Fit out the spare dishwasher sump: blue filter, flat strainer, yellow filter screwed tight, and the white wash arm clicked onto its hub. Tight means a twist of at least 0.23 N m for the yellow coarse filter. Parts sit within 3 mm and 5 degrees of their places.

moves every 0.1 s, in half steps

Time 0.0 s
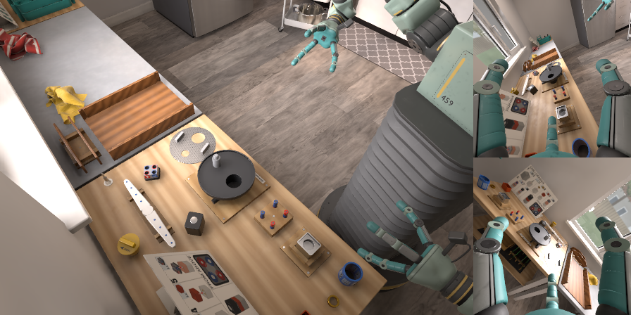C554 R558650458444517419418473551142t500418647i571541647m429541647e571575488 L575659311439514578577490563142t500582647i571459647m429459647e672685275

R503498500 L503498500
B500498502
B500493506
B501485513
B502477520
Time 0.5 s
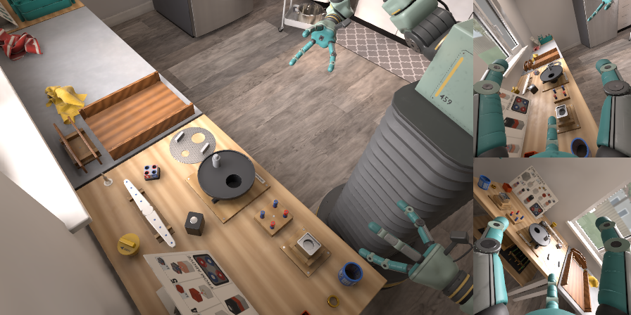C554 R556650458446518418417473549142t500418647i571541647m429541647e569575489 L576659311437514576576490565142t500582647i571459647m429459647e673685278

B503470527
B503463532
B504456538
B505450543
B506446548
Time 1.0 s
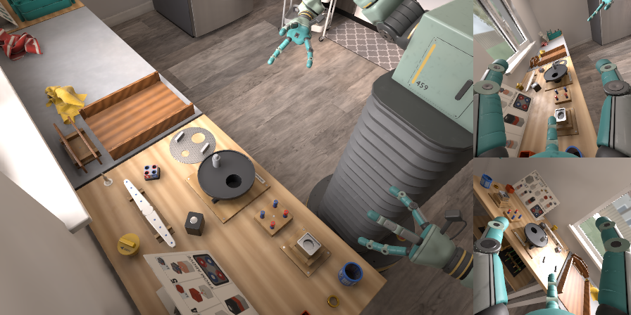C554 R536650463457518411411473538142t500418647i571541647m429541647e547575494 L576659320427514567566490574142t500582647i571459647m429459647e676685297

B506442552
B507437555
B507434558
B508432560
B508431561
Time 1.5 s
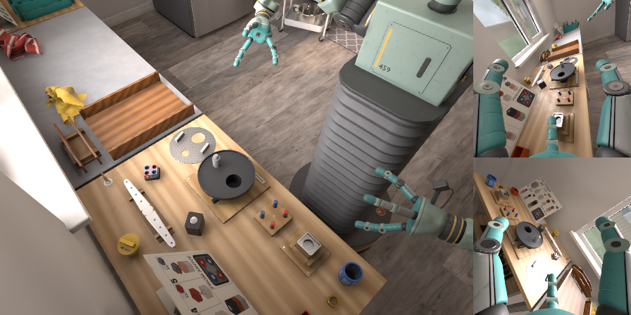C554 R507650463476517404405473518142t500418647i571541647m429541647e512575496 L575659331415514551550490586142t500582647i571459647m429459647e678684329

B508430561
B508431561
B508432560
B507434558
B507437555
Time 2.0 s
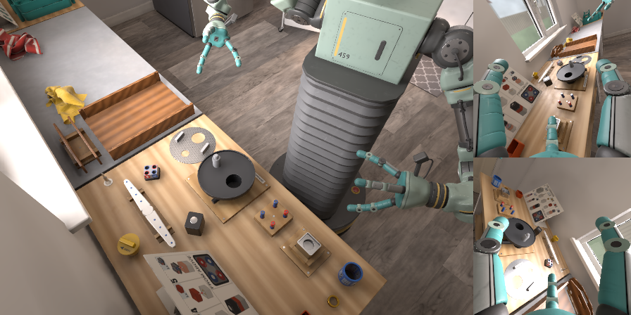C554 R475650457498517402404473498142t500418647i571541647m429541647e474575490 L570659343406514531530490595142t500582647i571459647m429459647e672685363

B507441552
B506445548
B505450544
B504456539
B503463533
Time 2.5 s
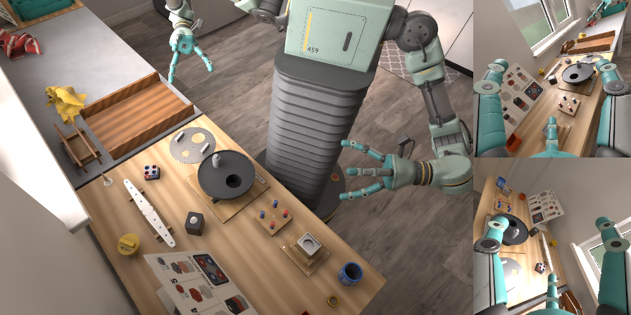C554 R454650448513517402405473482142t500418647i571541647m429541647e445575480 L565659351402515516514490598142t500582647i571459647m429459647e662685388

B502469527
B502476521
B501484514
B501492507
hold
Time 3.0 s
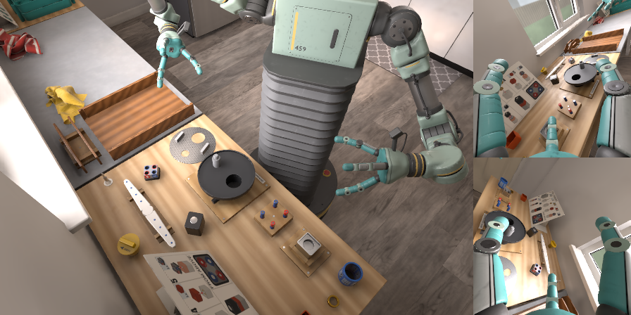C554 R446650444519517403406473477142t500418647i571541647m429541647e435575475 L564659354402515510509490599142t500582647i571459647m429459647e657685398

hold
hold
hold
hold
R500500503 L500498503
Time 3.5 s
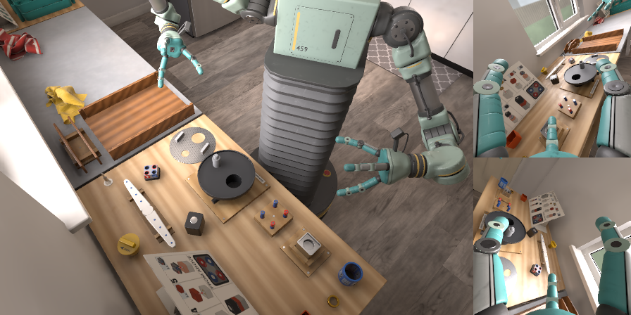C554 R447650444519517403406473477142t500418647i571541647m429541647e434575475 L564659353402514510509490599142t500582647i571459647m429459647e657685398

R501508501e502510496 L501508501e499510499
R503522500e502526496 L503524500e499526499
R504542502e499544496 L503544500e499544499
R501556501e497558497 L501558501e499554501
R501560501e496562498 L501560501e500556503
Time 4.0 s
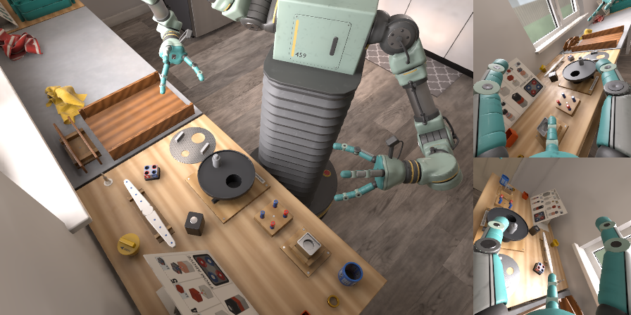C554 R447659444519517403406473477142t500418647i571541647m429541647e434582475 L564667353402514510509490599142t500582647i571459647m429459647e657691398

R501556501e497558497 L501556501e499554501
R503548503e500550494 L503548503e499550499
R503544503e502548493 L503546503e499550499
R501544501e503548494 L503544503e497548497
R501540501e504544496 L503540500e497548494
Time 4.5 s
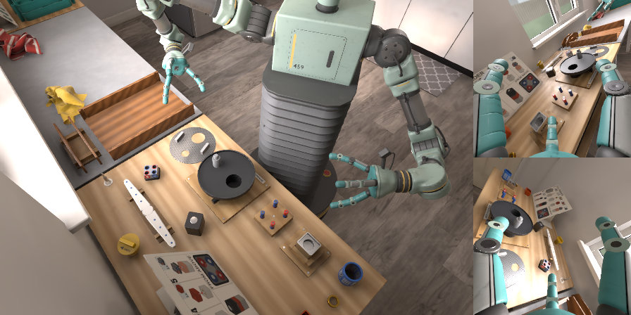C554 R447670444519517403406473477142t500418647i571541647m429541647e434594475 L564679353402514510509490599142t500582647i571459647m429459647e657702399

R501530501e509532495 L501528501e498540491
hold
hold
hold
hold
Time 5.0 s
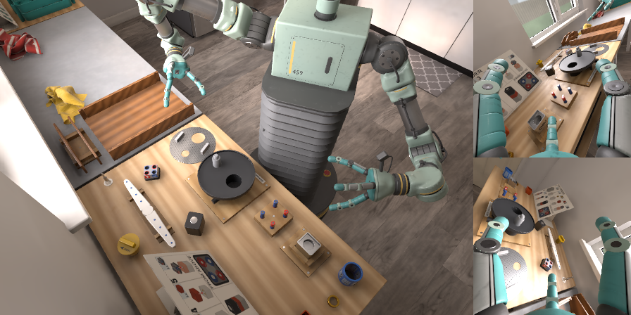C554 R447673444519518403406473477142t500418647i571541647m429541647e435598475 L564682353402514510509490599142t500582647i571459647m429459647e657707398

hold
R501498501
L506502495499498499500t500493500i494503500m506503500
L518506475496494490500t500488500i489506500m511506500
L529512458491490481500t500488500i490506500m510506500
L537516442487486474500t500491500i491506500m509506500
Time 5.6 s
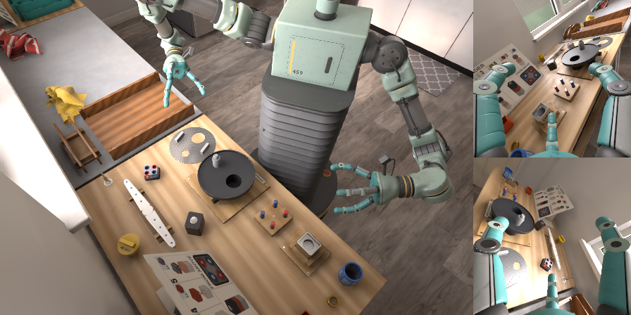C554 R447673444519517403406473477142t500418647i571541647m429541647e435598475 L567684348403521506504493600124t500570647i561465647m439465647e659705396

L538518438486484470500t500494500i491506500m509506500
L540518437485480468500t500495500i490506500m510506500
L540516437483480467500t500495500i490505500m510505500
L541518438482478468500t500494500i496502500m504502500
L540516437482478468500t500493500i496502500m504502500
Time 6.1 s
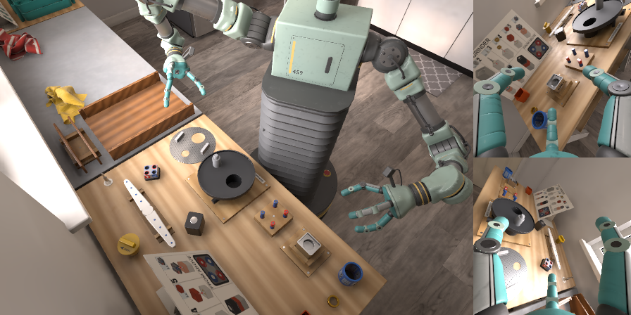C554 R447673444519517403406473477142t500418647i571541647m429541647e435598475 L576689333411544488490506599100t500561647i549472647m451472647e666694391

L538518438482478468500t500492500i497502500m503502500e512468484
L538520438480478469500t500501500i495503500m505503500e507474483
L536522438482478471500t500486499i477513496m523513496
L533526438480478472500t500498500i499500500m501500500
L526528439480476472500t500497500
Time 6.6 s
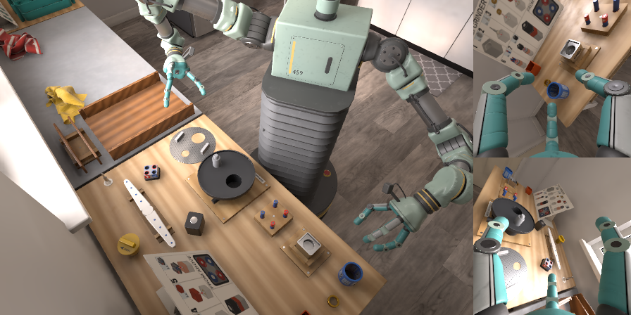C554 R447673444519517403406473477142t500418647i571541647m429541647e435598475 L584694319427559467477524594075t500551647i537478646m463478646e668688388

L518532446480478472500t500503500
L505530461481480476500
L497526476485484481500
L493514490
hold
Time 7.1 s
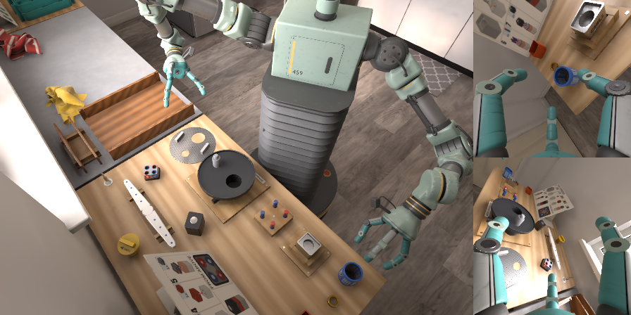C554 R447673444519518403406473477142t500418647i571541647m429541647e435598475 L585700311441565452470538588089t500553647i545473647m455473647e666688386

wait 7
L503496503
hold
hold
hold
L486520491t500498500i498501500m502501500
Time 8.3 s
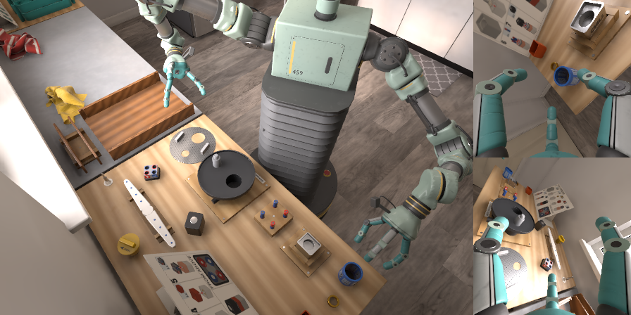C554 R447673444519517403406473477142t500418647i571541647m429541647e435598475 L585700311441565452470538588089t500553647i545473647m455473647e666688386

L471546477t500497500i497502500m503502500
L458566468t500493499i492505499m508505499e442542490
L457568464t500498500i498501500m502501500
L462552470i501500500m499500500
L471536477
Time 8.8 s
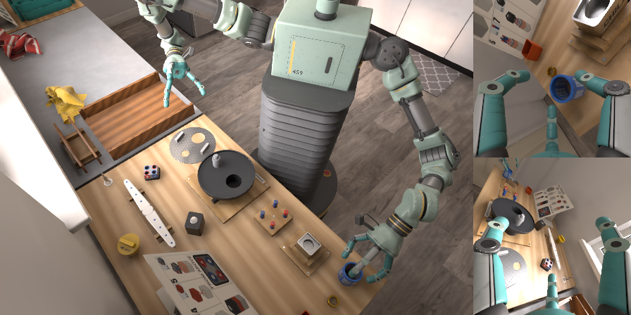C554 R447673444519518403406473477142t500418647i571541647m429541647e434598475 L576713304441565452470538588081t500549647i542476647m458476647e656695384

L485516489t500501500
hold
hold
hold
Lt500492500m506503500
Lt500494501m504502501
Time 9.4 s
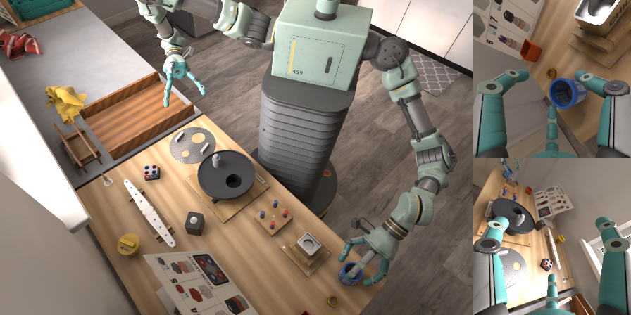C554 R447673444519517403406473477142t500418647i571541647m429541647e434598475 L575715303441565452470538588080t500546647i543475647m459476647e654696383

Lt500494501m504502501
Lt500494501m504502501
L501498501t500493501m505503501
Lt500493500m505503500
Lt500492500m505503500
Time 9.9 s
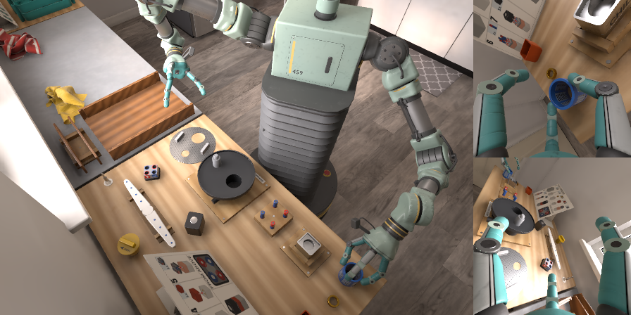C554 R447673444519517403406473477142t500418647i571541647m429541647e434598475 L575715303441565452470538587069t500537648i543475647m465480648e654696383

Lt500492500m505503500
Lt500492499m505503500
Lt500491499
Lm505505499
Lt500494499m506506499
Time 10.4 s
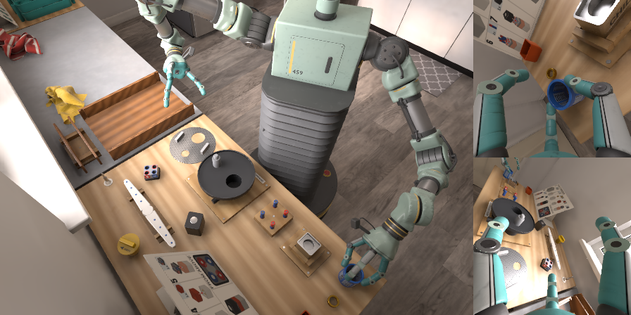C554 R447673444519517403406473477142t500418647i571541647m429541647e434598475 L575715303441565452470538588065t500531648i543475647m465477649e654696383

Lt500496499m506507499
L501492501
L504468504
L511438509
L525406518499504499500e528454483
L538388530502510496500e541440482
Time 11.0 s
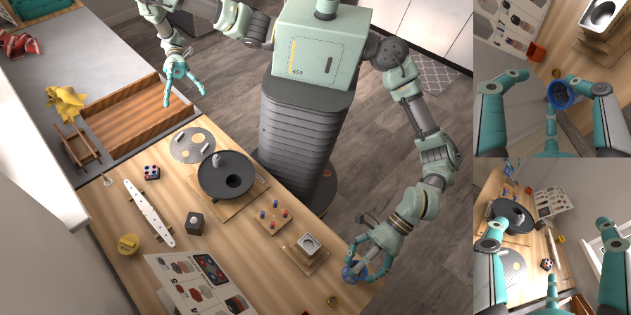C554 R447673444519517403406473477142t500418647i571541647m429541647e434598475 L576707304441565452470538588065t500531648i543475647m465478649e656691382

L543378539503518494500
L539380543503522494500
L518406543503520494500
L495438542502516496500
L487470531
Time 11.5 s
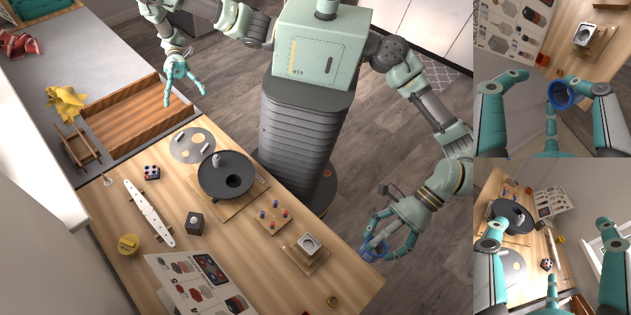C554 R447673444519517403406473477142t500418647i571541647m429541647e435598475 L582684313438568461484538591066t500531648i543475647m465478649e664677378

hold
L498494504
hold
hold
L491486517500506500500
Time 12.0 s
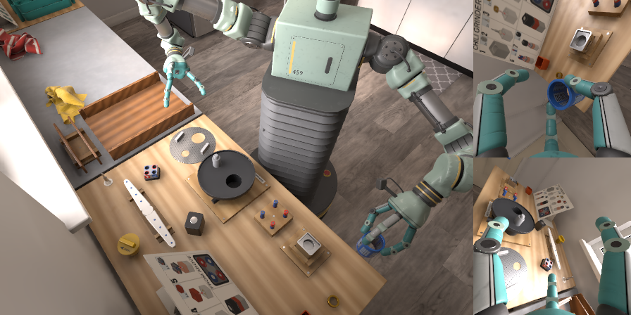C554 R447673444519518403406473477142t500418647i571541647m429541647e435598475 L581683315437568462486538592065t500531648i543475647m465478649e664676378

L474478534500510497500
L442476555502516496500e469496477
L415486567502520496500
L396494575503524497500
L390496578501526499500
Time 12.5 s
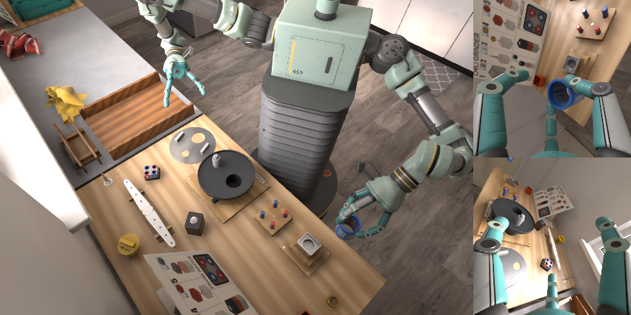C554 R447673444519517403406473477142t500418647i571541647m429541647e435598475 L565680328435570472499537593066t500531648i543475647m465478649e658676373

L390498581501526499500e424510466
L391496580501526499500e417510467
L391496580501526499500e410510469
L391496580500526500500e409508471
L391498580500526500500e408508476
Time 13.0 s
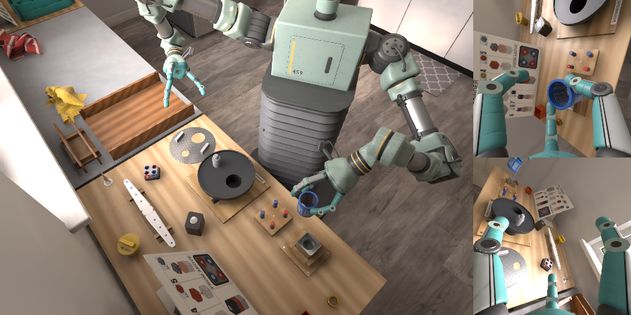C554 R447673444519517403406473477142t500418647i571541647m429541647e434598475 L543680344431571484517536592065t500531648i543475647m465478649e640677366

L393498578500526503500e402506481
L393496578500526503500e402510487
L393498578501526504500
L393498578501526504500
L393498578500524506500
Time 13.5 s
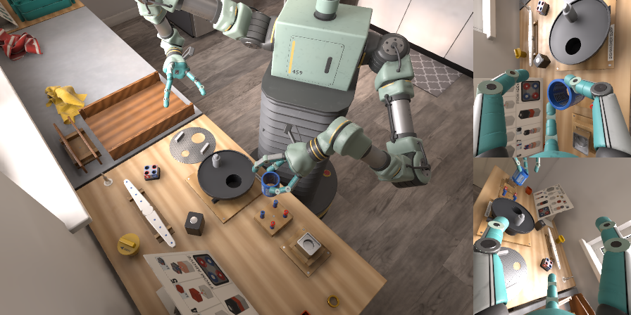C554 R447673444519517403406473477142t500418647i571541647m429541647e435598475 L516680363428570500535536586065t500531648i543475647m465478649e618679363

L391498580500524506500e393508507
L393498578498524507500e400502509
L401508573498526507500e414504513
L415524564500524508500e431510516
L443544544500522508500e459532523
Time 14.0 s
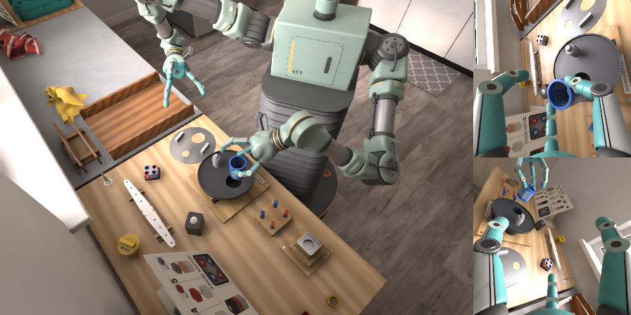C554 R447673444519517403406473477142t500418647i571541647m429541647e435598475 L493683379426566513549539578065t500531648i543475647m465478649e598679365

L470558524501516507500
L493556507500510506500e509534516
L503548503e517518507
L503528500e513504499
hold
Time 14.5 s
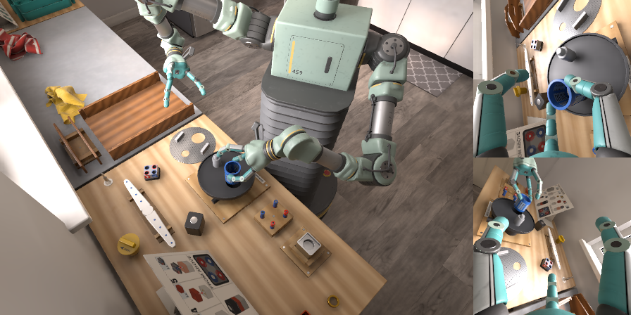C554 R447673444519517403406473477142t500418647i571541647m429541647e435598475 L491694381425564518552540575065t500531648i543475647m465478649e598685368

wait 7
L504498502
hold
hold
L506504500
L506514500
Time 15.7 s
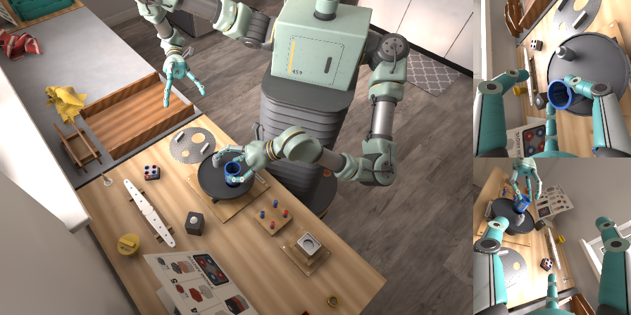C554 R447673444519517403406473477142t500418647i571541647m429541647e435598475 L491694381425564518552540575065t500531648i543475647m465478649e599685368

L507522502
L504528502
L503536503
L503544503
L503550503
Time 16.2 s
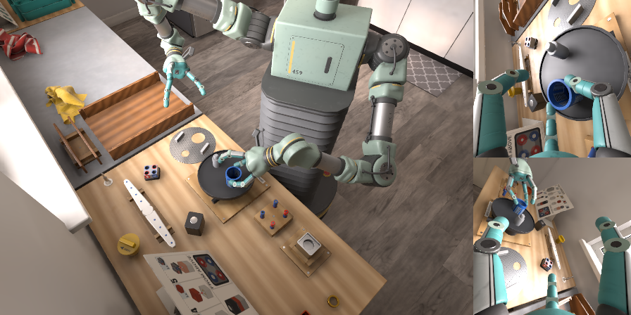C554 R447673444519517403406473477142t500418647i571541647m429541647e435598475 L491702381425564518552540575065t500531648i543475647m465478649e601690370

L503550500
L503542500e507512507
L503530500e506502500
L503514503
hold
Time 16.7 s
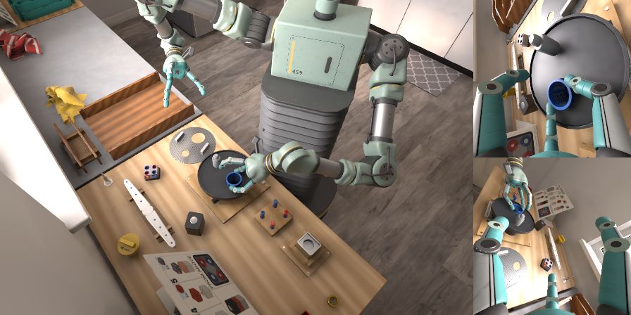C554 R447673444519517403406473477142t500418647i571541647m429541647e435598475 L491710381425564518552540575065t500531648i543475647m466478649e603693371

hold
L503498500
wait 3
Lt500508500m493496500
Lt500509501
Lt500510501m493496501
Lt500508500m494497500
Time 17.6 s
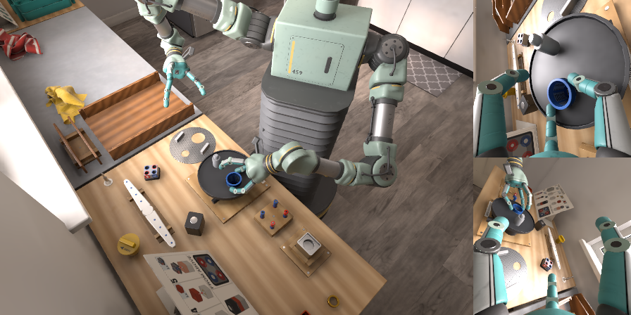C554 R447673444519517403406473477142t500418647i571541647m429541647e435598475 L491710381425564518552540575074t500538649i543475647m460474649e603693371

Lm495498499
Lt500506499m496500498
Lt500507499m496501498
Lt500508499m498502499
Lt500510500m499503500
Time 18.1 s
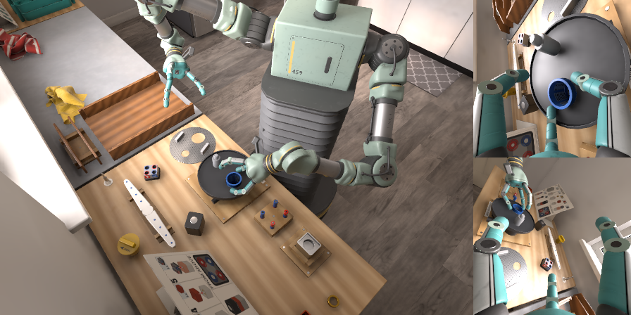C554 R447673444519517403406473477142t500418647i571541647m429541647e435598475 L491710381425564518552540575080t500543647i543475647m457474647e603692371

Lt500513500m501503501
Lt500513500m502502501
Lt500513500m504500501
Lt500513500m502499501
L504500504t500496500i496502500m503502499
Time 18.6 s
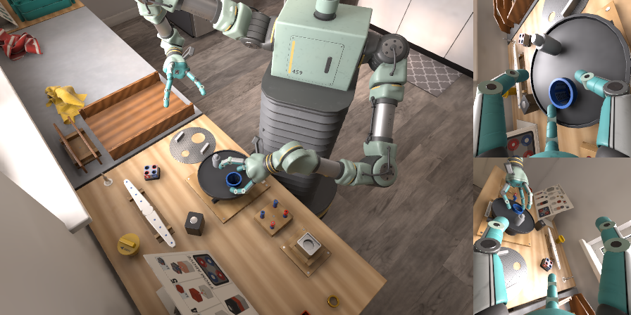C554 R447673444519517403406473477142t500418647i571541647m429541647e435598475 L491710381425564518552540575082t500549647i543475647m459475648e603692371

L504476504t500489500i490506500m509506498
L503448503499500499500i490506500m510507498
L506412497492498500500t500488500i490506500m511507499
L512398492486496499500t500494500i495503500m505503500
L530398476480492499500t500494500i495503500m504503500e507430464
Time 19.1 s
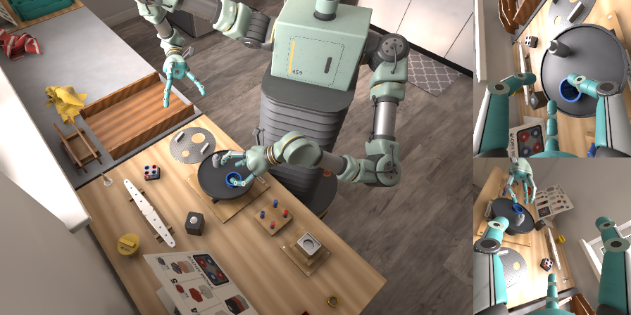C554 R447673444519517403406473477142t500418647i571541647m429541647e435598475 L492698380426565515552542574055t500536647i532482647m470483647e602684367

L546406458477490499500t500498500i498501500m501501500e523430466
L564416442475488499500t500495498i494503498m506504498e544434468
L573424431473488497500t500498500i498501500m501500500e560434470
L577430427473488497500t500495499i495503499m505503499
L577432427475488499500t500493498i491505497m508505497
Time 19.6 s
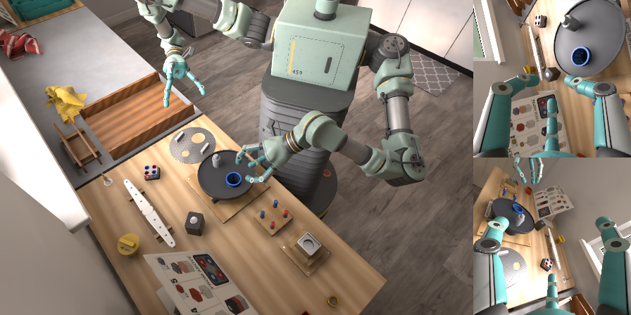C554 R447673444519517403406473477142t500418647i571541647m429541647e435598475 L505680367426567496546555569046t500531646i527484646m474485646e611669360

L571436433473488500500t500501500i500500501m499499500
L564442439473488500500i503498501
L550456454476490500500m494496502
L536468468480492499500
L522482483
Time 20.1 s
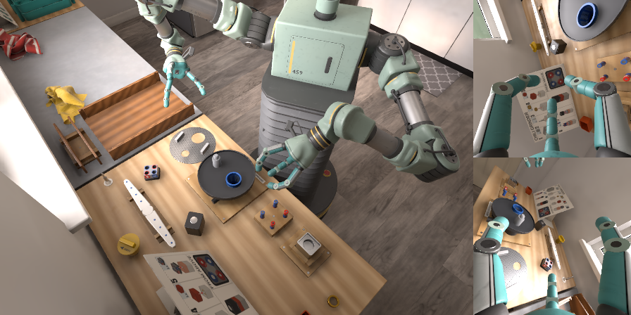C554 R447673444519517403406473477142t500418647i571541647m429541647e434598475 L517669354427565477541568561047t500531646i527484646m473484646e624659357

L510490493
hold
hold
hold
R489478499
R475458496
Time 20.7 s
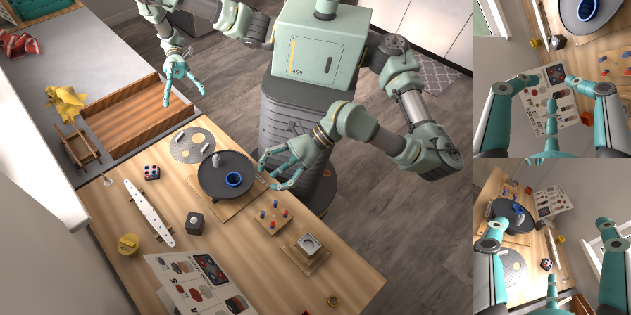C554 R446673444519517403406473477142t500418647i571541647m429541647e435598475 L518668353428565475541569560047t500532646i528484646m473484646e624658357

R456434494
R449422492
R448422493
R454430493
R465446494
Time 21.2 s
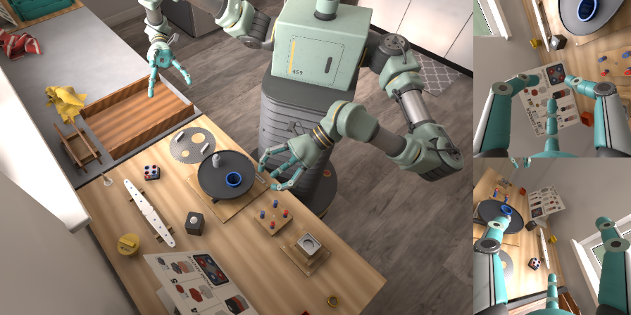C554 R436658443519518403407473477142t500418647i571541647m429541647e443586471 L518668353428564475541569560047t500532646i528484646m473484646e624658357

R475460496
hold
R497488500
hold
hold
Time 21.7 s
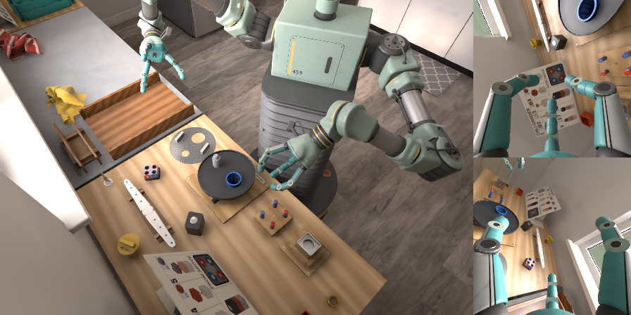C554 R432653442519518403406473477142t500418647i571541647m429541647e446583470 L518668353428564475541569560047t500532646i528484646m473484646e624658357

hold
hold
hold
R506496503
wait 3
R504496502
hold
hold
R503500503 L503502500e496512501
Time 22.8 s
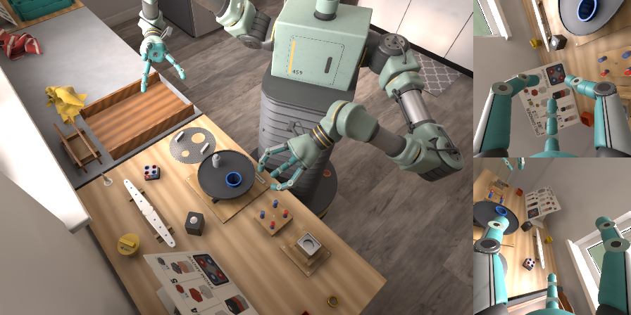C554 R433653442519517403406473477142t500418647i571541647m429541647e446583471 L518668353428565475541569560047t500532646i528484646m473484646e624658357

R503512503e499516496 L503512500e496522501
R501530501e499534496 L503530503e496538501
R503548500e496550496 L503548503e499550501
R503558500e493560495 L503560503e501560501
R503554500e496556496 L503556500e500556500
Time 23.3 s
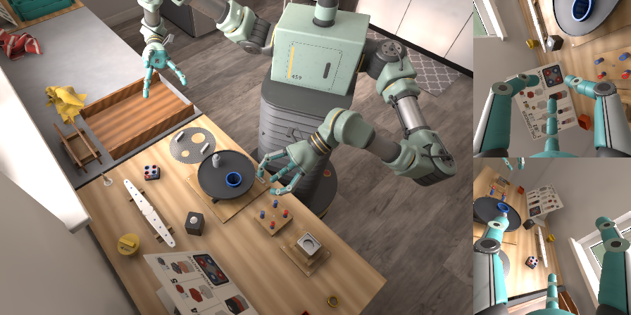C554 R432661442519517403406473477142t500418647i571541647m429541647e445591471 L518676353428565475541569560047t500532646i528484646m473484646e624666358

R503550503e497554494 L503550500e500554500
R503542503e502550493 L503542500e497548500
R503532503e507542493 L503532503e496542498
Re510524493 L503518503
hold
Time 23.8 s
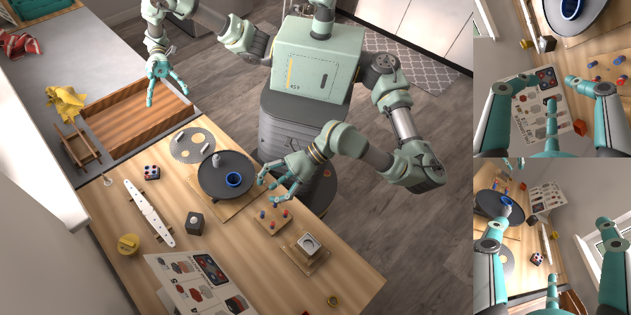C554 R432670442519518403406473477142t500418647i571541647m429541647e446600471 L518685353428565475541569560047t500532646i528484646m473484646e624676358

hold
hold
hold
hold
R514506525508496500500t500505500i496498500m504498500
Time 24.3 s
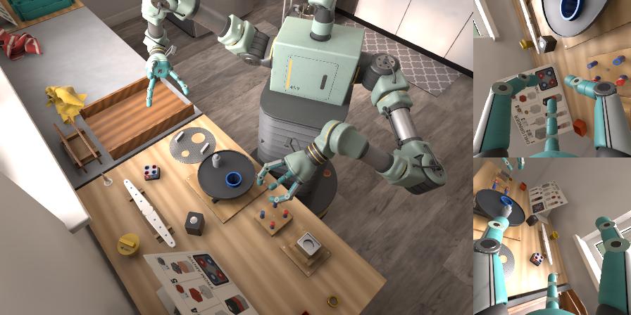C554 R432670442519517403406473477142t500418647i571541647m429541647e446600471 L518685353428564475541569560047t500532646i528484646m473484646e624676357

R526516549518490500500t500512500i490494500m510494500
R541524579530484500500i490494500m510494500
R548528594537480499500t500510499i491495499m509495499
R553526606540478496500t500506500i491495500m509495500
R555524612543478494500t500506500i490495500m510495500
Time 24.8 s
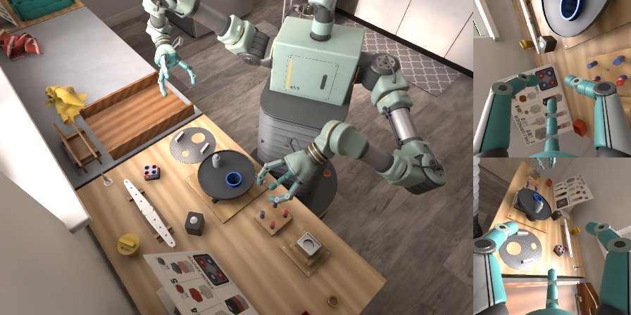C554 R442676461531539413410482460115t500433647i556532647m444532647e446600473 L518685353428564475541569560047t500532646i528484646m473484646e624676357

R558518615541480492500t500505500i490494500m510494500
R561512618542482489500t500506500i490494500m510494500
R563502618540482488500t500507500i490494500m510494500
R568494617539484486500t500508500i490494500m510494500e498502504
R571484614538486485500t500508500i490494500m510494500e500500506
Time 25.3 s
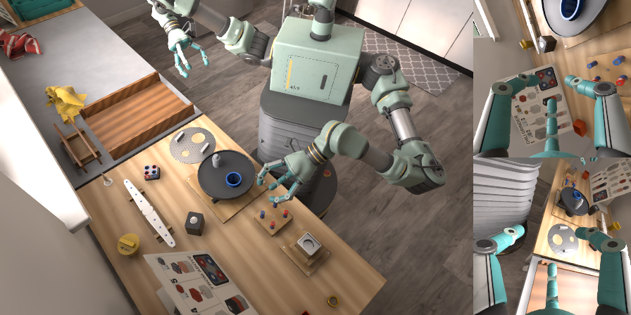C554 R456679487545560434416504447085t500444647i541524647m459524647e446600474 L518685353428564475541569560047t500532646i528484646m473484646e624676357

R574476611535488482500t500509500i490494500m510494500e500500506
R575466607535490479500t500509500i490494500m510494500e497502506
R578460602534492478500t500509500i490495500m510495500
R583450595531496477500t500512500i495497500m505497500
R588444588530498476500t500512500i496498500m504498500
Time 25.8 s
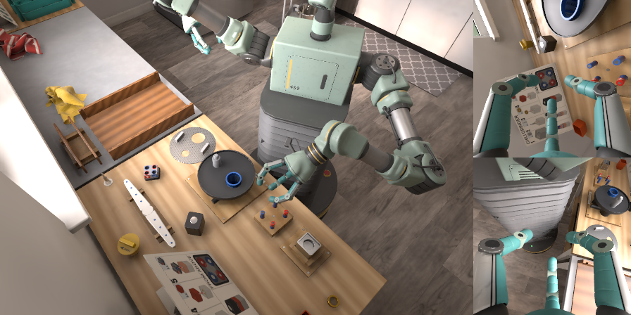C554 R471672508557566451421528446059t500456647i529517647m471517647e445600476 L518685353428564475541569560047t500532646i528484646m473484646e624676358

R592434578525502474500t500512500e501498510
R594428568525504472500t500510498i485491495m515491495e502498511
R596422556523508471500t500503500i499499500m501499500
R598416543521510470500t500501500
R598412528519514470500i507504502m493504502
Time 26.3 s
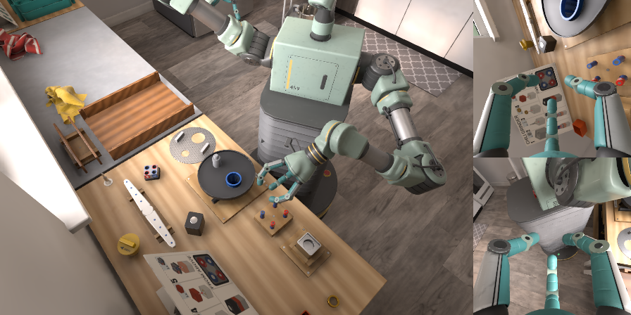C554 R494655523569560460428555459044t500468646i525514646m475514646e445599480 L518685353428564475541569560047t500532646i528484646m473484646e624676357

R598408513517518471500
R596406496514522471500e507490510
R594404482513526472500e511488509
R587404462510530472500e510488505
R581406446510534475500e508492500
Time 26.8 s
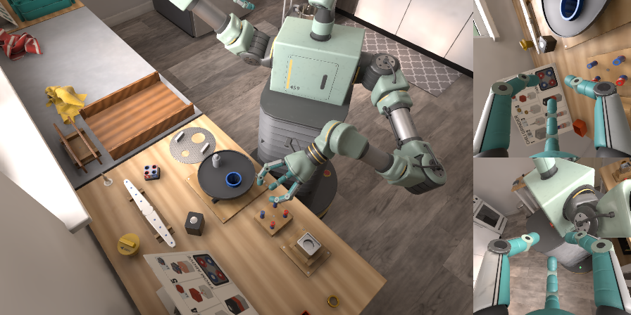C554 R514634519572550452435573479048t500468646i528516647m472516647e447597483 L518685353428564475541569560047t500532646i528484646m473484646e624676357

R567412428507538478500e507492496
R558418415507540481500
R545426403505542485500
R531434394506544489500
R514446387507546493500
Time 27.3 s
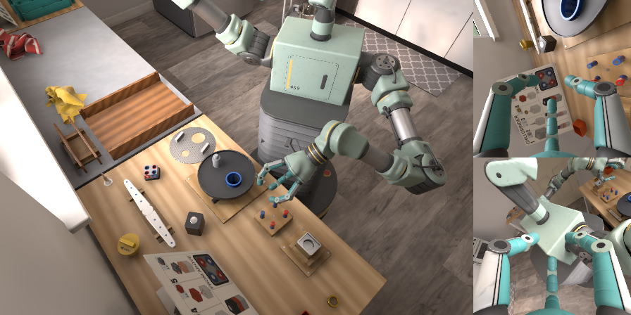C554 R524617498559545434441581503048t500468646i528516647m472516647e449596482 L518685353428564475541569560047t500532646i528484646m473484646e624676357

R502456383510546496500
R486468378511544501500
R475480377514544506500e482522471
R462494378517542509500e477528472
R452508381519540515500e474534475
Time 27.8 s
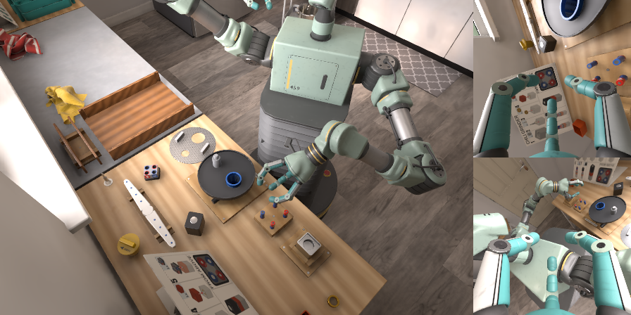C554 R518612470534555423445577531048t500468646i528516647m472516647e446599477 L518685353428564475541569560047t500532646i528484646m473484646e624676357

R442522388523536517500
R433534396526530520500
R428546406530526521500 L501496501
R424556413533522524500
R423566421536516524500
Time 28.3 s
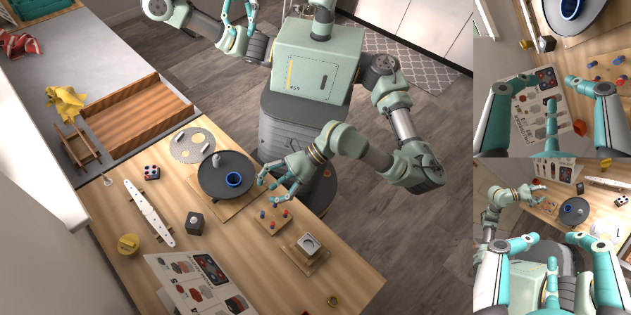C554 R502622448508574434444558559048t500468646i528516647m472516647e438609474 L518685353428564475541569560047t500532646i528484646m473484646e624676357

R424574428537510523500
R425584435539504522500
R428590441540500520500
R430596447542496519500
R433598453540492518500
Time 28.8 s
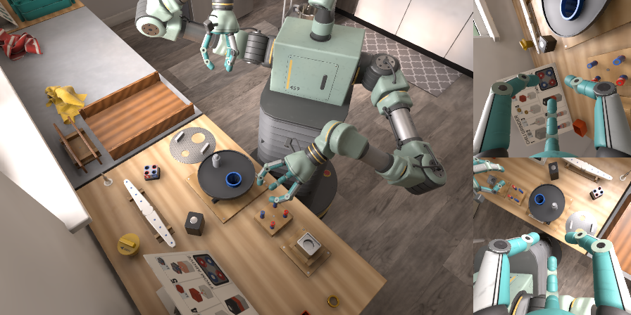C554 R484643435494591460438528573048t500468646i528516647m472516647e431622475 L518685353428564475541569560047t500532646i528484646m473484646e624676357

R437602457540486515500
R445600463538484512500
R464572478526486508500
R483534491
hold
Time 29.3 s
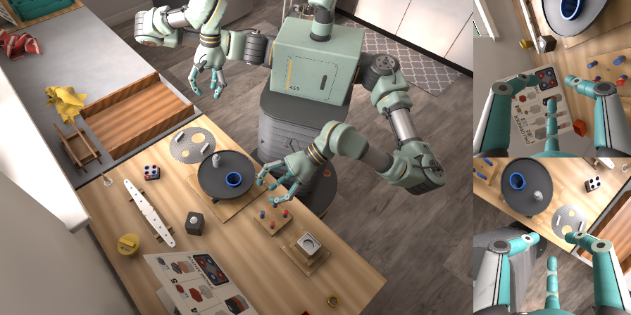C554 R475659429490597480430508571048t500468646i528516647m472516647e427632475 L518685353428565475541569560047t500532646i528484646m473484646e624676357

hold
hold
hold
hold
R486538491513492502500
R470578481525482504500
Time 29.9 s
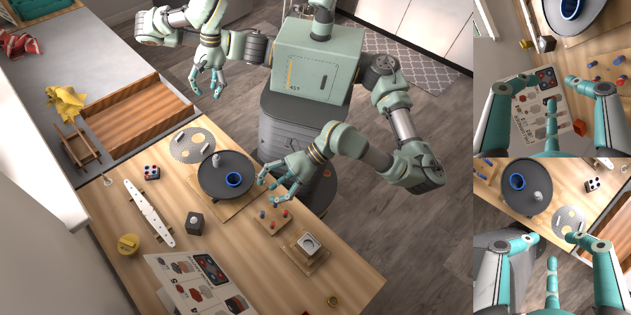C554 R474660429490598480429507570048t500468646i528516647m472516647e427632475 L518685353428564475541569560047t500532646i528484646m473484646e624676357

R457612477535474503500
R459620478534470502500
R467624484530472500500
R475628490523476498500
R486630496513486499500
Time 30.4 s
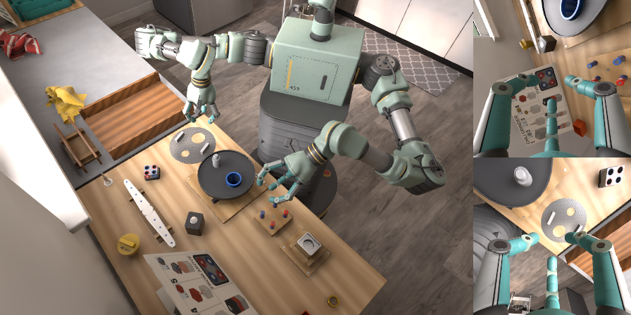C554 R466687425491600503416491554048t500468646i528516647m472516647e424644473 L518685353428565475541569560047t500532646i528484646m473484646e624676357

R494630500506492500500
R500616500
R503594500
R503558500
hold
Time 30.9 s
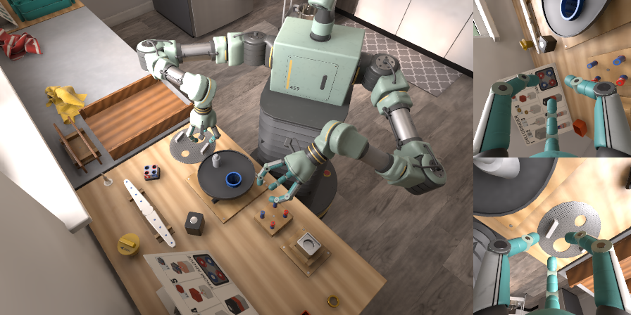C554 R465712425491599506414489551048t500468646i528516647m472516647e423657473 L518685353428565475541569560047t500532646i528484646m473484646e624676357

hold
hold
hold
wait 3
R498524504
R495552507
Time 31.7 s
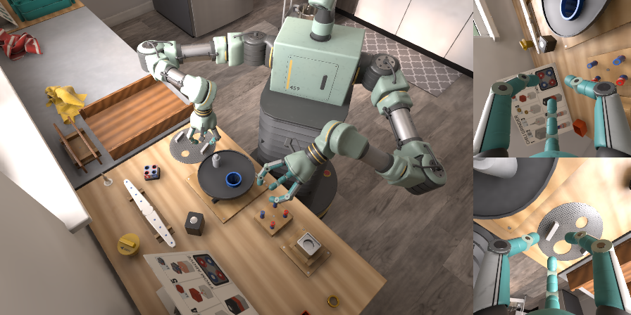C554 R464714425491599505415489551048t500468646i528516647m472516647e423657474 L518685353428564475541569560047t500532646i528484646m473484646e624676357

R494572511
R494574508500498500500
R495560507
R497542506
R500522503
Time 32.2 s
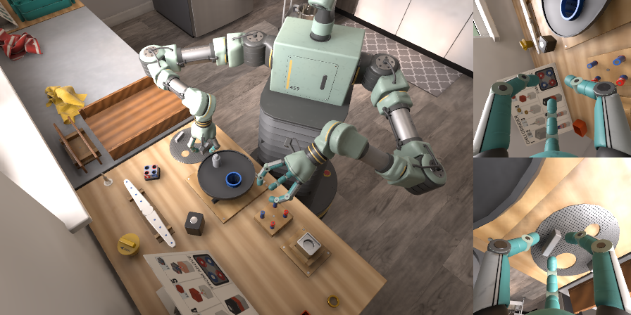C554 R463728426491599505414489550048t500468646i528516647m472516647e423664476 L518685353428565475541569560047t500532646i528484646m473484646e624676357

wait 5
R501496501
hold
hold
R503496500t500508503i492496501m508496501
Rt500511501
Rt500513500i492495500m508495500
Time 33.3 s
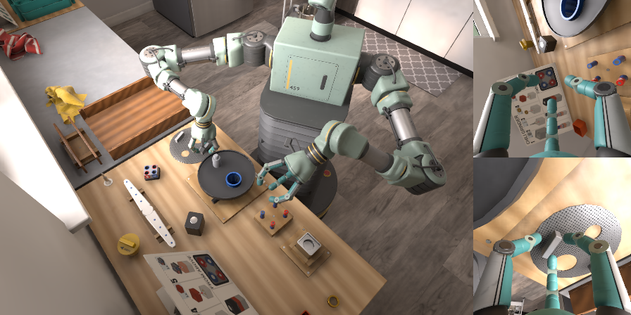C554 R463729426491599505414490550038t500474649i523514648m477514648e423665476 L518685353428564475541569560047t500532646i528484646m473484646e624676357

R501496501t500517497i492495499m508495499
Rt500517496i494496499m506496499
Rt500517495
Rt500518492i495496499m505496499
Rt500519491i493493497m507493497
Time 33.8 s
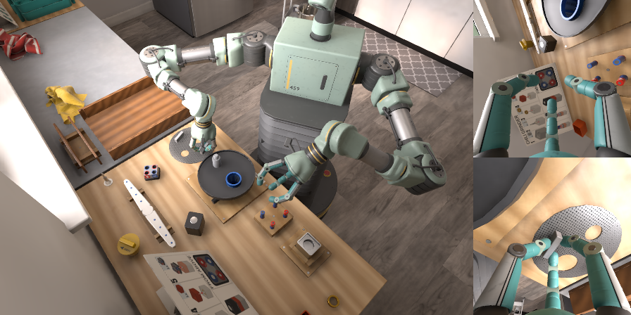C554 R463729426491599505414490550020t500490647i517513648m482513648e423665476 L518685353428564475541569560047t500532646i528484646m473484646e624676357

Ri491488495m509488495
Ri491484494m509484494
Ri492481493m508481493
Ri491481492m509481492
hold
R503492500
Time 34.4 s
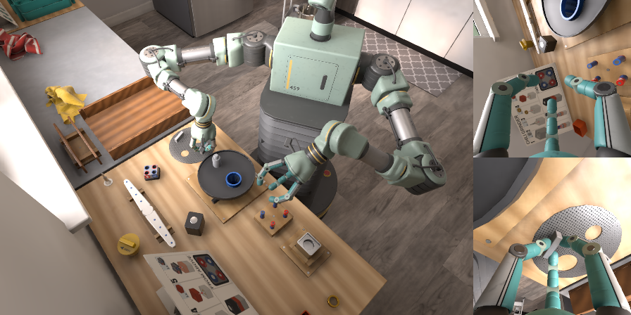C554 R463729426491599505414490550018t500490647i516512648m484512648e423665476 L518685353428564475541569560047t500532646i528484646m473484646e624676357

R503468500
R503438500
R503406500
R501386501
R501384501
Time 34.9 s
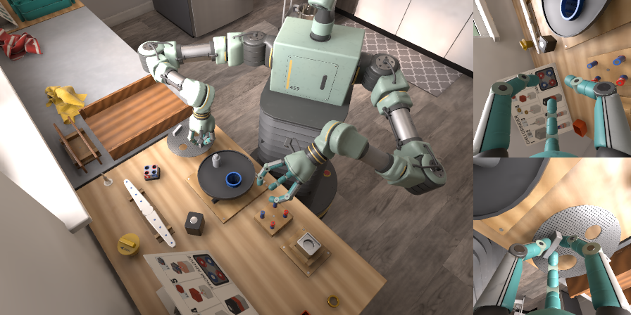C554 R463715426491599505414490550018t500489647i516511648m484511648e423659476 L518685353428564475541569560047t500532646i528484646m473484646e624676357

R501394501500502500500
R503418497500510500500
R503436497500522500500
R505448493500534500500
R505454490499538499500
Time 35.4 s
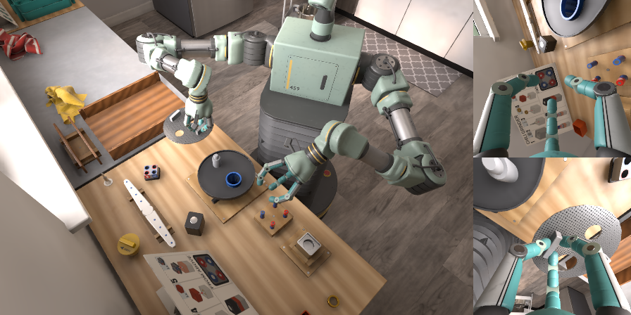C554 R463698425492600505420491559018t500489647i516511648m484511648e423651475 L518685353428564475541569560047t500532646i528484646m473484646e624676357

R505470490497528500500
R503484494499516501500
hold
hold
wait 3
R503498503
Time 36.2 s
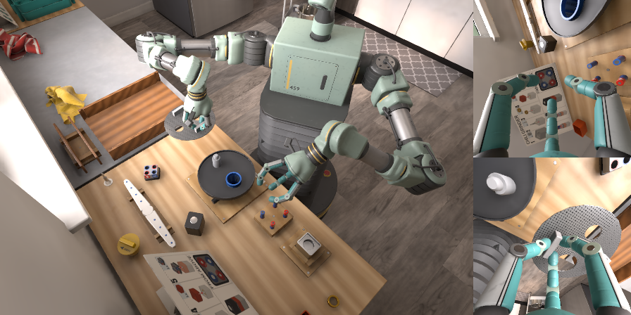C554 R463694424493600505428491569018t500489647i516511648m484511648e424650474 L518685353428564475541569560047t500532646i528484646m473484646e624676357

hold
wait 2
R505486490500516500500
R508474479499532499500
R510470467499544499500
R512474462499546499500
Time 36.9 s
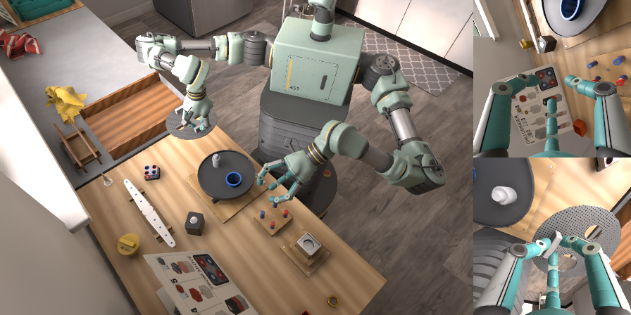C554 R464692421495600506440492579018t500489647i516511648m484511648e424649471 L518685353428564475541569560047t500532646i528484646m473484646e624676357

R510482461499546499500
R512488460497546500500
R511492458497546500500
R512494457500546500500
R512496457500546500500
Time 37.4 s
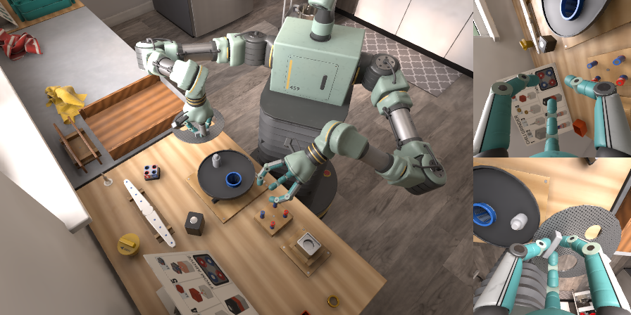C554 R466690412498600506471494595018t500489647i516511648m484511648e426649462 L518685353428565475541569560047t500532646i528484646m473484646e624676357

R512496457500546500500
R512496457499546499500
R512498457499548499500
R512498457500548500500
R513496458501546499500
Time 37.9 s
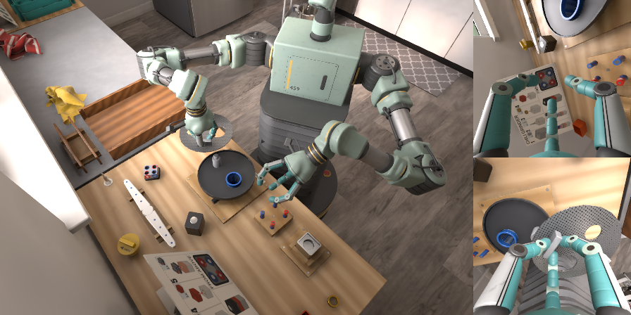C554 R468690402501600506507494600018t500489647i516511648m484511648e429651453 L518685353428565475541569560047t500532646i528484646m473484646e624676357

R512496460501546499500
R511496458501546499500
R511496458501546499500
R512496457501546499500
R512498457503546500500
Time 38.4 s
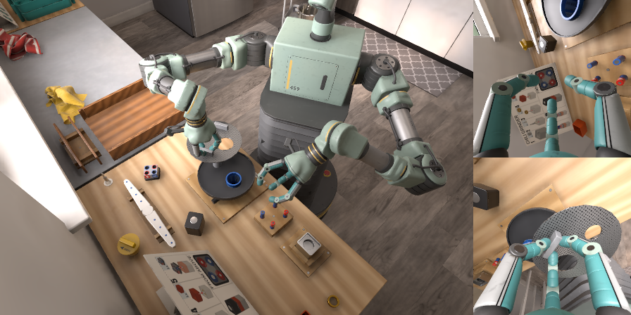C554 R470690392504600506541493591018t500489647i516511648m484511648e432652445 L518685353428564475541569560047t500532646i528484646m473484646e624676357

R512498457503548500500
R512498457503546500500
R511498458501546499500
R510504461503540497500
R510512464501534499500
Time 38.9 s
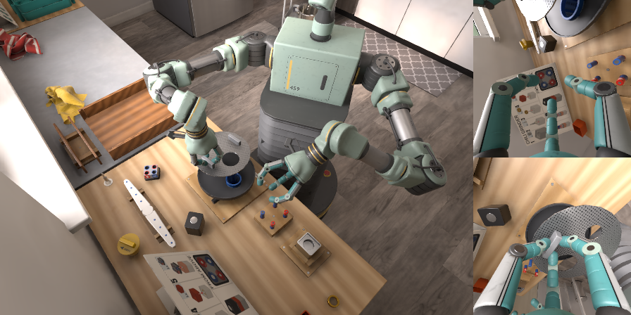C554 R472690382507600506570490571018t500489647i516511648m484511648e436654437 L518685353428564475541569560047t500532646i528484646m473484646e624676357

R510528469503522500500
R508542476
R505548488500502500500
R502542496
R501526501
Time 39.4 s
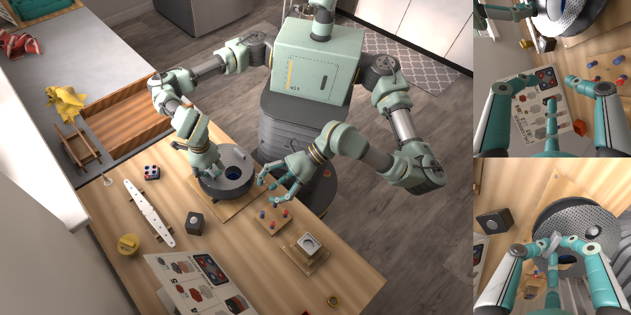C554 R473699377508599507576490564018t500489647i516511648m484511648e438660433 L518685353428564475541569560047t500532646i528484646m473484646e624676357

hold
hold
hold
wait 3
R501496501501500499500
R503498503503500497500
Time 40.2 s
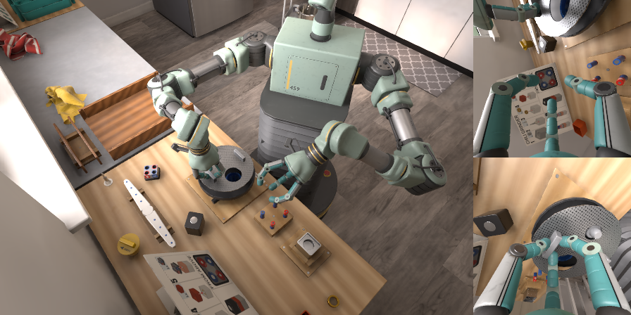C554 R473701377508599507576490564018t500489647i516511648m484511648e438661434 L518685353428564475541569560047t500532646i528484646m473484646e624676357

R503502503504500496500
R503506503
R501512501503500497500
R501514501
R500518503501502499500
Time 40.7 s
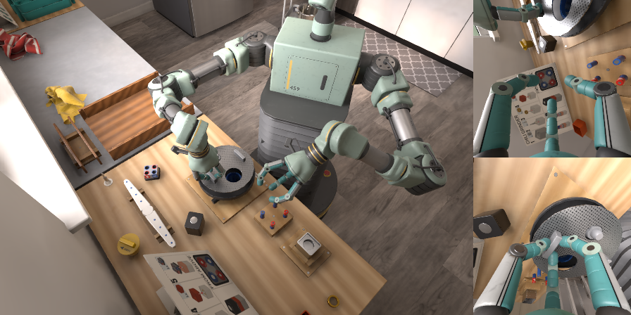C554 R473703377510599509576487564018t500489647i516511648m484511648e438663434 L518685353428564475541569560047t500532646i528484646m473484646e624676357

R500520503
R500520503
R501516501
R503512500500498500500
R504508502
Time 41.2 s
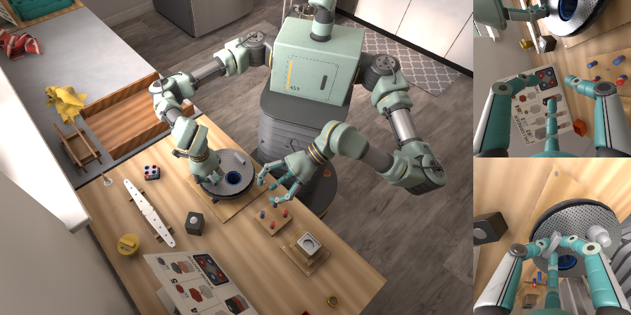C554 R473707377510599509576486563018t500489647i516511648m484511648e438666434 L518685353428564475541569560047t500532646i528484646m473484646e624676357

R507504502499496501500
R507502502497496503500
R504504502497498503500
R503508503497500503500
R500512503497502503500
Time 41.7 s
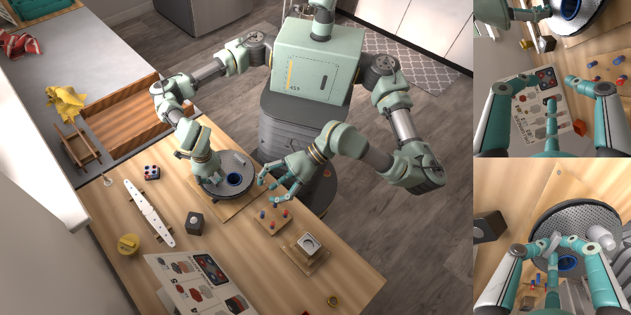C554 R474709377508599508575489565018t500489647i516511648m484511648e438667434 L518685353428564475541569560047t500532646i528484646m473484646e624676357

R500512503499502501500
R500508503
R501504501
hold
hold
hold
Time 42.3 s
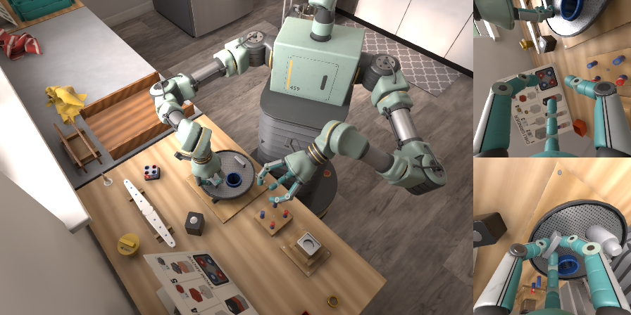C554 R473711377508599507576490564018t500489647i516511648m484511648e438669435 L518685353428564475541569560047t500532646i528484646m473484646e624676357

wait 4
Rt500492498i508504499m492504499
Ri507504499m493504499
Rt500492498i507504499m493504499
Rt500490498i508505499m492505499
Rt500491501i508504500m492504500
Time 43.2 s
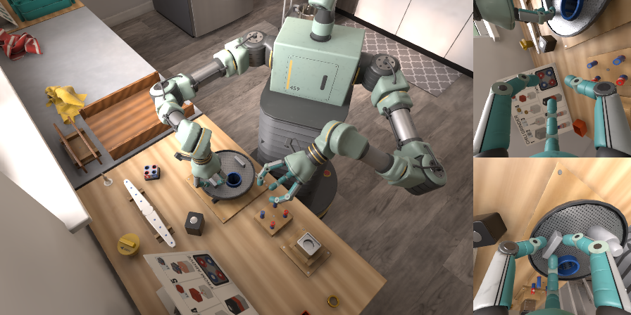C554 R473712377508599507576489564034t500480645i523515646m477515646e438669435 L518685353428564475541569560047t500532646i528484646m473484646e624676357

Rt500494502i506502501m494502501
Rt500498502
Rt500501501
Rm500499500
hold
Ri500500499
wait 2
R501468501t500488500i503501500m497502500 L522498494
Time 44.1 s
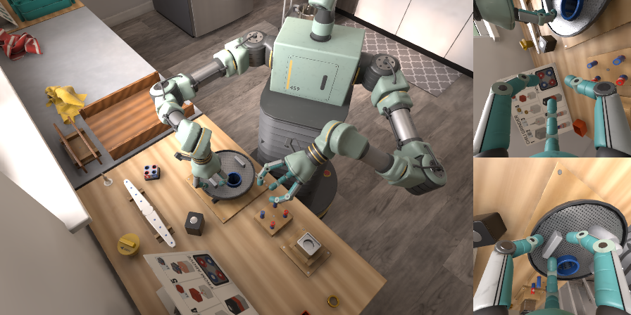C554 R473712377508599507576489564046t500475647i529517646m471517647e438669435 L518685353428564475541569560047t500532646i528484646m473484646e624676357

R499438501499500501500t500479500i510506500m490506499 L545498487
R492410497490496504500t500473500i517510501m483510500 L565496479
R482404492481490506500t500477500i518510500m483510500 L569496478
R456422478473484509500i512507500 L556496482
R430450464467482511500 L540498488
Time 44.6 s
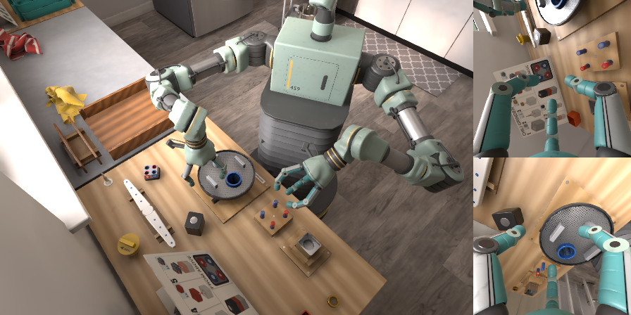C554 R470696375505600498573498569093t500445647i547527647m453527647e437658436 L530685349428564475540569560047t500532646i528484646m473484646e636676359

R412480453464480514500 L522498494
R405496448461478516500
R405504448461478516500
R403504450462480518500
R406502450461480519500
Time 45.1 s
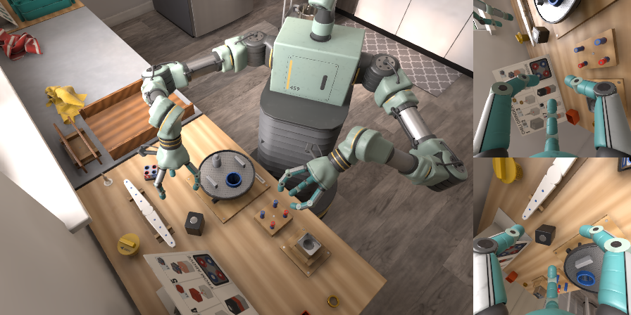C554 R447694362495595468558529576097t500443647i549528647m451528647e432661444 L533685348428564475541569560047t500532646i528484646m473484646e639676360

R405502448462480521500
R405504448463482522500
R405504448463482522500
R406506447463482525500
R411512446463482525500
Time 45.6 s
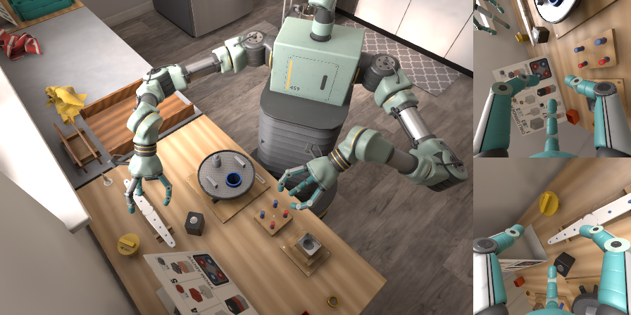C554 R425695349487581442539558572097t500443647i549528647m451528647e430668450 L532685348428564475541569560047t500532646i528484646m473484646e639676360

R421520445465484527500
R432530446466484528500
R454532455476484527500
R475530466485484525500
R492516483
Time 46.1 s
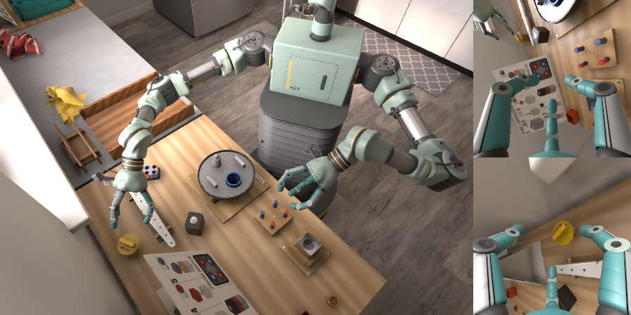C554 R413702339481565426518576563097t500443647i549528647m451528647e431678451 L532685348428565475541569560047t500532646i528484646m473484646e639676360

hold
R503498500
hold
hold
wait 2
R498520483
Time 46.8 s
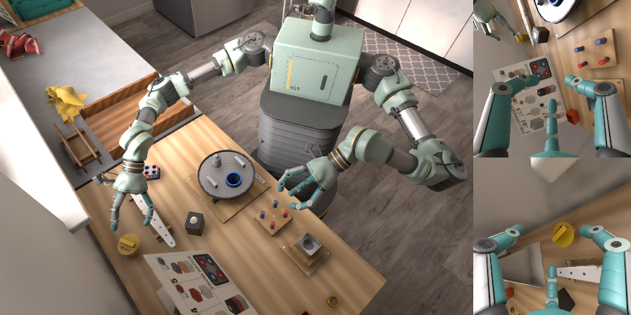C554 R413702338481564426516577562097t500443647i549528647m451528647e431679451 L532685348428564475541569560047t500532646i528484646m473484646e639676360

R495542462
R491564446
R492564443
R492552453
R495534464
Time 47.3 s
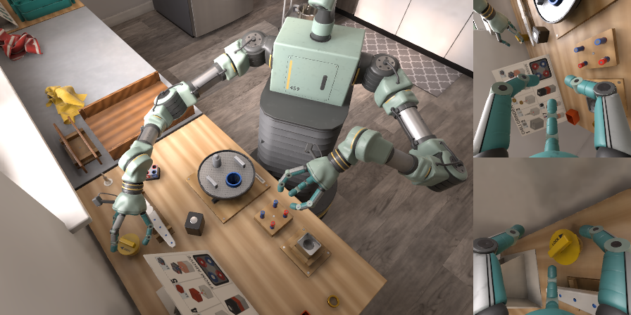C554 R410715327481565426516576562097t500443647i549528647m451528647e438683440 L532685348428565475541569560047t500532646i528484646m473484646e639676360

R497516481
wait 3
R503496503
hold
Ri493496500m507496500
hold
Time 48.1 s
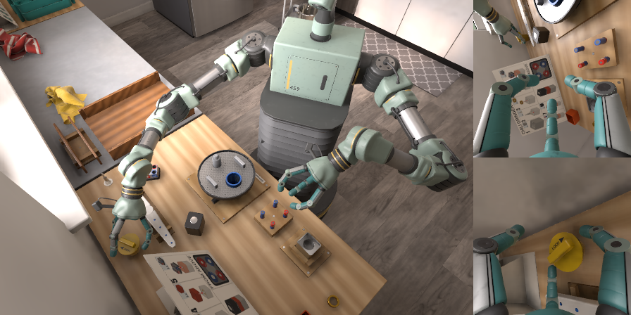C554 R410717325481564426516577562096t500443647i548528647m452528647e440684437 L532685348428564475541569560047t500532646i528484646m473484646e639676360

Ri493496500m507496500
Ri493496500m507496500
Ri494496500m507496500
Ri494496500m506496500
Ri493496499m507496499
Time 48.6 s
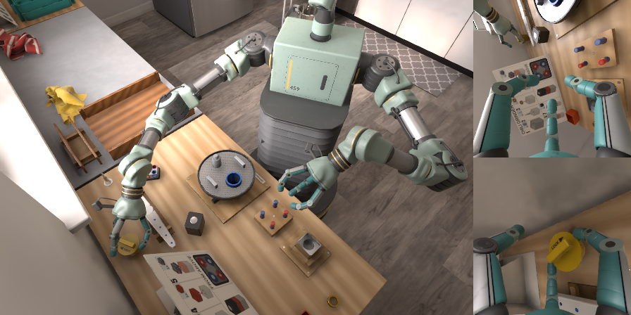C554 R410717325481564426516577562083t500443647i540522647m460522647e440684437 L532685348428564475541569560047t500532646i528484646m473484646e639676360

Rm507497499
Ri493498499
Rm507499499
hold
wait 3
R503494503
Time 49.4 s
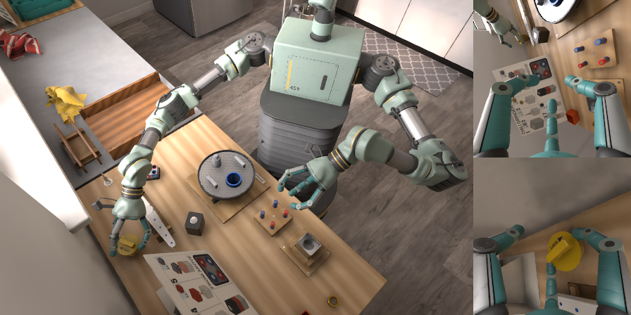C554 R410717325481564426516577562082t500443647i540521647m461521647e440684437 L532685348428564475541569560047t500532646i528484646m473484646e639676360

hold
hold
hold
R504466507
R505436514
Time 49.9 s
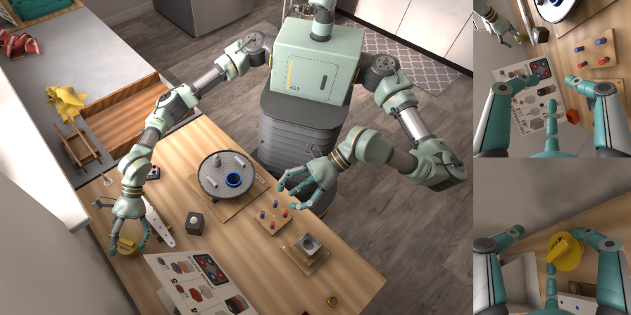C554 R410714326481564426516577562082t500443647i540521647m461521647e439683437 L532685348428564475541569560047t500532646i528484646m473484646e639676360

R508400530500504500500
R513386547503508500500
R518378559504516499500
R524382562504518499500
R534408556503518497500
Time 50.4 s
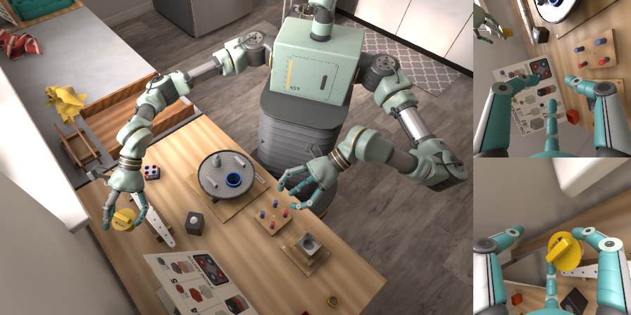C554 R413690336475566429522575562082t500443647i540521647m461521647e433672445 L532685348428564475541569560047t500532646i528484646m473484646e639676360

R537440544501514499500
R530470527501508499500
R516486512
hold
hold
hold
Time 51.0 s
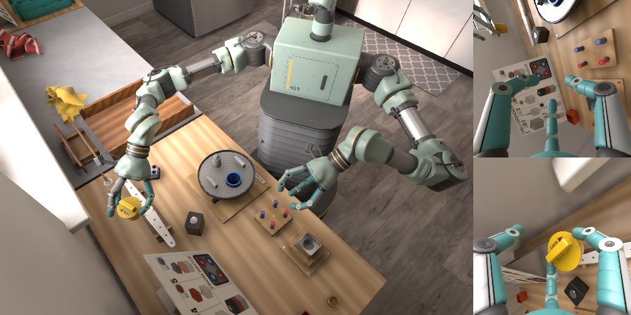C554 R417685341472566431526575561082t500443647i540521647m461521647e430668448 L532685348428564475541569560047t500532646i528484646m473484646e639676360

R518486514500504500500
R537476529503508500500
R571476546503514500500
R599482556503518500500e495474507
R622492560501520499500e497456500
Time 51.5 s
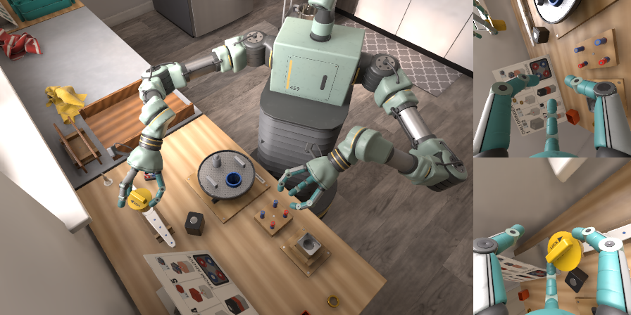C554 R427682347467567434530574560082t500443647i540521647m461521647e429665450 L532685348428564475541569560047t500532646i528484646m473484646e639676360

R626496562501522499500e503434492
R627498563501524499500e509420481
R626498564501524501500e522412464
R627498563501522501500e535408449
R626500562501522501500e548404437
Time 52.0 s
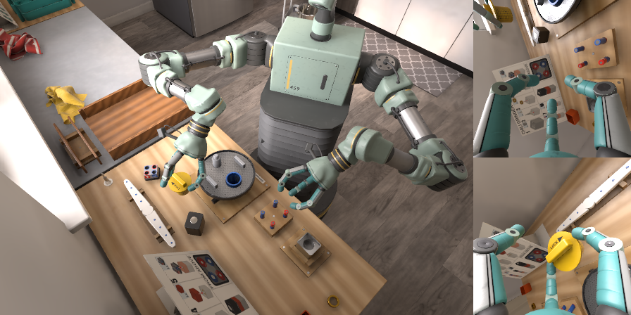C554 R455682361456567440540574554082t500443647i540521647m461521647e432648446 L532685348428564475541569560047t500532646i528484646m473484646e639676360

R626498562500522500500e562406428
R624498563499522501500e579404420
R624500563499522501500e599400416
R617506561499522501500e613406416
R595524549499520501500e611430423
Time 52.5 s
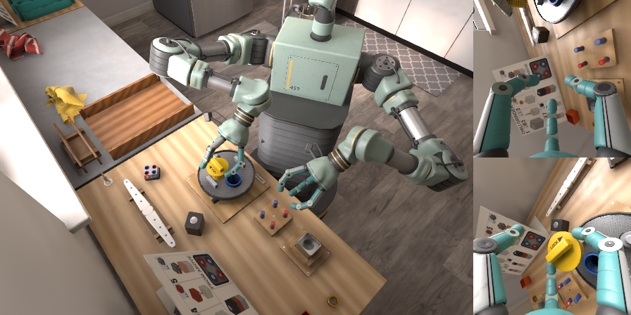C554 R482683374446566447547575546082t500443647i540521647m461521647e450626429 L533685348428564475541569560047t500532646i528484646m473484646e639676360

R566546534499516501500e594466434
R534554520499510501500e562492452
R514548509e534504469
R501530504e512506486
R500514503501500499500
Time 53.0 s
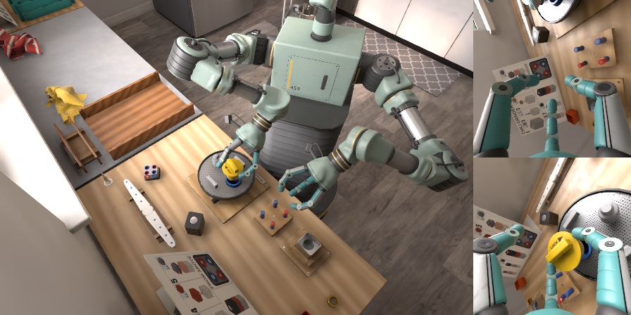C554 R490692378441564451550577541082t500443647i540521647m461521647e464621419 L533685348428564475541569560047t500532646i528484646m473484646e639676360

hold
hold
hold
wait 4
R497498503
hold
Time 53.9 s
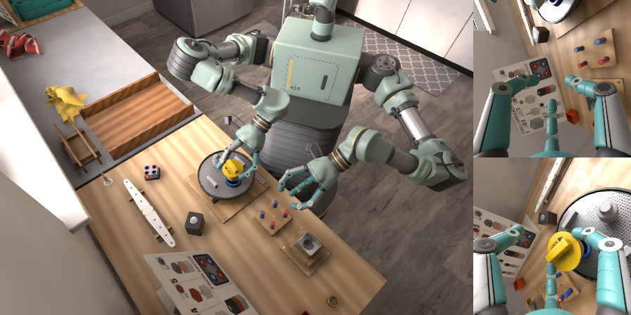C554 R490693378441565451550576541082t500443647i540521647m461521647e464622419 L533685348428564475540569560047t500532646i528484646m473484646e639676360

hold
hold
R501508501
R501520501e508508490
R501532501e513510485
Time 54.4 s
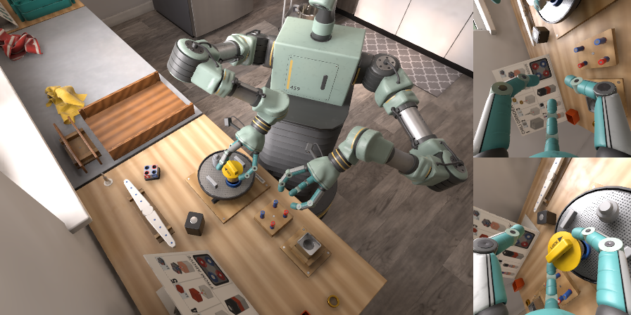C554 R490695378441565451550576541082t500443647i540521647m461521647e464622418 L533685348428564475540569560047t500532646i528484646m473484646e639676360

R500538503e514516482
R500546503
R500552503
R501544501
R500532503
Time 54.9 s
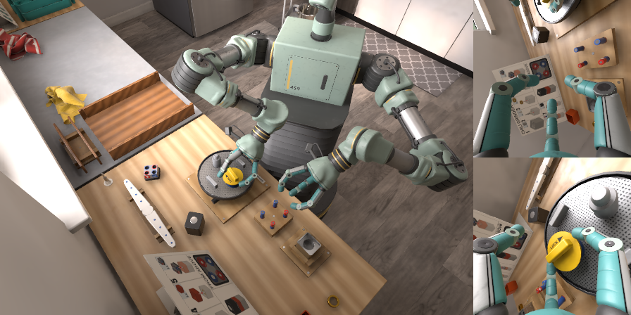C554 R490706378441565451550576542082t500443647i540521647m461521647e467628414 L533685348428564475541569560047t500532646i528484646m473484646e639676360

R500516503
hold
hold
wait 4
Ri507504500m493504500
hold
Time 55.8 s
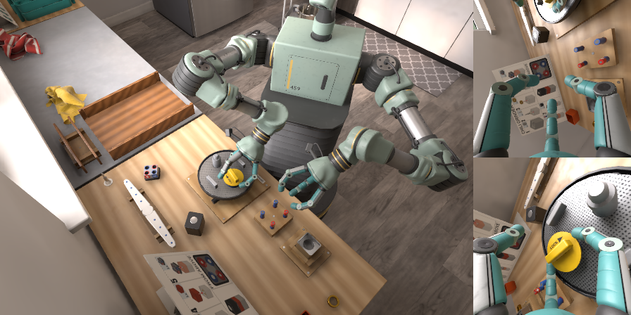C554 R490707378442565451550576542082t500443647i540521647m460520647e467629413 L533685348428564475540569560047t500532646i528484646m473484646e639676360

Ri507504500m493504500
Ri507505500m493505500
Ri503503500m497503500
Ri501502500
Ri499501500m501501500
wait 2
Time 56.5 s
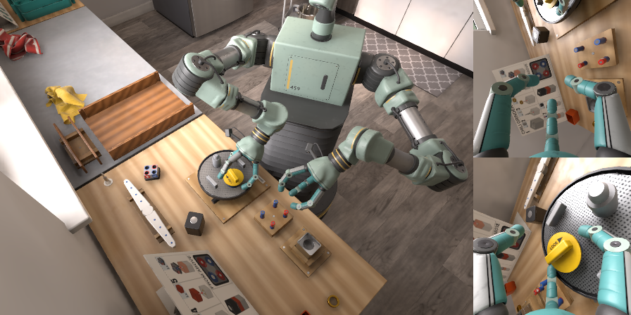C554 R490707378441565451550576542095t500443647i548527647m452527647e467629413 L533685348428564475540569560047t500532646i528484646m473484646e639676360

R500476503t500509500i493496500m507497500
R500454503t500513500i490494500m510495500
R499434501i490494500m510495500
R500432503t500510500i489494500m510494500
R501442501t500512500i490495500m510494500
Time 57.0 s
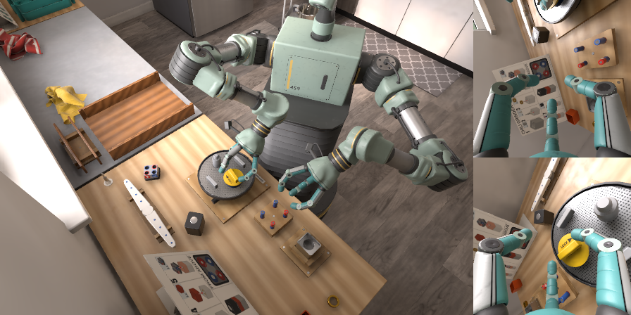C554 R490697378442565451550576542068t500457647i536520647m464521647e466623417 L533685348428564475540569560047t500532646i528484646m473484646e639676360

R501456501501498501500t500502499i497499499m503498499
R500474500516482515500t500507498i492496498m508495498
R499488501534462529500t500502500i499499500m502499500
R500496503554440545500t500507499i494496499m507496499
R500498503567426556500t500501501i500500501m500500501
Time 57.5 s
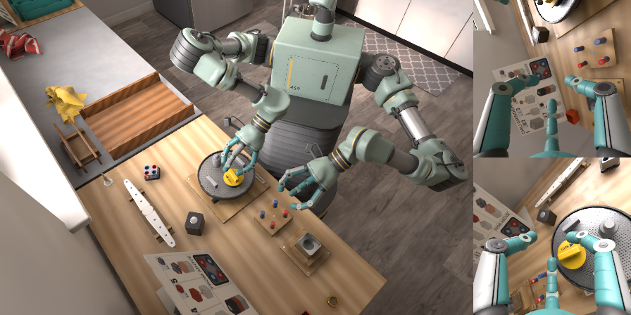C554 R490693378441565452522570567051t500466646i529516646m472516646e467616420 L533685348428564475540569560047t500532646i528484646m473484646e639676360

R500498503573418563500t500502500i497498500m503498500
R500498503576416563500t500500501i501501501m498501501
R500498503576416563500
R500496503576416563500
R500496503576414563500
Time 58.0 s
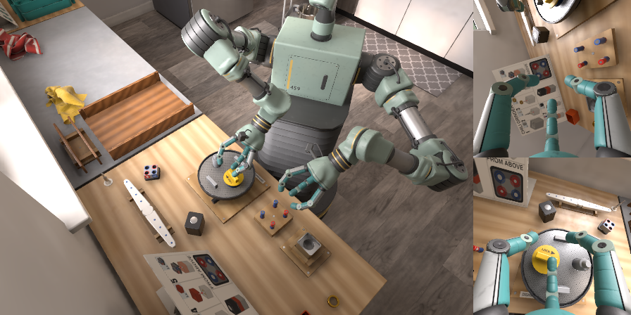C554 R490693378441565451447515584051t500466647i529517647m471517647e477605422 L533685348428564475540569560047t500532646i528484646m473484646e639676360

R500496503576414563500
R500498503576414563500
R500498503576416563500e563462510
R500498503568426557500e546474507
R501496501556438547500e521488505
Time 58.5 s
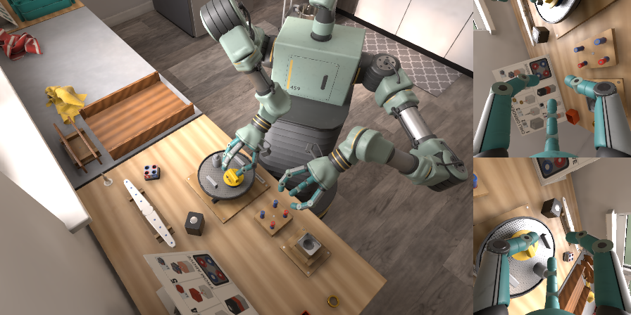C554 R490693378441565451419447527051t500466647i529517647m471517647e489596424 L533685348428564475540569560047t500532646i528484646m473484646e639676360

R503492503543456526500e481500509
R503488506532472509500e455504516
R504484507529480496500e432506524
R505484509532482490500e425512527
R505484509533482486500
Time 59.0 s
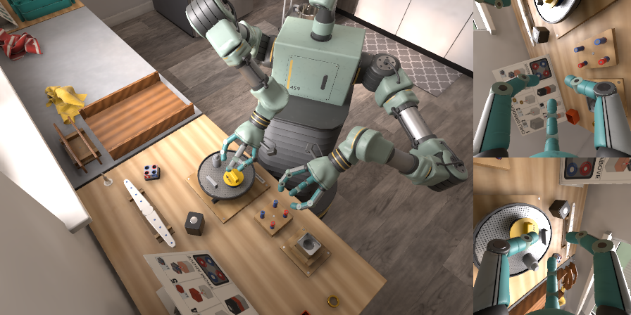C554 R491691379449575457419441494051t500466647i529517647m471517647e481596429 L533685348428564475540569560047t500532646i528484646m473484646e639676360

R505484509533482483500
R507484507532482482500
R507484507531482480500
R507484507529482479500
R507486507529482479500
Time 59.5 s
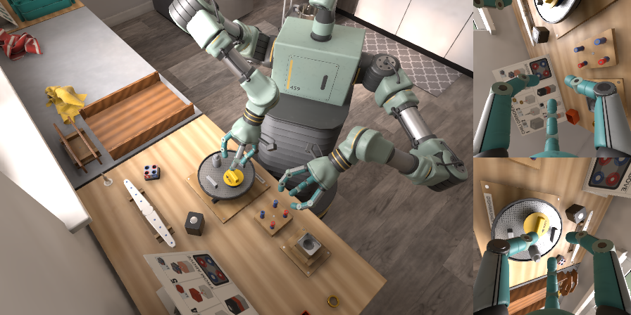C554 R493688381466589471414458471051t500466647i529517647m471517647e469597436 L533685348428564475540569560047t500532646i528484646m473484646e639676360

R507492507528480477500
R507500505528480477500
R503508503525482480500
R500512503522484483500
hold
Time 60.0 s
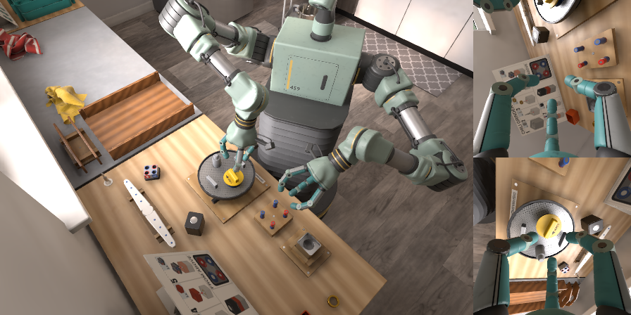C554 R495690382483598486415479452051t500466647i529517647m471517647e461602437 L533685348428564475541569560047t500532646i528484646m473484646e639676360

R500502503
hold
hold
hold
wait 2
R496516498503500494500
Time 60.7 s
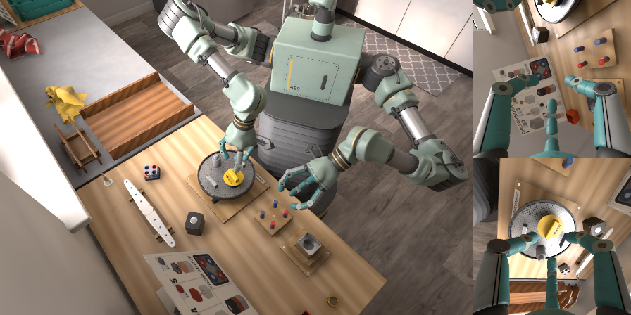C554 R495690382484598487415480451051t500466647i529517647m471517647e460603437 L533685348428564475541569560047t500532646i528484646m473484646e639676360

R490534495509500489500
R486552491514498482500
R485556489515498481500
R488556492515498481500
R490550495513498485500
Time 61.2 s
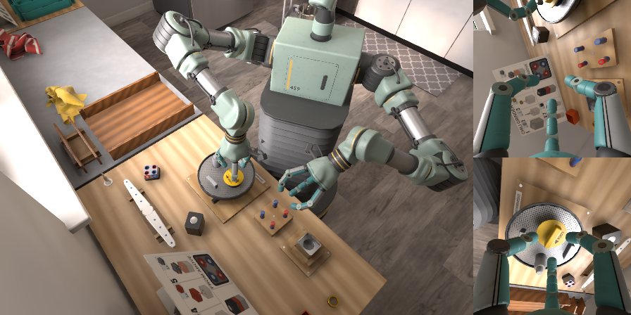C554 R492700380496600496414494450051t500466647i529517647m471517647e455613433 L533685348428564475541569560047t500532646i528484646m473484646e639676360

R496540498508500490500
R500530500
R501516501
hold
R500500503
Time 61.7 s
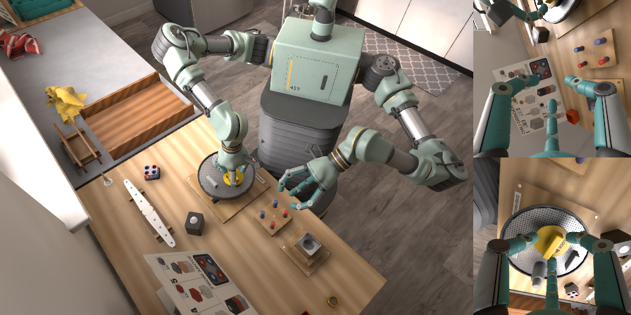C554 R492707380500600500414500449051t500466647i529517647m471517647e453619431 L533685348428564475541569560047t500532646i528484646m473484646e639676360

hold
hold
Rt500510500i499499500m507496500
Rt500508502m505497502
Rt500508501m505497501
Rt500510500m506497501
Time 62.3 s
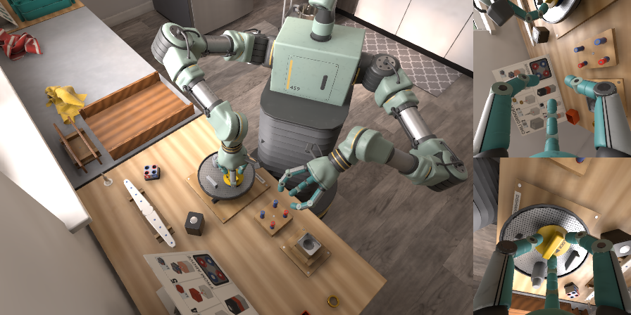C554 R492707380500600500414500449042t500475648i528516647m475515648e453619431 L533685348428564475541569560047t500532646i528484646m473484646e639676360

Rt500512498m507496500
Rt500513498m507496500
Rt500513497m507495499
Rt500513496
Rt500514495
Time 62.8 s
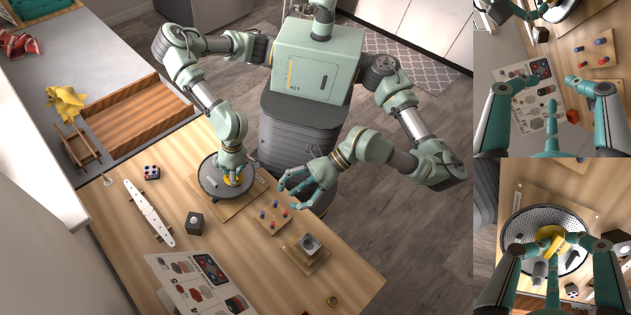C554 R492707380500600500414500449030t500488647i528516647m480514649e453619431 L533685348428564475541569560047t500532646i528484646m473484646e639676360

Rt500515494
R500498500500500500500m504493498
R499498499
Rt500512494i499498500
R496498498500504500500i499497499
R496498498500528500500i499496499
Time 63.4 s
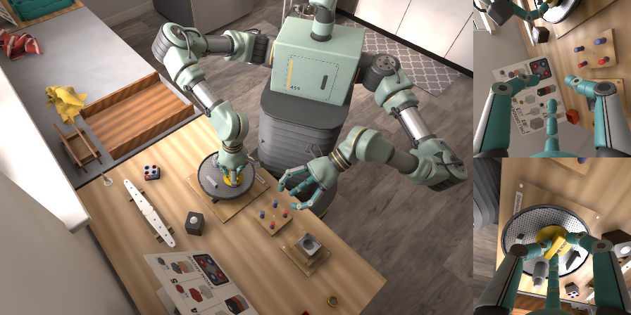C554 R493707380500600500414500450029t500491647i528517647m480516650e453619431 L533685348428564475540569560047t500532646i528484646m473484646e639676360

R497498497500560500500i499495499
R497498497499594501500e504498496
R494498497499616501500
R494498497499628501500m505491497e493514498
R493500498497632500500
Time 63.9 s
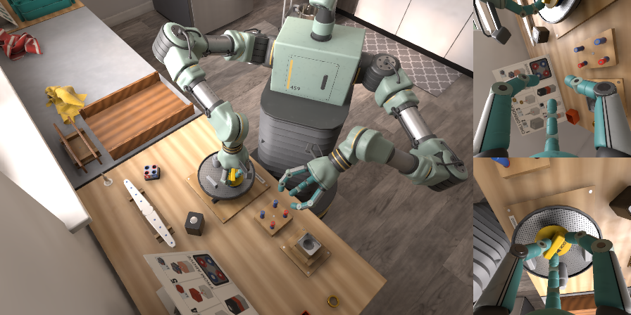C554 R493707380500600501401500513029t500490647i528515647m480516650e453619430 L533685348428564475540569560047t500532646i528484646m473484646e639676360

R492500500497632500500
R492498500499632501500
R491498502500634500500
R491500502500634500500
R491500502500634500500
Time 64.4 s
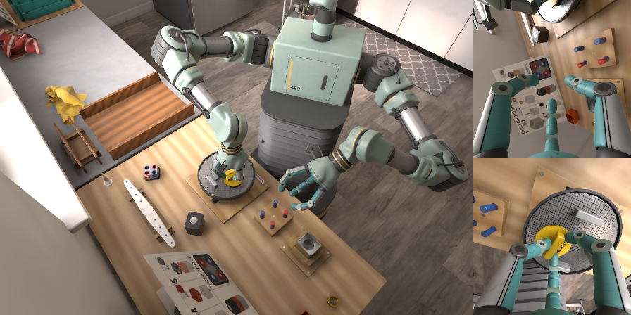C554 R492707379501600500457500590029t500490647i528515647m479515650e452621431 L533685348428564475540569560047t500532646i528484646m473484646e639676360

R491500505500632500500e503498497
R493498507501634501500e503496497
R494498508501634501500e503496497
R494500508501634501500
R495500510500630500500
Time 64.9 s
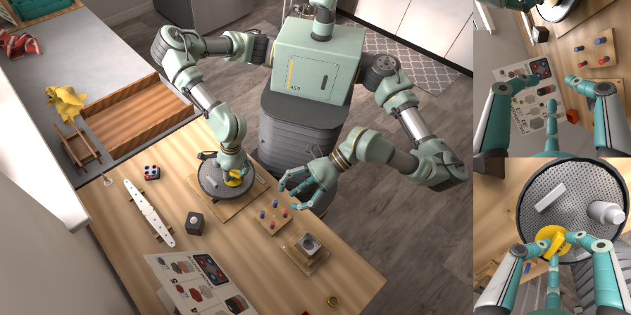C554 R491707379500600500553500585029t500491647i528516647m479516650e452620431 L533685347428564475540569560047t500532646i528484646m473484646e639676360

R497498508500618500500
R498498510501598501500
R498498507501562501500
R498498507501530501500
R498498507500510500500
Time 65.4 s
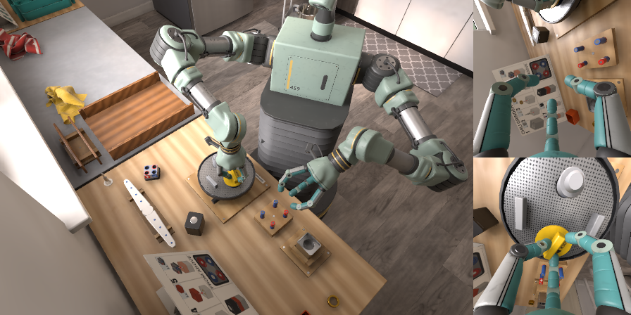C554 R491708380500600500593500536029t500491647i528516647m479516650e451620431 L533685348428564475541569560047t500532646i528484646m473484646e639676360

hold
hold
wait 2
Rt500489498i510506500m487507500
Rt500490498i513507500m488507500
Rt500490497i512507499
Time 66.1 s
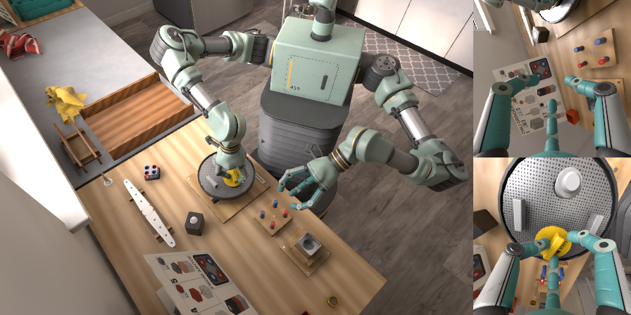C554 R491708380500600500594500535042t500485645i534519647m473519650e451620432 L533685348428564475541569560047t500532646i528484646m473484646e639676360

Rt500487498i504503499m487508499
Rt500481501i498499500m495501499
Rt500480503i495498501m499498498
Rt500487503i496498501m502496498
Rm502497498
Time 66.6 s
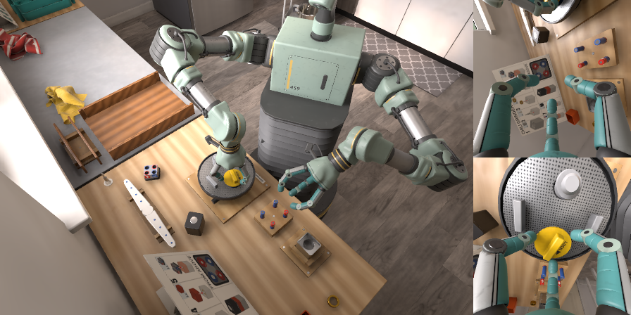C554 R491708380500600500594500535064t500462646i535521647m465522648e451620432 L533685348428564475541569560047t500532646i528484646m473484646e639676360

Ri499499500m501498499
hold
hold
R501498501500472500500
R501498501500444500500
R501498501500410500500
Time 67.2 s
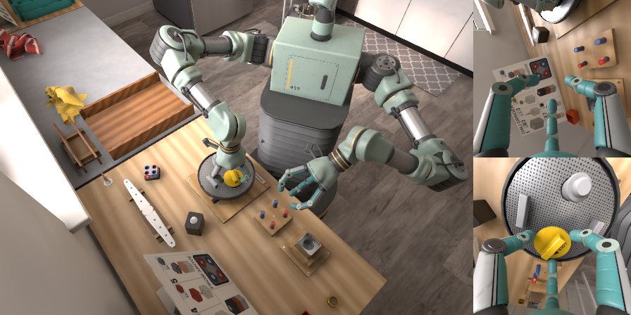C554 R491708380500600500585500553063t500460647i535520647m466520647e451620432 L533685348428564475541569560047t500532646i528484646m473484646e639676360

R501496501500392500500e506500495
R501496501500380500500
R503496500500376500500
R504498502500376500500
R503498503500376500500
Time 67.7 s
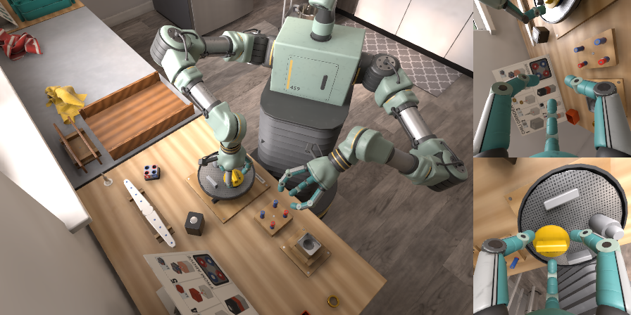C554 R491707380500600500510500599063t500460647i535520647m466520647e452620431 L533685348428564475541569560047t500532646i528484646m473484646e639676360

R501498501499376501500
R501498501500376500500
R501498501500376500500e504500496
R501498501500376500500
R501496501500376500500
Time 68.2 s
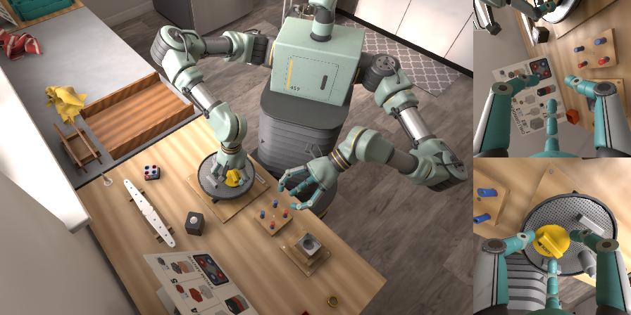C554 R492708380500600500425500566063t500460647i535520647m466520647e452620431 L533685348428564475541569560047t500532646i528484646m473484646e639676360

R503496500500376500500
R503496500500376500500
R503498500500378500500
R503498503500390500500
R503498503500408500500
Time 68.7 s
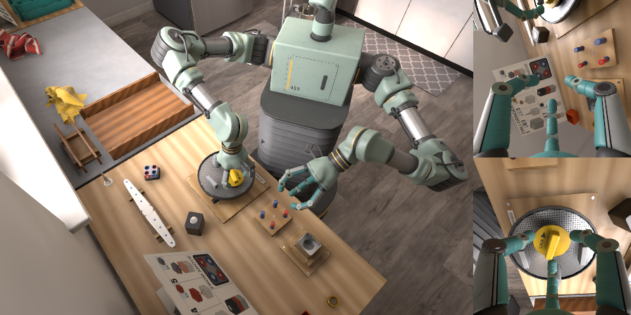C554 R492707380500600500402500483063t500460647i535520647m466520647e452621431 L533685348428564475541569560047t500532646i528484646m473484646e639676360

R500498503500442500500e503498497
hold
hold
hold
hold
Rt500517501i493496500m511493501
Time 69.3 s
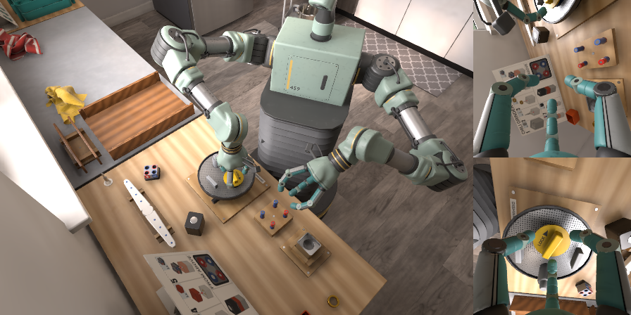C554 R492707380500600500406500465063t500461647i535520647m466520647e452620431 L533685348428564475541569560047t500532646i528484646m473484646e639676360

Rt500516502m510494502
Rt500517501m510494501
Rt500520497m512493499
Rt500521494m510494498
Rt500520493m513492497
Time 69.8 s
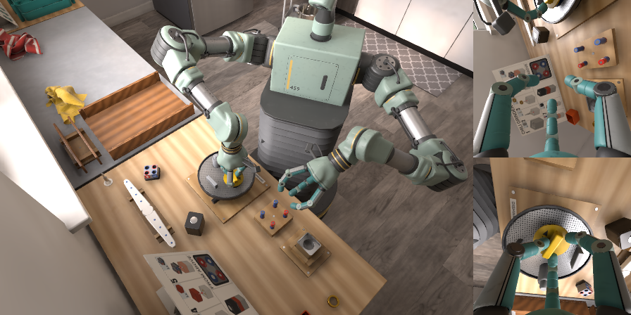C554 R492707380500600500406500465030t500488647i528516647m480513648e452620431 L533685348428564475541569560047t500532646i528484646m473484646e639676360

Rt500522491m514490496
R500496500t500523489m513488495
Rt500523488
Rm511486494
Ri500497499
Rt500520488i499495499
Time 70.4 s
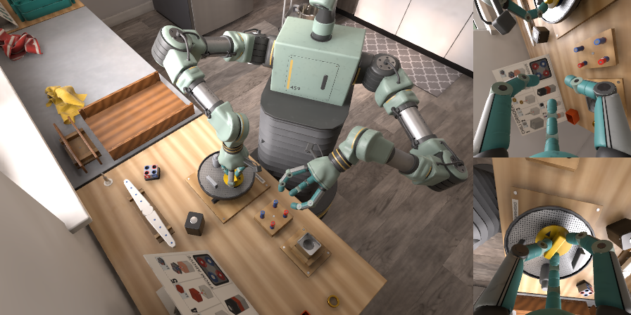C554 R493707380500600501406500465027t500492647i528517647m482515649e452620430 L533685348428564475540569560047t500532646i528484646m473484646e639676360

hold
R496498498499504499500
R494498497499530499500
R494498497497560500500
R494498497499596501500
R493498498499618501500
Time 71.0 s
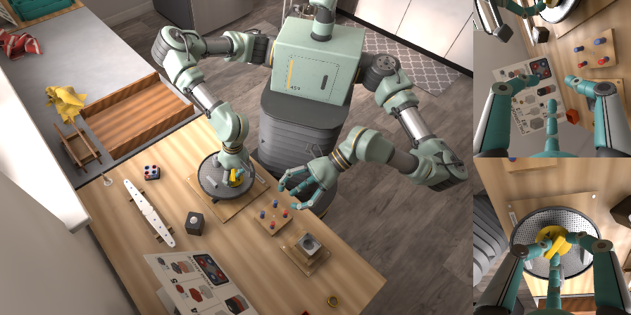C554 R493707380500600500400500503027t500492647i528517647m483516649e452621431 L533685348428564475540569560047t500532646i528484646m473484646e639676360

R490498498500630500500
R492498500499634501500e500500500
R490498501499636501500
R490498504499638501500
R490498504500638500500
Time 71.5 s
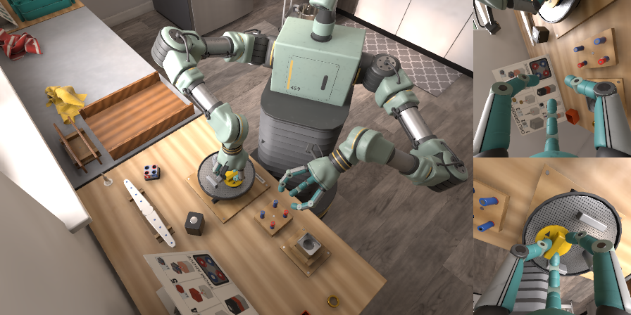C554 R492708379500600500449500586027t500492647i528517647m482516649e452621430 L533685348428564475540569560047t500532646i528484646m473484646e639676360

R491498505500636500500e500498500
R491498508500636500500
R492498510499636501500
R492498510501638501500
R495498510501638501500
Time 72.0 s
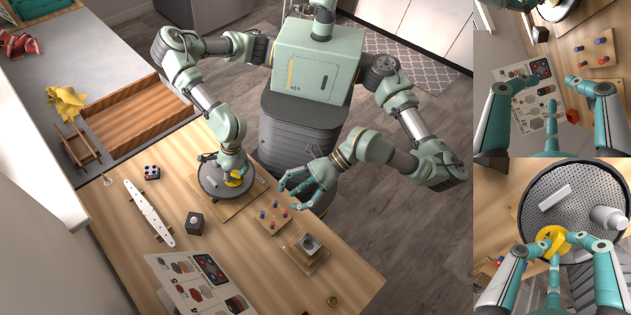C554 R491708379500600500547500589027t500492647i528517647m482516649e452621431 L533685348428564475540569560047t500532646i528484646m473484646e639676360

R497498511501636501500
R498498513500634500500e503498500
R499498511500620500500
R499496511501602499500i500502500
R501496510503566500500m507481495
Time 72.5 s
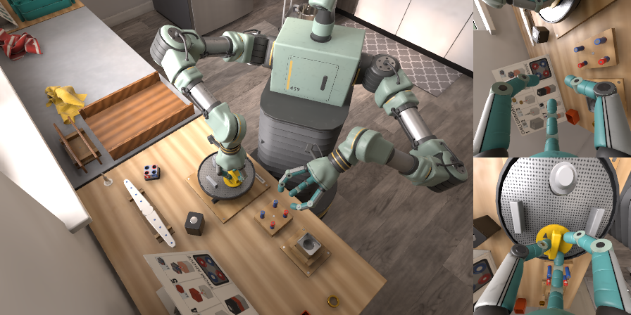C554 R491708379500600499597500526026t500492647i527514646m488522648e452620431 L533685348428564475541569560047t500532646i528484646m473484646e639676360

Rt500519489i500502501m502479496
Rm500478497
Rm499478497
Rm498479498
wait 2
Rt500491498i508505499m489507500
Rt500490498m491505499
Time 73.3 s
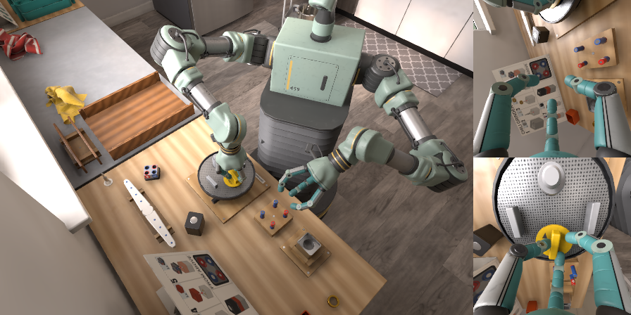C554 R491708380500600500599500512033t500489646i530518647m487524648e452620431 L533685348428564475541569560047t500532646i528484646m473484646e639676360

Rt500490497m492504498
Rt500490497i504502500m490506499
Rt500483500m485502500
R500500500t500478502m486497500
Rt500484503m490494500
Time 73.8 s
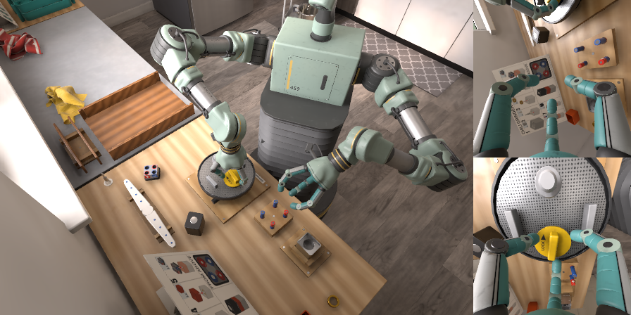C554 R491708380500600500599500511062t500465645i536521647m469526647e452620431 L533685348428564475541569560047t500532646i528484646m473484646e639676360

Rt500492502m495494500
Rm497496500
hold
hold
R500474503t500493500i504502500m495501499
R500452503
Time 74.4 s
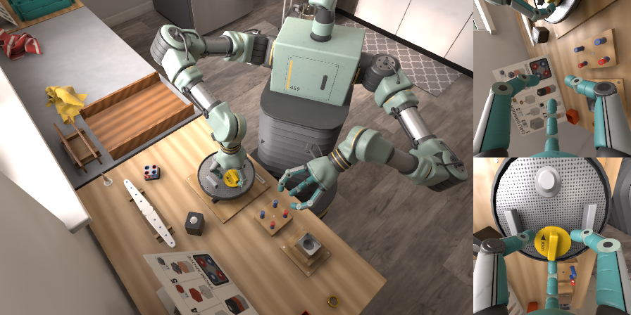C554 R491707380500600500599500511067t500460646i536521647m464521647e452620432 L533685348428564475541569560047t500532646i528484646m473484646e639676360

R501430501m496502500
R503428503m498501500
R501438501
R500454503500496500500
R500474503500474500500
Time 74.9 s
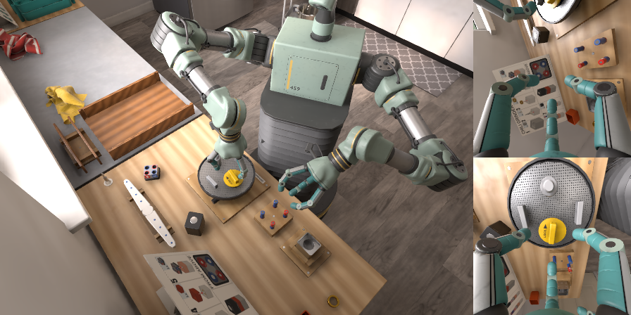C554 R491694380500600500599500512075t500454646i539523646m460523647e453613436 L533685348428564475540569560047t500532646i528484646m473484646e639676360

R500488503500444500500
R500496503500412500500
R500498503500390500500
R501498501500380500500e500504494
R501498501500376500500
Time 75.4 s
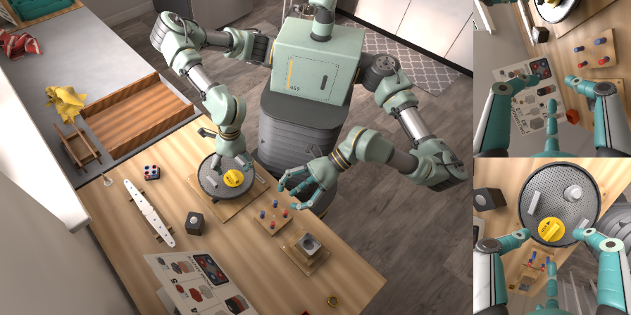C554 R491693380500600500579500561076t500454646i539523646m460523647e453613436 L533685348428564475541569560047t500532646i528484646m473484646e639676360

R501498501500374500500
R500498503500374500500
R500498503500374500500
R500498503500374500500
R500498503500374500500
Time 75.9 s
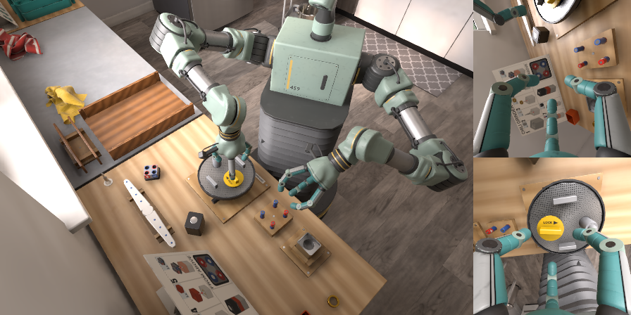C554 R491693380500600500486500599076t500454646i539523646m460523647e452614436 L533685348428564475541569560047t500532646i528484646m473484646e639676360

R500498503499374499500e500502497
R501498501499376499500
R501498501500376500500
R501498501500376500500
R500498503500376500500
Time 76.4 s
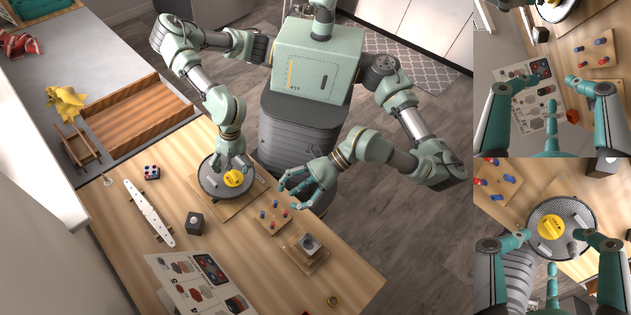C554 R491693380500600500411500546076t500454646i539523646m460523647e452615436 L533685348428564475541569560047t500532646i528484646m473484646e639676360

R500498503500388500500
R496498501499406501500
R473498497490438504500
R445500493481464506500
R414500489470480508500
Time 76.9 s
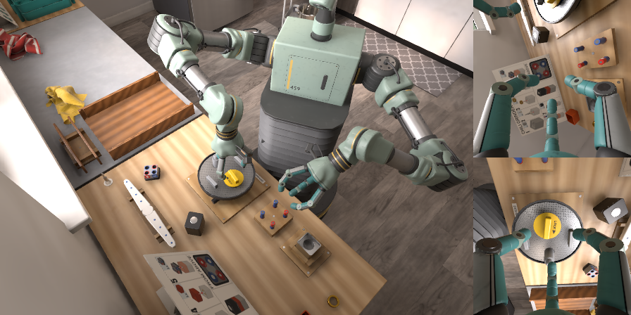C554 R487693379499600495401498484076t500454646i539523646m460523647e449616439 L533685348428564475540569560047t500532646i528484646m473484646e639676360

R399502486463482509500
R389502485460482512500
R388504483458482513500
R389504482460482515500e439556579
R390504483458482516500
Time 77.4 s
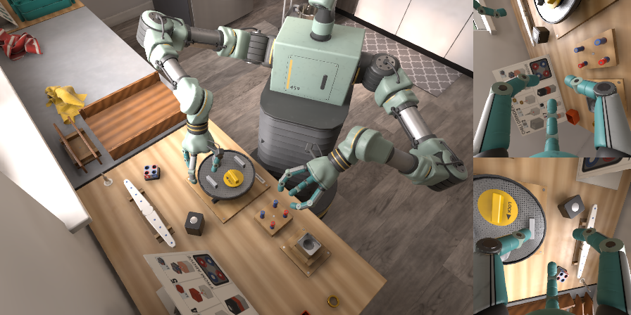C554 R463694375493594466405483473076t500454646i539523646m460523647e435623456 L533685348428564475541569560047t500532646i528484646m473484646e639676360

R388504483459482518500
R388504483461482519500e457570574
R389506482465480524500e464570562
R391508480473480527500e475560544
R395520476496480525500
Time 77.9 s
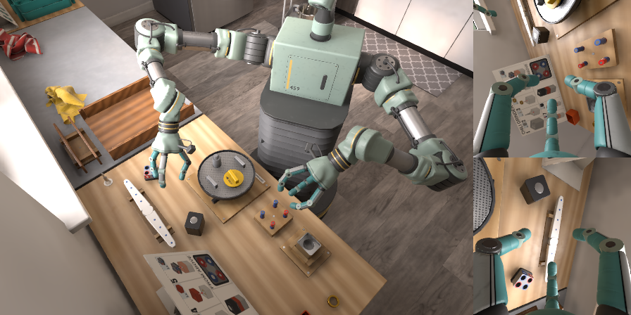C554 R438695370487579440414460467076t500454646i539523646m460523647e426638472 L532685348428564475541569560047t500532646i528484646m473484646e639676360

R404534474519482521500
R424552469536484516500
R446562470540486515500e522506408
R471560477538488512500e523512409
R488546487532490509500
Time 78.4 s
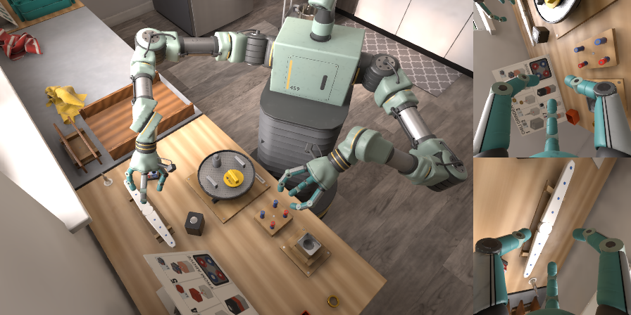C554 R421707364483588456425460448076t500454646i539523646m460523647e429640459 L532685348428565475541569560047t500532646i528484646m473484646e639676360

R497524494521494505500
hold
hold
R503496503
hold
hold
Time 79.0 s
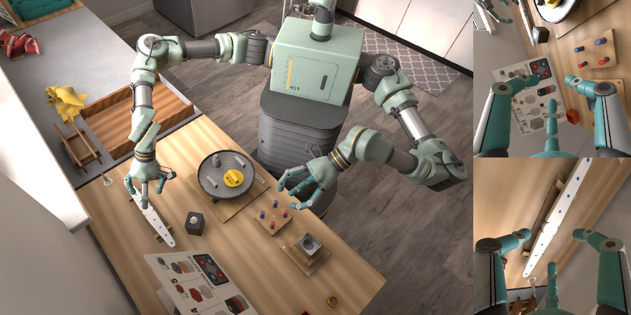C554 R421711363482592464427463442076t500454646i539523646m460523647e430640453 L532685348428564475541569560047t500532646i528484646m473484646e639676360

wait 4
R504496502
hold
hold
hold
R499512493506500500500
R497530484513502502500
R494546476521502502500
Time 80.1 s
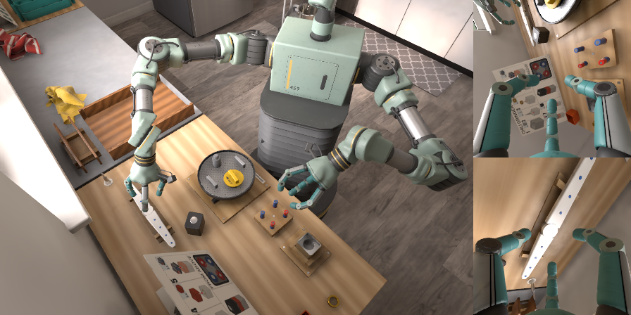C554 R420714362481593469427465441076t500454646i539523646m460523647e432640450 L532685348428564475541569560047t500532646i528484646m473484646e639676360

R493550474524502503500
R494548476523502501500
R494544481520502501500
R495536488
R496528496
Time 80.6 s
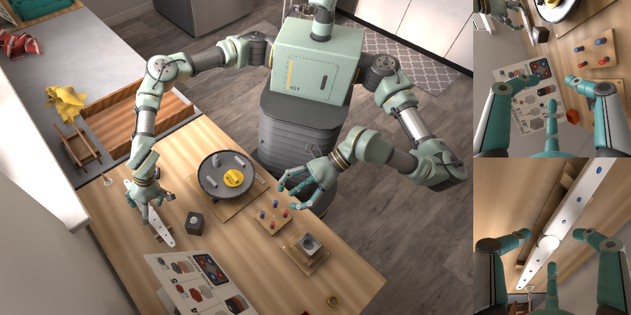C554 R418725357481597483426474438076t500454646i539523646m460523647e439646435 L532685348428564475541569560047t500532646i528484646m473484646e639676360

R497516500501500501500
hold
hold
hold
Rt500510500i492495500m509495500
Rt500522503i483490501m517490501
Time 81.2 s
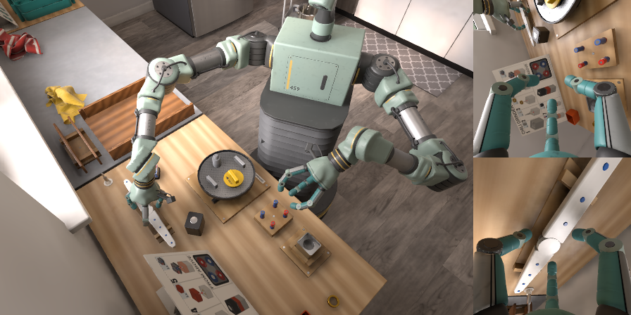C554 R418726357480597483426474438068t500458647i536521647m463521647e439647434 L532685348428564475541569560047t500532646i528484646m473484646e639676360

R503496503t500523501i483490500m517490500
Rt500524499i484491499m514492500
Rt500529494i483489497m514491498
Rt500531492i483487496m517487496
Rt500533487
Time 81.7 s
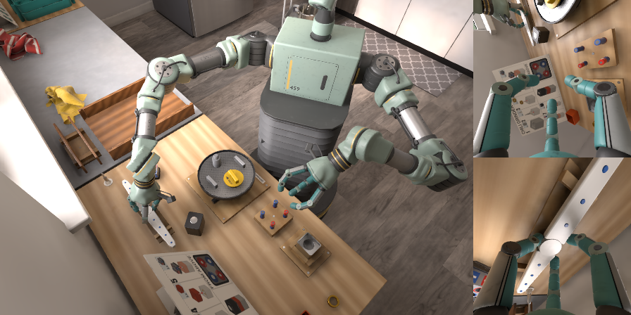C554 R418726357480597483426474438045t500476651i525521650m474522650e439647434 L533685348428564475541569560047t500532646i528484646m473484646e639676360

Rt500530487i485483494m516483494
Rt500529488m515481494
Rt500528488i487481494m514480494
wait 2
R503470503
R504442504
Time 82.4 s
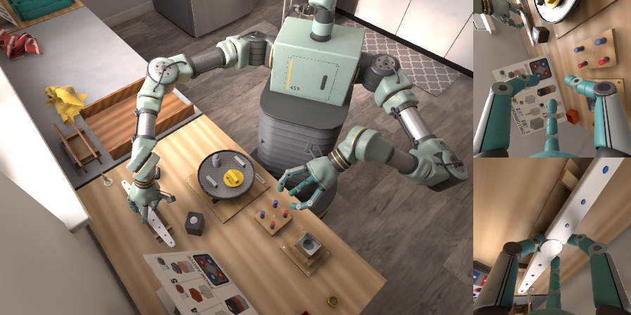C554 R418726357480597483426474438044t500477651i525522650m474522650e439647434 L532685348428564475541569560047t500532646i528484646m473484646e639676360

R508406509
R513390515
R516396518
R516418518
R514454512
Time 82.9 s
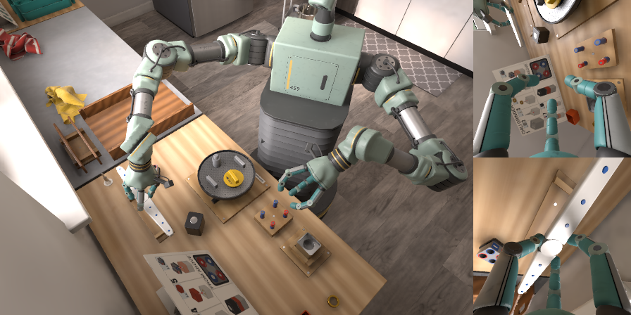C554 R420706360480596483426474438044t500477651i525522650m474522650e439635439 L533685348428564475541569560047t500532646i528484646m473484646e639676360

R507478507
hold
R501496501
hold
R504492502
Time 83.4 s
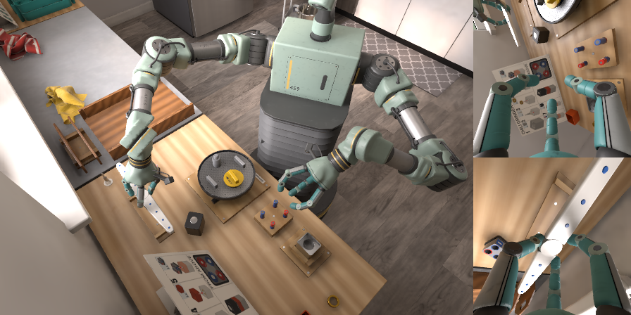C554 R421703360480597483426474438044t500477651i525522650m474522650e439634440 L532685348428564475541569560047t500532646i528484646m473484646e639676360

R510476508
R519456515
R544444533501502499500
R570446550e491468541
R593460564e486474545
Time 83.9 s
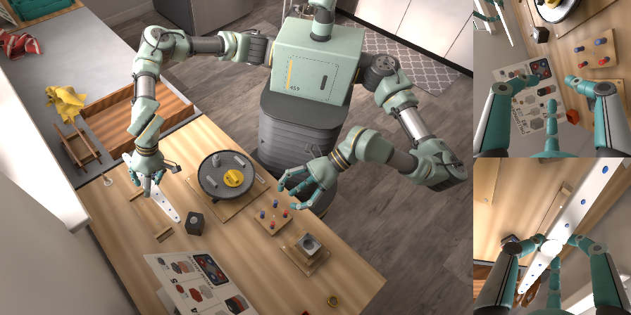C554 R429695366480597484426475438044t500477651i525522650m474522650e438628445 L532685348428564475541569560047t500532646i528484646m473484646e639676360

R603474569501500499500
R608486572
R608490572502502496500
R608490572
R608490572
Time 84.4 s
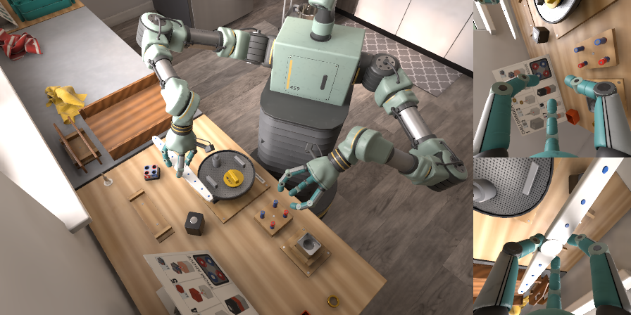C554 R453692381482597484425476439044t500477651i525522650m474522650e436623454 L532685348428564475541569560047t500532646i528484646m473484646e639676360

R608490572
R607490570501502499500
R600498566503502497500
R586506557
R560518540
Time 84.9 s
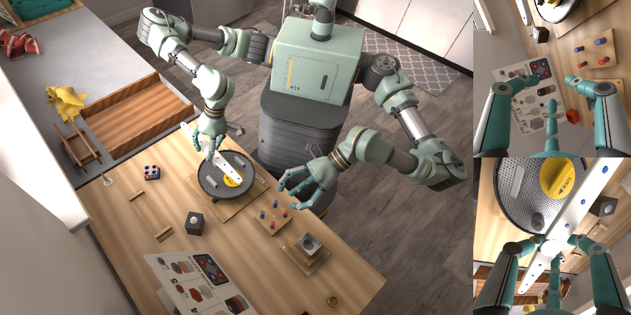C554 R474692395482597485424477439044t500477651i525522650m474522650e438620455 L533685348428564475541569560047t500532646i528484646m473484646e639676360

R534524523
R515520511
hold
hold
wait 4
R499504501
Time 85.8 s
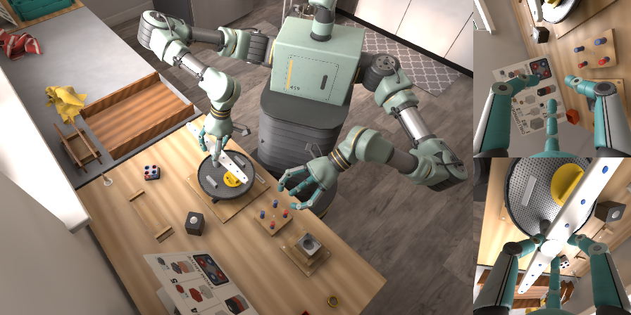C554 R477696397483597486424477439044t500477651i525522650m474522650e438621453 L533685348428564475541569560047t500532646i528484646m473484646e639676360

R499512501
R500518503
R501522501
R501522501
R501520501
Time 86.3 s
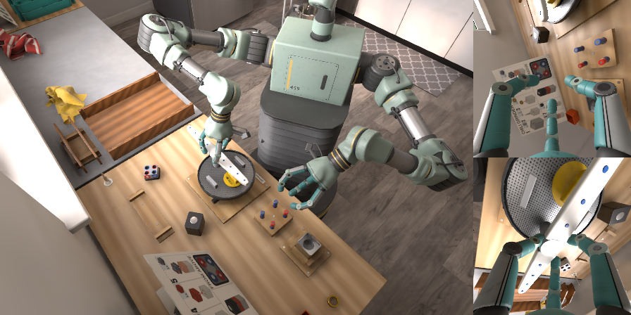C554 R477700397483597486424478439044t500477651i525521650m474522650e437623451 L533685348428564475541569560047t500532646i528484646m473484646e639676360

R500514503
hold
hold
Rt500510496i505501500m497499500
Rt500477498i523513499m477513499
Rt500482497i525515500m474514500
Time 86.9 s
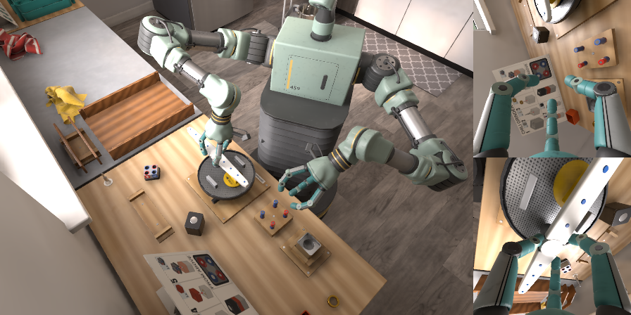C554 R477702397483597486424478439052t500475650i530524650m471525650e437624451 L533685348428564475541569560047t500532646i528484646m473484646e639676360

Rt500484495i527515498m472515498
Rt500481496i510503498m489503497
Rt500491498i500495497m500495497
Rt500496500i495492498m505492498
Rt500504501i496494499m505493499
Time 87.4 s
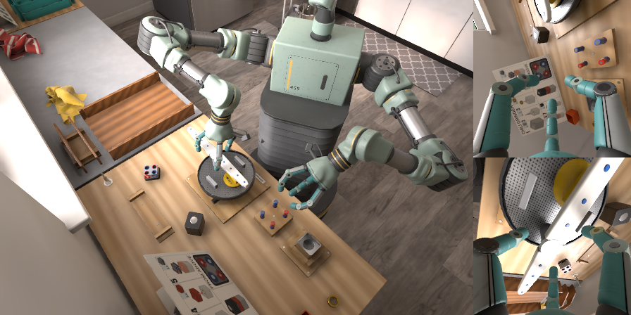C554 R477702397483597486424477439094t500450646i549531648m451531648e437624451 L533685348428564475541569560047t500532646i528484646m473484646e639676360

Rt500504501i498497499
Ri499498499
hold
R501498501t500501500
hold
Rm500499499
hold
R501490501
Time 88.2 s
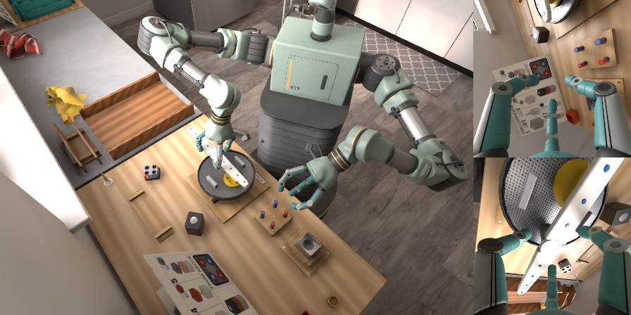C554 R477702397483597486424477439086t500455647i547527647m454527647e437624451 L533685348428564475541569560047t500532646i528484646m473484646e639676360

R501474501
R505468506501500499500
R513474515504498496500
R523486522509498492500
R527496527509496489500
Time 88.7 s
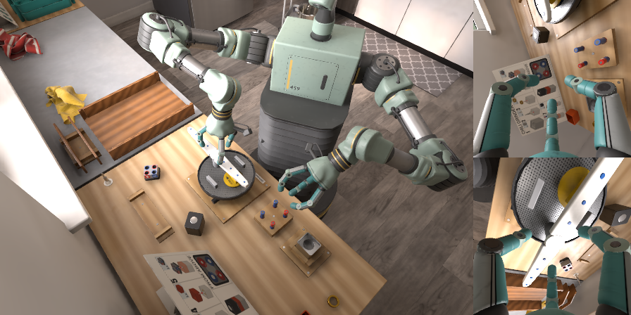C554 R480697400486598489424482437086t500455647i547527647m453527646e437622452 L533685348428564475541569560047t500532646i528484646m473484646e639676360

R523506522508498490500
R513516515
R507522507
R503526503
R501530504m500500501
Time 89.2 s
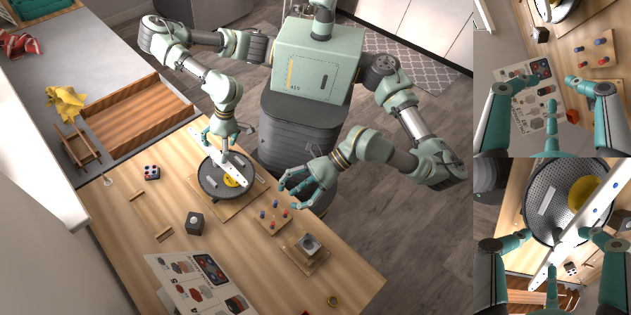C554 R482700402488599490424484437087t500455647i546528646m452528645e437624452 L533685348428564475540569560047t500532646i528484646m473484646e639676360

R500538503i502499501
R497540503i502496502
R496540504i501493502
Ri500492502m502498502
hold
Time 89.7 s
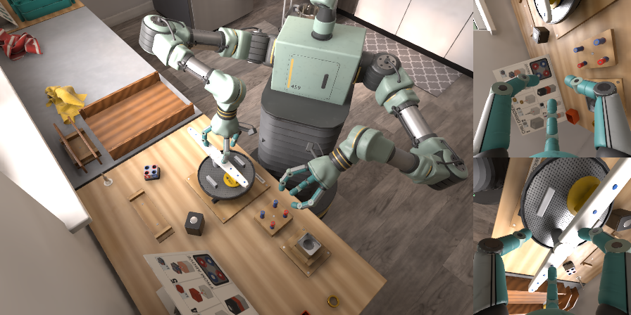C554 R483700401486598487424481438088t500455647i544529645m450529645e437624450 L533685348427564475540569560047t500532646i528484646m473484646e639676360

R494538505509498492500
R494538505
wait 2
R494524505
R494508505
R494494505
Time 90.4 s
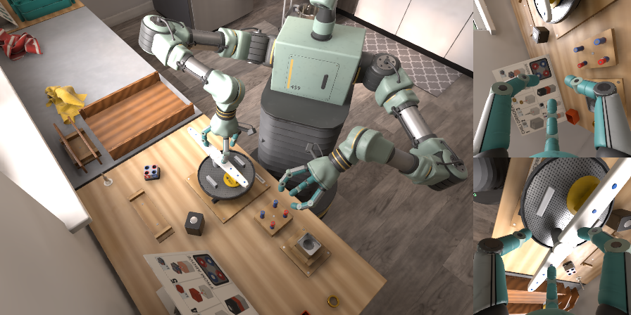C554 R482700401487598489424483437086t500455647i545527646m451527646e437624451 L533685348428564475540569560047t500532646i528484646m473484646e639676360

R496484504506498495500i503499502e501490510
R489482497500498500500i504500501
R479484486494500508500i504502500
R473490479489500512500i501502499
R473500476488500514500i499501499
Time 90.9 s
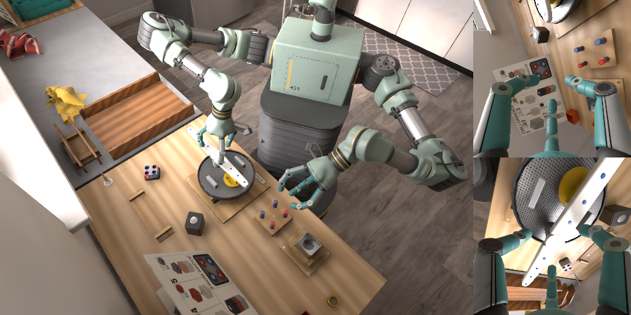C554 R478697399484598486425479437088t500455647i549527647m453527647e438622453 L533685348428564475540569560047t500532646i528484646m473484646e639676360

R480510483491500511500
R489520491
R497520500
R501516501
R503508503
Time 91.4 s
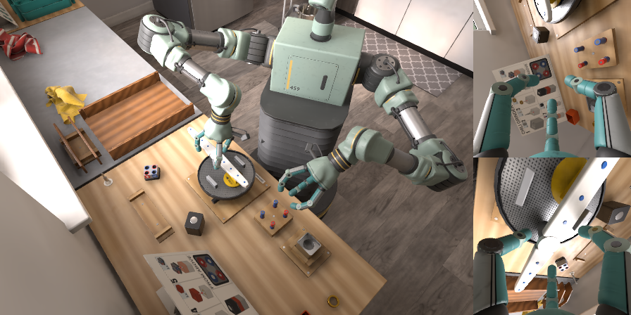C554 R476701397480597483426474438087t500455647i547527646m453527647e437623451 L533685348428564475541569560047t500532646i528484646m473484646e639676360

hold
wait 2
Rt500510500i492496500m508495500
Rt500504502i494497501m507496501
Rt500504502
Rt500505502i495497501m506497501
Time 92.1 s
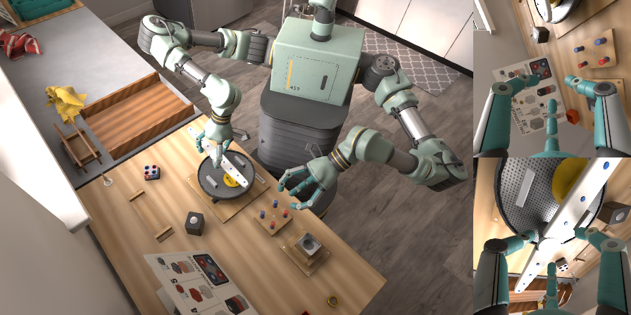C554 R476702397480597483426474438075t500460648i542524647m459524647e437623451 L533685348428564475541569560047t500532646i528484646m473484646e639676360

Rt500507501i495497501m506497501
Rt500508500i494497500m506497500
Rt500509499i494497500m506496500
Rt500509499i494497500m507496500
Rt500509499i495497500
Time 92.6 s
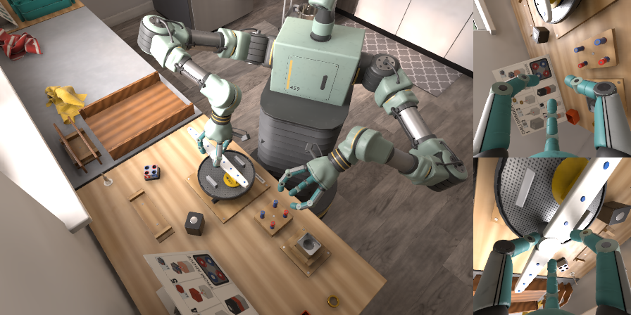C554 R476702397480597483426474438056t500470649i534520648m467519648e437623451 L533685348428564475541569560047t500532646i528484646m473484646e639676360

Rt500509499i495497500m506496500
R500498500t500510498i495496500m506496499
Rt500510498
hold
Ri497496500m504495499
R499496499i498496500m503495499
R499494499
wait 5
Rt500493499i509505501m491505501
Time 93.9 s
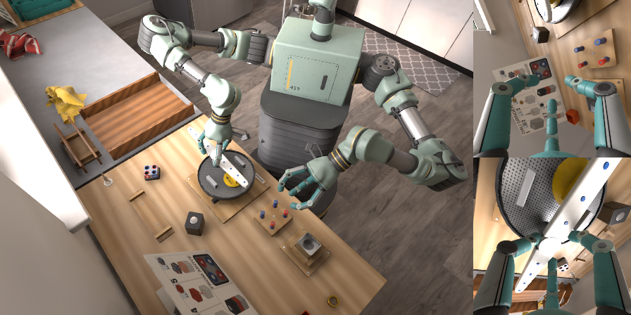C554 R476702397480597484426475438052t500471650i532519649m469519648e437623451 L533685348428564475541569560047t500532646i528484646m473484646e639676360

Rt500495499
Rt500496498
Rt500494499i507504500m492505500
Rt500493499i504503499m495503499
Rt500492499i504502498
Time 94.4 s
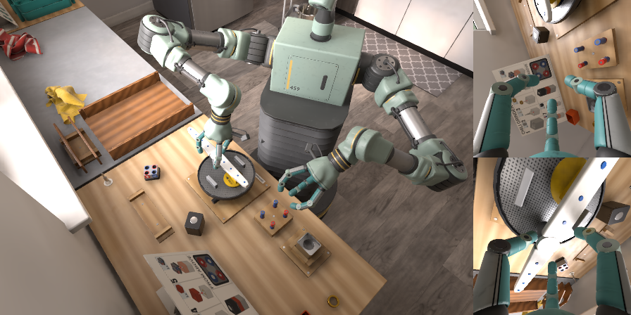C554 R476701397480597483426474438074t500463648i542525650m458525649e437623451 L532685348428564475541569560047t500532646i528484646m473484646e639676360

Rt500493499i503502498m497502498
Rt500494499i503502498m496501498
Ri503501498m496501498
Ri502501499
hold
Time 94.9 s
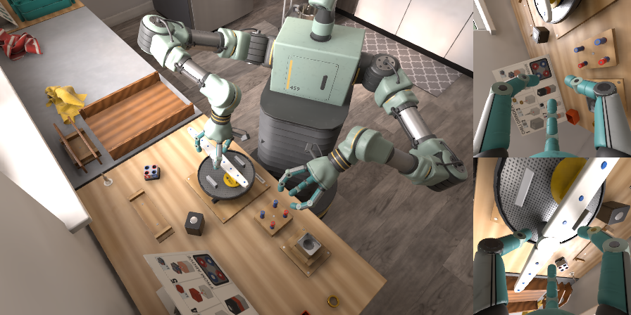C554 R476701397480597483426474438086t500454647i546527647m453527647e437623451 L533685348428564475541569560047t500532646i528484646m473484646e639676360

hold
R506470500t500492500m501500500
R512444492t500484500i507504500m493504500
R532428473494498497500t500477500i514508500m487508500
R553436455489498494500
R573458434483496491500
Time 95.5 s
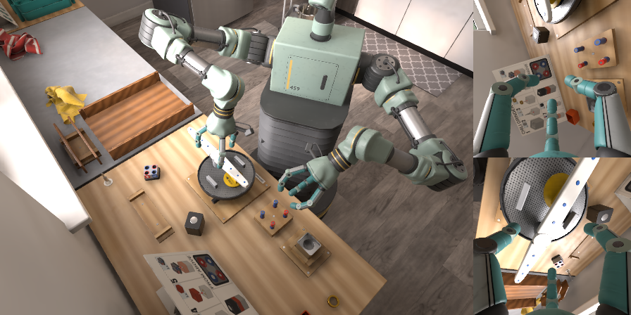C554 R480691393482596481426473438117t500433647i557533647m443533647e441618450 L533685348428564475541569560047t500532646i528484646m473484646e639676360

R583476422479498489500t500497499
R590488418478496488500
R592490417475496487500
R590490418475496487500
R590490418475496487500
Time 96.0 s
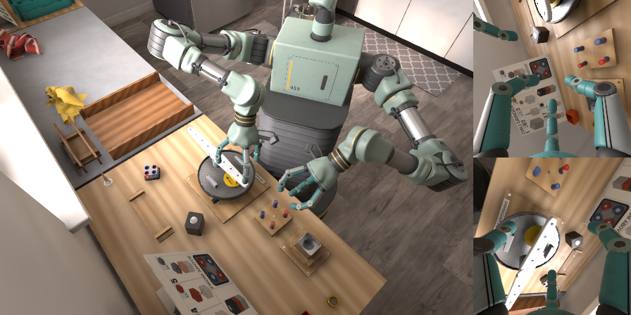C554 R500688374490593465425470441123t500430646i560535647m440534647e450618435 L533685348428564475541569560047t500532646i528484646m473484646e639676360

R590490418475496487500
R589490420475496487500
R583490425475496487500
R573492434477496486500
R556492449478496488500
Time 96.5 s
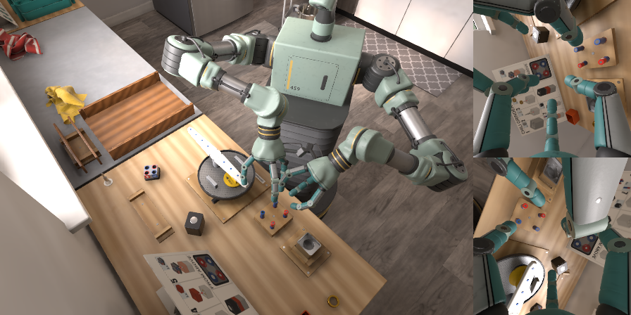C554 R519686355500586448424467444123t500430646i560535647m440534647e460622422 L533685348428564475540569560047t500532646i528484646m473484646e639676360

R539496465482498489500
R522494483
R509496495494500497500
hold
hold
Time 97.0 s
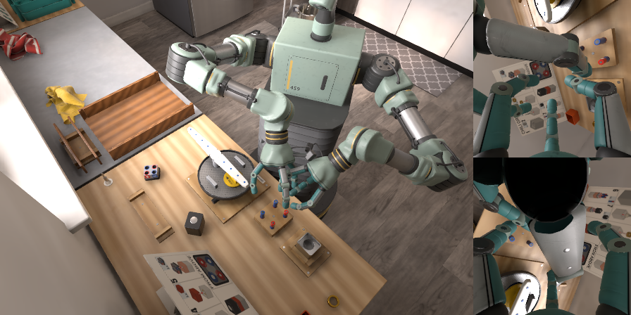C554 R524685350504581442423466447123t500430646i560535647m440534647e462625419 L533685348428564475540569560047t500532646i528484646m473484646e639676360

hold
hold
R497498503
R496500504
hold
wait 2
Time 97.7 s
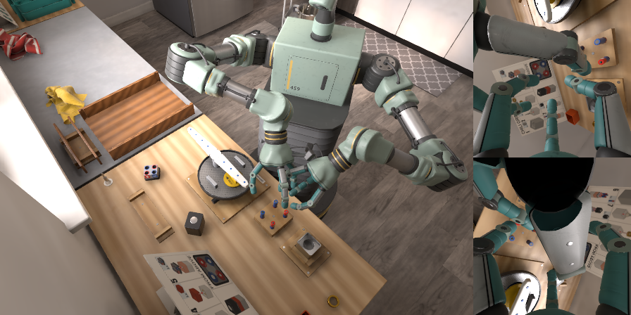C554 R524686350504581442423466447123t500430646i560535647m440534647e461625419 L533685348428564475540569560047t500532646i528484646m473484646e639676360

hold
hold
hold
hold
hold
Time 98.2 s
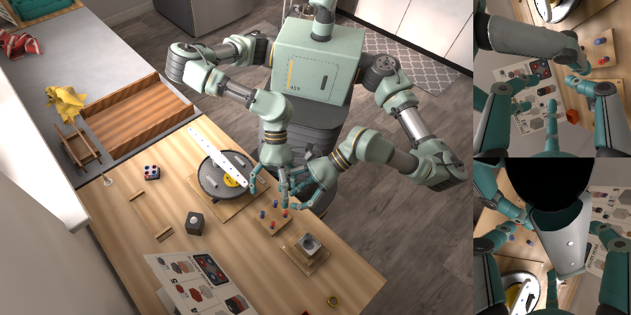C554 R524686350504581442423466447123t500430646i560535647m440534647e461625419 L533685348428564475540569560047t500532646i528484646m473484646e639676360

hold
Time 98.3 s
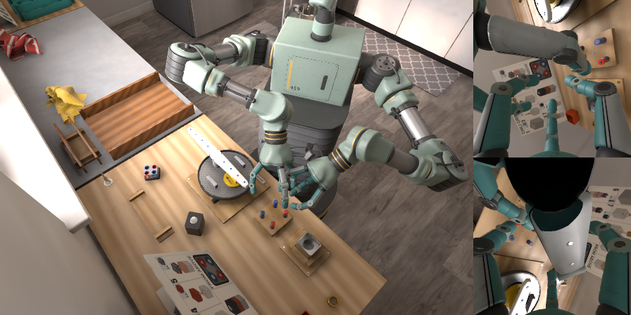C554 R524686350504581442423466447123t500430646i560535647m440534647e461625419 L533685348428564475540569560047t500532646i528484646m473484646e639676360

hold
hold
hold
hold
hold
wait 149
done
